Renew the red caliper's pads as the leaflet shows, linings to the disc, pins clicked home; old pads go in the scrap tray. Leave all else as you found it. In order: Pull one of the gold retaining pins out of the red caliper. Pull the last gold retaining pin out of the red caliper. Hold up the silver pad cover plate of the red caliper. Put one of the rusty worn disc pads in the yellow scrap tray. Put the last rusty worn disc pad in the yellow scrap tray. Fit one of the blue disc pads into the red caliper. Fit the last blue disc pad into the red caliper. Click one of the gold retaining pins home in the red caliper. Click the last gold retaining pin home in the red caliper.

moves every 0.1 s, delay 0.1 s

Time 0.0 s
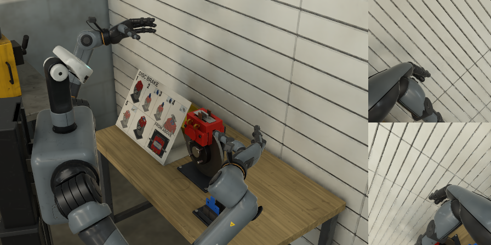C531 R535669520471494596595514529096t517487622i529606624m506607625r482607621e474738443 L463646666591498458459516410096t517513622i529394624m506393625r482393621e378733640

hold
Rm500498500
Rm500481499r501490501
Rm500456486r504458495
Ri500499500m500444464r505436468
Rm500456457r504446448
Rm500480467r501474453
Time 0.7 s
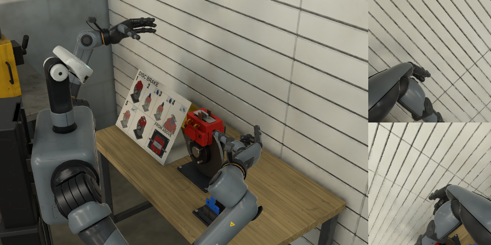C531 R535669520471494596595514529073t517487622i529605624m506549594r487544594e474738443 L463646666591498458459516410096t517513622i529394624m506393625r482393621e378733640

Rr500496474
Rm500498493r500500492
Rm500499496r500500497
hold
Lr501511502
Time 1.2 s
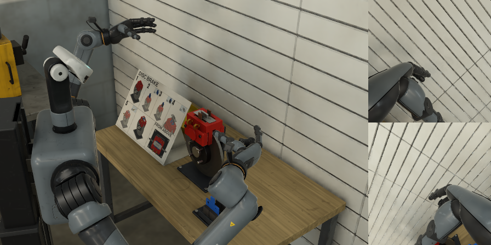C531 R535669520471494596595514529071t517487622i529605624m506543576r487540567e474738443 L463646666591498458459516410096t517513622i529394624m506393625r482393621e378733640

Lr504542495
Lr505564468
Lr504554450
Lr501527455
hold
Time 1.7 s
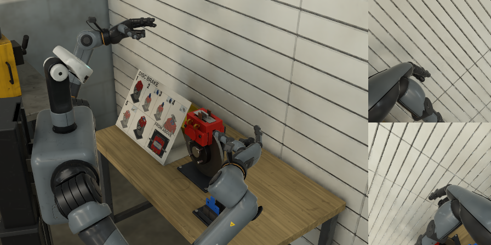C531 R535669520471494596595514529071t517487622i529605624m506543576r487540567e474738443 L463646666591498458459516410096t517513622i529394624m506393625r487460578e378733640

Lr500501492
Ri500499501 Lr500499495
Rt500506502i499489502 Lt500494502i499506501m500506500
Rt500511502i498483502 Lt500489502i499511501m500512500r500499497
Rt500512501i499486500 Lt500488502i499511501m500512500
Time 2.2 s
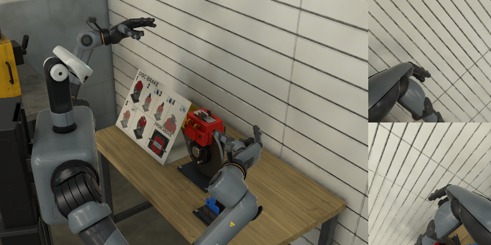C531 R535669520471494596595514529057t517495624i528592626m506543576r487540567e474738443 L463646666591498458459516410087t517506624i528403625m506401625r487460567e378733640

Rt500511500i499490499 Lt500489500i499512500m500512500
Rt500510500i499491500 Lt500490500i499512500m500512500
Rt500512500i499487500 Lt500491500i499511500m500512500
Rt500513500i499488500 Lt500489500i499511500m500512500
Rt500511500i499488500 Lt500490500i499512500m500512500
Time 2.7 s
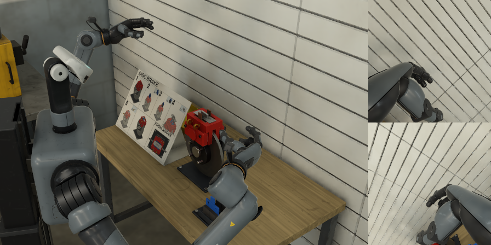C531 R535669520471494596595514529034t517510624i526577625m506543576r487540567e474738443 L463646666591498458459516410058t517492624i527418625m506417625r487460567e378733640

Rt500509500i499488500 Lt500491500i499512500m500512500
Rt500508500i499489500 L501499500t500491500i499512500m500512500
Rt500508500i500494500 L503497499500500499500t500491500i499506500m500505500
Rt500510500i500497500 L505495498499501498500t500490500i500505500m500505500
Rt500501499i500497499m500500499 L508493498499502496500t500499499i500503499e502497503
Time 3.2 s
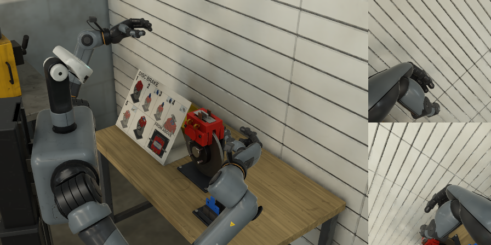C531 R535669520471494596595514529014t517523624i525564625m506543576r487540567e474738443 L464645665590496457459516410030t517478624i525432625m506431625r487460567e379732641

Rt500508498i499489497m500500498r500500498 L510491497498502495500t501491497i499507498m500508498r500500498e502496504
Rt500503500i500499500m500500499r500501500 L512488496497502494500t500496500i500501500m500502500r500499500e503496505
Ri500502501 L514486496497503493500t500491499i500503500m500503499r500500499e505495506
Rt500502501m500500501r500500501 L515485495497504492500t501486497i500505499m500505498r500499498e506493507
L517485494496504491500t499501500i500498500m500498500r500500501e506494507
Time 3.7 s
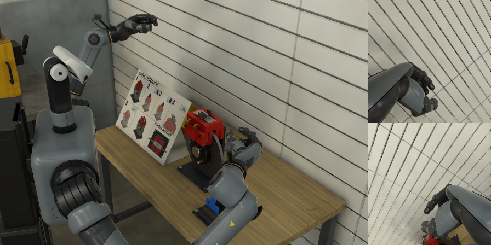C531 R535669520471494596595514529008t517528624i525562625m506543574r487541567e474738443 L471638663587484453455517412014t517468622i525438624m506437623r487460565e381729644

Ri500501500 L518484493495504490500m500497501e507493507
L519482492494505489500t499508502e507492508
L520481491493505489500e508491509
L520482491492505488500e509490509
L520482490492506487500e509489509
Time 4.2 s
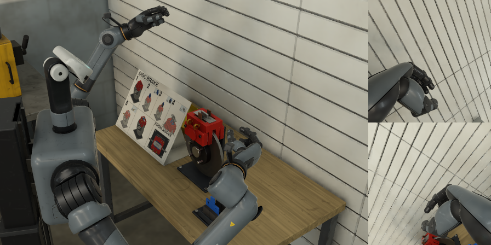C531 R535669520471494596595514529007t517530624i525563625m506543575r487540567e474738443 L481627658576461448451517415021t517472623i525434624m506434624r487460567e385724649

L520483490491507487500e509487509
L520485490490507487500e509486509
L519487490490507487500e510486509
L519488491490507486500
L518491492489507486500
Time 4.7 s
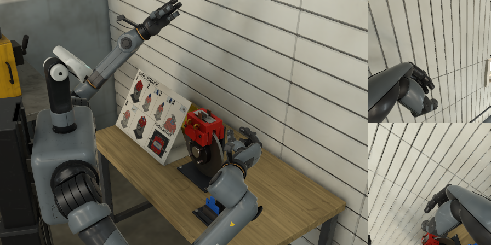C531 R535669520471494596595514529007t517530624i525563625m506543575r487540567e474738443 L492618653556435448443516419021t517472623i525434624m506434624r487460567e392718654

L516494492488507486500e505477509
L514497494488507486500e504475509
L512500495488507486500e508478508
L509504496488507486500e510479506
L507507498487508485500e509477506
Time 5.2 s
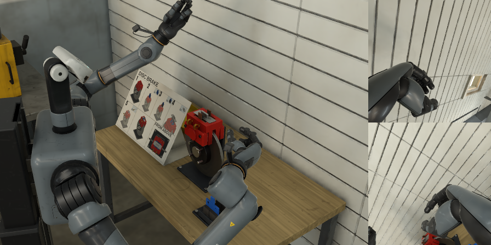C531 R535669520471494596595514529007t517530624i525563625m506543575r487540567e474738443 L498617650525411461435514425021t517472623i525434624m506434624r487460567e397706658

L504509499485510484500e510474506
L502509501482514484500e511474505
L502510504476521483500e514468504
Re499500500 L503510509469528483500e513464502
L507509513463533486500e510465500
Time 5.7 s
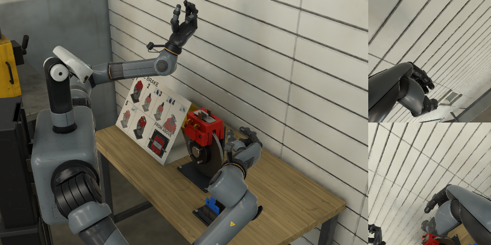C531 R535669520471494596595514529007t517530624i525563625m506543575r487540567e474738443 L499621653491400496417509445022t517472623i525434624m506434624r487460567e403690661

L512510514460534489500e508468498
L516514512459532491500e505470497
L519519509458530493500e502472496
L520525505458527494500e501475495
L519531501457524495500e498476494
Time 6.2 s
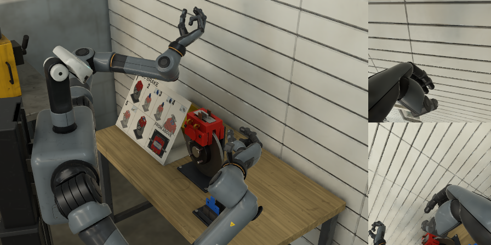C531 R535669520471494596595514529007t517530624i525563625m506543575r487540567e474738443 L507632663495430571400503496022t517472623i525434624m506434624r487460567e405674659

L515536498458519496500e497478493
L511541497458514498500e494480493
L506543499460508499500e492482493
L501545503462503501500e492483493
L494542510465497503500
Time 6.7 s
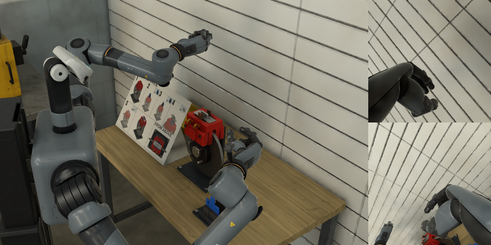C531 R535669520471494596595514529007t517530624i525563625m506543575r487540567e474738443 L512659665510504599401513510022t517472623i525434624m506434624r487460567e402664655

L488539518467492504500
L482537525470489507500e488489493
L476531530472487508500e487493494
L472527533473486508500e486495494
L469526534474487508500e485497494
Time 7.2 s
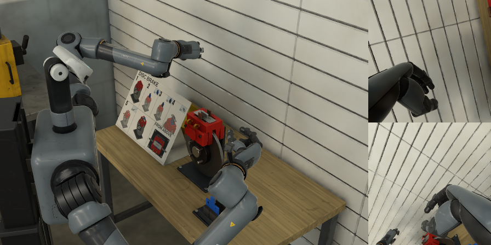C531 R535669520471494596595514529007t517530624i525563625m506543575r487540567e474738443 L501678678488551585401501485022t517472623i525434624m506434624r487460567e395658651

L467524531474488507500e484499495
L467522525473490505500e484502496
L468521518473491503500e485504496
L471520511474493500500e485505496
L475519506474494498500e485507497
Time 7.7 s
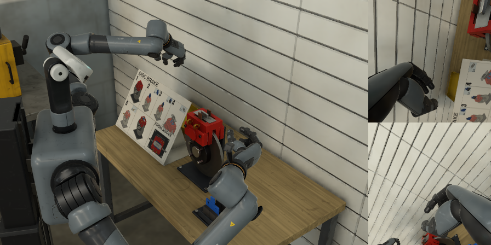C531 R535669520471494596595514529007t517530624i525563625m506543575r487540567e474738443 L483691689471583547406483472022t517472623i525434624m506434624r487460567e386659648

L478517502474495496500e487507497
L482515498475497495500e488508497
L485512495476498494500e489509498
L489510493477498492500e489511499
L492508492478499491500e490511499
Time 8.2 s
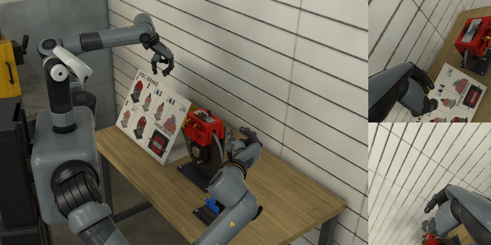C531 R535669520471494596595514529007t517530624i525563625m506543575r487540567e474738443 L474700685480598502405481475022t517472623i525434624m506434624r487460567e379664647

L494505491480499491500e492510499
L495503491482499492500e493510499
L497502491484500492500e494510499
L499501492485501491500e494511499
L499499493486500491500
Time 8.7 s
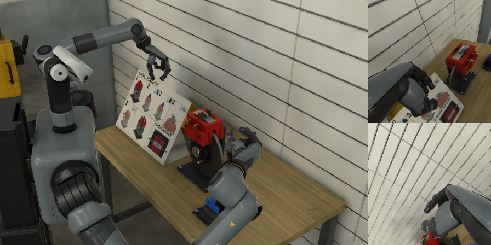C531 R535669520471494596595514529007t517530624i525563625m506543575r487540567e474738443 L472702679497595469402490481022t517472623i525434624m506434624r487460567e375669646

L499499494488500493500
L500498495490500494500
L500498495492500495500e497508500
L500498496494500496500
L500499498496500497500
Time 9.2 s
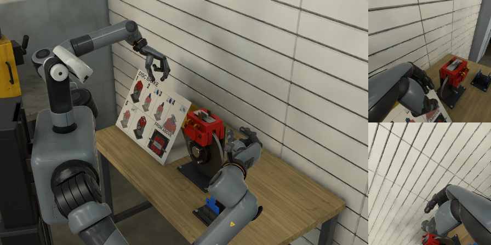C531 R535669520471494596595514529007t517530624i525563625m506543575r487540567e474738443 L473701676507588453402498482022t517472623i525434624m506434624r487460567e373673646

L500500499497500498500
hold
hold
hold
R499499501501500501500
R497497504502498502500
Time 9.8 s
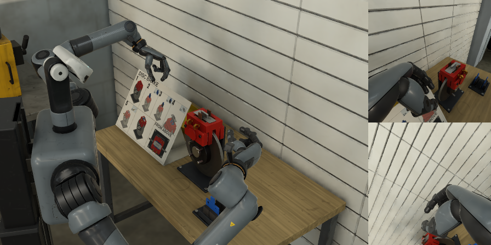C531 R535669520471493596595514529007t517530624i525563625m506543575r487540567e474738443 L473701675509587451402500482022t517472623i525434624m506434624r487460567e373673646

R494494510504494504500
R491490517507491508500e508499507
R487487523509487512500e510497508
R482483527511483516500e512496512
R479479532512480520500e515496516
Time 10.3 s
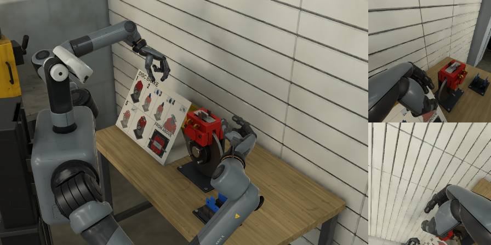C531 R528662530456474586583525550007t517530624i525563625m506543575r487540567e479737448 L473700675509587451402500482022t517472623i525434624m506434624r487460567e373673646

R476477535511476524500e517495519 L500500500
R473475538510472528500e519493522
R472475540508470531500e519491523
R471476543504466535500e520489526
R470477547500463538500e521486529
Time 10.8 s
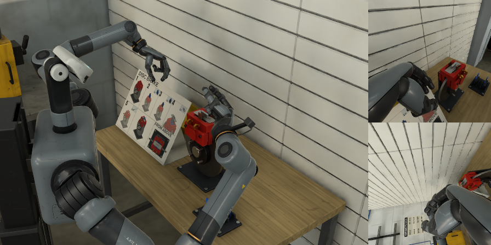C531 R513647550446433550523546586007t517530624i525563625m506543575r487540567e489733460 L473701675509587451402500482022t517472623i525434624m506434624r487460567e373673646

R469481552494461541500e520484531
R468487556488460542500e518482532
R466493562482460544500e517479533
R467498569475462546500e516476533
R475500576469468550500e516469532
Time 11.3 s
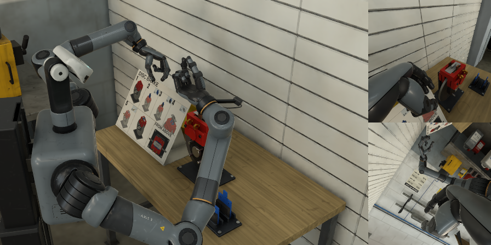C531 R497640583482412544425541551007t517530624i525563625m506543575r487540567e499722479 L473701675509587451402500482022t517472623i525434624m506434624r487460567e373673646

R490501575466480550500e514466528
R502504566466491545500e510469522
R509509557467498542500e508470518
R511516550469503540500e506472515
R509525546469505539500
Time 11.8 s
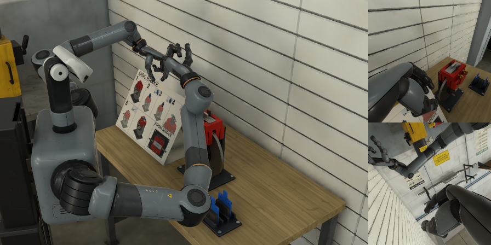C531 R498646620530461587405484526007t517530624i525563625m506543575r487540567e505705492 L473701675509587451402500482022t517472623i525434624m506434624r487460567e373673646

R506532539469506537500
R503537532470508535500
R502539524471511532500
R500541516473513529500
R499540509475513525500
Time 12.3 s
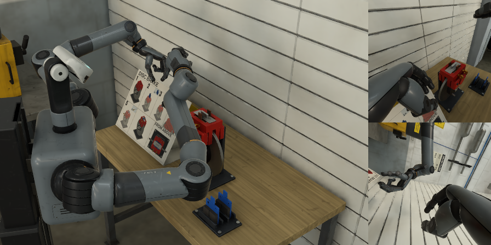C531 R500670637546536581434453559007t517530624i525563625m506543575r487540567e505690500 L473701675509587451402500482022t517472623i525434624m506434624r487460567e373673646

R498537504477514522500e498475509
R498534499479514519500e497476509
R498530495482513515500e497482507
R498525494485512512500e497486506
R499520494488511509500e497488505
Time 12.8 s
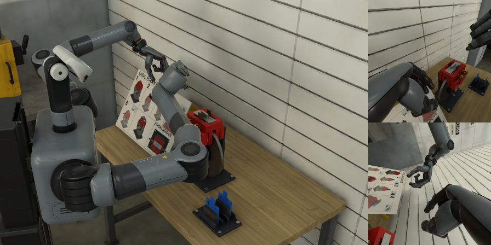C531 R499690635543576549467463587007t517530624i525563625m506543575r487540567e503680505 L473701675509587451402500482022t517472623i525434624m506434624r487460567e373673646

R499515494491509507500e497490506
R499510495493506505500e498492503
R499505497496504502500
R500502498
hold
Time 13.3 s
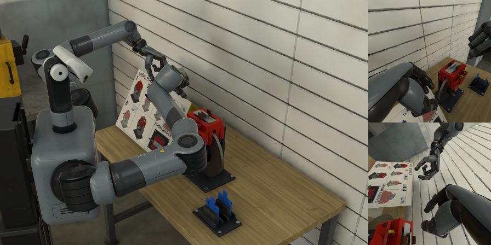C531 R499696633542584535480471593007t517530624i525563625m506543575r487540567e503677506 L473701675509587451402500482022t517472623i525434624m506434624r487460567e373673646

hold
hold
R500511500
R500523500
R500534500500499501500
R500538500
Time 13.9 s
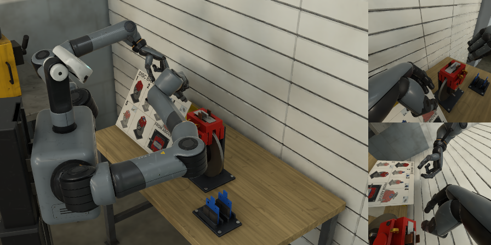C531 R499702633542584535479471593007t517530624i525563625m506543575r487540567e503682506 L473701675509587451402500482022t517472623i525434624m506434624r487460567e373673646

R500534499
R500524499
R500513500
hold
hold
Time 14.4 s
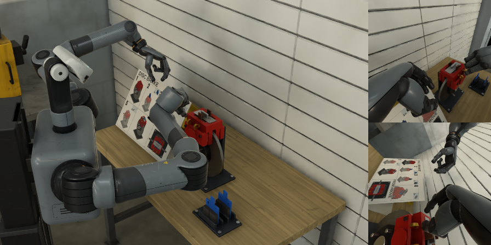C531 R499716633541584536479471593007t517530624i525563625m506543575r487540567e503690505 L473701675509587451402500482022t517472623i525434624m506434624r487460567e373673646

hold
R504509502
R509519504
R511522505
R511521506e498507504
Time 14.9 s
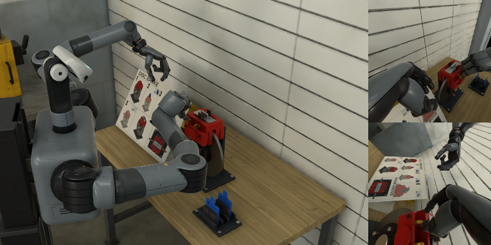C531 R502722634541584536479471593007t517530624i525563625m506543575r487540567e503693506 L473701675509587451402500482022t517472623i525434624m506434624r487460567e373673646

R508518506500499500500e498505504
R506514505
R504508502
R502502500
hold
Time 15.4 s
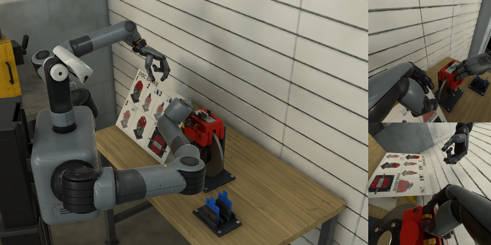C531 R505729636541584536478471593007t517530624i525563625m506543575r487540567e502696508 L473700675509587451402500482022t517472623i525434624m506434624r487460567e373673646

hold
Rt500503500i500497500
R500500499t500505500i500495500
Ri500495500
Rt500505500i500494500
Rt500505500i500494500
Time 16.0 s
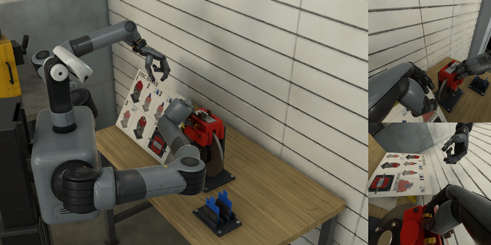C531 R505729636541584536478471593000t517534624i524558625m506543575r487540567e502696507 L473701675509587451402500482022t517472623i525434624m506434624r487460567e373673646

Rt499500500i500494500
Rt500502499i500497499
Rt501512496i499488495m500500498r500500498
Rt503523491i498480489m500500497r500500497
R500500500
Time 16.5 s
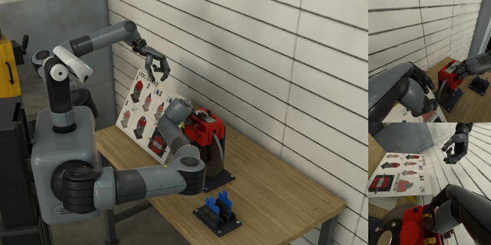C531 R504729636541584536478471593000t516537623i524552624m506544573r487540565e502696507 L473701676509587451402500482022t517472623i525434624m506434624r487460567e373673646

Ri499482491m500500497r500500497
Ri499485493m500500497r500500497
Ri499484492m500500497
Rt505521492i499483492m500500497r500500497
R499500499i499482491m500500497
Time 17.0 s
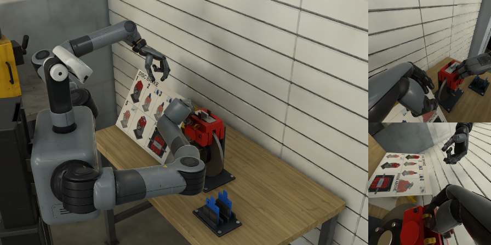C531 R504728636541584536478471593000t515538623i524551624m506544569r487540561e502696507 L473700675509587451402500482022t517472623i525434624m506434624r487460567e373673646

R493500495t505522491i498481490m500500497r500501498
R484500489t505522491i498479489r500501498
R476499485t506521491i498477488m500501498
R470498481t507521491i498475486m500501498r500501498
R465498478t508521491i498473485
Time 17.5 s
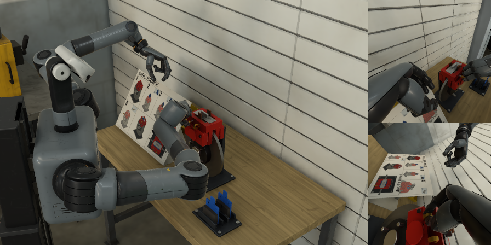C531 R499729631541584536479471593000t514542622i524554625m506544565r487541558e503698503 L474701676509586450402499482022t517472623i525434624m506434624r487460567e373673646

R461499475i498472484r500501499
R455500471e502507488
R459505471499501500500e501508489
R471524481499504502500t507523489i498474485m500500499r500501499e497521493
R487543491500507503500e492533497
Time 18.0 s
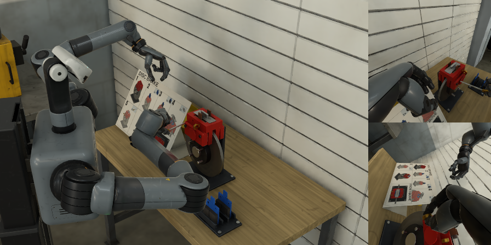C531 R480733618541584535482471594000t513541622i524552624m506545564r486543557e503705497 L472700675509587451402500482022t517472623i525434624m506434624r487460567e373673646

R495553497501508504500e488538498
R498553499501508504500t510523489
R500553499501508504500
R500554499501509504500
R500553499501509504500e481532500
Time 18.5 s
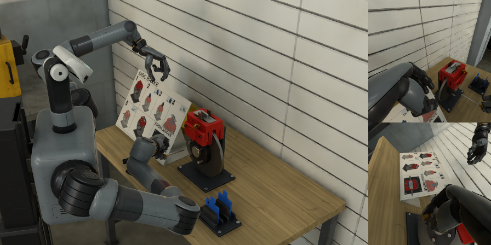C531 R479762617540587529499468595000t514541622i524552624m506545564r486543556e495726496 L473700675509587451402500482022t517472623i525434624m506434624r487460567e373673646

R500552500501508503500e481528501
R500550500501508503500e479526501
R501544499501507503500
R500535499500505502500t511523489
R500525500500503501500
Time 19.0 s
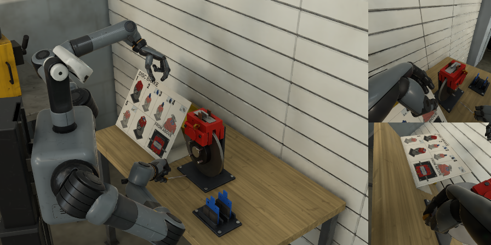C531 R479787617538589525514468594000t514541622i524552624m506545564r486543556e484739497 L473700675509587451402500482022t517472623i525434624m506434624r487460567e373673646

R499519501
R499516501
R500509501
hold
hold
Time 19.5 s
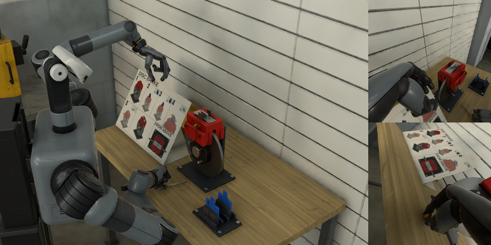C531 R478793617539589525515467593000t514541622i524552624m506545564r486543556e481742498 L473700675509587451402500482022t517472623i525434624m506434624r487460567e373673646

hold
R501503499t506512496i499487494
R501502499500500501500t500501500i500500501
Rt500499500i500501500
Rt500498500i500501500
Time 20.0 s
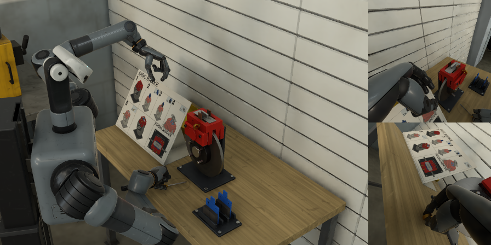C531 R478793617538589526515467593000t513540622i524553625m506545564r486543556e481742497 L473700675509587451402500482022t517472623i525434624m506434624r487460567e373673646

Rt501498500i500501499
R501500500499501500500t501497500i500502499
R500491500497501499500t503491501i501508500m500499504r500498504
R499478500495500497500t504488501i501510500m500499507r500497506e511487507
R500464500495498496500m500499509r500497506e517480507
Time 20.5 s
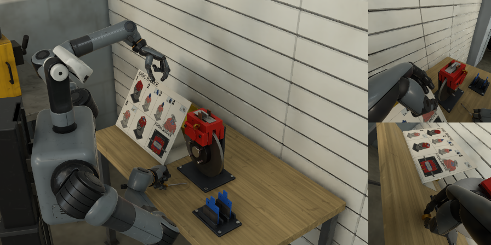C531 R478789617540589522515470594003t515532623i525560624m506544567r487541560e483740499 L473701676509587451402500482022t517472623i525434624m506434624r487460567e373673646

R503455500496496495500t501497501i500503501m500500506r500499506e519477505
R510451500497494496500m500500504r500500505e521474500
R516450500499492497500m500501502e523472495
R519450499501491498500t500501500m500500502e523470491
R519451499501491498500e521468491
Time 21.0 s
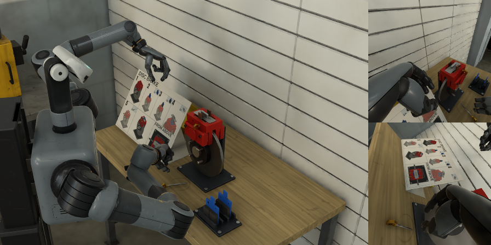C531 R484763617543587524501473596008t516529624i525563625m506544574r487540566e495725497 L473701676509587451402500482022t517472623i525434624m506434624r487460567e373673646

R519449500501491498500m500500501e520465491
R518450500501491498500e518464491
R518451500501491498500e516462491
R518453501501492498500
R519463503501494499500
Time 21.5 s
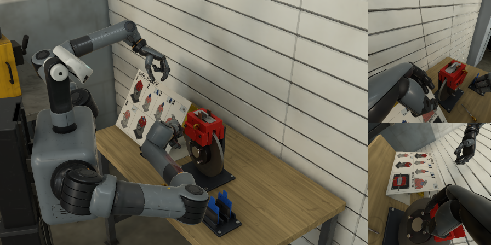C531 R495736617542585533484472595008t516529623i525563625m506544575r487540566e504705493 L473701675509587451402500482022t517472623i525434624m506434624r487460567e373673646

R519474506501495499500
R519485509
R519493511500498500500
R518498512
R517500512
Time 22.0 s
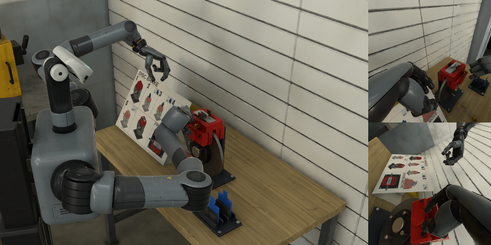C531 R505728623541584535478471593008t516529623i525563625m506544575r487540566e506697495 L473701675509587451402500482022t517472623i525434624m506434624r487460567e373673646

R516502512
R515501510
R508500506
hold
hold
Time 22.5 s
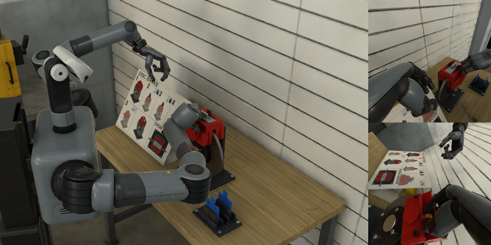C531 R511729627541584535478471593008t516529623i525563625m506544575r487540566e505696498 L473701676509587451402500482022t517472623i525434624m506434624r487460567e373673646

R500500499
Rt500502500i499496500
R501500500t500504500i499494500
R502500501t500504500i499494500
Rt500504500i499494499
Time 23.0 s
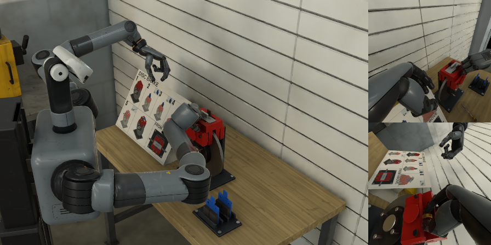C531 R511729627541584535478471593002t517532623i524558625m506544575r487540566e505696498 L473701675509587451402500482022t517472623i525434624m506434624r487460567e373673646

Rt500504500i499494500
Rt500504500i499494500
Rt500501500i500499500
Rt501510497i499489495m500500498r500500499
Rt503521491i498479488m500500497r500500497
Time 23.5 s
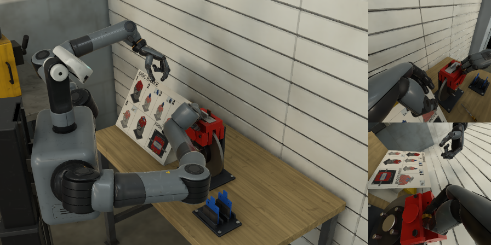C531 R511729627541584536478471593000t516535624i524552625m506544574r487540566e505696498 L473701675509587451402500482022t517472623i525434624m506434624r487460567e373673646

Rt504526489i498477486
Rt505528488i498477485m500500497r500500497
Ri499480487m500500497r500500497
Rt506526488i498478487m500500497
R500500500m500500497r500500497
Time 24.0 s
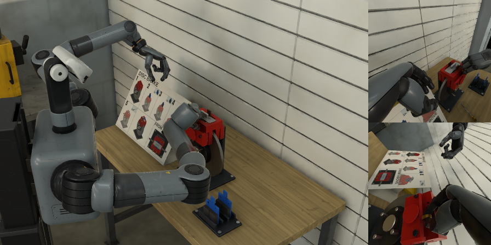C531 R511729627541584535478471593000t515538622i524550623m506544570r487540562e505696498 L473700675509587451402500482022t517472623i525434624m506434624r487460567e373673646

R493500495
R485500489t506524489m500500497r500500497
R477499485
R471498482t507520491m500500497r500501498e502503487
R467498478e502503486
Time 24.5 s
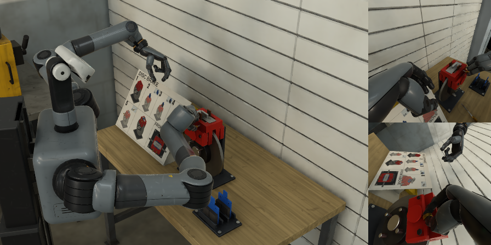C531 R504729621541584535479471593000t513542621i524553624m506544566r487541558e506698494 L473701676509586451402499482022t517472623i525434624m506434624r487460567e373673646

R463498476e501507486
R457499472t508518492i498474485m500501498r500501499e501507483
R459502471500500500500
R472521478500503501500
R486539486500506503500t508521491r500501499
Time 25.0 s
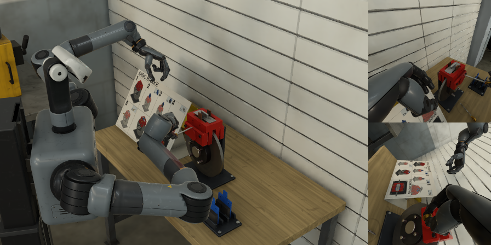C531 R487732609541584535481470594000t513540621i524551623m506545563r487542557e505705486 L472700675509587451402500482022t517472623i525434624m506434624r487460567e373673646

R495549493500508504500
R500552495501509504500
R501552496501508504500e484536495
R501551496501508504500e483533496
R503552496501509504500t509521491e480534496
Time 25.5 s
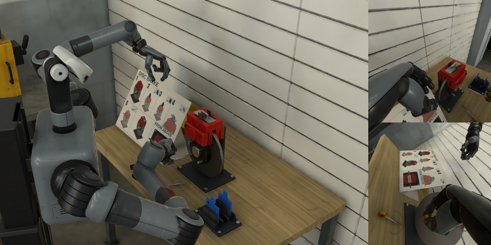C531 R486760606540587530498469595000t513540621i524551623m506545563r486543556e497726483 L473700675509587451402500482022t517472623i525434624m506434624r487460567e373673646

R503552497501509503500e478533497
R503551497500508503500
R502546497501507503500
R502538497501506503500
R501528498501504502500t510521490
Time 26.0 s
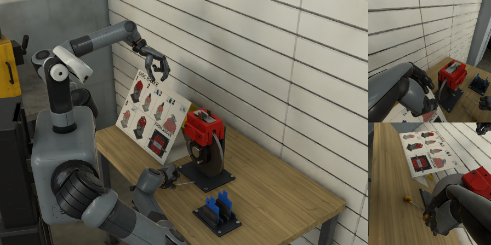C531 R487786604538589525514468594000t513540621i524551623m506545563r486543556e485741482 L473701675509587451402500482022t517472623i525434624m506434624r487460567e373673646

R501522499
R500516501
R499508501
hold
hold
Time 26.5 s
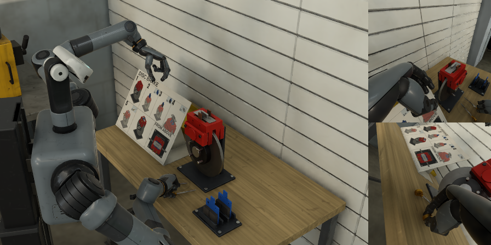C531 R487793604538589525515467593000t514540621i524551623m506545563r486543556e481745482 L473701675509587451402500482022t517472623i525434624m506434624r487460567e373673646

hold
R501500500t506511496i499488494
Rt501500500i500499500e504497501
Rt500499500i500501500
Rt500499500i500502500
Rt500499500i500502500
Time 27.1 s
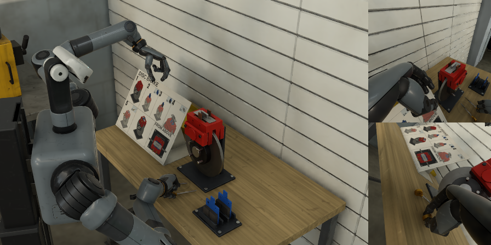C531 R488793605538589525515467593000t513538622i524553624m506545563r486543556e482744483 L473701675509587451402500482022t517472623i525434624m506434624r487460567e373673646

R500499500499500500500t501498500i500502500
R499490500498500499500t502491501i501510500m500499504r500499504
R497478501496500497500t503488501i501512500m500500506r500497506
R497466502495499496500t503490502m500500506r500498507
R498458504495497496500t502497501i501504501m500500506r500499506
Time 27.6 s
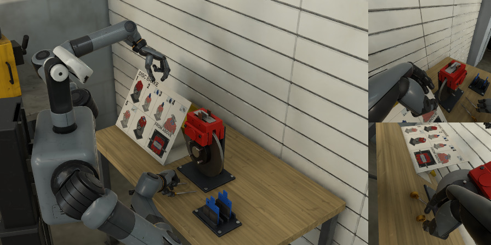C531 R487782605542589520513472595012t516526623i525565624m506544569r487540562e486740485 L473701675509587451402500482022t517472623i525434624m506434624r487460567e373673646

R503453507497496496500i500500501m500500505r500500505e520474510
R506451510499494497500m500499505e521472509
R507451511500493498500e519472508
R506451511501493499500e518471507
R507450511501493499500e516470507
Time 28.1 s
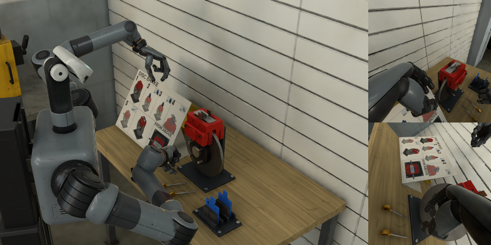C531 R490758610543587524502473596010t517528623i525565625m506543575r487540566e497726489 L473701675509587451402500482022t517472623i525434624m506434624r487460567e373673646

R507451511501493498500e515469507
R507450511501493498500e513469507
R507450511501492499500e512468506
R508450511501492499500e511466505
R509452511501493498500
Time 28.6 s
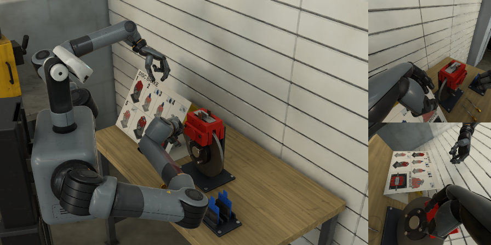C531 R494731616542585531487472595010t517528623i525565625m506543575r487540566e504708493 L473701675509587451402500482022t517472623i525434624m506434624r487460567e373673646

R512454515499491497500
R516460519497489497500
R523470523495488495500
R526481525494486494500
R527488525493487495500
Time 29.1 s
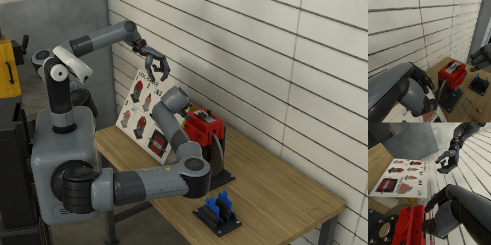C531 R504712627542584534465481592010t517528623i525565625m506543575r487541566e505687501 L473701675509587451402500482022t517472623i525434624m506434624r487460567e373673646

R525492523494489495500
R519495517496491496500
R512498511497493497500
R506499505498496498500
hold
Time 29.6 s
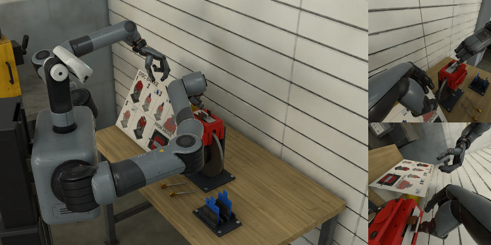C531 R513710636542584533450491586010t517528623i525565625m506543575r487541566e501680512 L473701676509587451402500482022t517472623i525434624m506434624r487460567e373673646

hold
hold
hold
R505505502t500497500i500503500
R509511504t500491500i501509500
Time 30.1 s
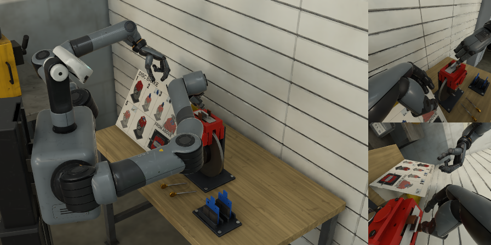C531 R514711636543584533450491586010t517527623i525565625m506543575r487541566e500680512 L473700675509587451402500482022t517472623i525434624m506434624r487460567e373673646

R508513505t500486500i501514500
R507514504t500486500i501514500
R507514503t500491500
R505514503
R504513503i500501500
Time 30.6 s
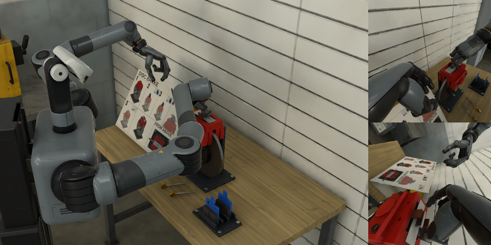C531 R518718639542584533450491586034t517512623i527581625m506543575r487541566e499684515 L473701675509587451402500482022t517472623i525434624m506434624r487460567e373673646

R503511503
R502507501
R501502500
hold
hold
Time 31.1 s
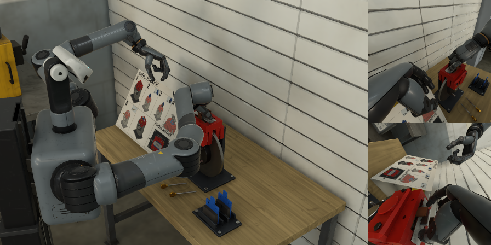C531 R519721639543584533450491586034t516512623i527581625m506543575r487541566e499686516 L473700675509587451402500482022t517472623i525434624m506434624r487460567e373673646

Rt501503500i500497500 Lt500499500i500501500m500501500
Rt501509500i499492500 Lt500496500r500500499
Rt501512500i499488500 Lt500499500r500501500
Rt501503500i500497500 Lt500497500m500501500r500500499
R500501500t501512498i499488497m500500498r500500498 Lt500502500m500500501r500500501
Rt502521495i498479494m500500497r500500497 Lm500499500
Rt503528492i498473491 Lt500502500m500499500
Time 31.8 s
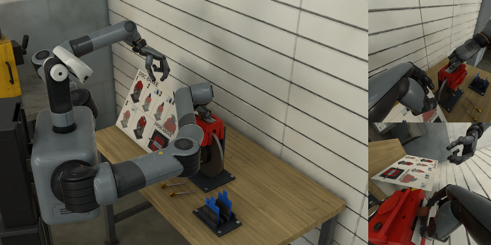C531 R519721639542584534450491586021t516521623i526572625m506543574r487541566e499686516 L473701675509587451402500482019t517470623i525435624m506435625r487460567e373673646

Rm500500497r500500497
Rt504529491i498472490m500500497r500500497
R500499500m500500497
R500490500m500500497r500500497
R500480500t505527492i498473491m500500497e499487502
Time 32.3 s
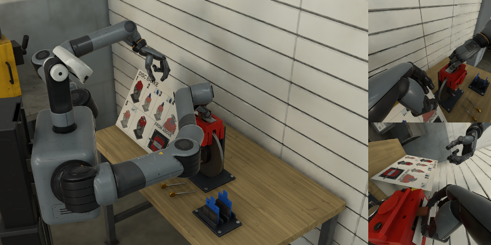C531 R519721639542584534450491586018t514522623i526571624m506543569r487541561e499686516 L473701675509587451402500482020t517471623i525435624m506435625r487460567e373673646

R500473499e499483501
R500471498t506519496i498480495m500500497r500501497
R502472493i498481495m500500497
R506476487t506520495i498480494
R512485475500501500500t505521495i498479494m500501498r500501499
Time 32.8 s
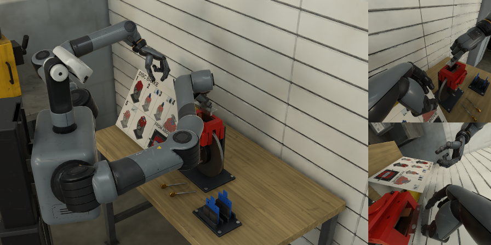C531 R520707638543584533450491586019t515522623i526571625m506544565r487542557e499678514 L473701676509587451402500482020t517471623i525435624m506435625r487460567e373673646

R516493464500502500500
R519499457500502500500t504520495
R518501455500502500500e512501457
R517503455499502500500
R516504455499502501500
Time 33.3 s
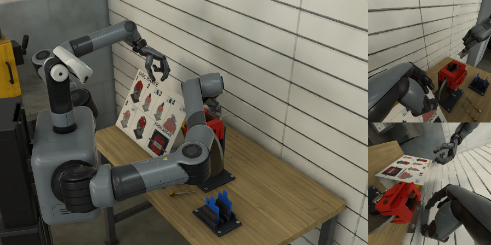C531 R529705617544584532453491588020t515522623i526571625m506545563r486542557e506679492 L473701675509587451402500482020t517471623i525435624m506435625r487460567e373674646

R514504454
R513504453500501500500
R511505453500501500500e498504456
R509507453e495503456
R507507454499501501500
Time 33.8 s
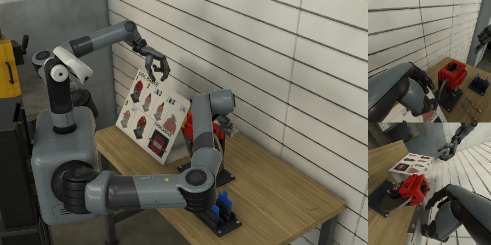C531 R536707592545584531455491589020t515522623i526571625m506545563r486542557e506683469 L473700675509587451402500482020t517471623i525435624m506435625r487460567e373673646

R507507454 L501500499
R508507453499501500500 L508502494501498500500
R508508452500501500500 L517503488503496501500
R507508452e483501463 L526505482505494501500
R507507452 L533507477506492502500
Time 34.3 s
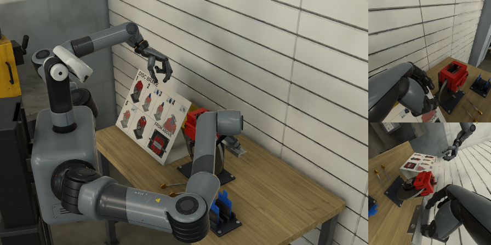C531 R540711566545584530457491590020t515522623i526571625m506545563r486542557e499685447 L478702672510588454403499478020t517472623i525435624m506435625r487460567e374672646

R508507453499501500500 L537508474506490502500
R508507454t505520495i498480494 L540509473506489502500
R507507454500501501500 L541509473507490502500
R507507453500501501500e475495473 L541509472507490502500
R508507452 L541509471507489502500
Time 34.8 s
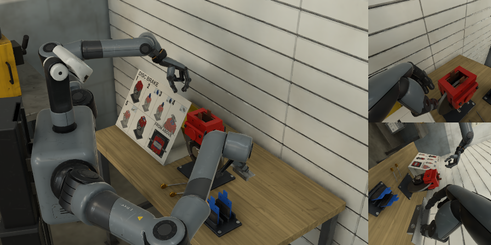C531 R544715540546584530458491590020t516522623i526571625m506545563r486542557e486685429 L499706659512593467408498460020t517472623i525435624m506435625r487460567e384666650

R508506454 L539508473506490502500
R507506455500501500500 L538508475506491502500
R507507458 L535508477506491501500
R506505466 L527506482505492501500
R503503477e490492494 L518504488503495500500
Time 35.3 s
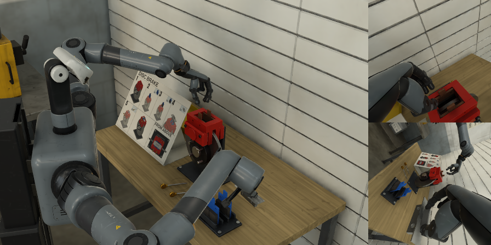C531 R548719516546584529460491591020t516522623i526571625m506545563r486542557e474683420 L520711646513597479417499445020t517472623i525435624m506435625r487460567e404666656

R501501489e495494497 L509502494502498500500
hold
hold
R500499500
L500501500
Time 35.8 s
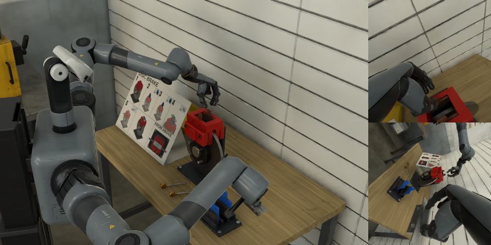C531 R549719512546584529459491591020t516522623i526571625m506545563r486542557e473681419 L523712644513598482419500442020t517472623i525435624m506435625r487460567e407665657

L500507500
L499515501
L499517501499499500500
L500515501
L500509500500500500500
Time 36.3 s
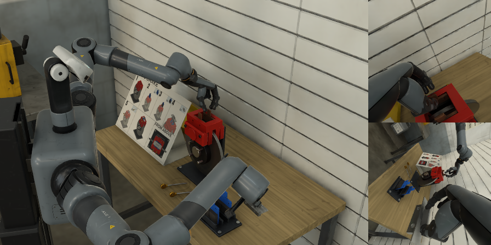C531 R549719512546584529459491591020t516522623i526571625m506545563r486542557e473681419 L523718644513597482419500441020t517472623i525435624m506435625r487460567e408666657

hold
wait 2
L500500500
Lt500498500i500501500m500503500
Lt500496500i500504500m500505500
Lm500505500
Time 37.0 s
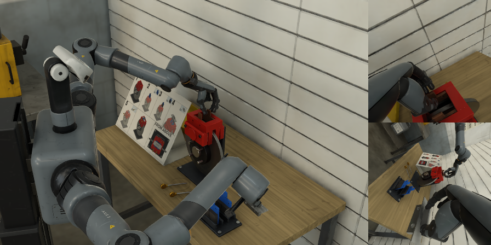C531 R549719512546584529459491591020t516522623i526571625m506545563r486542557e473681419 L524719644513597482419500442017t517470623i525436624m506437625r487460567e408666657

Lt500496500i500504500m500505500
Lt500497500i500504500m500505500
Lt500497500i500504500m500505500
Lt500497500i500504500m500505500
Lt500496500i500504500m500505500
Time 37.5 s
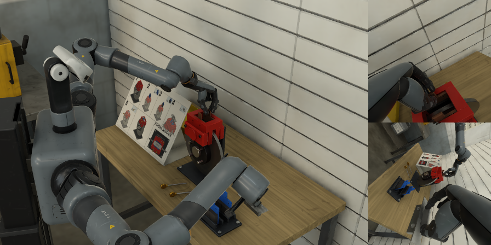C531 R549719512546584529459491591020t517522623i526571625m506545563r486542557e473681419 L524719644513597482419500442005t517465623i524442624m506444625r487460567e408666657

Lt500496500i500504500m500505500
Lt500501500i500504500m500500499
Lt500499500m500502499
Lt501488496i500504498m500507496r500500498
L500499500t503476491i499508496m500512495r500500497
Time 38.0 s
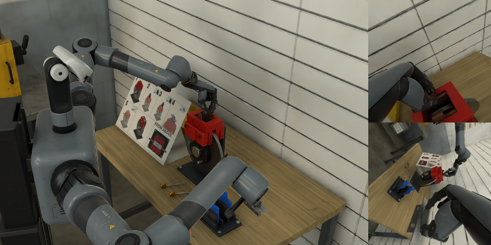C531 R549719512546584529459491591020t516522623i526571625m506545563r486542557e473681419 L524719644513597482419500442002t517465624i524446625m506446625r487460567e408666657

L499492500t504469486i499512494m500515492
L499483500t504471487i499513494r500500497
L500480500i499514494r500500497
L500482500r500500497
L500489500r500500497
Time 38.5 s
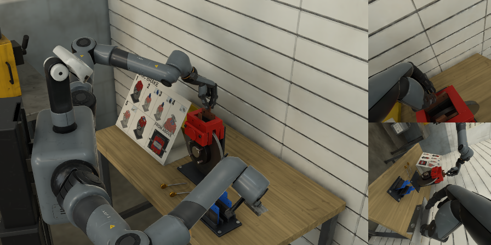C531 R549719512546584529459491591020t517522623i526571625m506545563r486542557e473681419 L523712644513597482419500442000t517462623i524446624m506447625r487460562e407665657

L499495500
Lr500500497
Rt503521495i498479494
hold
Lr500499498
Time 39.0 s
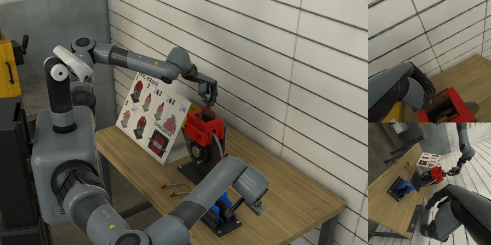C531 R549719512546584529459491591020t516522623i526571625m506545563r486542557e473681419 L523711644513597482419500442000t517462623i524446624m506447625r487460559e407665657

R499497500 L500497500
R499492500e500492500 L500491500e500491500
R500484500e500483500 L500483500r500499499e500482500
R499477500e500478500 L499476499e500477500
R499472499e500477500 L499472499e499477500
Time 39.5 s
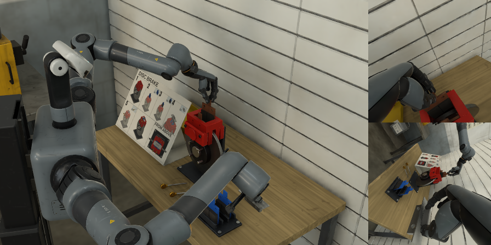C531 R549713512546584529459491591020t515522623i526571625m506545563r486542557e473675419 L524705644513597482419500442000t517462623i524446624m506447625r487458557e407659657

R499472499t505520495i498480494e500477500 L499473500e499478500
R500476500e500477500 L499475500e500478500
R500479500e500478500 L499478500e500478500
R499480500e500478500 L500479500e500478500
R499484500t504522495i498479494e500480500 L500483500e500479500
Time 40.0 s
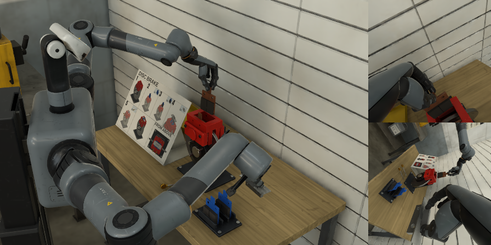C531 R549700512546584529459491591020t516521623i526571625m506545563r486542557e473663419 L523692644513597482419500442000t517462623i524446624m506447625r487458556e407647657

R499492499e500488500 Le500487500
L499498500
R500499500
hold
hold
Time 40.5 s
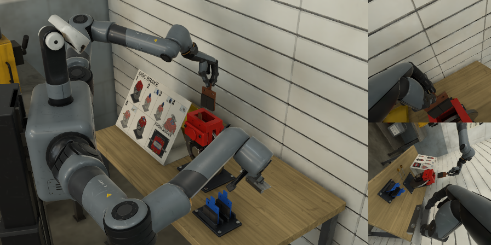C531 R549698512546584529459491591020t516522623i526571625m506545563r486542557e473660419 L523690644513597482419500442000t517462623i524446624m506447625r487458556e407643657

Rt504520495i498480494
B500500503
B501500510
B502500519
B502500528
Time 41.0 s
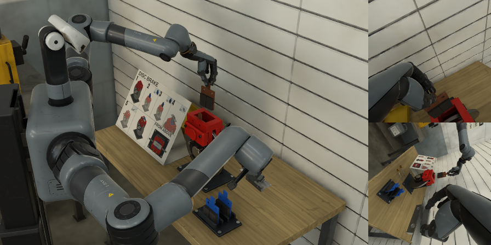C531 R550698515545584530457491590020t516522623i526571625m506545563r486542557e476660421 L521690647514597482420500440000t517462623i524446624m506447625r487458556e404643657

R500500502 B503500535
L498499501 B504500541
B504500548
B504500555
R499499501 B505500560
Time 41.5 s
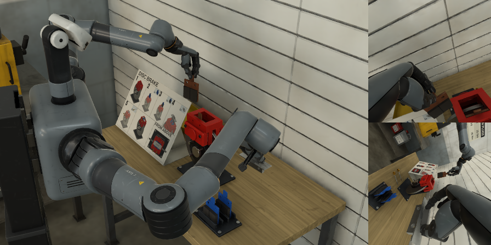C531 R552698541539584537443491582020t516522623i526571625m506545563r486542557e495660435 L502690666516597485431500427000t517462623i524446624m506447625r487458556e385643656

L498499501 B506500566
B506500571
B506500575
B507501579
B507501580
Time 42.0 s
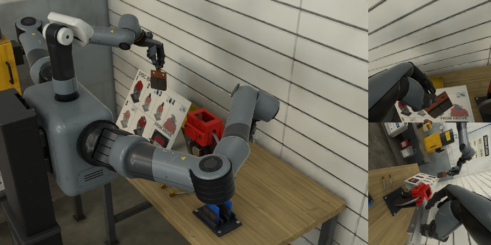C531 R547698582528584546423491563020t516522623i526571625m506545563r486542557e520660465 L464690689520597490453500411000t517462623i524446624m506447625r487458556e355643648

B507501582
B507501583
B507501583
L499498499 B507501583
B507501581
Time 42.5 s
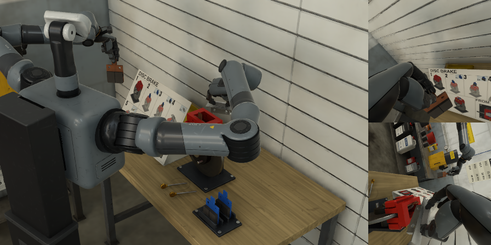C531 R527698626512584553407491536020t516522623i526571625m506545563r486542557e538660506 L416690701522597496483500401000t517462623i524446624m506447625r487458556e324643628

B507501578
B507500575
R500499499 B506500572
B506500567
B505500561
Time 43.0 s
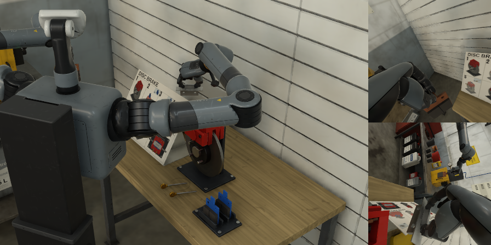C531 R499698658497584554401491509020t516522623i526571625m506545563r486542557e543660546 L371690700522597503511500401000t517462623i524446624m506447625r487458556e303643604

B505500555
L501499499 B504500549
B504500542
R501499498 B503500535
L501498500 B502500527
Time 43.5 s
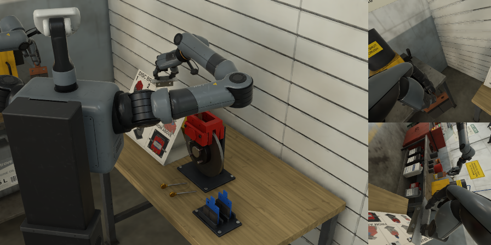C531 R477698673488584553401491491020t516522623i526571625m506545563r486542557e540660571 L344690692522597506529500404000t517462623i524446624m506447625r487458556e294643586

R502499499 B501500519
L502498499 B501500511
B502500502
R501500499 Lt503473487i499515493m500513493r500499500 B505500492
B512500479
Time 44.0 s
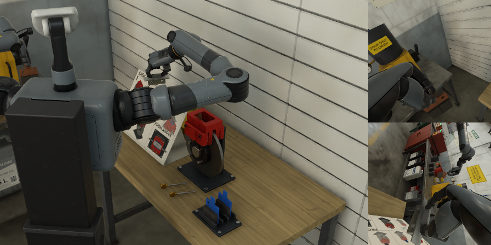C531 R473698676486584552401491488020t516522623i526571625m506545563r486542557e539660577 L339690691521597507532500405000t517462623i524446624m506447625r486458556e293643584

R502500500 L502500502 B520499465
B528499453
R503502503499501500500 B534498444
B539498438
R502500500 L502498500 B542497432
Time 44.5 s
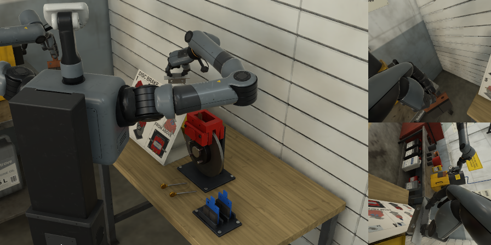C531 R500698679497584554401491507020t516522623i526571625m506545563r486542557e546660568 L371690718522597503514500401000t517462623i524446624m506447625r486457556e306643621

R501499498 L501498499 B545497428
B547497425
B547497426
B546497427
B543497431
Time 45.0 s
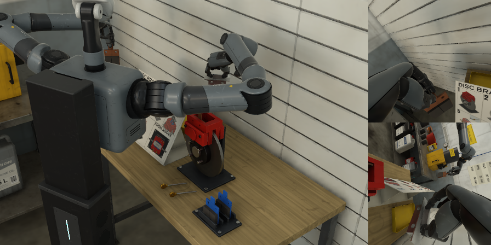C531 R541698673512584552407491535020t516522623i526571625m506545563r486542557e555660554 L429690747522597497486500401000t517462623i524446624m506447625r486457556e338643672

B539498438
B533498447
B528498456
B521499466
R498498499 L497498499 B514499480
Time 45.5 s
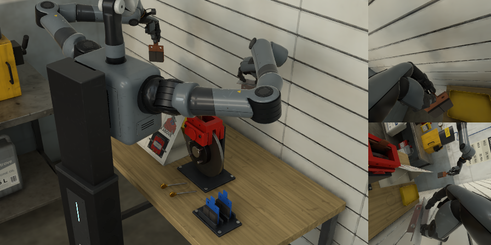C531 R569698662522584549416491553020t516522623i526571625m506545563r486542557e557660543 L474690757521598492466500406000t517462623i524446624m506447625r486457556e369643701

R497498500
L495497499
L495497498
hold
hold
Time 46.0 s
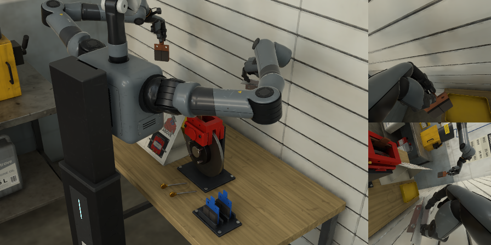C531 R568697662522584549416491553020t516522623i526571625m506545563r486542557e558660543 L473690757521597492466500406000t517462623i524446624m506447625r486457556e370643702

hold
L502501500500504501500 B500500500
L501503499500508501500
L502505498500512502500
L504507499500515503500
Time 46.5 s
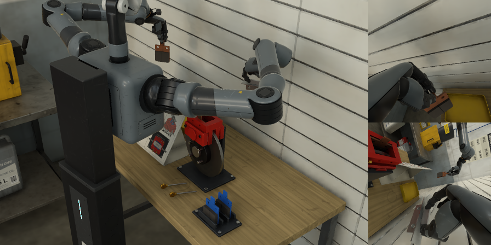C531 R569698662522584549416491553020t516522623i526571625m506545563r486542557e558660543 L474692757518598490455499410000t517462623i524446624m506447625r486457556e371643703

L507508499499516503500
L507509499499517504500
L506509498499518504500
L505508498500518503500
L505508498500517503500
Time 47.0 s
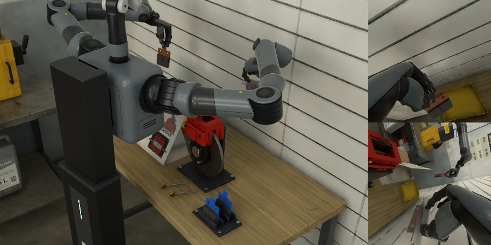C531 R569698662522584549416491553020t516522623i526571625m506545563r486542557e558660543 L478697756507599485429494430000t517462623i524446624m506447625r486457556e375644707

L506508498499517503500
L507508498499517504500
L507509498500518504500
L506509498500518504500
L506509498499517503500
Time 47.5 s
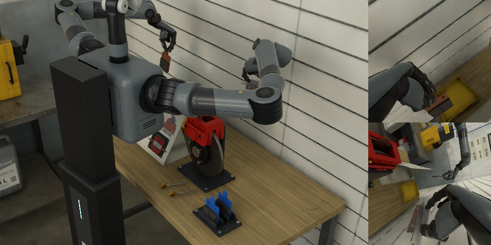C531 R569698662522584549416491553020t516522623i526571625m506545563r486542557e558660543 L481703755495598483410488457000t517462623i524446624m506447625r486457556e383646711

L505509498499517503500
L505509498500518504500e518501508
L506509498500518504500
L507508498500517504500
L506509498500517504500
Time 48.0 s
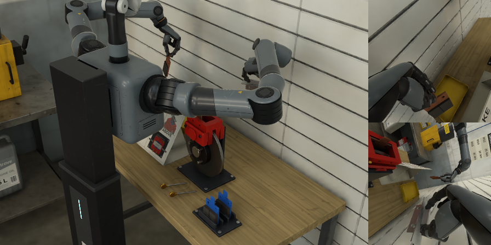C531 R569698662522584549416491553020t516522623i526571625m506545563r486542557e558660543 L484708754483597486402481489000t517462623i524446624m506447625r486457556e392648716

L506509498499518504500
L506509497499518504500
L506509497500517504500
L506509497500517503500
L506508497499518503500
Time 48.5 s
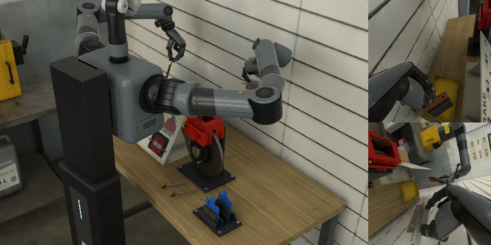C531 R569698662522584549416491553020t516522623i526571625m506545563r486542557e558660543 L487714753472596493407474526000t517462623i524446624m506447625r486457556e403652720

L505508497500518504500
L506509497500517504500e523504503
L506509497500517504500e523504502
L506509497500518504500e523505501
L505511497500518504500
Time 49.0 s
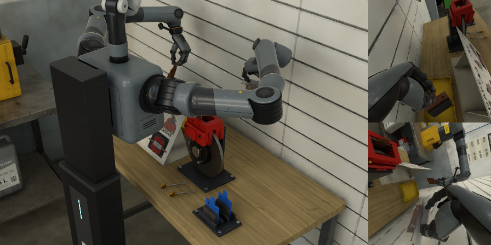C531 R569698662522584549416491553020t516522623i526571625m506545563r486542557e558660543 L490719752465594502421469553000t517462623i524446624m506447625r486457556e415655721

L506514497500517504500
L505526497501516505500
L504537497502514506500
L503546498504509506500
L502549498505504504500e514519499
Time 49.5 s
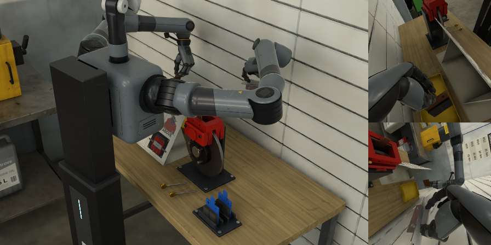C531 R569698662522584549416491553020t516522623i526571625m506545563r486542557e558660543 L492736752458590514441461571000t517462623i524446624m506447625r486457556e427664721

L501548498505502503500e512517497
Re500499500 L500544499505500503500e513518497
L500535498504500503500e509515496
L500524499e506511497
L501510500
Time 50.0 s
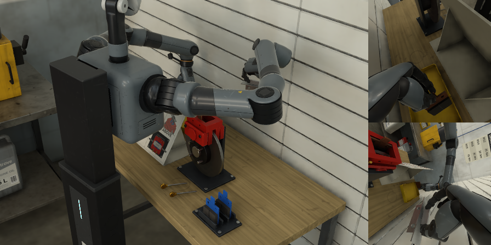C531 R569698662522584549416491553020t516522623i526571625m506545563r486542557e558660543 L492757752453586521444453569000t517462623i524446624m506447625r486457556e433673719

L500502499501500500500
L500498499
hold
hold
hold
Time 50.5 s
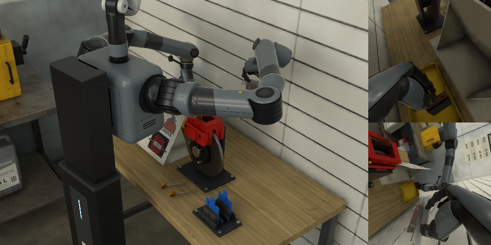C531 R569698662522584549416491553020t516522623i526571625m506545563r486542557e558660543 L492758751453586521444453569000t517462623i524446624m506447625r486457556e434673719

L500509500t503478491i499512495m500511495
L500519501501500501500t503482493i499510496m500509496
L500524501t503484494i499509496m500508496
L501525501501500501500t502486495i499508497m500508496
L503523497502500501500t502487496m500507497
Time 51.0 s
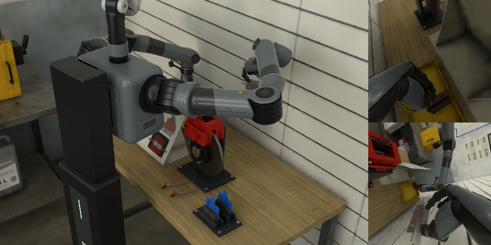C531 R569698662522584549416491553020t516522623i526571625m506545563r486542557e558660543 L492768752452585522445452568000t517463623i524446624m506447625r486457556e438679717

L506520493504500502500t502487496i499507498m500506498
L509517489505500503500t502488496i500506498m500505498
L510518486505500504500t501488496
L511517488505500504500
L509516490505500503500t501490496
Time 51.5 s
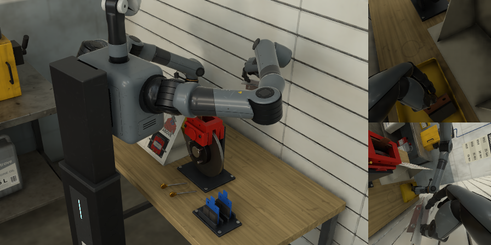C531 R569698662522584549416491553020t516522623i526571625m506545563r486542557e558660543 L497778747447580528448443564000t517462623i524445625m506447626r486457556e445685712

L508516491504501503500t501490497
L506514492503501502500t501491497
L504508495502500501500
hold
hold
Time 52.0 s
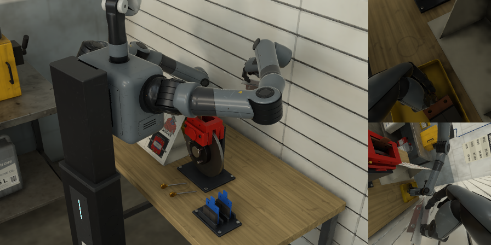C531 R569698662522584549416491553020t516522623i526571625m506545563r486542557e558660543 L500784744444576532451438561001t517462623i524444625m506447626r486457556e450689708

hold
L500501499t500496499i500504499m500503499
L501501498t500501500i500501500m500501500
L501501498i500499500m500499500e503498499
L502500498t500502500i500499499m500498499
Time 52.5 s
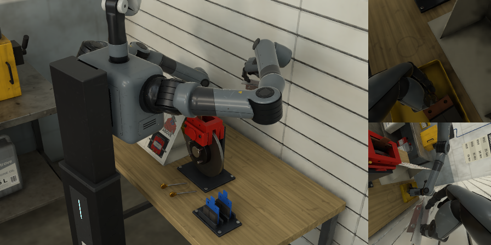C531 R569698662522584549416491553020t516522623i526571625m506545563r486542557e558660543 L500784743444577532450438561003t517464623i524443626m506446627r486457556e450689708

L503496496499500499500t500502500i500498499m500498499
L504491494498500499500t500503500i500498500m500497500
L504486495498500498500t500507500i501493500m500489499r500501504
L503482496497500498500t500505500i501495500m500490498r500503506
L502473498496500497500t500503500m500494499r500503507
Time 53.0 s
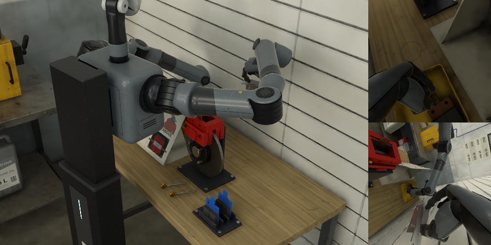C531 R569698662522584549416491553020t516522623i526571625m506545563r486542557e558660543 L502779741446579530449441563017t517470623i525437625m506436625r487458560e448685711

L500463500495500496500m500500499r500501506
L499454502495500496500m500502500r500500504e481470514
L498448501494499495500r500500503
L499445501493499495500
L499445500493499495500
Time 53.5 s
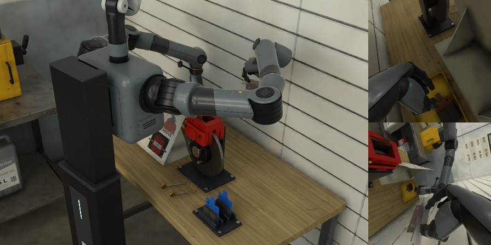C531 R569698662522584549416491553020t516522623i526571625m506545563r486542557e558660543 L503754741454586522444453568018t517470623i525436625m506436624r487460566e437671718

Re500501500 L502447497494498495500e484475506
L505447493495497494500e486474504
L510449487497494493500
L513452482499492493500
L517455476501490492500
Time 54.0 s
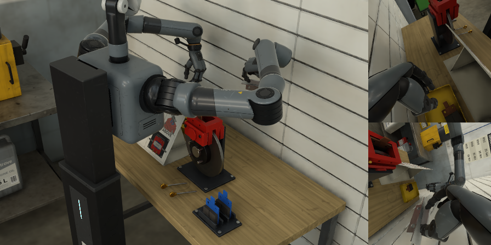C531 R569698662522584549416491553020t516522623i526571625m506545563r486542557e558660543 L507726735464593513433465566018t517470623i525436625m506436624r487460567e428658720

L519459472503489491500
L521463469504487491500e490478498
L524464467504486491500
L524465466504487491500
L524467466504487491500
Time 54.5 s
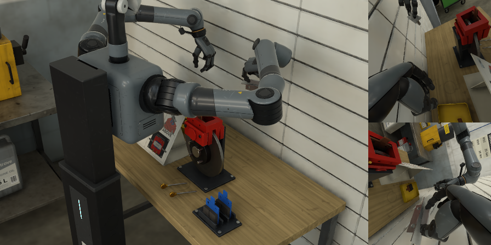C531 R569698662522584549416491553020t516522623i526571625m506545563r486542557e558660543 L520705718477596513415473545018t517470623i525436625m506436624r487460567e423647719

L522468465505485491500
L519471463505485491500e502481494
L515476461504484491500e503480493
L511482459503483492500
L506488458503483494500
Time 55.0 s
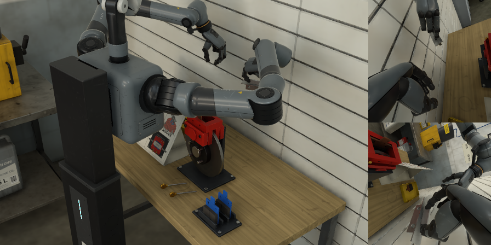C531 R569698662522584549416491553020t516522623i526571625m506545563r486542557e558660543 L530691698488598517402485516018t517470623i525436625m506436624r487460567e425637716

L501494457503483495500
L495500456502483495500
L490506455502482496500
L486511455501481497500e518490490
L484513455500481497500e522490488
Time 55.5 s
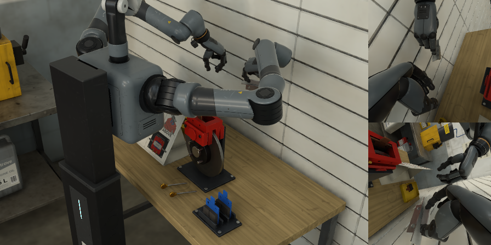C531 R569698662522584549416491553020t516522623i526571625m506545563r486542557e558660543 L527692674490598518402494482018t517470623i525436625m506436624r487460567e432632712

L482515455500482498500e527491486
L482516454501482498500
L482517455501481498500
L483519455500482498500
L487524459500486498500e539499472
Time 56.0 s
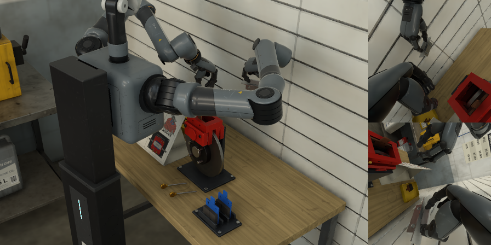C531 R569698662522584549416491553020t516522623i526571625m506545563r486542557e558660543 L517702646489598515415499447018t517470623i525436625m506436624r487460567e451628701

L491527464500490499500
L496525475500495500500
L499520485500498500500
L499511494
L499503498
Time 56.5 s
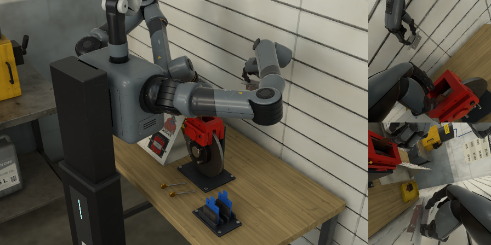C531 R569698662522584549416491553020t516522623i526571625m506545563r486542557e558660543 L516712637489598515419500441018t517470623i525436625m506436624r487460567e464631691

hold
hold
L500507500
L500514501500500499500
L500516501
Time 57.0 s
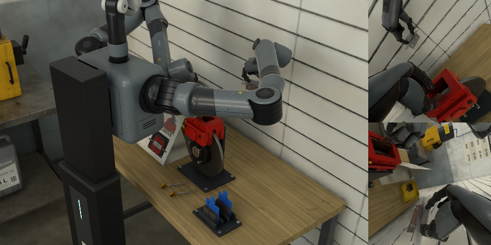C531 R569698662522584549416491553020t516522623i526571625m506545563r486542557e558660543 L516715637489598515419500441018t517470623i525436625m506436624r487460567e465632691

L500514500
L499508500
hold
hold
hold
L500500500t500496500i500505500m500505500
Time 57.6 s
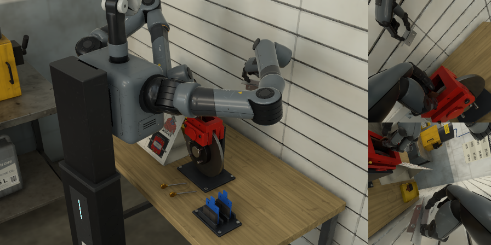C531 R569698662522584549416491553020t516522623i526571625m506545563r486542557e558660543 L516719637490598515419500442018t517470623i525436625m506436624r487460567e466634691

hold
Li499505500m500505500
Lt500496500i499506500m500505500
Li499505500m500505500
Lt500497500i499506500m500505500
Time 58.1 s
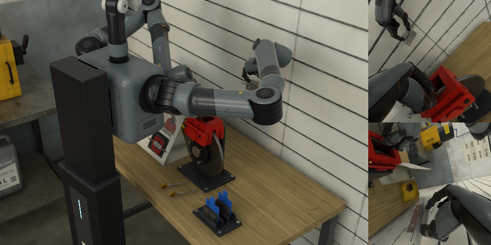C531 R569698662522584549416491553020t516522623i526571625m506545563r486542557e558660543 L516719637490598515419500442005t517465623i524444625m506443625r487460567e466634691

Lt500496500i500505499m500505500
Lt500498500i500501499m500500499
Lt501490496i499506497m500505497r500500499
Lt502480491i499512495m500509494r500500497
Lt503472487i499516493m500514493
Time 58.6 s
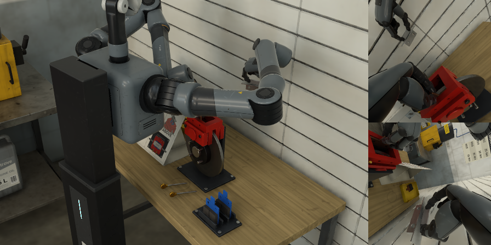C531 R569698662522584549416491553020t516522623i526571625m506545563r486542557e558660543 L516719637490598515419500442000t517462623i524446625m506446624r487460566e466634691

L500497500t503474488r500500497
L500488500r500500497
L499477500t504474488r500500497
L499468499r500500497e488484502
L499463499r500500497e487482501
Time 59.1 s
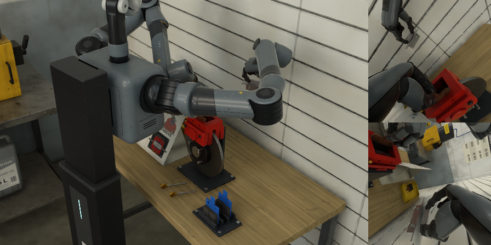C531 R569698662522584549416491553020t516522623i526571625m506545563r486542557e558660543 L516709637490598515419500442000t517462623i524446624m506446624r487460560e463631692

L500462499e486483502
L500463500r500499498e487486502
L501464504500501501500e485488505
L503467509500504501500e482491509
L508477523500509501500r500499499e476499519
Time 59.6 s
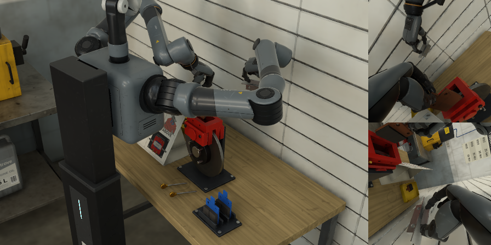C531 R569698662522584549416491553020t516522623i526571625m506545563r486542557e558660543 L516692638490598515417500444000t517462623i524446624m506446624r487459558e455623694

L512487537499514502500e470508528
L514492544499517502500e467514531
L515494547500519502500r500499499e466516529
L515494546500519502500e468515523
L515494545500518502500e471514519
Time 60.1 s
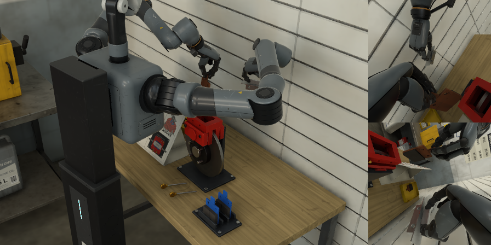C531 R569698662522584549416491553020t516522623i526571625m506545563r486542557e558660543 L524687662490598517404495473000t517462622i524446624m506446624r486457557e438630709

L515494545500518502500e475513515
L514495546500519502500e478512512
L511497547500519502500e482513510
L508500549500518502500e485512508
L504505550500518503500
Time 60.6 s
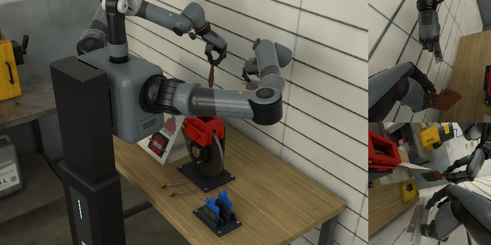C531 R569698662522584549416491553020t516522623i526571625m506545563r486542557e558660543 L531686688492598520401491507000t517462622i524446624m506446624r486457556e426637715

L499509550501518503500
L494513549502517503500
L490516550502516504500
L486520547503515504500
L483522544503513504500e490511504
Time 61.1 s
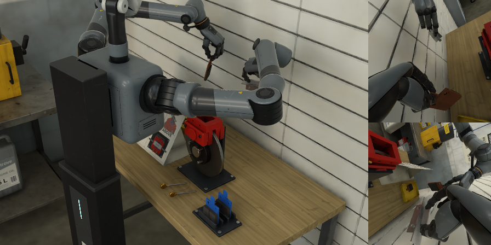C531 R569698662522584549416491553020t516522623i526571625m506545563r486542557e558660543 L527694715493597524409484537000t517462623i524446624m506446624r486457556e420645719

L481523542503512504500e491509503
L480523543503512504500e492511503
L480524542503512504500e495512503
L480524542503513504500e496511502
L480525542503513504500e500512502
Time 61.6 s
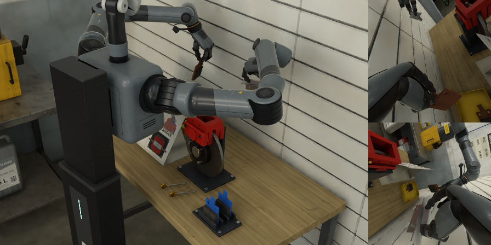C531 R569698662522584549416491553020t516522623i526571625m506545563r486542557e558660543 L515709742492595531423475558000t517462623i524446624m506447624r486457556e417651721

L480525542503512504500e503513502
L481528540503511504500e506513502
L483531537504511504500
L485537531504509505500
L488543525505507505500
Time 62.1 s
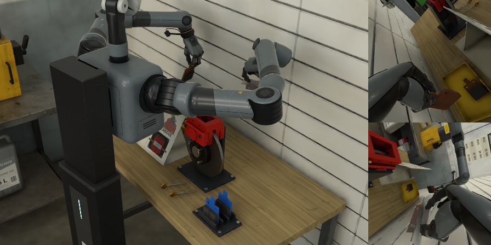C531 R569698662522584549416491553020t516522623i526571625m506545563r486542557e558660543 L506725760492593537437467570000t517462623i524446624m506447624r486457556e420660722

L492547517505506504500
L495550510505504504500e512519499
L498549504505502504500e513519498
L500545500505500504500e512518497
L500536498505500503500e510515498
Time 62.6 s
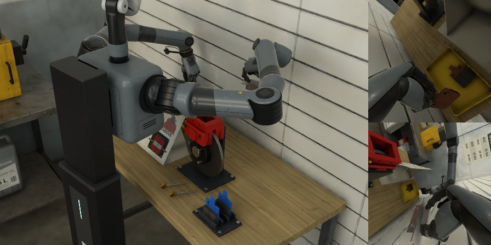C531 R569698662522584549416491553020t516522623i526571625m506545563r486542557e558660543 L503752766487589544444456570000t517462623i524446624m506447624r486457556e427671721

L500525499e507509498
L500511499502500500500e502504499
hold
hold
hold
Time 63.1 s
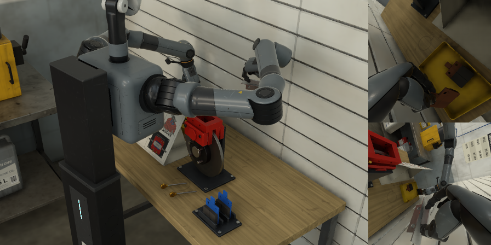C531 R569698662522584549416491553020t516522623i526571625m506545563r486542557e558660543 L503759766485587547445453569000t517462623i524446624m506447624r486457556e429674720

hold
hold
L498508503500502500500t504479491i499513495m500510494
L495518505501503501500t504483493i499511496m500508495
L495524504501502501500t503485494i499510496m500507496
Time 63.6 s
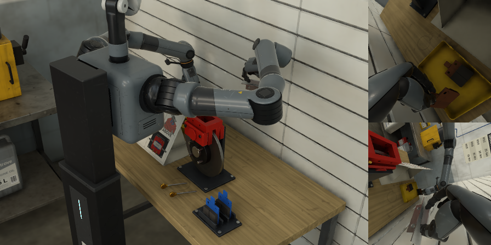C531 R569698662522584549416491553020t516522623i526571625m506545563r486542557e558660543 L502764768486587548447452570000t518463623i524446625m506447623r486457556e430677720

L498525502501501501500t502487495i499509496m500505497
L503522496503501501500t501488496i499508497m500504498
L507518489504501502500t501489496
L510515485505500503500t501489497i499507498
L510516486505500504500t502490497m500504498
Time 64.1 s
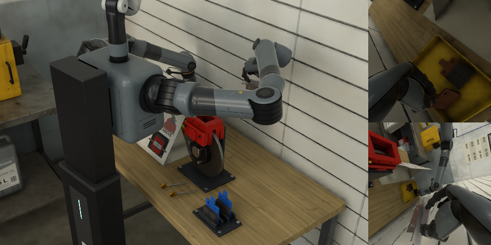C531 R569698662522584549416491553020t516522623i526571625m506545563r486542557e558660543 L504774764484584553449447568000t517463623i524446625m506446624r486457556e434683717

L510517488505500503500i500506498
L509517490505500503500t502491497
L508515490504500503500e514505493
L506513491503500502500t502492498m500506497
L504508494502500501500
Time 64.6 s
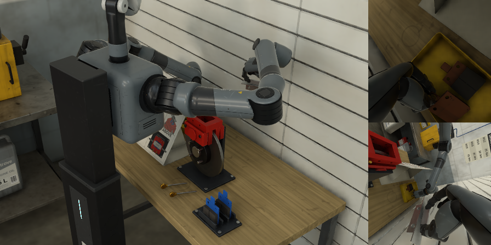C531 R569698662522584549416491553020t516522623i526571625m506545563r486542557e558660543 L509782759479578559453439564001t517463623i524446625m506444625r486457556e442686714

L501503497
Lm500507496
hold
L500500500t502494498i500505498m500506497
L501501499t501498499i500502499m500502499
Lt500501500i500499500m500499500
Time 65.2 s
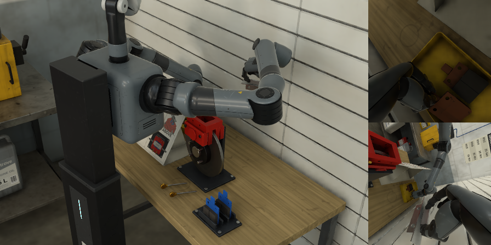C531 R569698662522584549416491553020t516522623i526571625m506545563r486542557e558660543 L509783758478577560453438563002t517463623i524445625m506444625r486457556e442687713

L501501498t500501500i500499500m500499500
L502500498t500502500i500498500m500498500
L503496496499500499500t500503500i500498499m500498499
L504492495498500498500t500506500i501493499m500493499r500501502
L503488495498500498500t500507500i501490499m500493499r500501505
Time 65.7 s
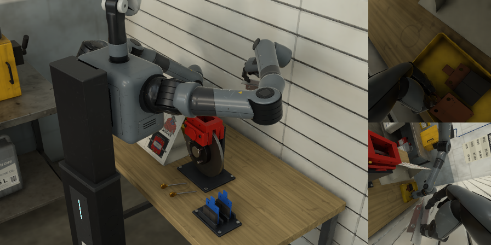C531 R569698662522584549416491553020t516522623i526571625m506545563r486542557e558660543 L511783757479578559453439564008t517466623i525442625m506441625r486457556e442686713

L502484496498500498500t500504501i501492500r500503506
L502476498496500498500i500497500m500498500r500502506
L500467500495500497500r500501505
L498457501494500496500r500500504e483475511
L497450502494500496500i500501500e481473510
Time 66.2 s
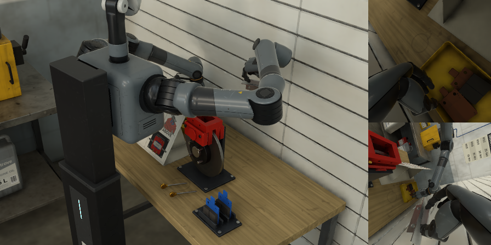C531 R569698662522584549416491553020t516522623i526571625m506545563r486542557e558660543 L512770755483583553450446568020t517471624i525434624m506435625r487460565e435678718

L498447503493500496500e482475507
L499448502493499496500t500501500e484478505
Re500501500 L501448499493498495500e487479504
L503448495492497495500e489480503
L505449490491495496500e492482501
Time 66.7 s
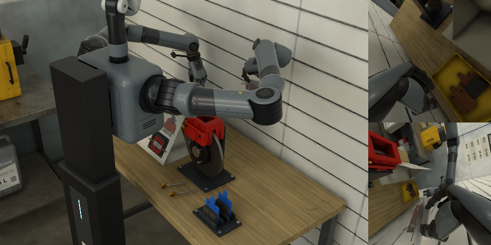C531 R569698662522584549416491553020t516522623i526571625m506545563r486542557e558660543 L512741755491590543444460573020t517472624i525435624m506435625r487460566e426665721

L508451485491493496500e494482500
L512454480490491495500e496485500
L515457476490490495500e497485499
L517461472490488496500
L518463469490487496500
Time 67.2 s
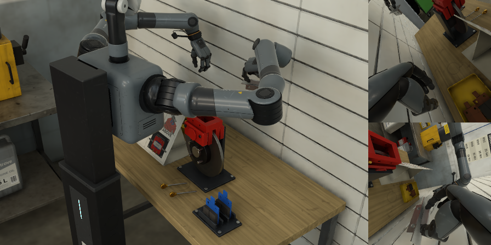C531 R569698662522584549416491553020t516522623i526571625m506545563r486542557e558660543 L518716744495597525430478568021t517472624i525435624m506435625r487460566e424656721

L518465468489487496500
L519465468490487496500
L518467469490487496500e501488498
L516469472491488496500e499486497
L512477478493491497500
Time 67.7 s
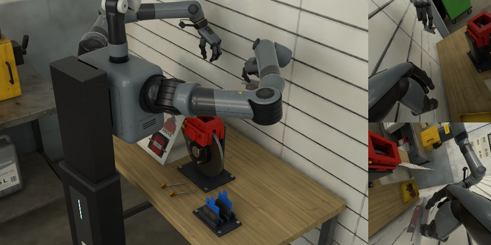C531 R569698662522584549416491553020t516522623i526571625m506545563r486542557e558660543 L529697727498600506414495551021t517472624i525435624m506435625r487460566e424650720

L508485485495494498500
L504492493
L501497498
hold
L500500500
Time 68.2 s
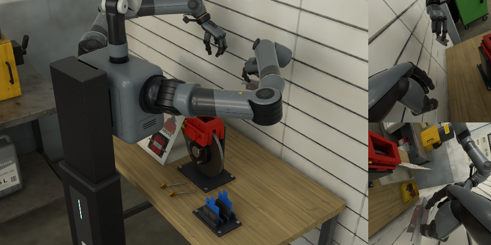C531 R569698662522584549416491553020t516522623i526571625m506545563r486542557e558660543 L532691721500600500411500545021t517472624i525435624m506435625r487460566e424649719

B499500501
B495500508
B487500522
L497499500 B477499538
R495497500 B468498552
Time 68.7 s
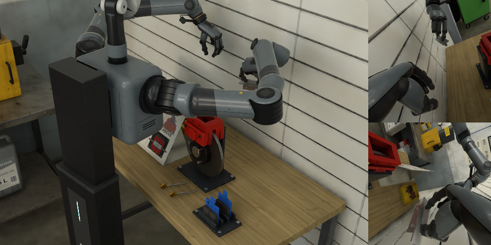C531 R562699666519584550413491548020t516522623i526571625m506545563r486542557e557661546 L522692723499600500408500540021t517472624i525435624m506435625r487460566e413649714

B461498561
R495497499t504521495i499481495 L495498499 B457497566
B455497569
L501500499500499500500 B455497570
B457497565
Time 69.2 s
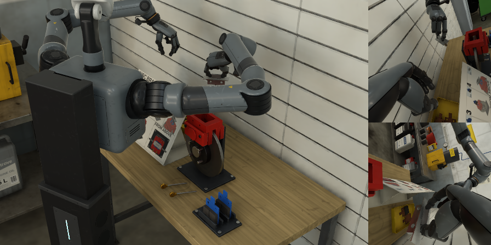C531 R524698677506584553403491525020t516522623i526572625m506545563r486542557e552661560 L471692721500600500401500515021t517472624i525435624m506435625r487460566e369649686

B461498559
B468498548
R502500500 L503500500 B476499535
Rt503519495i498482495 B486499521
R504502502 B495500505
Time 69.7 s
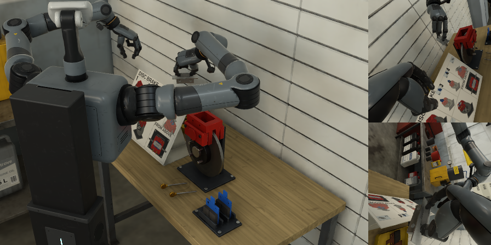C531 R499697677497584554401492508020t516522623i526572625m506545563r486542557e546661567 L439691712501600500400501497021t517472624i525435624m506435625r487460566e345649661

R504502502 L504502502 B499500493
B498500484
Rt504520495i498481495 L501500500500501500500 B496500475
R500498496 L500498497 B494500466
B493500457
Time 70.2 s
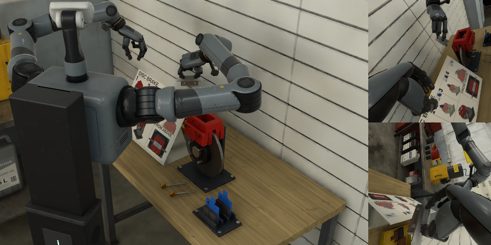C531 R508698670501584554402491515020t516522623i526572625m506545563r486542557e546660556 L450692709501600500400501505021t517472624i525435624m506435625r487460566e352649664

L501499498 B491500448
L502500500 B490500441
R501500499 B489500434
B488501429
L500499498 B487501424
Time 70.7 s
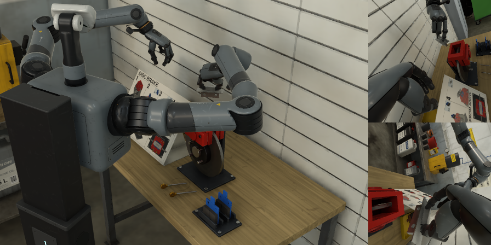C531 R531698637514584552409491539020t516522623i526572625m506545563r486542557e540660522 L485692689500600500405500530021t517472624i525435624m506435625r487460566e376649670

B487501420
B486501418
B486501417
B486501417
R499499499t505519495 B486501419
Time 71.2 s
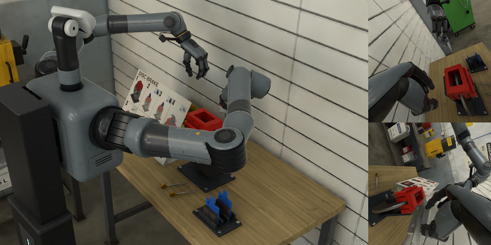C531 R546698596528584546423491563020t516522623i526572625m506545563r486542557e520660479 L516692659500600500417500555021t517472624i525435624m506435625r487460566e409649670

B486501422
B487501426
B489501431
B489501437
R500500502 B490501444
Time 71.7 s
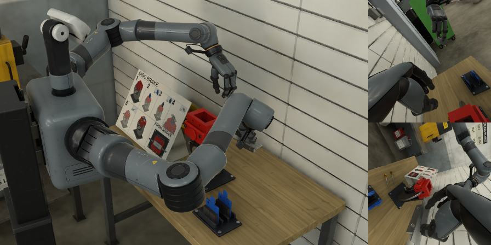C531 R548698553539584537442491581020t517522623i526572625m506545563r486542557e492660447 L537692621500600500435500576021t517472624i525435624m506435625r487460566e437649661

L499500501 B492500453
B493500461
L499500502 B494500469
R499499502 L499500502 B496500478
R499499502 B498500489
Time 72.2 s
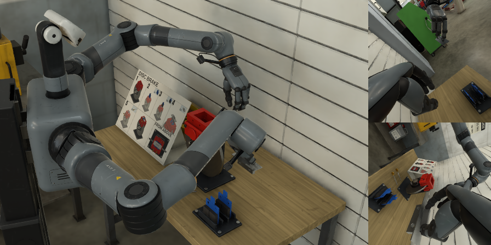C531 R545698531544584531454491588020t517522623i526572625m506545563r486542557e475660434 L543691601500600500446500584021t517472624i525435624m506435625r487460566e449649654

L500500502
R501500502
hold
hold
hold
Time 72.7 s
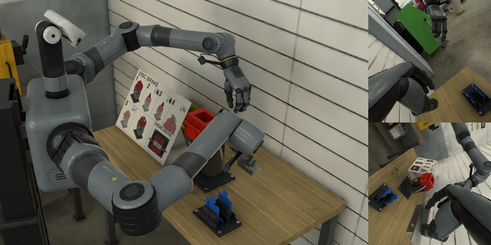C531 R545698531544584531455491589020t517522623i526572625m506545563r486542557e475661434 L543692601500600500446500584021t517472624i525435624m506435625r487460566e450649654

hold
Rt502520495 L498506497500504500500
L496513495500508500500
L494520492500512500500
L493524490500516500500
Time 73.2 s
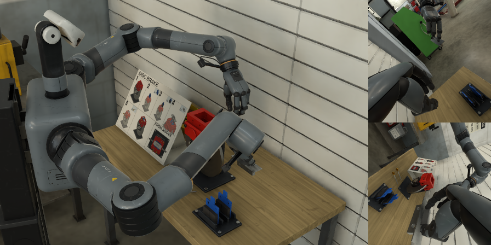C531 R545698531544584531455491589019t515522623i526572625m506545563r486542557e475661434 L541697598500600500456500590021t517472624i525435624m506435625r487460566e451652654

L492527488500518500500
L492528487500518500500
Rt505519496 L492529487500518500500e511513492
L492529488500519500500
L492528489500518500500
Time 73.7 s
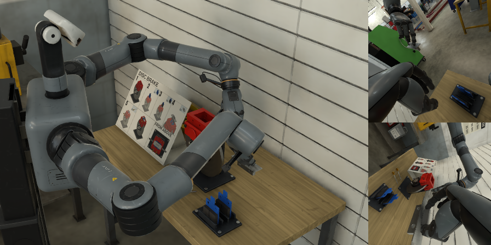C531 R545698531544584531455491589020t516522623i526572625m506545563r486542557e475660434 L537712592501600500489500599021t517472624i525435624m506435625r487460566e457660650

L491529488500518500500
L492528488500518500500
L492528487500519500500
L492528487501519500500e511513485
L492528488501518500500e513511483
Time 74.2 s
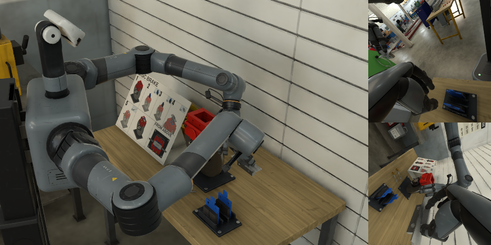C531 R545698531544584531455491589020t517522623i526572625m506545563r486542557e475660434 L533728585500600500525500597021t517472624i525435624m506435625r487460566e463669643

L492528488500518500500
L492528488500518500500
L492528488500518500500
L491529488501518500500
L492528487501518500500
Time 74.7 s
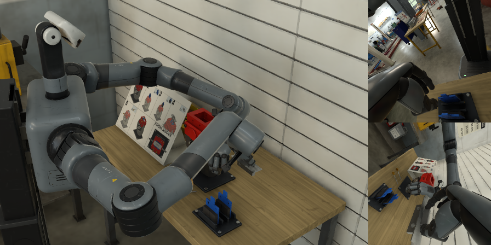C531 R545698531544584531455491589020t517522623i526572625m506545563r486542557e475661434 L529744578500600500556500583021t517472624i525435624m506435625r487460566e468678633

L492528487500518500500e508511477
L492526488500517499500
L493524490500516500500
L494520492500513500500
L496513494500509500500
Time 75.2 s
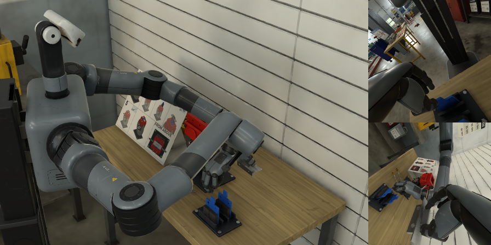C531 R545698531544584531455491589020t517522623i526572625m506545563r486542557e475661434 L525758572500600500579501562021t517472624i525435624m506435625r487460566e472684621

L498506497
L499502499
L499500501501500499500
hold
L500499500500500500500
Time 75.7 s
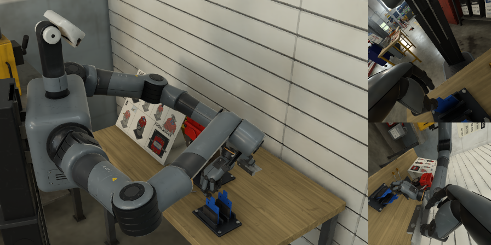C531 R545698531544584531455491589020t517522623i526572625m506545563r486542557e475661434 L524759572500600501581499559021t517472624i525435624m506435625r487460566e472685620

hold
hold
L502508500
L504517500
L503519500
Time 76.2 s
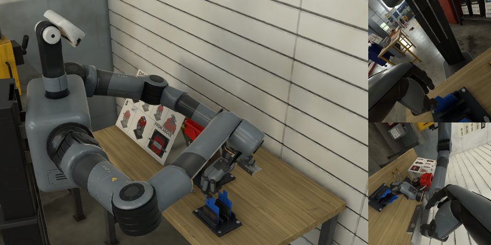C531 R545698531544584531455491589020t517522623i526572625m506545563r486542557e475661434 L525763572500600500581500559021t517472624i525435624m506435625r487460566e473687617

L502516500
L500510500
hold
hold
hold
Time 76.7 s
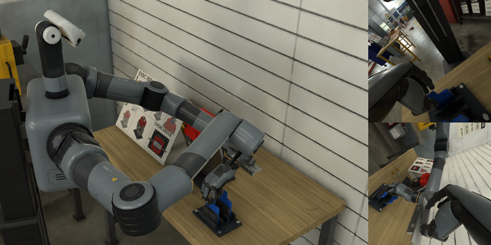C531 R545698531544584531455491589020t517522623i526572625m506545563r486542557e475661434 L525768572500600500581500559021t517472624i525435624m506435625r487460566e472689614

Lt500496500i500502500m500503500
Rt503519495i499482495 Lt500494500i500504500m500505500
Li500504500m500505500
Lt500494500i500504500m500505500
Lt500495500i500504500m500505500
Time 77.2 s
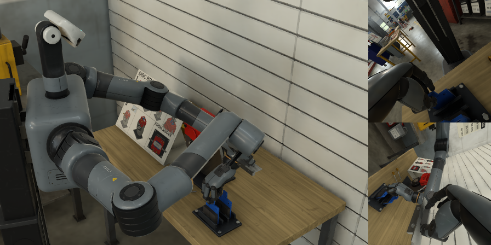C531 R545698531544584531455491589020t516522623i526572625m506545563r486542557e475661434 L525768572500600500581500559010t517466624i525439624m506440625r487460566e472689614

Lt500495500i500505500m500505500
Lt500495500i500505500m500506500
Lt500495500i500505500m500501500
Lt500499499i500505500
Lt501488496i500505498m500506497r500500499
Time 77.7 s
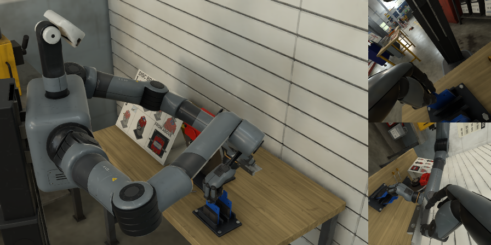C531 R545698531544584531455491589020t516522623i526572625m506545563r486542557e475661434 L525767572500600500581500559002t516462625i524444625m506443625r487460566e472689614

Lt503477490i499510495m500512494r500500497
L500498500t504468485i499514493m500516492
L500488500m500515492r500500497
L500477500t505471486r500500497e502486510
L500469500e502482512
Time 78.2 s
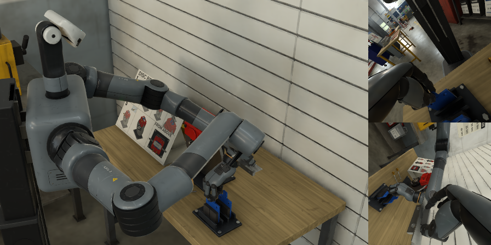C531 R545698531544584531455491589020t516522623i526572625m506545563r486542557e475661434 L526763572500600500581500559000t516460623i524444624m506445625r487460563e473686617

L500464501500499500500r500500497e501482514
L501464502500494500500e499483517
L503466505500489500500r500500497e497485519
L504471508499485500500e495488521
L504475509499483500500e493489522
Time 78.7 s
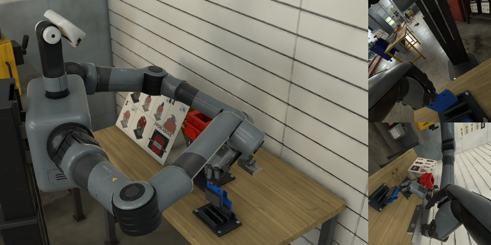C531 R545698531544584531455491589020t516522623i526572625m506545563r486542557e475660434 L527745574501600500571499570000t516460623i524444625m506445625r487460558e471678627

L504476509500482501500r500499499e491489521
L505476508500481501500e492488519
L505476509500481500500e491487520
L504476509500482500500i499515493r500499499e489489520
L505476509499482500500e488489519
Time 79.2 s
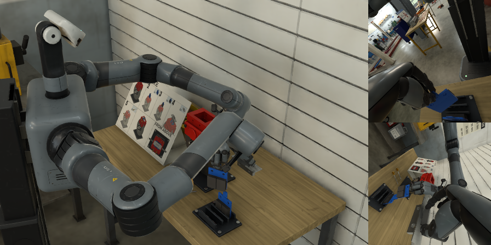C531 R545698531544584531455491589020t516522623i526572625m506545563r486542557e475661434 L530732578500600501543499590000t516460623i524444625m506445625r487459557e466672638

L505476509499481500500e488487518
L505477509500481500500e488486518
L505476509500482500500e489487515
L504477509500482500500e487488515
L503477509500482500500e487484514
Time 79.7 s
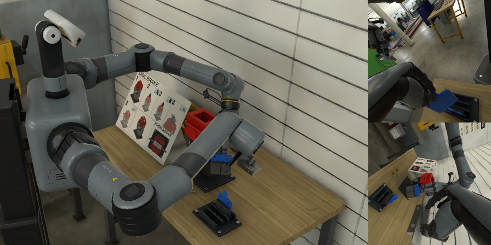C531 R545698531544584531455491589020t516522623i526572625m506545563r486542557e475660434 L533720583500600500508500600000t516460623i524444624m506445625r487458557e460665647

L502479510500481500500
L501480511499481500500
L499482512499482499500
L498484512500482500500
L497486512500482500500
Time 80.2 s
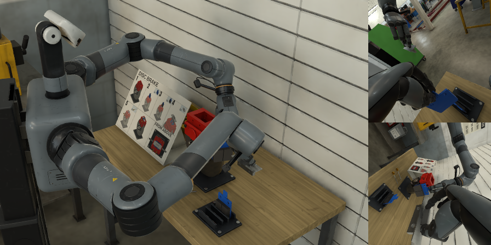C531 R545698531544584531455491589020t516522623i526572625m506545563r486542557e475661434 L533710589500600500473500596000t516460623i524444624m506445625r487458557e451657654

L496487512500482500500
L495487513500482500500e481485511
L495486513500481500500e480484510
L495487513500481500500e482486508
L496488512500482500500
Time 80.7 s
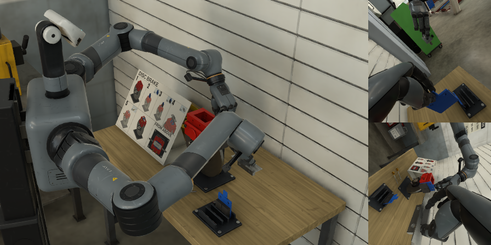C531 R545698531544584531455491589020t516522623i526572625m506545563r486542557e475661434 L531704596500600500441500581000t516460623i524444624m506445625r487458557e441650660

L496487512500482500500
L495487513500482500500
L495487513500482500500
L496487513500481500500
L496487512500481500500
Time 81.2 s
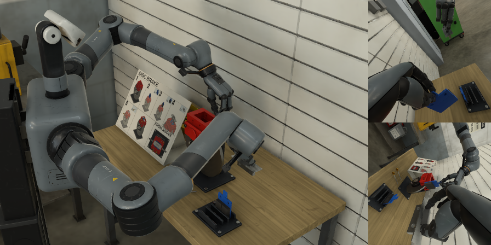C531 R545698531544584531455491589020t516522623i526572625m506545563r486542557e475661434 L529697604500600500417500555000t516460623i524444624m506445625r487458557e432645663

L496486512501482500500
L495488513501482500500
L495489513500481500500
L494490514500481500500
L494492516500481500500e489494501
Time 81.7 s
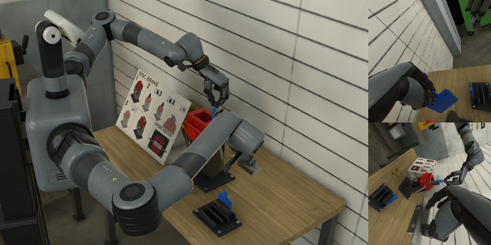C531 R545698531544584531455491589020t516522623i526572625m506545563r486542557e475661434 L526691612500600500402500519000t517460623i524444624m506445625r487458557e426643665

L493496517500482500500e489495501
L492498518500482500500
L491501520500481500500
L490502521500481500500
L490503521501482500500t505473487i499516493r500499500
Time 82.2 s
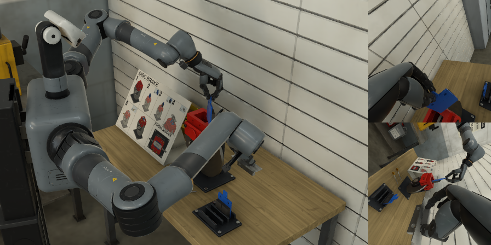C531 R545698531544584531455491589020t516522623i526572625m506545563r486542557e475661434 L522691621500600500401500487000t517460623i524444624m506445625r487458557e419642666

L490503520501482500500
L490503520500481500500
L490502520500481500500
L491502520500483501500
L491502519500484501500
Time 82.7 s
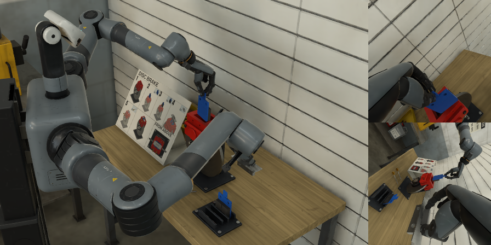C531 R545698531544584531455491589020t516522623i526572625m506545563r486542557e475661434 L517693633500600500411500454000t517460623i524444624m506445625r486457557e415643667

L493502514501487500500
L495501509501491500500
L497500505
L499499501
L500499499500500500500
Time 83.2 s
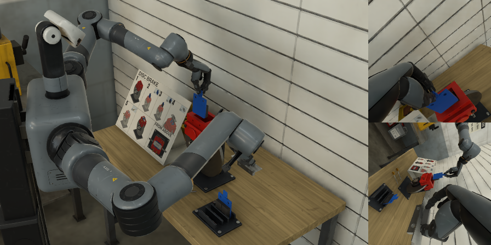C531 R545698531544584531455491589020t516522623i526572625m506545563r486542557e475661434 L515694637500600500419500442000t517460623i524444624m506445625r486457557e414643667

hold
L500499500
L504504503501502500500
L508511506502504500500
L507514505501504500500
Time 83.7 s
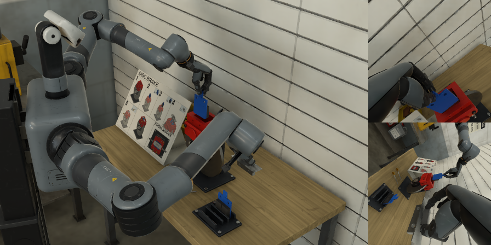C531 R545698531544584531455491589020t516522623i526572625m506545563r486542557e475661434 L516697639500600502417501444000t517460623i524444624m506445625r486457557e415644667

L504513503e502500500
L499510499500501501500
L495507496
L492508495499500501500
Rt505519495i498481495 L493509496
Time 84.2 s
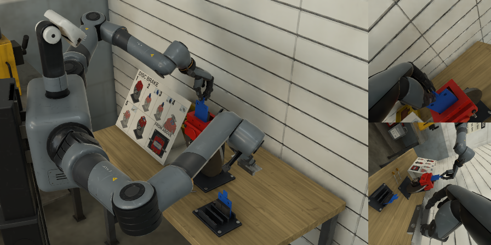C531 R545698531544584531455491589020t516522623i526572625m506545563r486542557e475661434 L516703638498600501416499446000t517460623i524444624m506445625r486457557e415645668

L497511498
L499513499
L498514499501500498500
L497514498503500496500
L497516498504500494500
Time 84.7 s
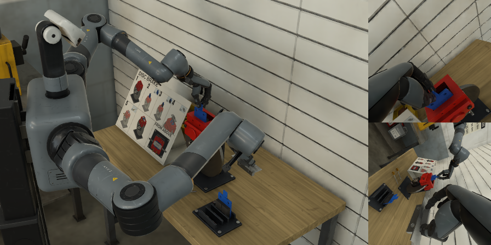C531 R545698531544584531455491589020t517522623i526572625m506545563r486542557e475661434 L515711638501600503416503446000t517460623i524444624m506445625r486457557e415647668

L497518498504500493500
L498519498
L499516500501500499500
L500509500
hold
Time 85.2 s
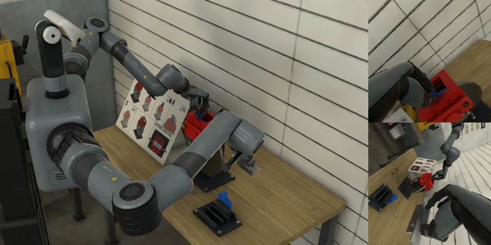C531 R545698531544584531455491589020t517522623i526572625m506545563r486542557e475661434 L515719637507599508416510446000t517460623i524444624m506445625r486457557e416651669

hold
hold
Rt502520495 L500502500t503479491i499512495m500511494
Lt501493498i500504499m500504499
Lt500501500i500499500m500499500
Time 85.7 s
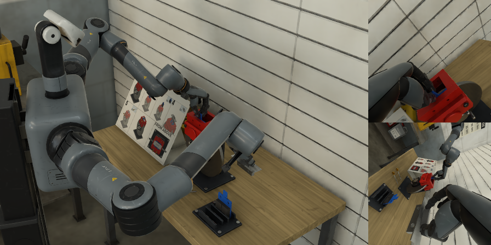C531 R545698531544584531455491589020t516522623i526572625m506545563r486542557e475661434 L515719637507599508416510446000t517460623i524444624m506445625r486457557e416651669

Lt500501500i500499500
Lt500501500i500498500m500498500
L500499500t500502500i500498500m500498500
L500489500t500506500i501494500m500494500r500501501
Rt504518496 L500477498t500509499i501492499m500492499r500501505
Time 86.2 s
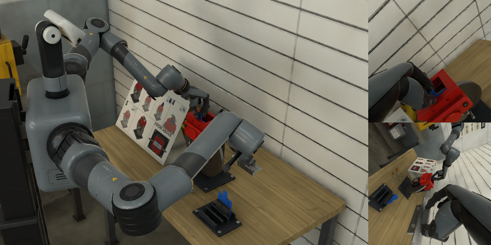C531 R545698531544584531455491589019t516522623i526572625m506545563r486542557e475661434 L515718637507599507416510446007t517464624i525440625m506441625r486458557e416651669

L504471489497500499500t500508500i501493500
L511472478493499497500i500497500m500497500r500501505e509491496
L518483466490499496500t500502500i500500501r500501505e520495495
L522495458487499496500r500501505e527500494
L523502454486499495500i500501500
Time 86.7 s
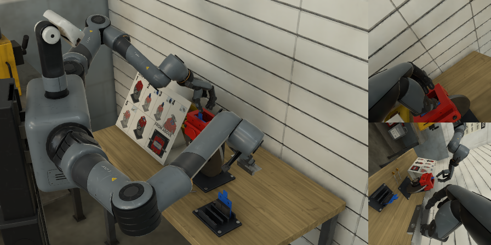C531 R545698531544584531455491589020t516522623i526572625m506545563r486542557e475661434 L523708620513599490418506443020t516471623i525434625m506435625r487460566e423648667

L522505454487499495500
L520513455487499495500
L518521458489499495500
L514531463492499496500e529521490
L511540467494499498500e529523487
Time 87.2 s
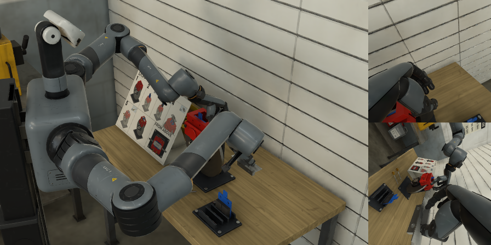C531 R545698531544584531455491589020t516522623i526572625m506545563r486542557e475660434 L533717598521594473419501441020t516472623i525435625m506435625r487460566e441656662

L507545474496500499500e524526487
L504548479e520530489
L502550482e518532487
L502551482500500499500e517531485
L502549482
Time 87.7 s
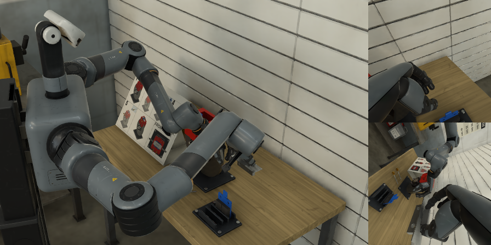C531 R545698531544584531455491589020t516522623i526572625m506545563r486542557e475661434 L536743586522593470419500441020t516472623i525435625m506435625r487460566e452672654

L502543484
L501534488
L501524492
L500512496
hold
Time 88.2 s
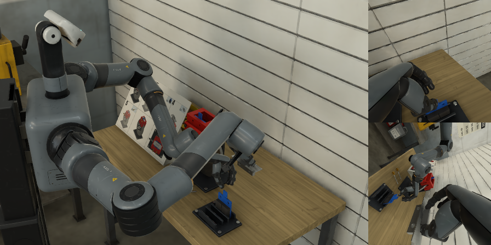C531 R545698531544584531455491589020t516522623i526572625m506545563r486542557e475661434 L537760580522593470419500441020t516472623i525435625m506435625r487460566e456684648

hold
hold
hold
L499508501e501502498
L499516501e501506497
L499518500e501508496
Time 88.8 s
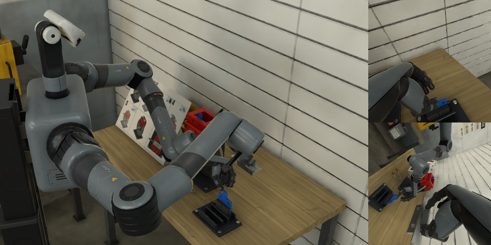C531 R545698531544584531455491589020t516522623i526572625m506545563r486542557e475661434 L537763580522593470419500441020t516472623i525435625m506435625r487460566e456685647

L499516500
L500509500
hold
L499500500
hold
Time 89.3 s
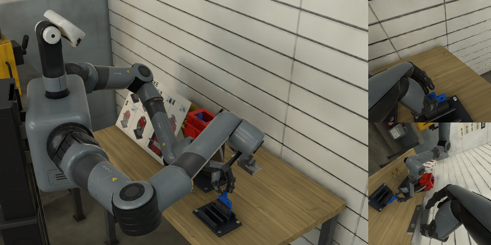C531 R545698531544584531455491589020t516522623i526572625m506545563r486542557e475661434 L537767580522593470419500441020t516472623i525435625m506435625r487460566e456687646

Lt500498500i500503500m500503500
Lt500496500i500505500m500506500
hold
Lt500496501i499505500m500506500
Lt500497501i499505500m500506500
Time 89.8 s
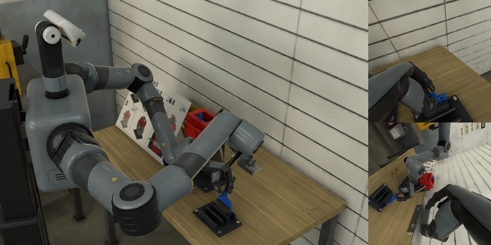C531 R545698531544584531455491589020t516522623i526572625m506545563r486542557e475661434 L537768580522593470419500441011t517468623i525440625m506441625r487460566e456687646

Lt500496500i499505500m500506500
Lt500494500i499506500m500506500
Lt500494500i499506500
Lt501494498i500503499m500504498
L500500500t502483493i499507496m500509494r500500498
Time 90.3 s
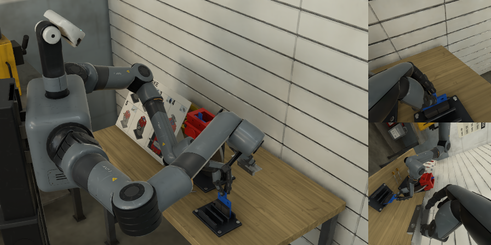C531 R545698531544584531455491589020t516522623i526572625m506545563r486542557e475661434 L537767580522593470419500441002t516464625i524446626m506446626r487460566e456687646

Lt504473487i499512493m500514491r500500497
Lt504471486i499513493m500514491
L500497500i499514494m500515492r500500497
L499487500r500500497
Rt504519495 L499476500
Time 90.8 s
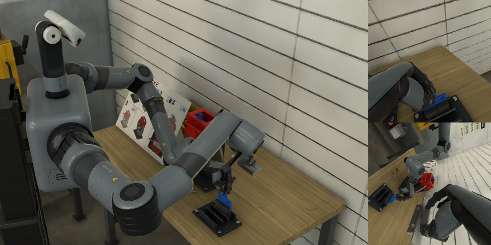C531 R545698531544584531455491589020t516522623i526572625m506545563r486542557e475661434 L537766580522593470419500441000t516462623i524446624m506447625r487459562e456687647

L500468500t504473488r500500497
L500463500e500478507
L499459502e499474508
L499458504r500499497e496475509
L498454506e495473509
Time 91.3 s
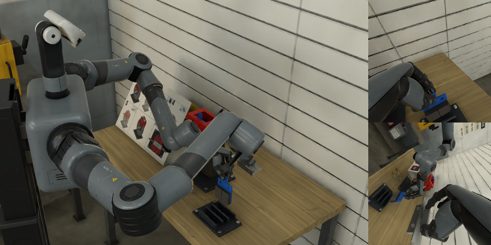C531 R545698531544584531455491589020t516522623i526572625m506545563r486542557e475661434 L537746581522593470419500441000t516462623i524446624m506447625r487459559e455675651

L498448509e492469511
Re500500500 L497447511e488469511
L498446513r500499499e485469512
L498449518e483470510
L499451524
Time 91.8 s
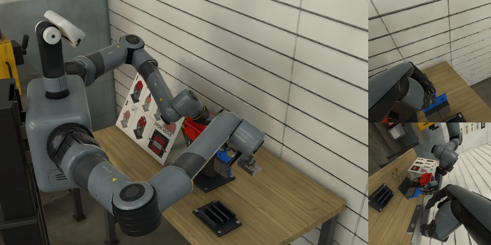C531 R545698531544584531455491589020t516522623i526572625m506545563r486542557e475661434 L536718588522593470419500441000t516462623i524446624m506447625r486458556e448659657

L499454530
L499458534
L499461538
L499464541
L497469544e468485509
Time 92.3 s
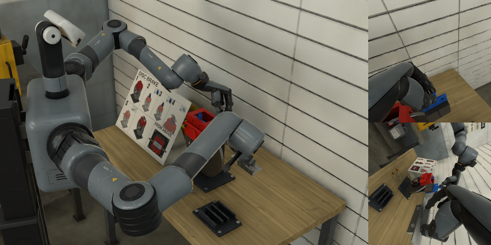C531 R545698531544584531455491589020t516522623i526572625m506545563r486542557e475661434 L535696607522593470419500441000t516462623i524446624m506447625r486458556e432649664

L493475546e466487508
L488482549e463492508
L483491550e462496507
L480500548
L480504543
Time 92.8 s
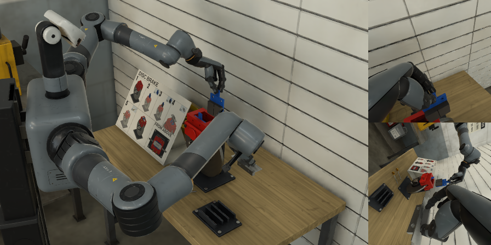C531 R545698531544584531455491589020t516522623i526572625m506545563r486542557e475661434 L528689633522593469419500441000t516462623i524446624m506447625r486458556e412645668

L484505532
L489504521
L495502511
hold
hold
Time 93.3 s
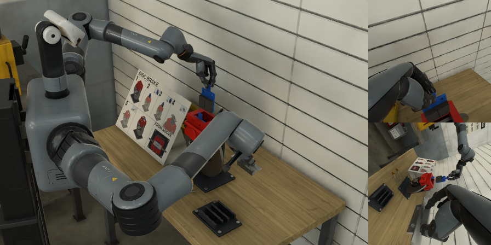C531 R545698531544584531455491589020t516522623i526572625m506545563r486542557e475661434 L523691644522593469419500441000t516462623i524446624m506447625r486458556e404645668

hold
L497503499502500498500
L495508498504501495500
L495511497505502494500
L495511496504503494500
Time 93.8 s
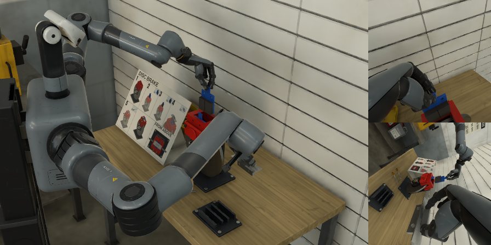C531 R545698531544584531455491589020t516522623i526572625m506545563r486542557e475661434 L521695643528593475418509443000t516462623i524446624m506447625r486458556e401646669

L495512497504502495500
L496513498503502496500
L499512499502501497500
L501511501501500498500
L504510503
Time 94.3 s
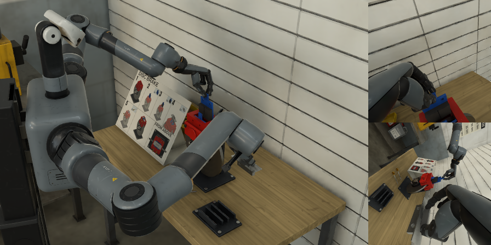C531 R545698531544584531455491589020t516522623i526572625m506545563r486542557e475661434 L521701643532592478418516446000t516462623i524446624m506447625r486458556e400648669

L506509505500500499500
L505510503
L501512501
L500514500499500501500
L500515501498500503500
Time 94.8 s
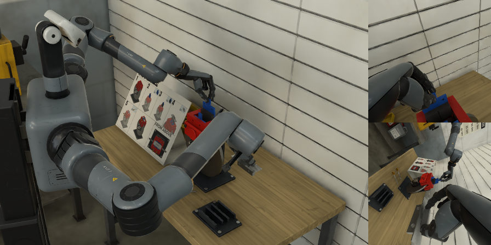C531 R545698531544584531455491589020t516522623i526572625m506545563r486542557e475661434 L523708644533592478418516446000t516462623i524446624m506448625r486458556e403650670

L501517502496500505500
L502519502495500507500
L502519500497500505500
L500516500e507502500
L499510500
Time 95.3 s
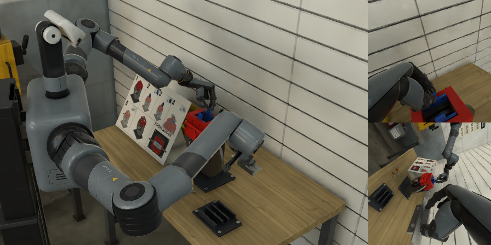C531 R545698531544584531455491589020t516522623i526572625m506545563r486542557e475661434 L524719645525593472417506445000t516462623i524446624m506447625r486458556e407652670

hold
hold
hold
R498500511 L500501500t503479491i499511495m500512493
R496501523500501500500 Lt501493498i500504499m500504498
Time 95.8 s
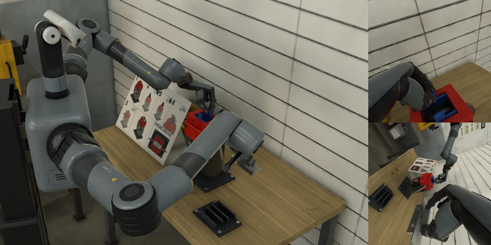C531 R545698533544584531455491589020t516522623i526572625m506545563r486542557e476661435 L524719645525593473417507445000t516462623i524446624m506447625r486458556e407652670

R494502535500502500500 Lt500501500i500499500m500499500
R492503545 Lt500501500
R491503550500502499500e524506522 Lt500502500i500498500m500498500
R490503551500502499500 L500499500t500502500i500498500m500498500
R490502551501502499500 L499490500t500505500i501494500m500493500r500501502
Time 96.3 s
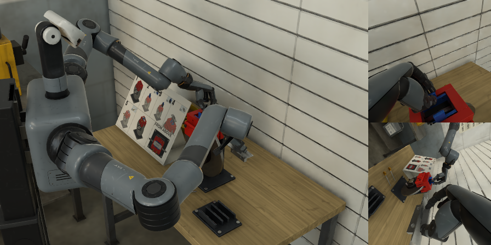C531 R541700556545585529458492590020t516522623i526572625m506545563r486542557e487665445 L524720645525593473417506445005t517465623i524444625m506445625r486458556e407653670

R490502552501502499500 L499479501t500507500i501493500m500491500r500501505
R490502552501502500500 L495468503500501500500t500505500r500501505
R490503552501502500500 L488464507499503500500t500502500r500501505
R489503552501502499500 L475474516497506500500r500501505
R488503552e517505542 L464486523497508500500i500499500r500501505
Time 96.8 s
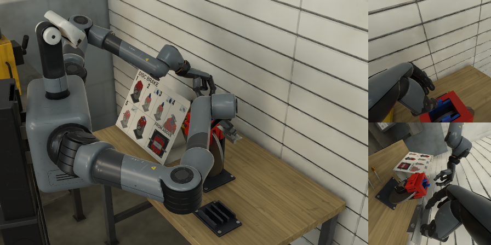C531 R535702585546584528461491592020t516522623i526572625m506545563r486542557e500671465 L518705648524592470414505449018t516471623i525437625m506436625r487459563e397647668

R487503551e514502542 L459494527497509500500
R486503550500499499500e511505544 L458497527496509501500
R486504550e508506545 L457498528496509501500r500500501
R486504549501498500500e505504545 L458498527496510501500
R484505549501496500500e502503546 L459498527496510501500
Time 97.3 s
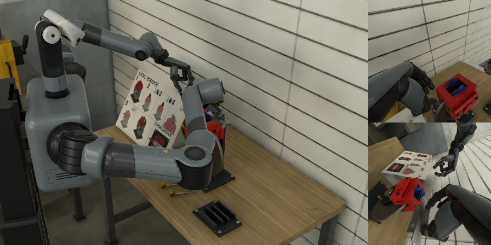C531 R528704612546584528459491591020t516522623i526572625m506545563r486542557e505672490 L495703662518590460407502464018t517471623i525436625m506436625r487460567e376643661

R483504549501495499500e499502546 L459498526496510501500
R483504546501496499500e496502542 L460498525497509501500
R484504542501496500500e494500539 L464498523497508501500
R488503532500496500500 L472498517497507501500e490507496
R493502521500497499500 L481499511498505501500e494507498
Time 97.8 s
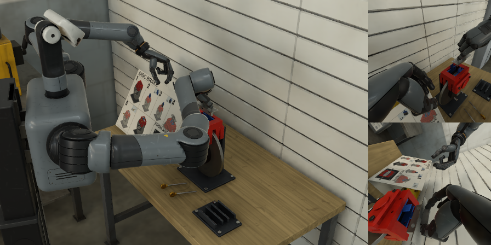C531 R519706636543584532452491587020t516522623i526572625m506545563r486542557e503672512 L475702674511587452402501478018t517471623i525436625m506436625r487460567e366646657

R497501510 L490500506
hold
R500499499
hold
R500501500
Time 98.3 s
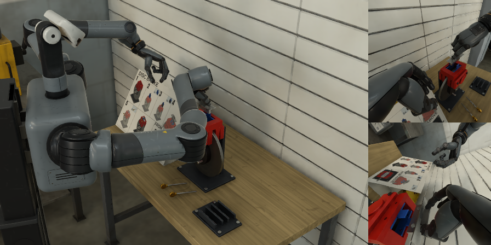C531 R518707639544584533451491587020t516522623i526572625m506545563r486542557e502672514 L472702675510587451402500481018t517471623i525436625m506436625r487460567e365647656

R501507501501500501500
R501513501502500501500
R501514500
R501513499501499500500
R501512499
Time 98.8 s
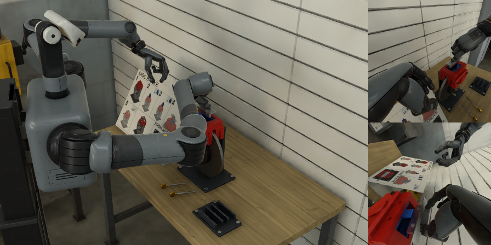C531 R519713639543583535451489586020t516522623i526572625m506545563r486542557e502676514 L472702676510587451402500481018t517471623i525436625m506436625r487460567e365647656

R500511499
R500511500
R500512500
R500513500
R500513500
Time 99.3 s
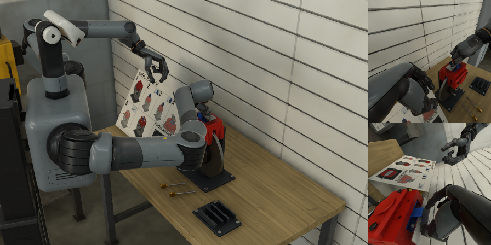C531 R519720639542583535450489586020t516522623i526572625m506545563r486542557e501680514 L472702676510587451402500480018t517471623i525436625m506436625r487460567e365647656

R499507500
R499502499
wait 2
Rt503515497i498485496
Rt501505499i499495499
Rt500499500i500501500
R500499500t500499500i500501500
R498491499t500498500i500502500
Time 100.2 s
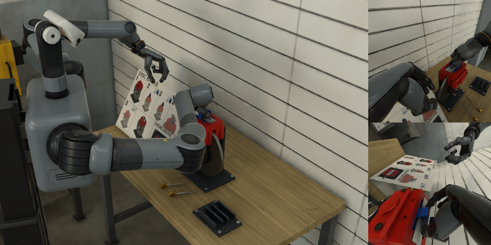C531 R519721639542583535450489586022t516521623i526574625m506545563r486542557e501681514 L472702675510587451402500480018t517471623i525436625m506436625r487460567e365647656

R495481496500501500500t500498500i500502500
R487478486502503501500t500497500i500503500
R478482476504506503500t501497500i500502500m500499503r500499503
R471492468505509504500m500499507r500499505
R468500464505511505500m500498507r500499505
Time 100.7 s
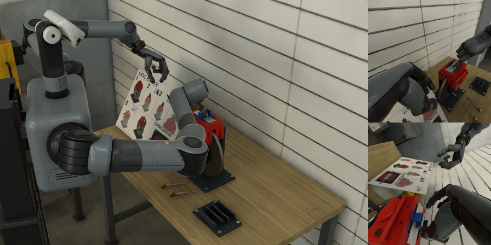C531 R511713632543583536457484589026t516518623i526577625m506544565r487542558e503684503 L472702676510587451402500480018t517471623i525436625m506436625r487460567e365647656

R467507463505511506500i500499500m500500507r500499506
R467514465505512506500m500501505r500499505 L500500500
R471524470504512505500m500501504r500499504
R475534476502512504500
R481543484501510504500r500500501
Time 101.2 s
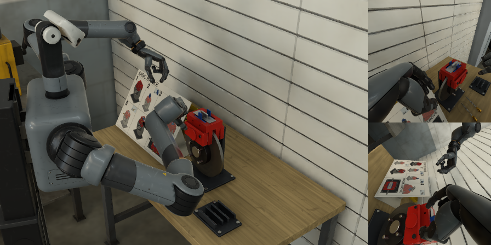C531 R495721613542584534479473594026t516517623i526576625m506544574r487540566e495705487 L472702675510587451402500481018t517471623i525436625m506436625r487460567e365647656

R486548491500509503500
R490550496499508502500
R491551498498507502500e477526499
R492551497498507502500e476524499
R492551497499507502500e473524499
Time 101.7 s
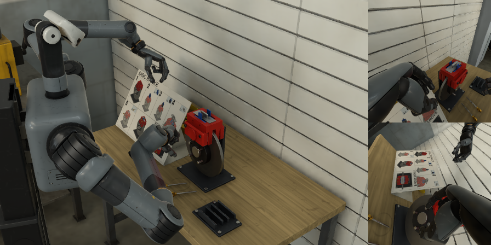C531 R488747609542587526495473596026t517517623i526576625m506544575r487540566e481722485 L472702675510587451402500480018t517471623i525436625m506436625r487460567e365647656

R492551497499507503500e472523500
R492550497499507503500e472521501
R492547497499507502500e473519502
R493542497499506501500e475515503
R495533498499505501500e481511503
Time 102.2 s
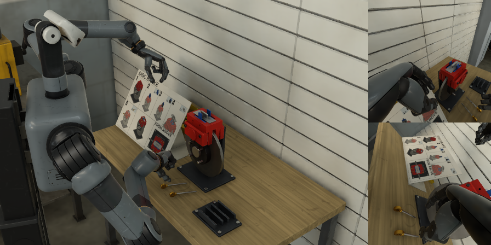C531 R483774607541589519510475596026t517517623i526576625m506544575r487540566e466733486 L472702675510587451402500480018t517471623i525436625m506436625r487460567e365647656

R496523499500504501500
R498512499
hold
hold
hold
R507507497500499500500t500502501i499496500
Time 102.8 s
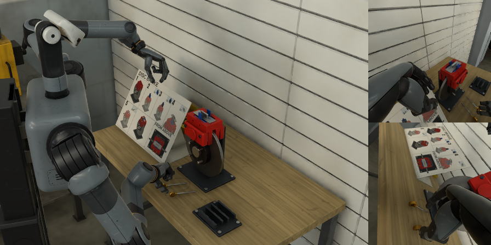C531 R482782607541590517514475596026t517517623i526576625m506544575r487540566e462735487 L472702675510587451402500480018t517471623i525436625m506436625r487460567e365647656

R512513496500498500500t500504501i499494500
R512516496i499494500
R509515498t500505500
R505515499i500495499
R503513501500499500500t501509498i499491498m500500498r500500498
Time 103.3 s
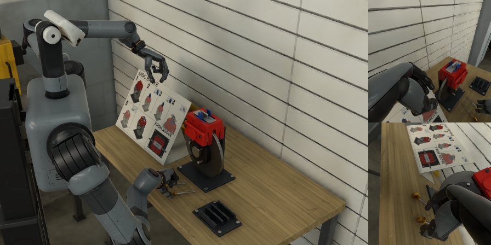C531 R487789606541590518512476596019t517522624i526569625m506544575r487540566e462735487 L472702675510587451402500480018t517471623i525436625m506436625r487460567e365647656

R501508501t500502500i500500499m500500501r500500501
Ri500503500m500500501r500500501
R500502499t501497501m500500501
Rt501496501i500502501
Rt501500501i500499501
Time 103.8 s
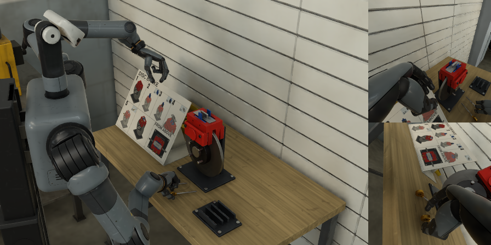C531 R487792606541590518511476596013t516527623i525569625m506544575r487540567e462735487 L472702675510587451402500480018t517471623i525436625m506436625r487460567e365647656

R501502499t501504500i500496500
R501502499500500501500i500495500
Rt501505500i500494500
Rt501504500i500495500
Rt501503500i500495500
Rt501504500i500494500
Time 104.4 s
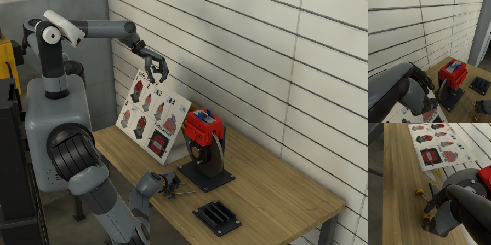C531 R488792606540590518512476596003t516533623i525560625m506544575r487540567e462735487 L472702675510587451402500480018t517471623i525436625m506436625r487460567e365647656

Ri500495500
Rt501504500i500494500
Rt500504500i499494500
Rt500504500i499494500
Rt501503499i500495498
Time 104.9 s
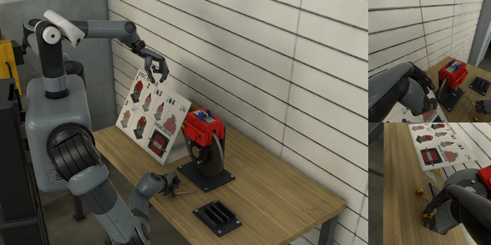C531 R488792606540590518512476596000t516536624i524555626m506544575r487540567e462735487 L472702675510587451402500480018t517471623i525436625m506436625r487460567e365647656

Rt502511496i499488494m500500497r500500497
Rt502512496i499488494
Rt502510497i499492496m500500497r500500497
Rt503512497i499490496m500500497r500500497
R500498500t503511497m500500497r500500497
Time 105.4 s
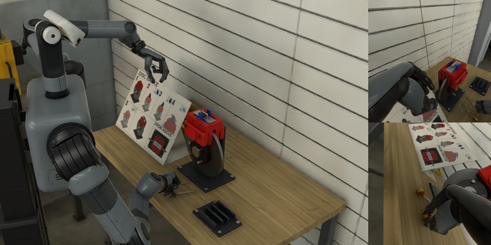C531 R488792606540590518512476596000t515538623i524553625m506544571r487540563e462735487 L472702675510587451402500480018t517471623i525436625m506436625r487460567e365647656

R499488500500500499500m500500497r500500497
R499476500501500497500
R499463500501499496500t503510497m500500497r500500497e514492493
R498454501501497497500
R498449502501495497500t503511497i499487495m500500497r500501497
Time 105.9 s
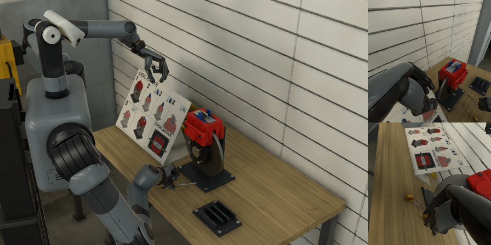C531 R487777606543588520508474596000t515538623i524553625m506544567r487540559e467732484 L472702675510587451402500480018t517471623i525436625m506436625r487460567e365647656

R499447502501493496500t504513496i499485494m500500497
R498446503501492496500t504516495i499483493e527480497
R498446503502492497500t504518493i498482491m500501498r500501499e528478499
R499446503502493497500t505516494i499484493e527477501
R499447503501493497500t504510497i499490496r500501499
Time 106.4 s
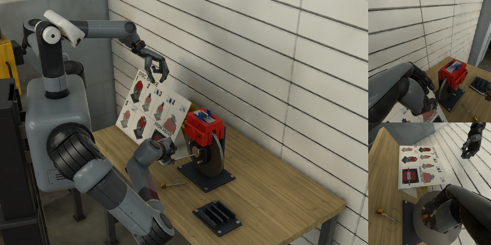C531 R486747608546584529493471595000t514539623i524551625m506545564r487542557e481721483 L472702675510587451402500481018t517471623i525436625m506436625r487460567e365647656

R500450504501493497500t505510497r500501499
R504455505501494498500t505511496i499488495
R509470508500496499500t504510497i499489496
R513484510500498500500
R510494507
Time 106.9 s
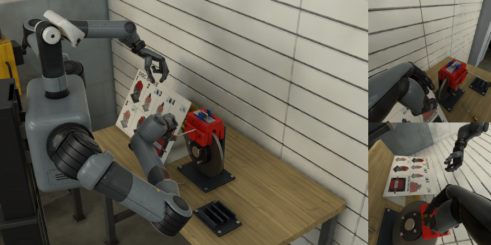C531 R490728611546582534484470594000t516538623i524552625m506545563r486543556e491710486 L472702675510587451402500480018t517471623i525436625m506436625r487460567e365647656

R504498502
hold
hold
hold
hold
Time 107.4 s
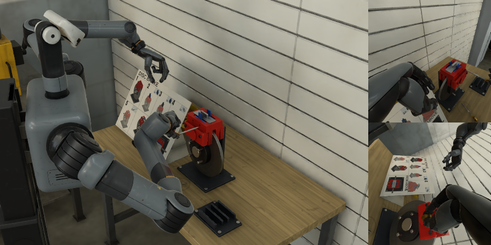C531 R491728612545582534484470594000t516537623i524552625m506545563r486543556e492710487 L472702675510587451402500480018t517471623i525436625m506436625r487460567e365647656

R502501504500497500500
R503500507499495501500
R502499505
Rt504512496i499488495
Ri499490495
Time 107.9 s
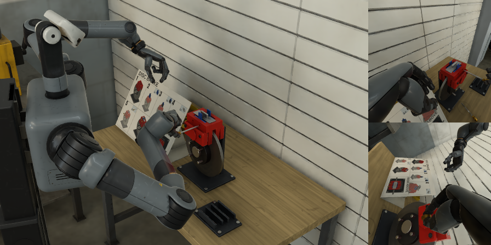C531 R492728614543583535480471594000t516537623i524552625m506545563r486543556e493708488 L472702676510587451402500480018t517471623i525436625m506436625r487460567e365647656

hold
Ri499490496
R502500501
R504499502t504510497
R504499502
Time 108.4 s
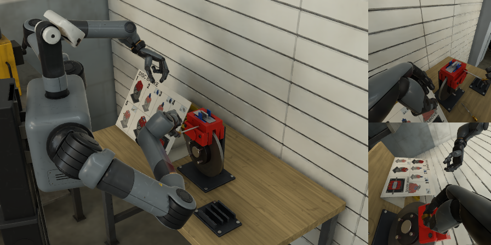C531 R492728614543583535480471594000t516538623i524553625m506545563r486543556e494707488 L472702675510587451402500480018t517471623i525436625m506436625r487460567e365647656

R503499502
R504499502
R504500503
hold
hold
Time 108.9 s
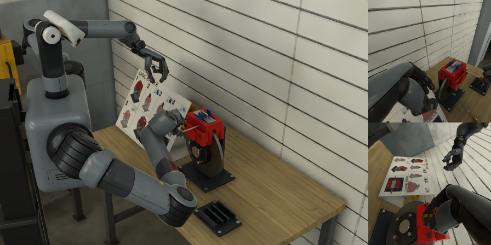C531 R494728616543583535480471594000t516538623i524552625m506545563r486543556e494707489 L472702675510587451402500480018t517471623i525436625m506436625r487460567e365647656

R500499499
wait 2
R500500500
R504500503
R510500507
R515499510
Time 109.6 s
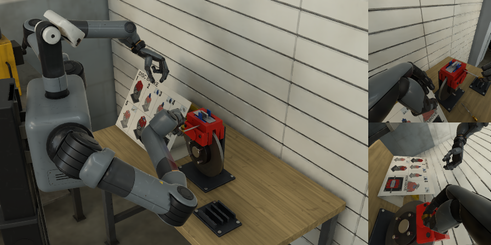C531 R496728617543583535480471593000t516538623i524552625m506545563r486543556e494706490 L472702675510587451402500480018t517471623i525436625m506436625r487460567e365647656

R517499512
R517500512
R517500512t505512496i499488495
R519500512t505515495i499486494
R523500514501501499500t504519493i499486494
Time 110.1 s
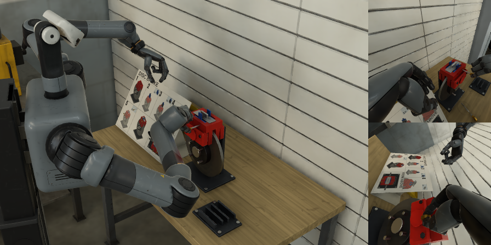C531 R504727624543583535480471593000t517536624i524550624m506545563r486543556e496703496 L471701675510587452402500480018t517471623i525436625m506436625r487460567e365647656

R524502515t504521492i499485493e504491511
R523502514t504522492i499483492e504490511
R519501511t505525490i499481490e502494509
hold
Rt503524491i498480490
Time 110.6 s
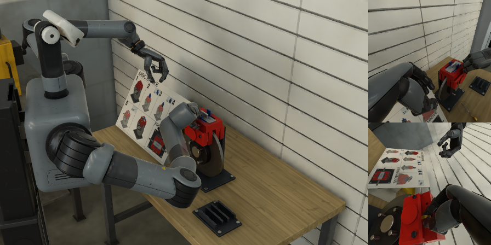C531 R510728628543583535480471593000t517536624i524549624m506545563r486543556e498700500 L472701675510587452402500480018t517471623i525436625m506436625r487460567e365647656

hold
hold
R503500501500500500500t502513496i499490495
R499500499t500501500i500501500
R499500499t500499500i500501500
R499500499t501498500i500501500
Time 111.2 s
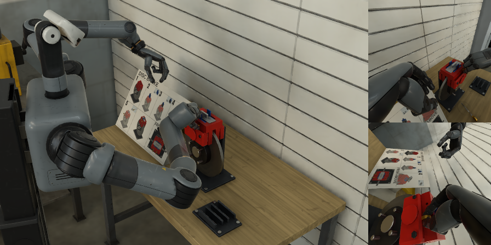C531 R510728628543583536480470593000t515535624i524551625m506545563r486543556e498700499 L472702676510587451402500480018t517471623i525436625m506436625r487460567e365647656

Rt501498500i500501500
R498500499t501498500i500502500
R491500494t501493499i501513500m500499504r500499504
R482500487t501493499i501512500m500500506r500497506
R471501481500499501500t501494499i501509500m500500506r500497507
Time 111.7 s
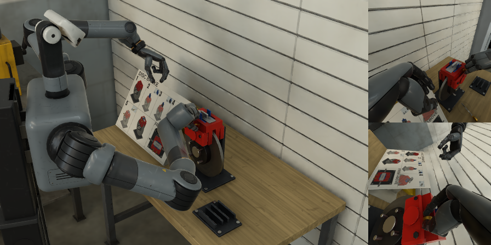C531 R506728625543583536480470593008t516528623i525560625m506544567r487541559e497702496 L472702676510587451402500480018t517471623i525436625m506436625r487460567e365647656

R465505477499500501500t501500500m500500506r500499506
R464518480498502501500t500503500m500500505r500500505
R468532486498504502500m500499505
R475542494499506503500
R481547500499507503500
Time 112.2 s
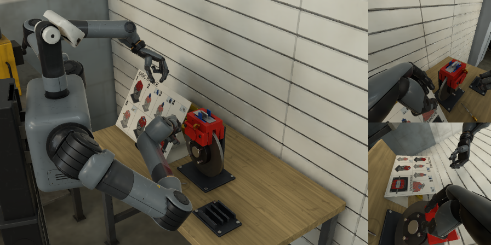C531 R489740616542585532486471595008t517529623i525563625m506544575r487540566e488715490 L472702675510587451402500481018t517471623i525436625m506436625r487460567e365647656

R483549502498507503500e474528506
R483549502498508503500e473525507
R484548502499508502500
R484548502499507502500
R485546502498507503500
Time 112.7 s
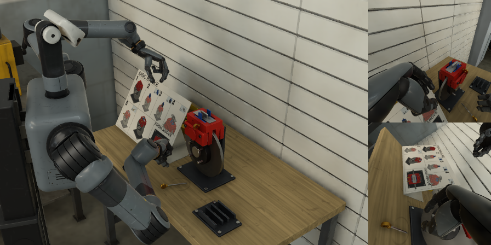C531 R480766617541588523501474597008t517529623i525563625m506543575r487540566e472729494 L472702675510587451402500480018t517471623i525436625m506436625r487460567e365647656

R486542502499506503500
R489533501499505502500
R493523500499504501500
R496511500
hold
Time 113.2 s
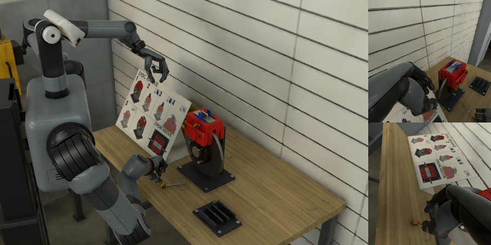C531 R475782617540590518510476597008t517529623i525563625m506543575r487540566e461735497 L472702675510587451402500480018t517471623i525436625m506436625r487460567e365647656

hold
hold
hold
R505507501e503499502
R509515503e502499504
R509517503e498500505
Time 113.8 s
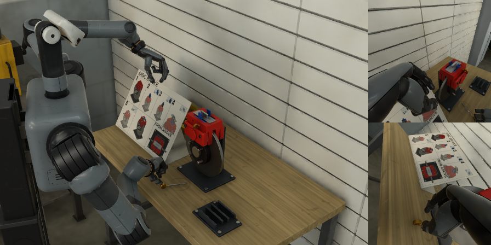C531 R476785618540590518510476597008t517529623i525563625m506543575r487540566e462735498 L472702675510587451402500480018t517471623i525436625m506436625r487460567e365647656

R506516502e496501504
R504515501e496502503
R502513500e496502503
R501508500e498501501
Re499500500
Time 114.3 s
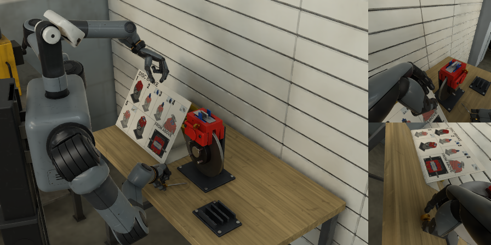C531 R478792619540590518510476597007t516530623i525563625m506543575r487540566e460736500 L472702675510587451402500480018t517471623i525436625m506436625r487460567e365647656

hold
Rt502500501
Ri500498500
Rt501503500i499496500
Rt501504500
Rt501505500i499495500
R501502500i499495500
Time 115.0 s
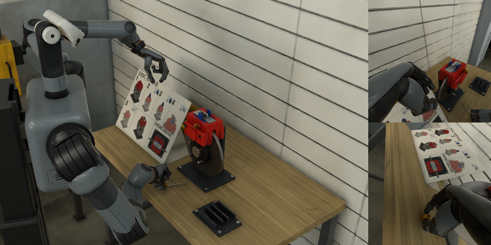C531 R478792619540590518510476597002t515533623i525560625m506543575r487540566e460736500 L472702675510587451402500480018t517471623i525436625m506436625r487460567e365647656

Rt501503500i499495500
Rt501504500i499495500
Rt501504500i499495500
Rt502503499i500496498
Rt502511496i499488494m500500498r500500498
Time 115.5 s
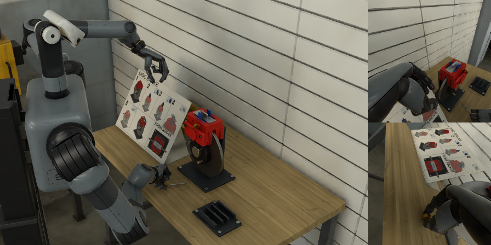C531 R479792619540590518510476597000t515536624i524555626m506543575r487540566e460736500 L472702675510587451402500480018t517471623i525436625m506436625r487460567e365647656

Rt503518493i498481490m500500497r500500497
Rt504520492i499481490
R500498500t504514495i499488494m500500497r500500497
R500489499501500499500t504507498i499494498m500500497r500500497
R499476499501500498500m500500497
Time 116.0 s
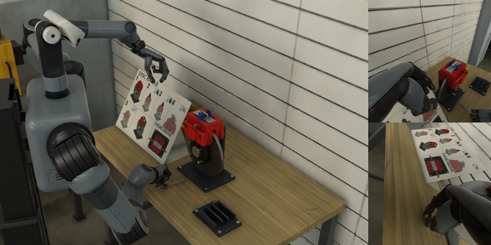C531 R479792619540590518510476597000t514539622i524551623m506543571r487540563e460736499 L472702675510587451402500480018t517471623i525436625m506436625r487460567e365647656

R499463500501499497500m500500497r500500497
R499454500501497497500m500500497e519491493
R500448500502494496500t503509497i499491496m500500497r500501497e525487493
R500447499502492496500m500500497e526485493
R500447499501492497500t504511496i499490495m500500497r500501498e527483495
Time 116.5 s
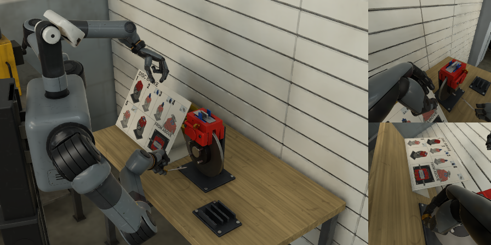C531 R479768619544586524502472596000t515538623i524552624m506544567r487541558e471730495 L472702675510587451402500480018t517471623i525436625m506436625r487460567e365647656

R501446499501492497500t504514495i499488494m500501498r500501499e527481498
R501445499501492497500t505516494i499486493r500501499e526478499
R501447500501492497500t505518493i499484492m500501499r500501499e525477500
R502449501501492497500t505515495i499487494r500501499e525476502
R505455502501493498500t505513496i499489495e523476503
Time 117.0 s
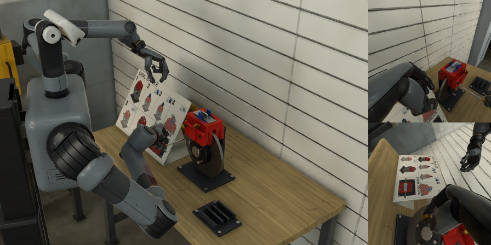C531 R479739619545583533485470594000t514539622i524551623m506545564r486542557e485719495 L472702675510587451402500480018t517471623i525436625m506436625r487460567e365647656

R510470506501496499500t505507498i500494498
R514485509500498500500
R510494507
hold
R501499500
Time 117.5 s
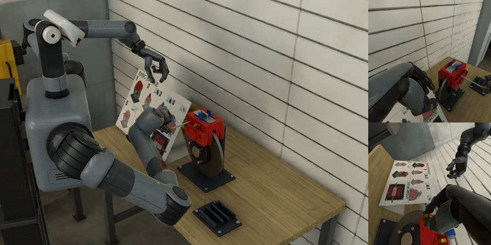C531 R484728622544583536480470593000t516538623i524552624m506545564r486543556e490712497 L472702676510587451402500480018t517471623i525436625m506436625r487460567e365647656

hold
hold
R502500501
R503500501500499500500
R504500502500498500500
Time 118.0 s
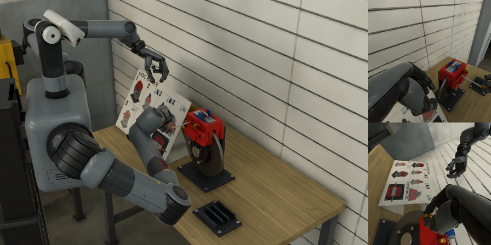C531 R484728622544583536480470593000t516538623i524552624m506545564r486543556e490712497 L472702675510587451402500480018t517471623i525436625m506436625r487460567e365647656

R504500502
R504500501500499500500
R504499502500498500500
R504500502
R504500502
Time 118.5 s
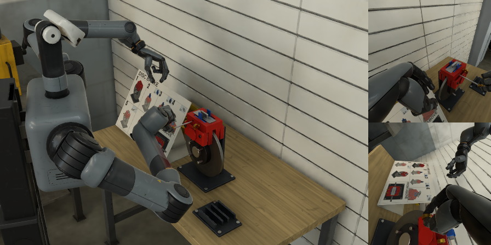C531 R487728623542583537477470593000t516538623i524552624m506545564r486543556e491710497 L472702675510587451402500480018t517471623i525436625m506436625r487460567e365647656

R503500502
R503499503
hold
hold
hold
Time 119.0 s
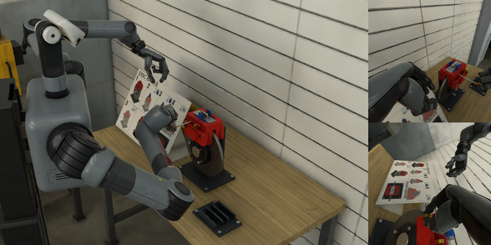C531 R488728624542583537477470593000t516538623i524552624m506545564r486543556e492710498 L472702675510587451402500480018t517471623i525436625m506436625r487460567e365647656

R507500504
R513500509
R516500512
R517499513
R517499513
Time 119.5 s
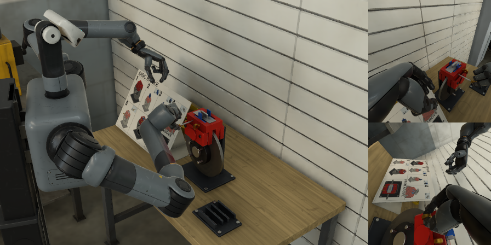C531 R494728628542583537477471593000t516538623i524552624m506545564r486543556e493707502 L472702675510587451402500480018t517471623i525436625m506436625r487460567e365647656

R518499512t502510497i499492497
R521500513t502513496i499491496
R524501514t502516494i499490495
R524502514t502519493i499489495
R521501513t503521492i499488494
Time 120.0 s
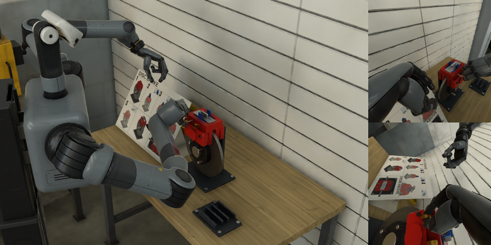C531 R501728634542583537476471593000t516536623i524550623m506545564r486543556e494703507 L471701675510587452402500480018t517471623i525436625m506436625r487460567e365647656

R515500509t503523491i499486493
Rt503522491i499485493
Ri499486493
hold
Rt502516494i499489495
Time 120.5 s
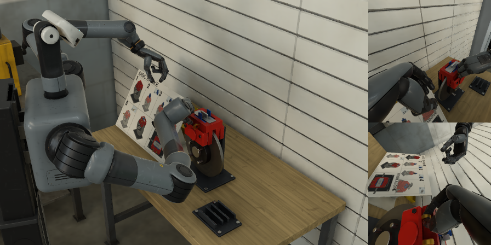C531 R504728637542583537477471593000t516536623i524550623m506545564r486543556e495702508 L472701675510587452402500480018t517471623i525436625m506436625r487460567e365647656

R503500501t501506498i500496498
R499500499t500499500i500501500
R499500499t500499500i500501500
Rt500498500i500502500
Rt500498500i500502500
R499498498500500501500t501495500i501508500m500500502r500499502
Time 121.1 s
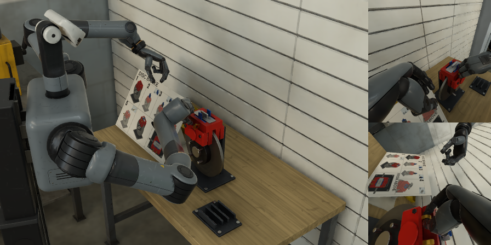C531 R504728636542583537477471593000t516534623i524552624m506545564r486543556e494703508 L472702675510587451402500480018t517471623i525436625m506436625r487460567e365647656

R495493495t501489500i502516500m500499506r500499505
R492485489500501501500t501485500i502521501m500500506r500498508
R492476482499501501500m500500506r500498507
R495469476m500500506r500499505e511485482
R499465473r500500503e512481478
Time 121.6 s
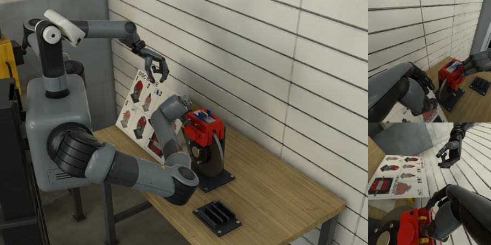C531 R501720630541584536478471593023t517519623i526574624m506544570r487540564e497700502 L472702676510587451402500480018t517471623i525436625m506436625r487460567e365647656

R503463471e511480476
R504465472e509481478
R504468475m500500501e508481479
R503475481e505485485
R502483486e503489489
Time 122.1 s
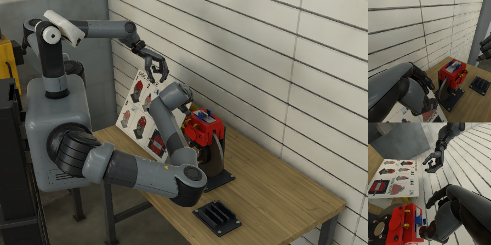C531 R503701616542583536478471593026t517517623i526575625m506544575r487541566e502690490 L472702675510587451402500481018t517471623i525436625m506436625r487460567e365647656

R501491493e502493494
hold
hold
hold
hold
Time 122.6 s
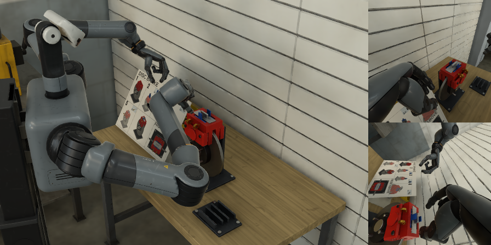C531 R503698613541584536478471593026t517517623i526575625m506544575r487541566e502688489 L472702675510587451402500480018t517471623i525436625m506436625r487460567e365647656

hold
hold
hold
hold
hold
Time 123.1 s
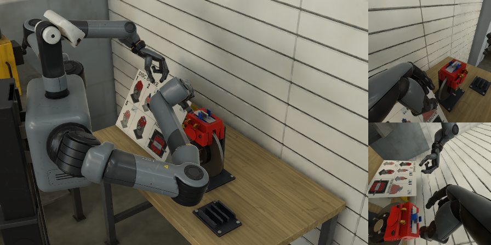C531 R503698613541584536478471593026t517517623i526575625m506544575r487541566e502688489 L472702675510587451402500480018t517471623i525436625m506436625r487460567e365647656

hold
hold
hold
hold
hold
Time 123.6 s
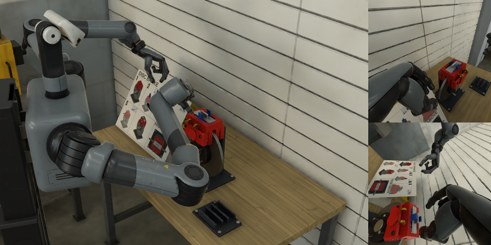C531 R503698613541584536478471593026t517517623i526575625m506544575r487541566e502689489 L472702675510587451402500480018t517471623i525436625m506436625r487460567e365647656

done
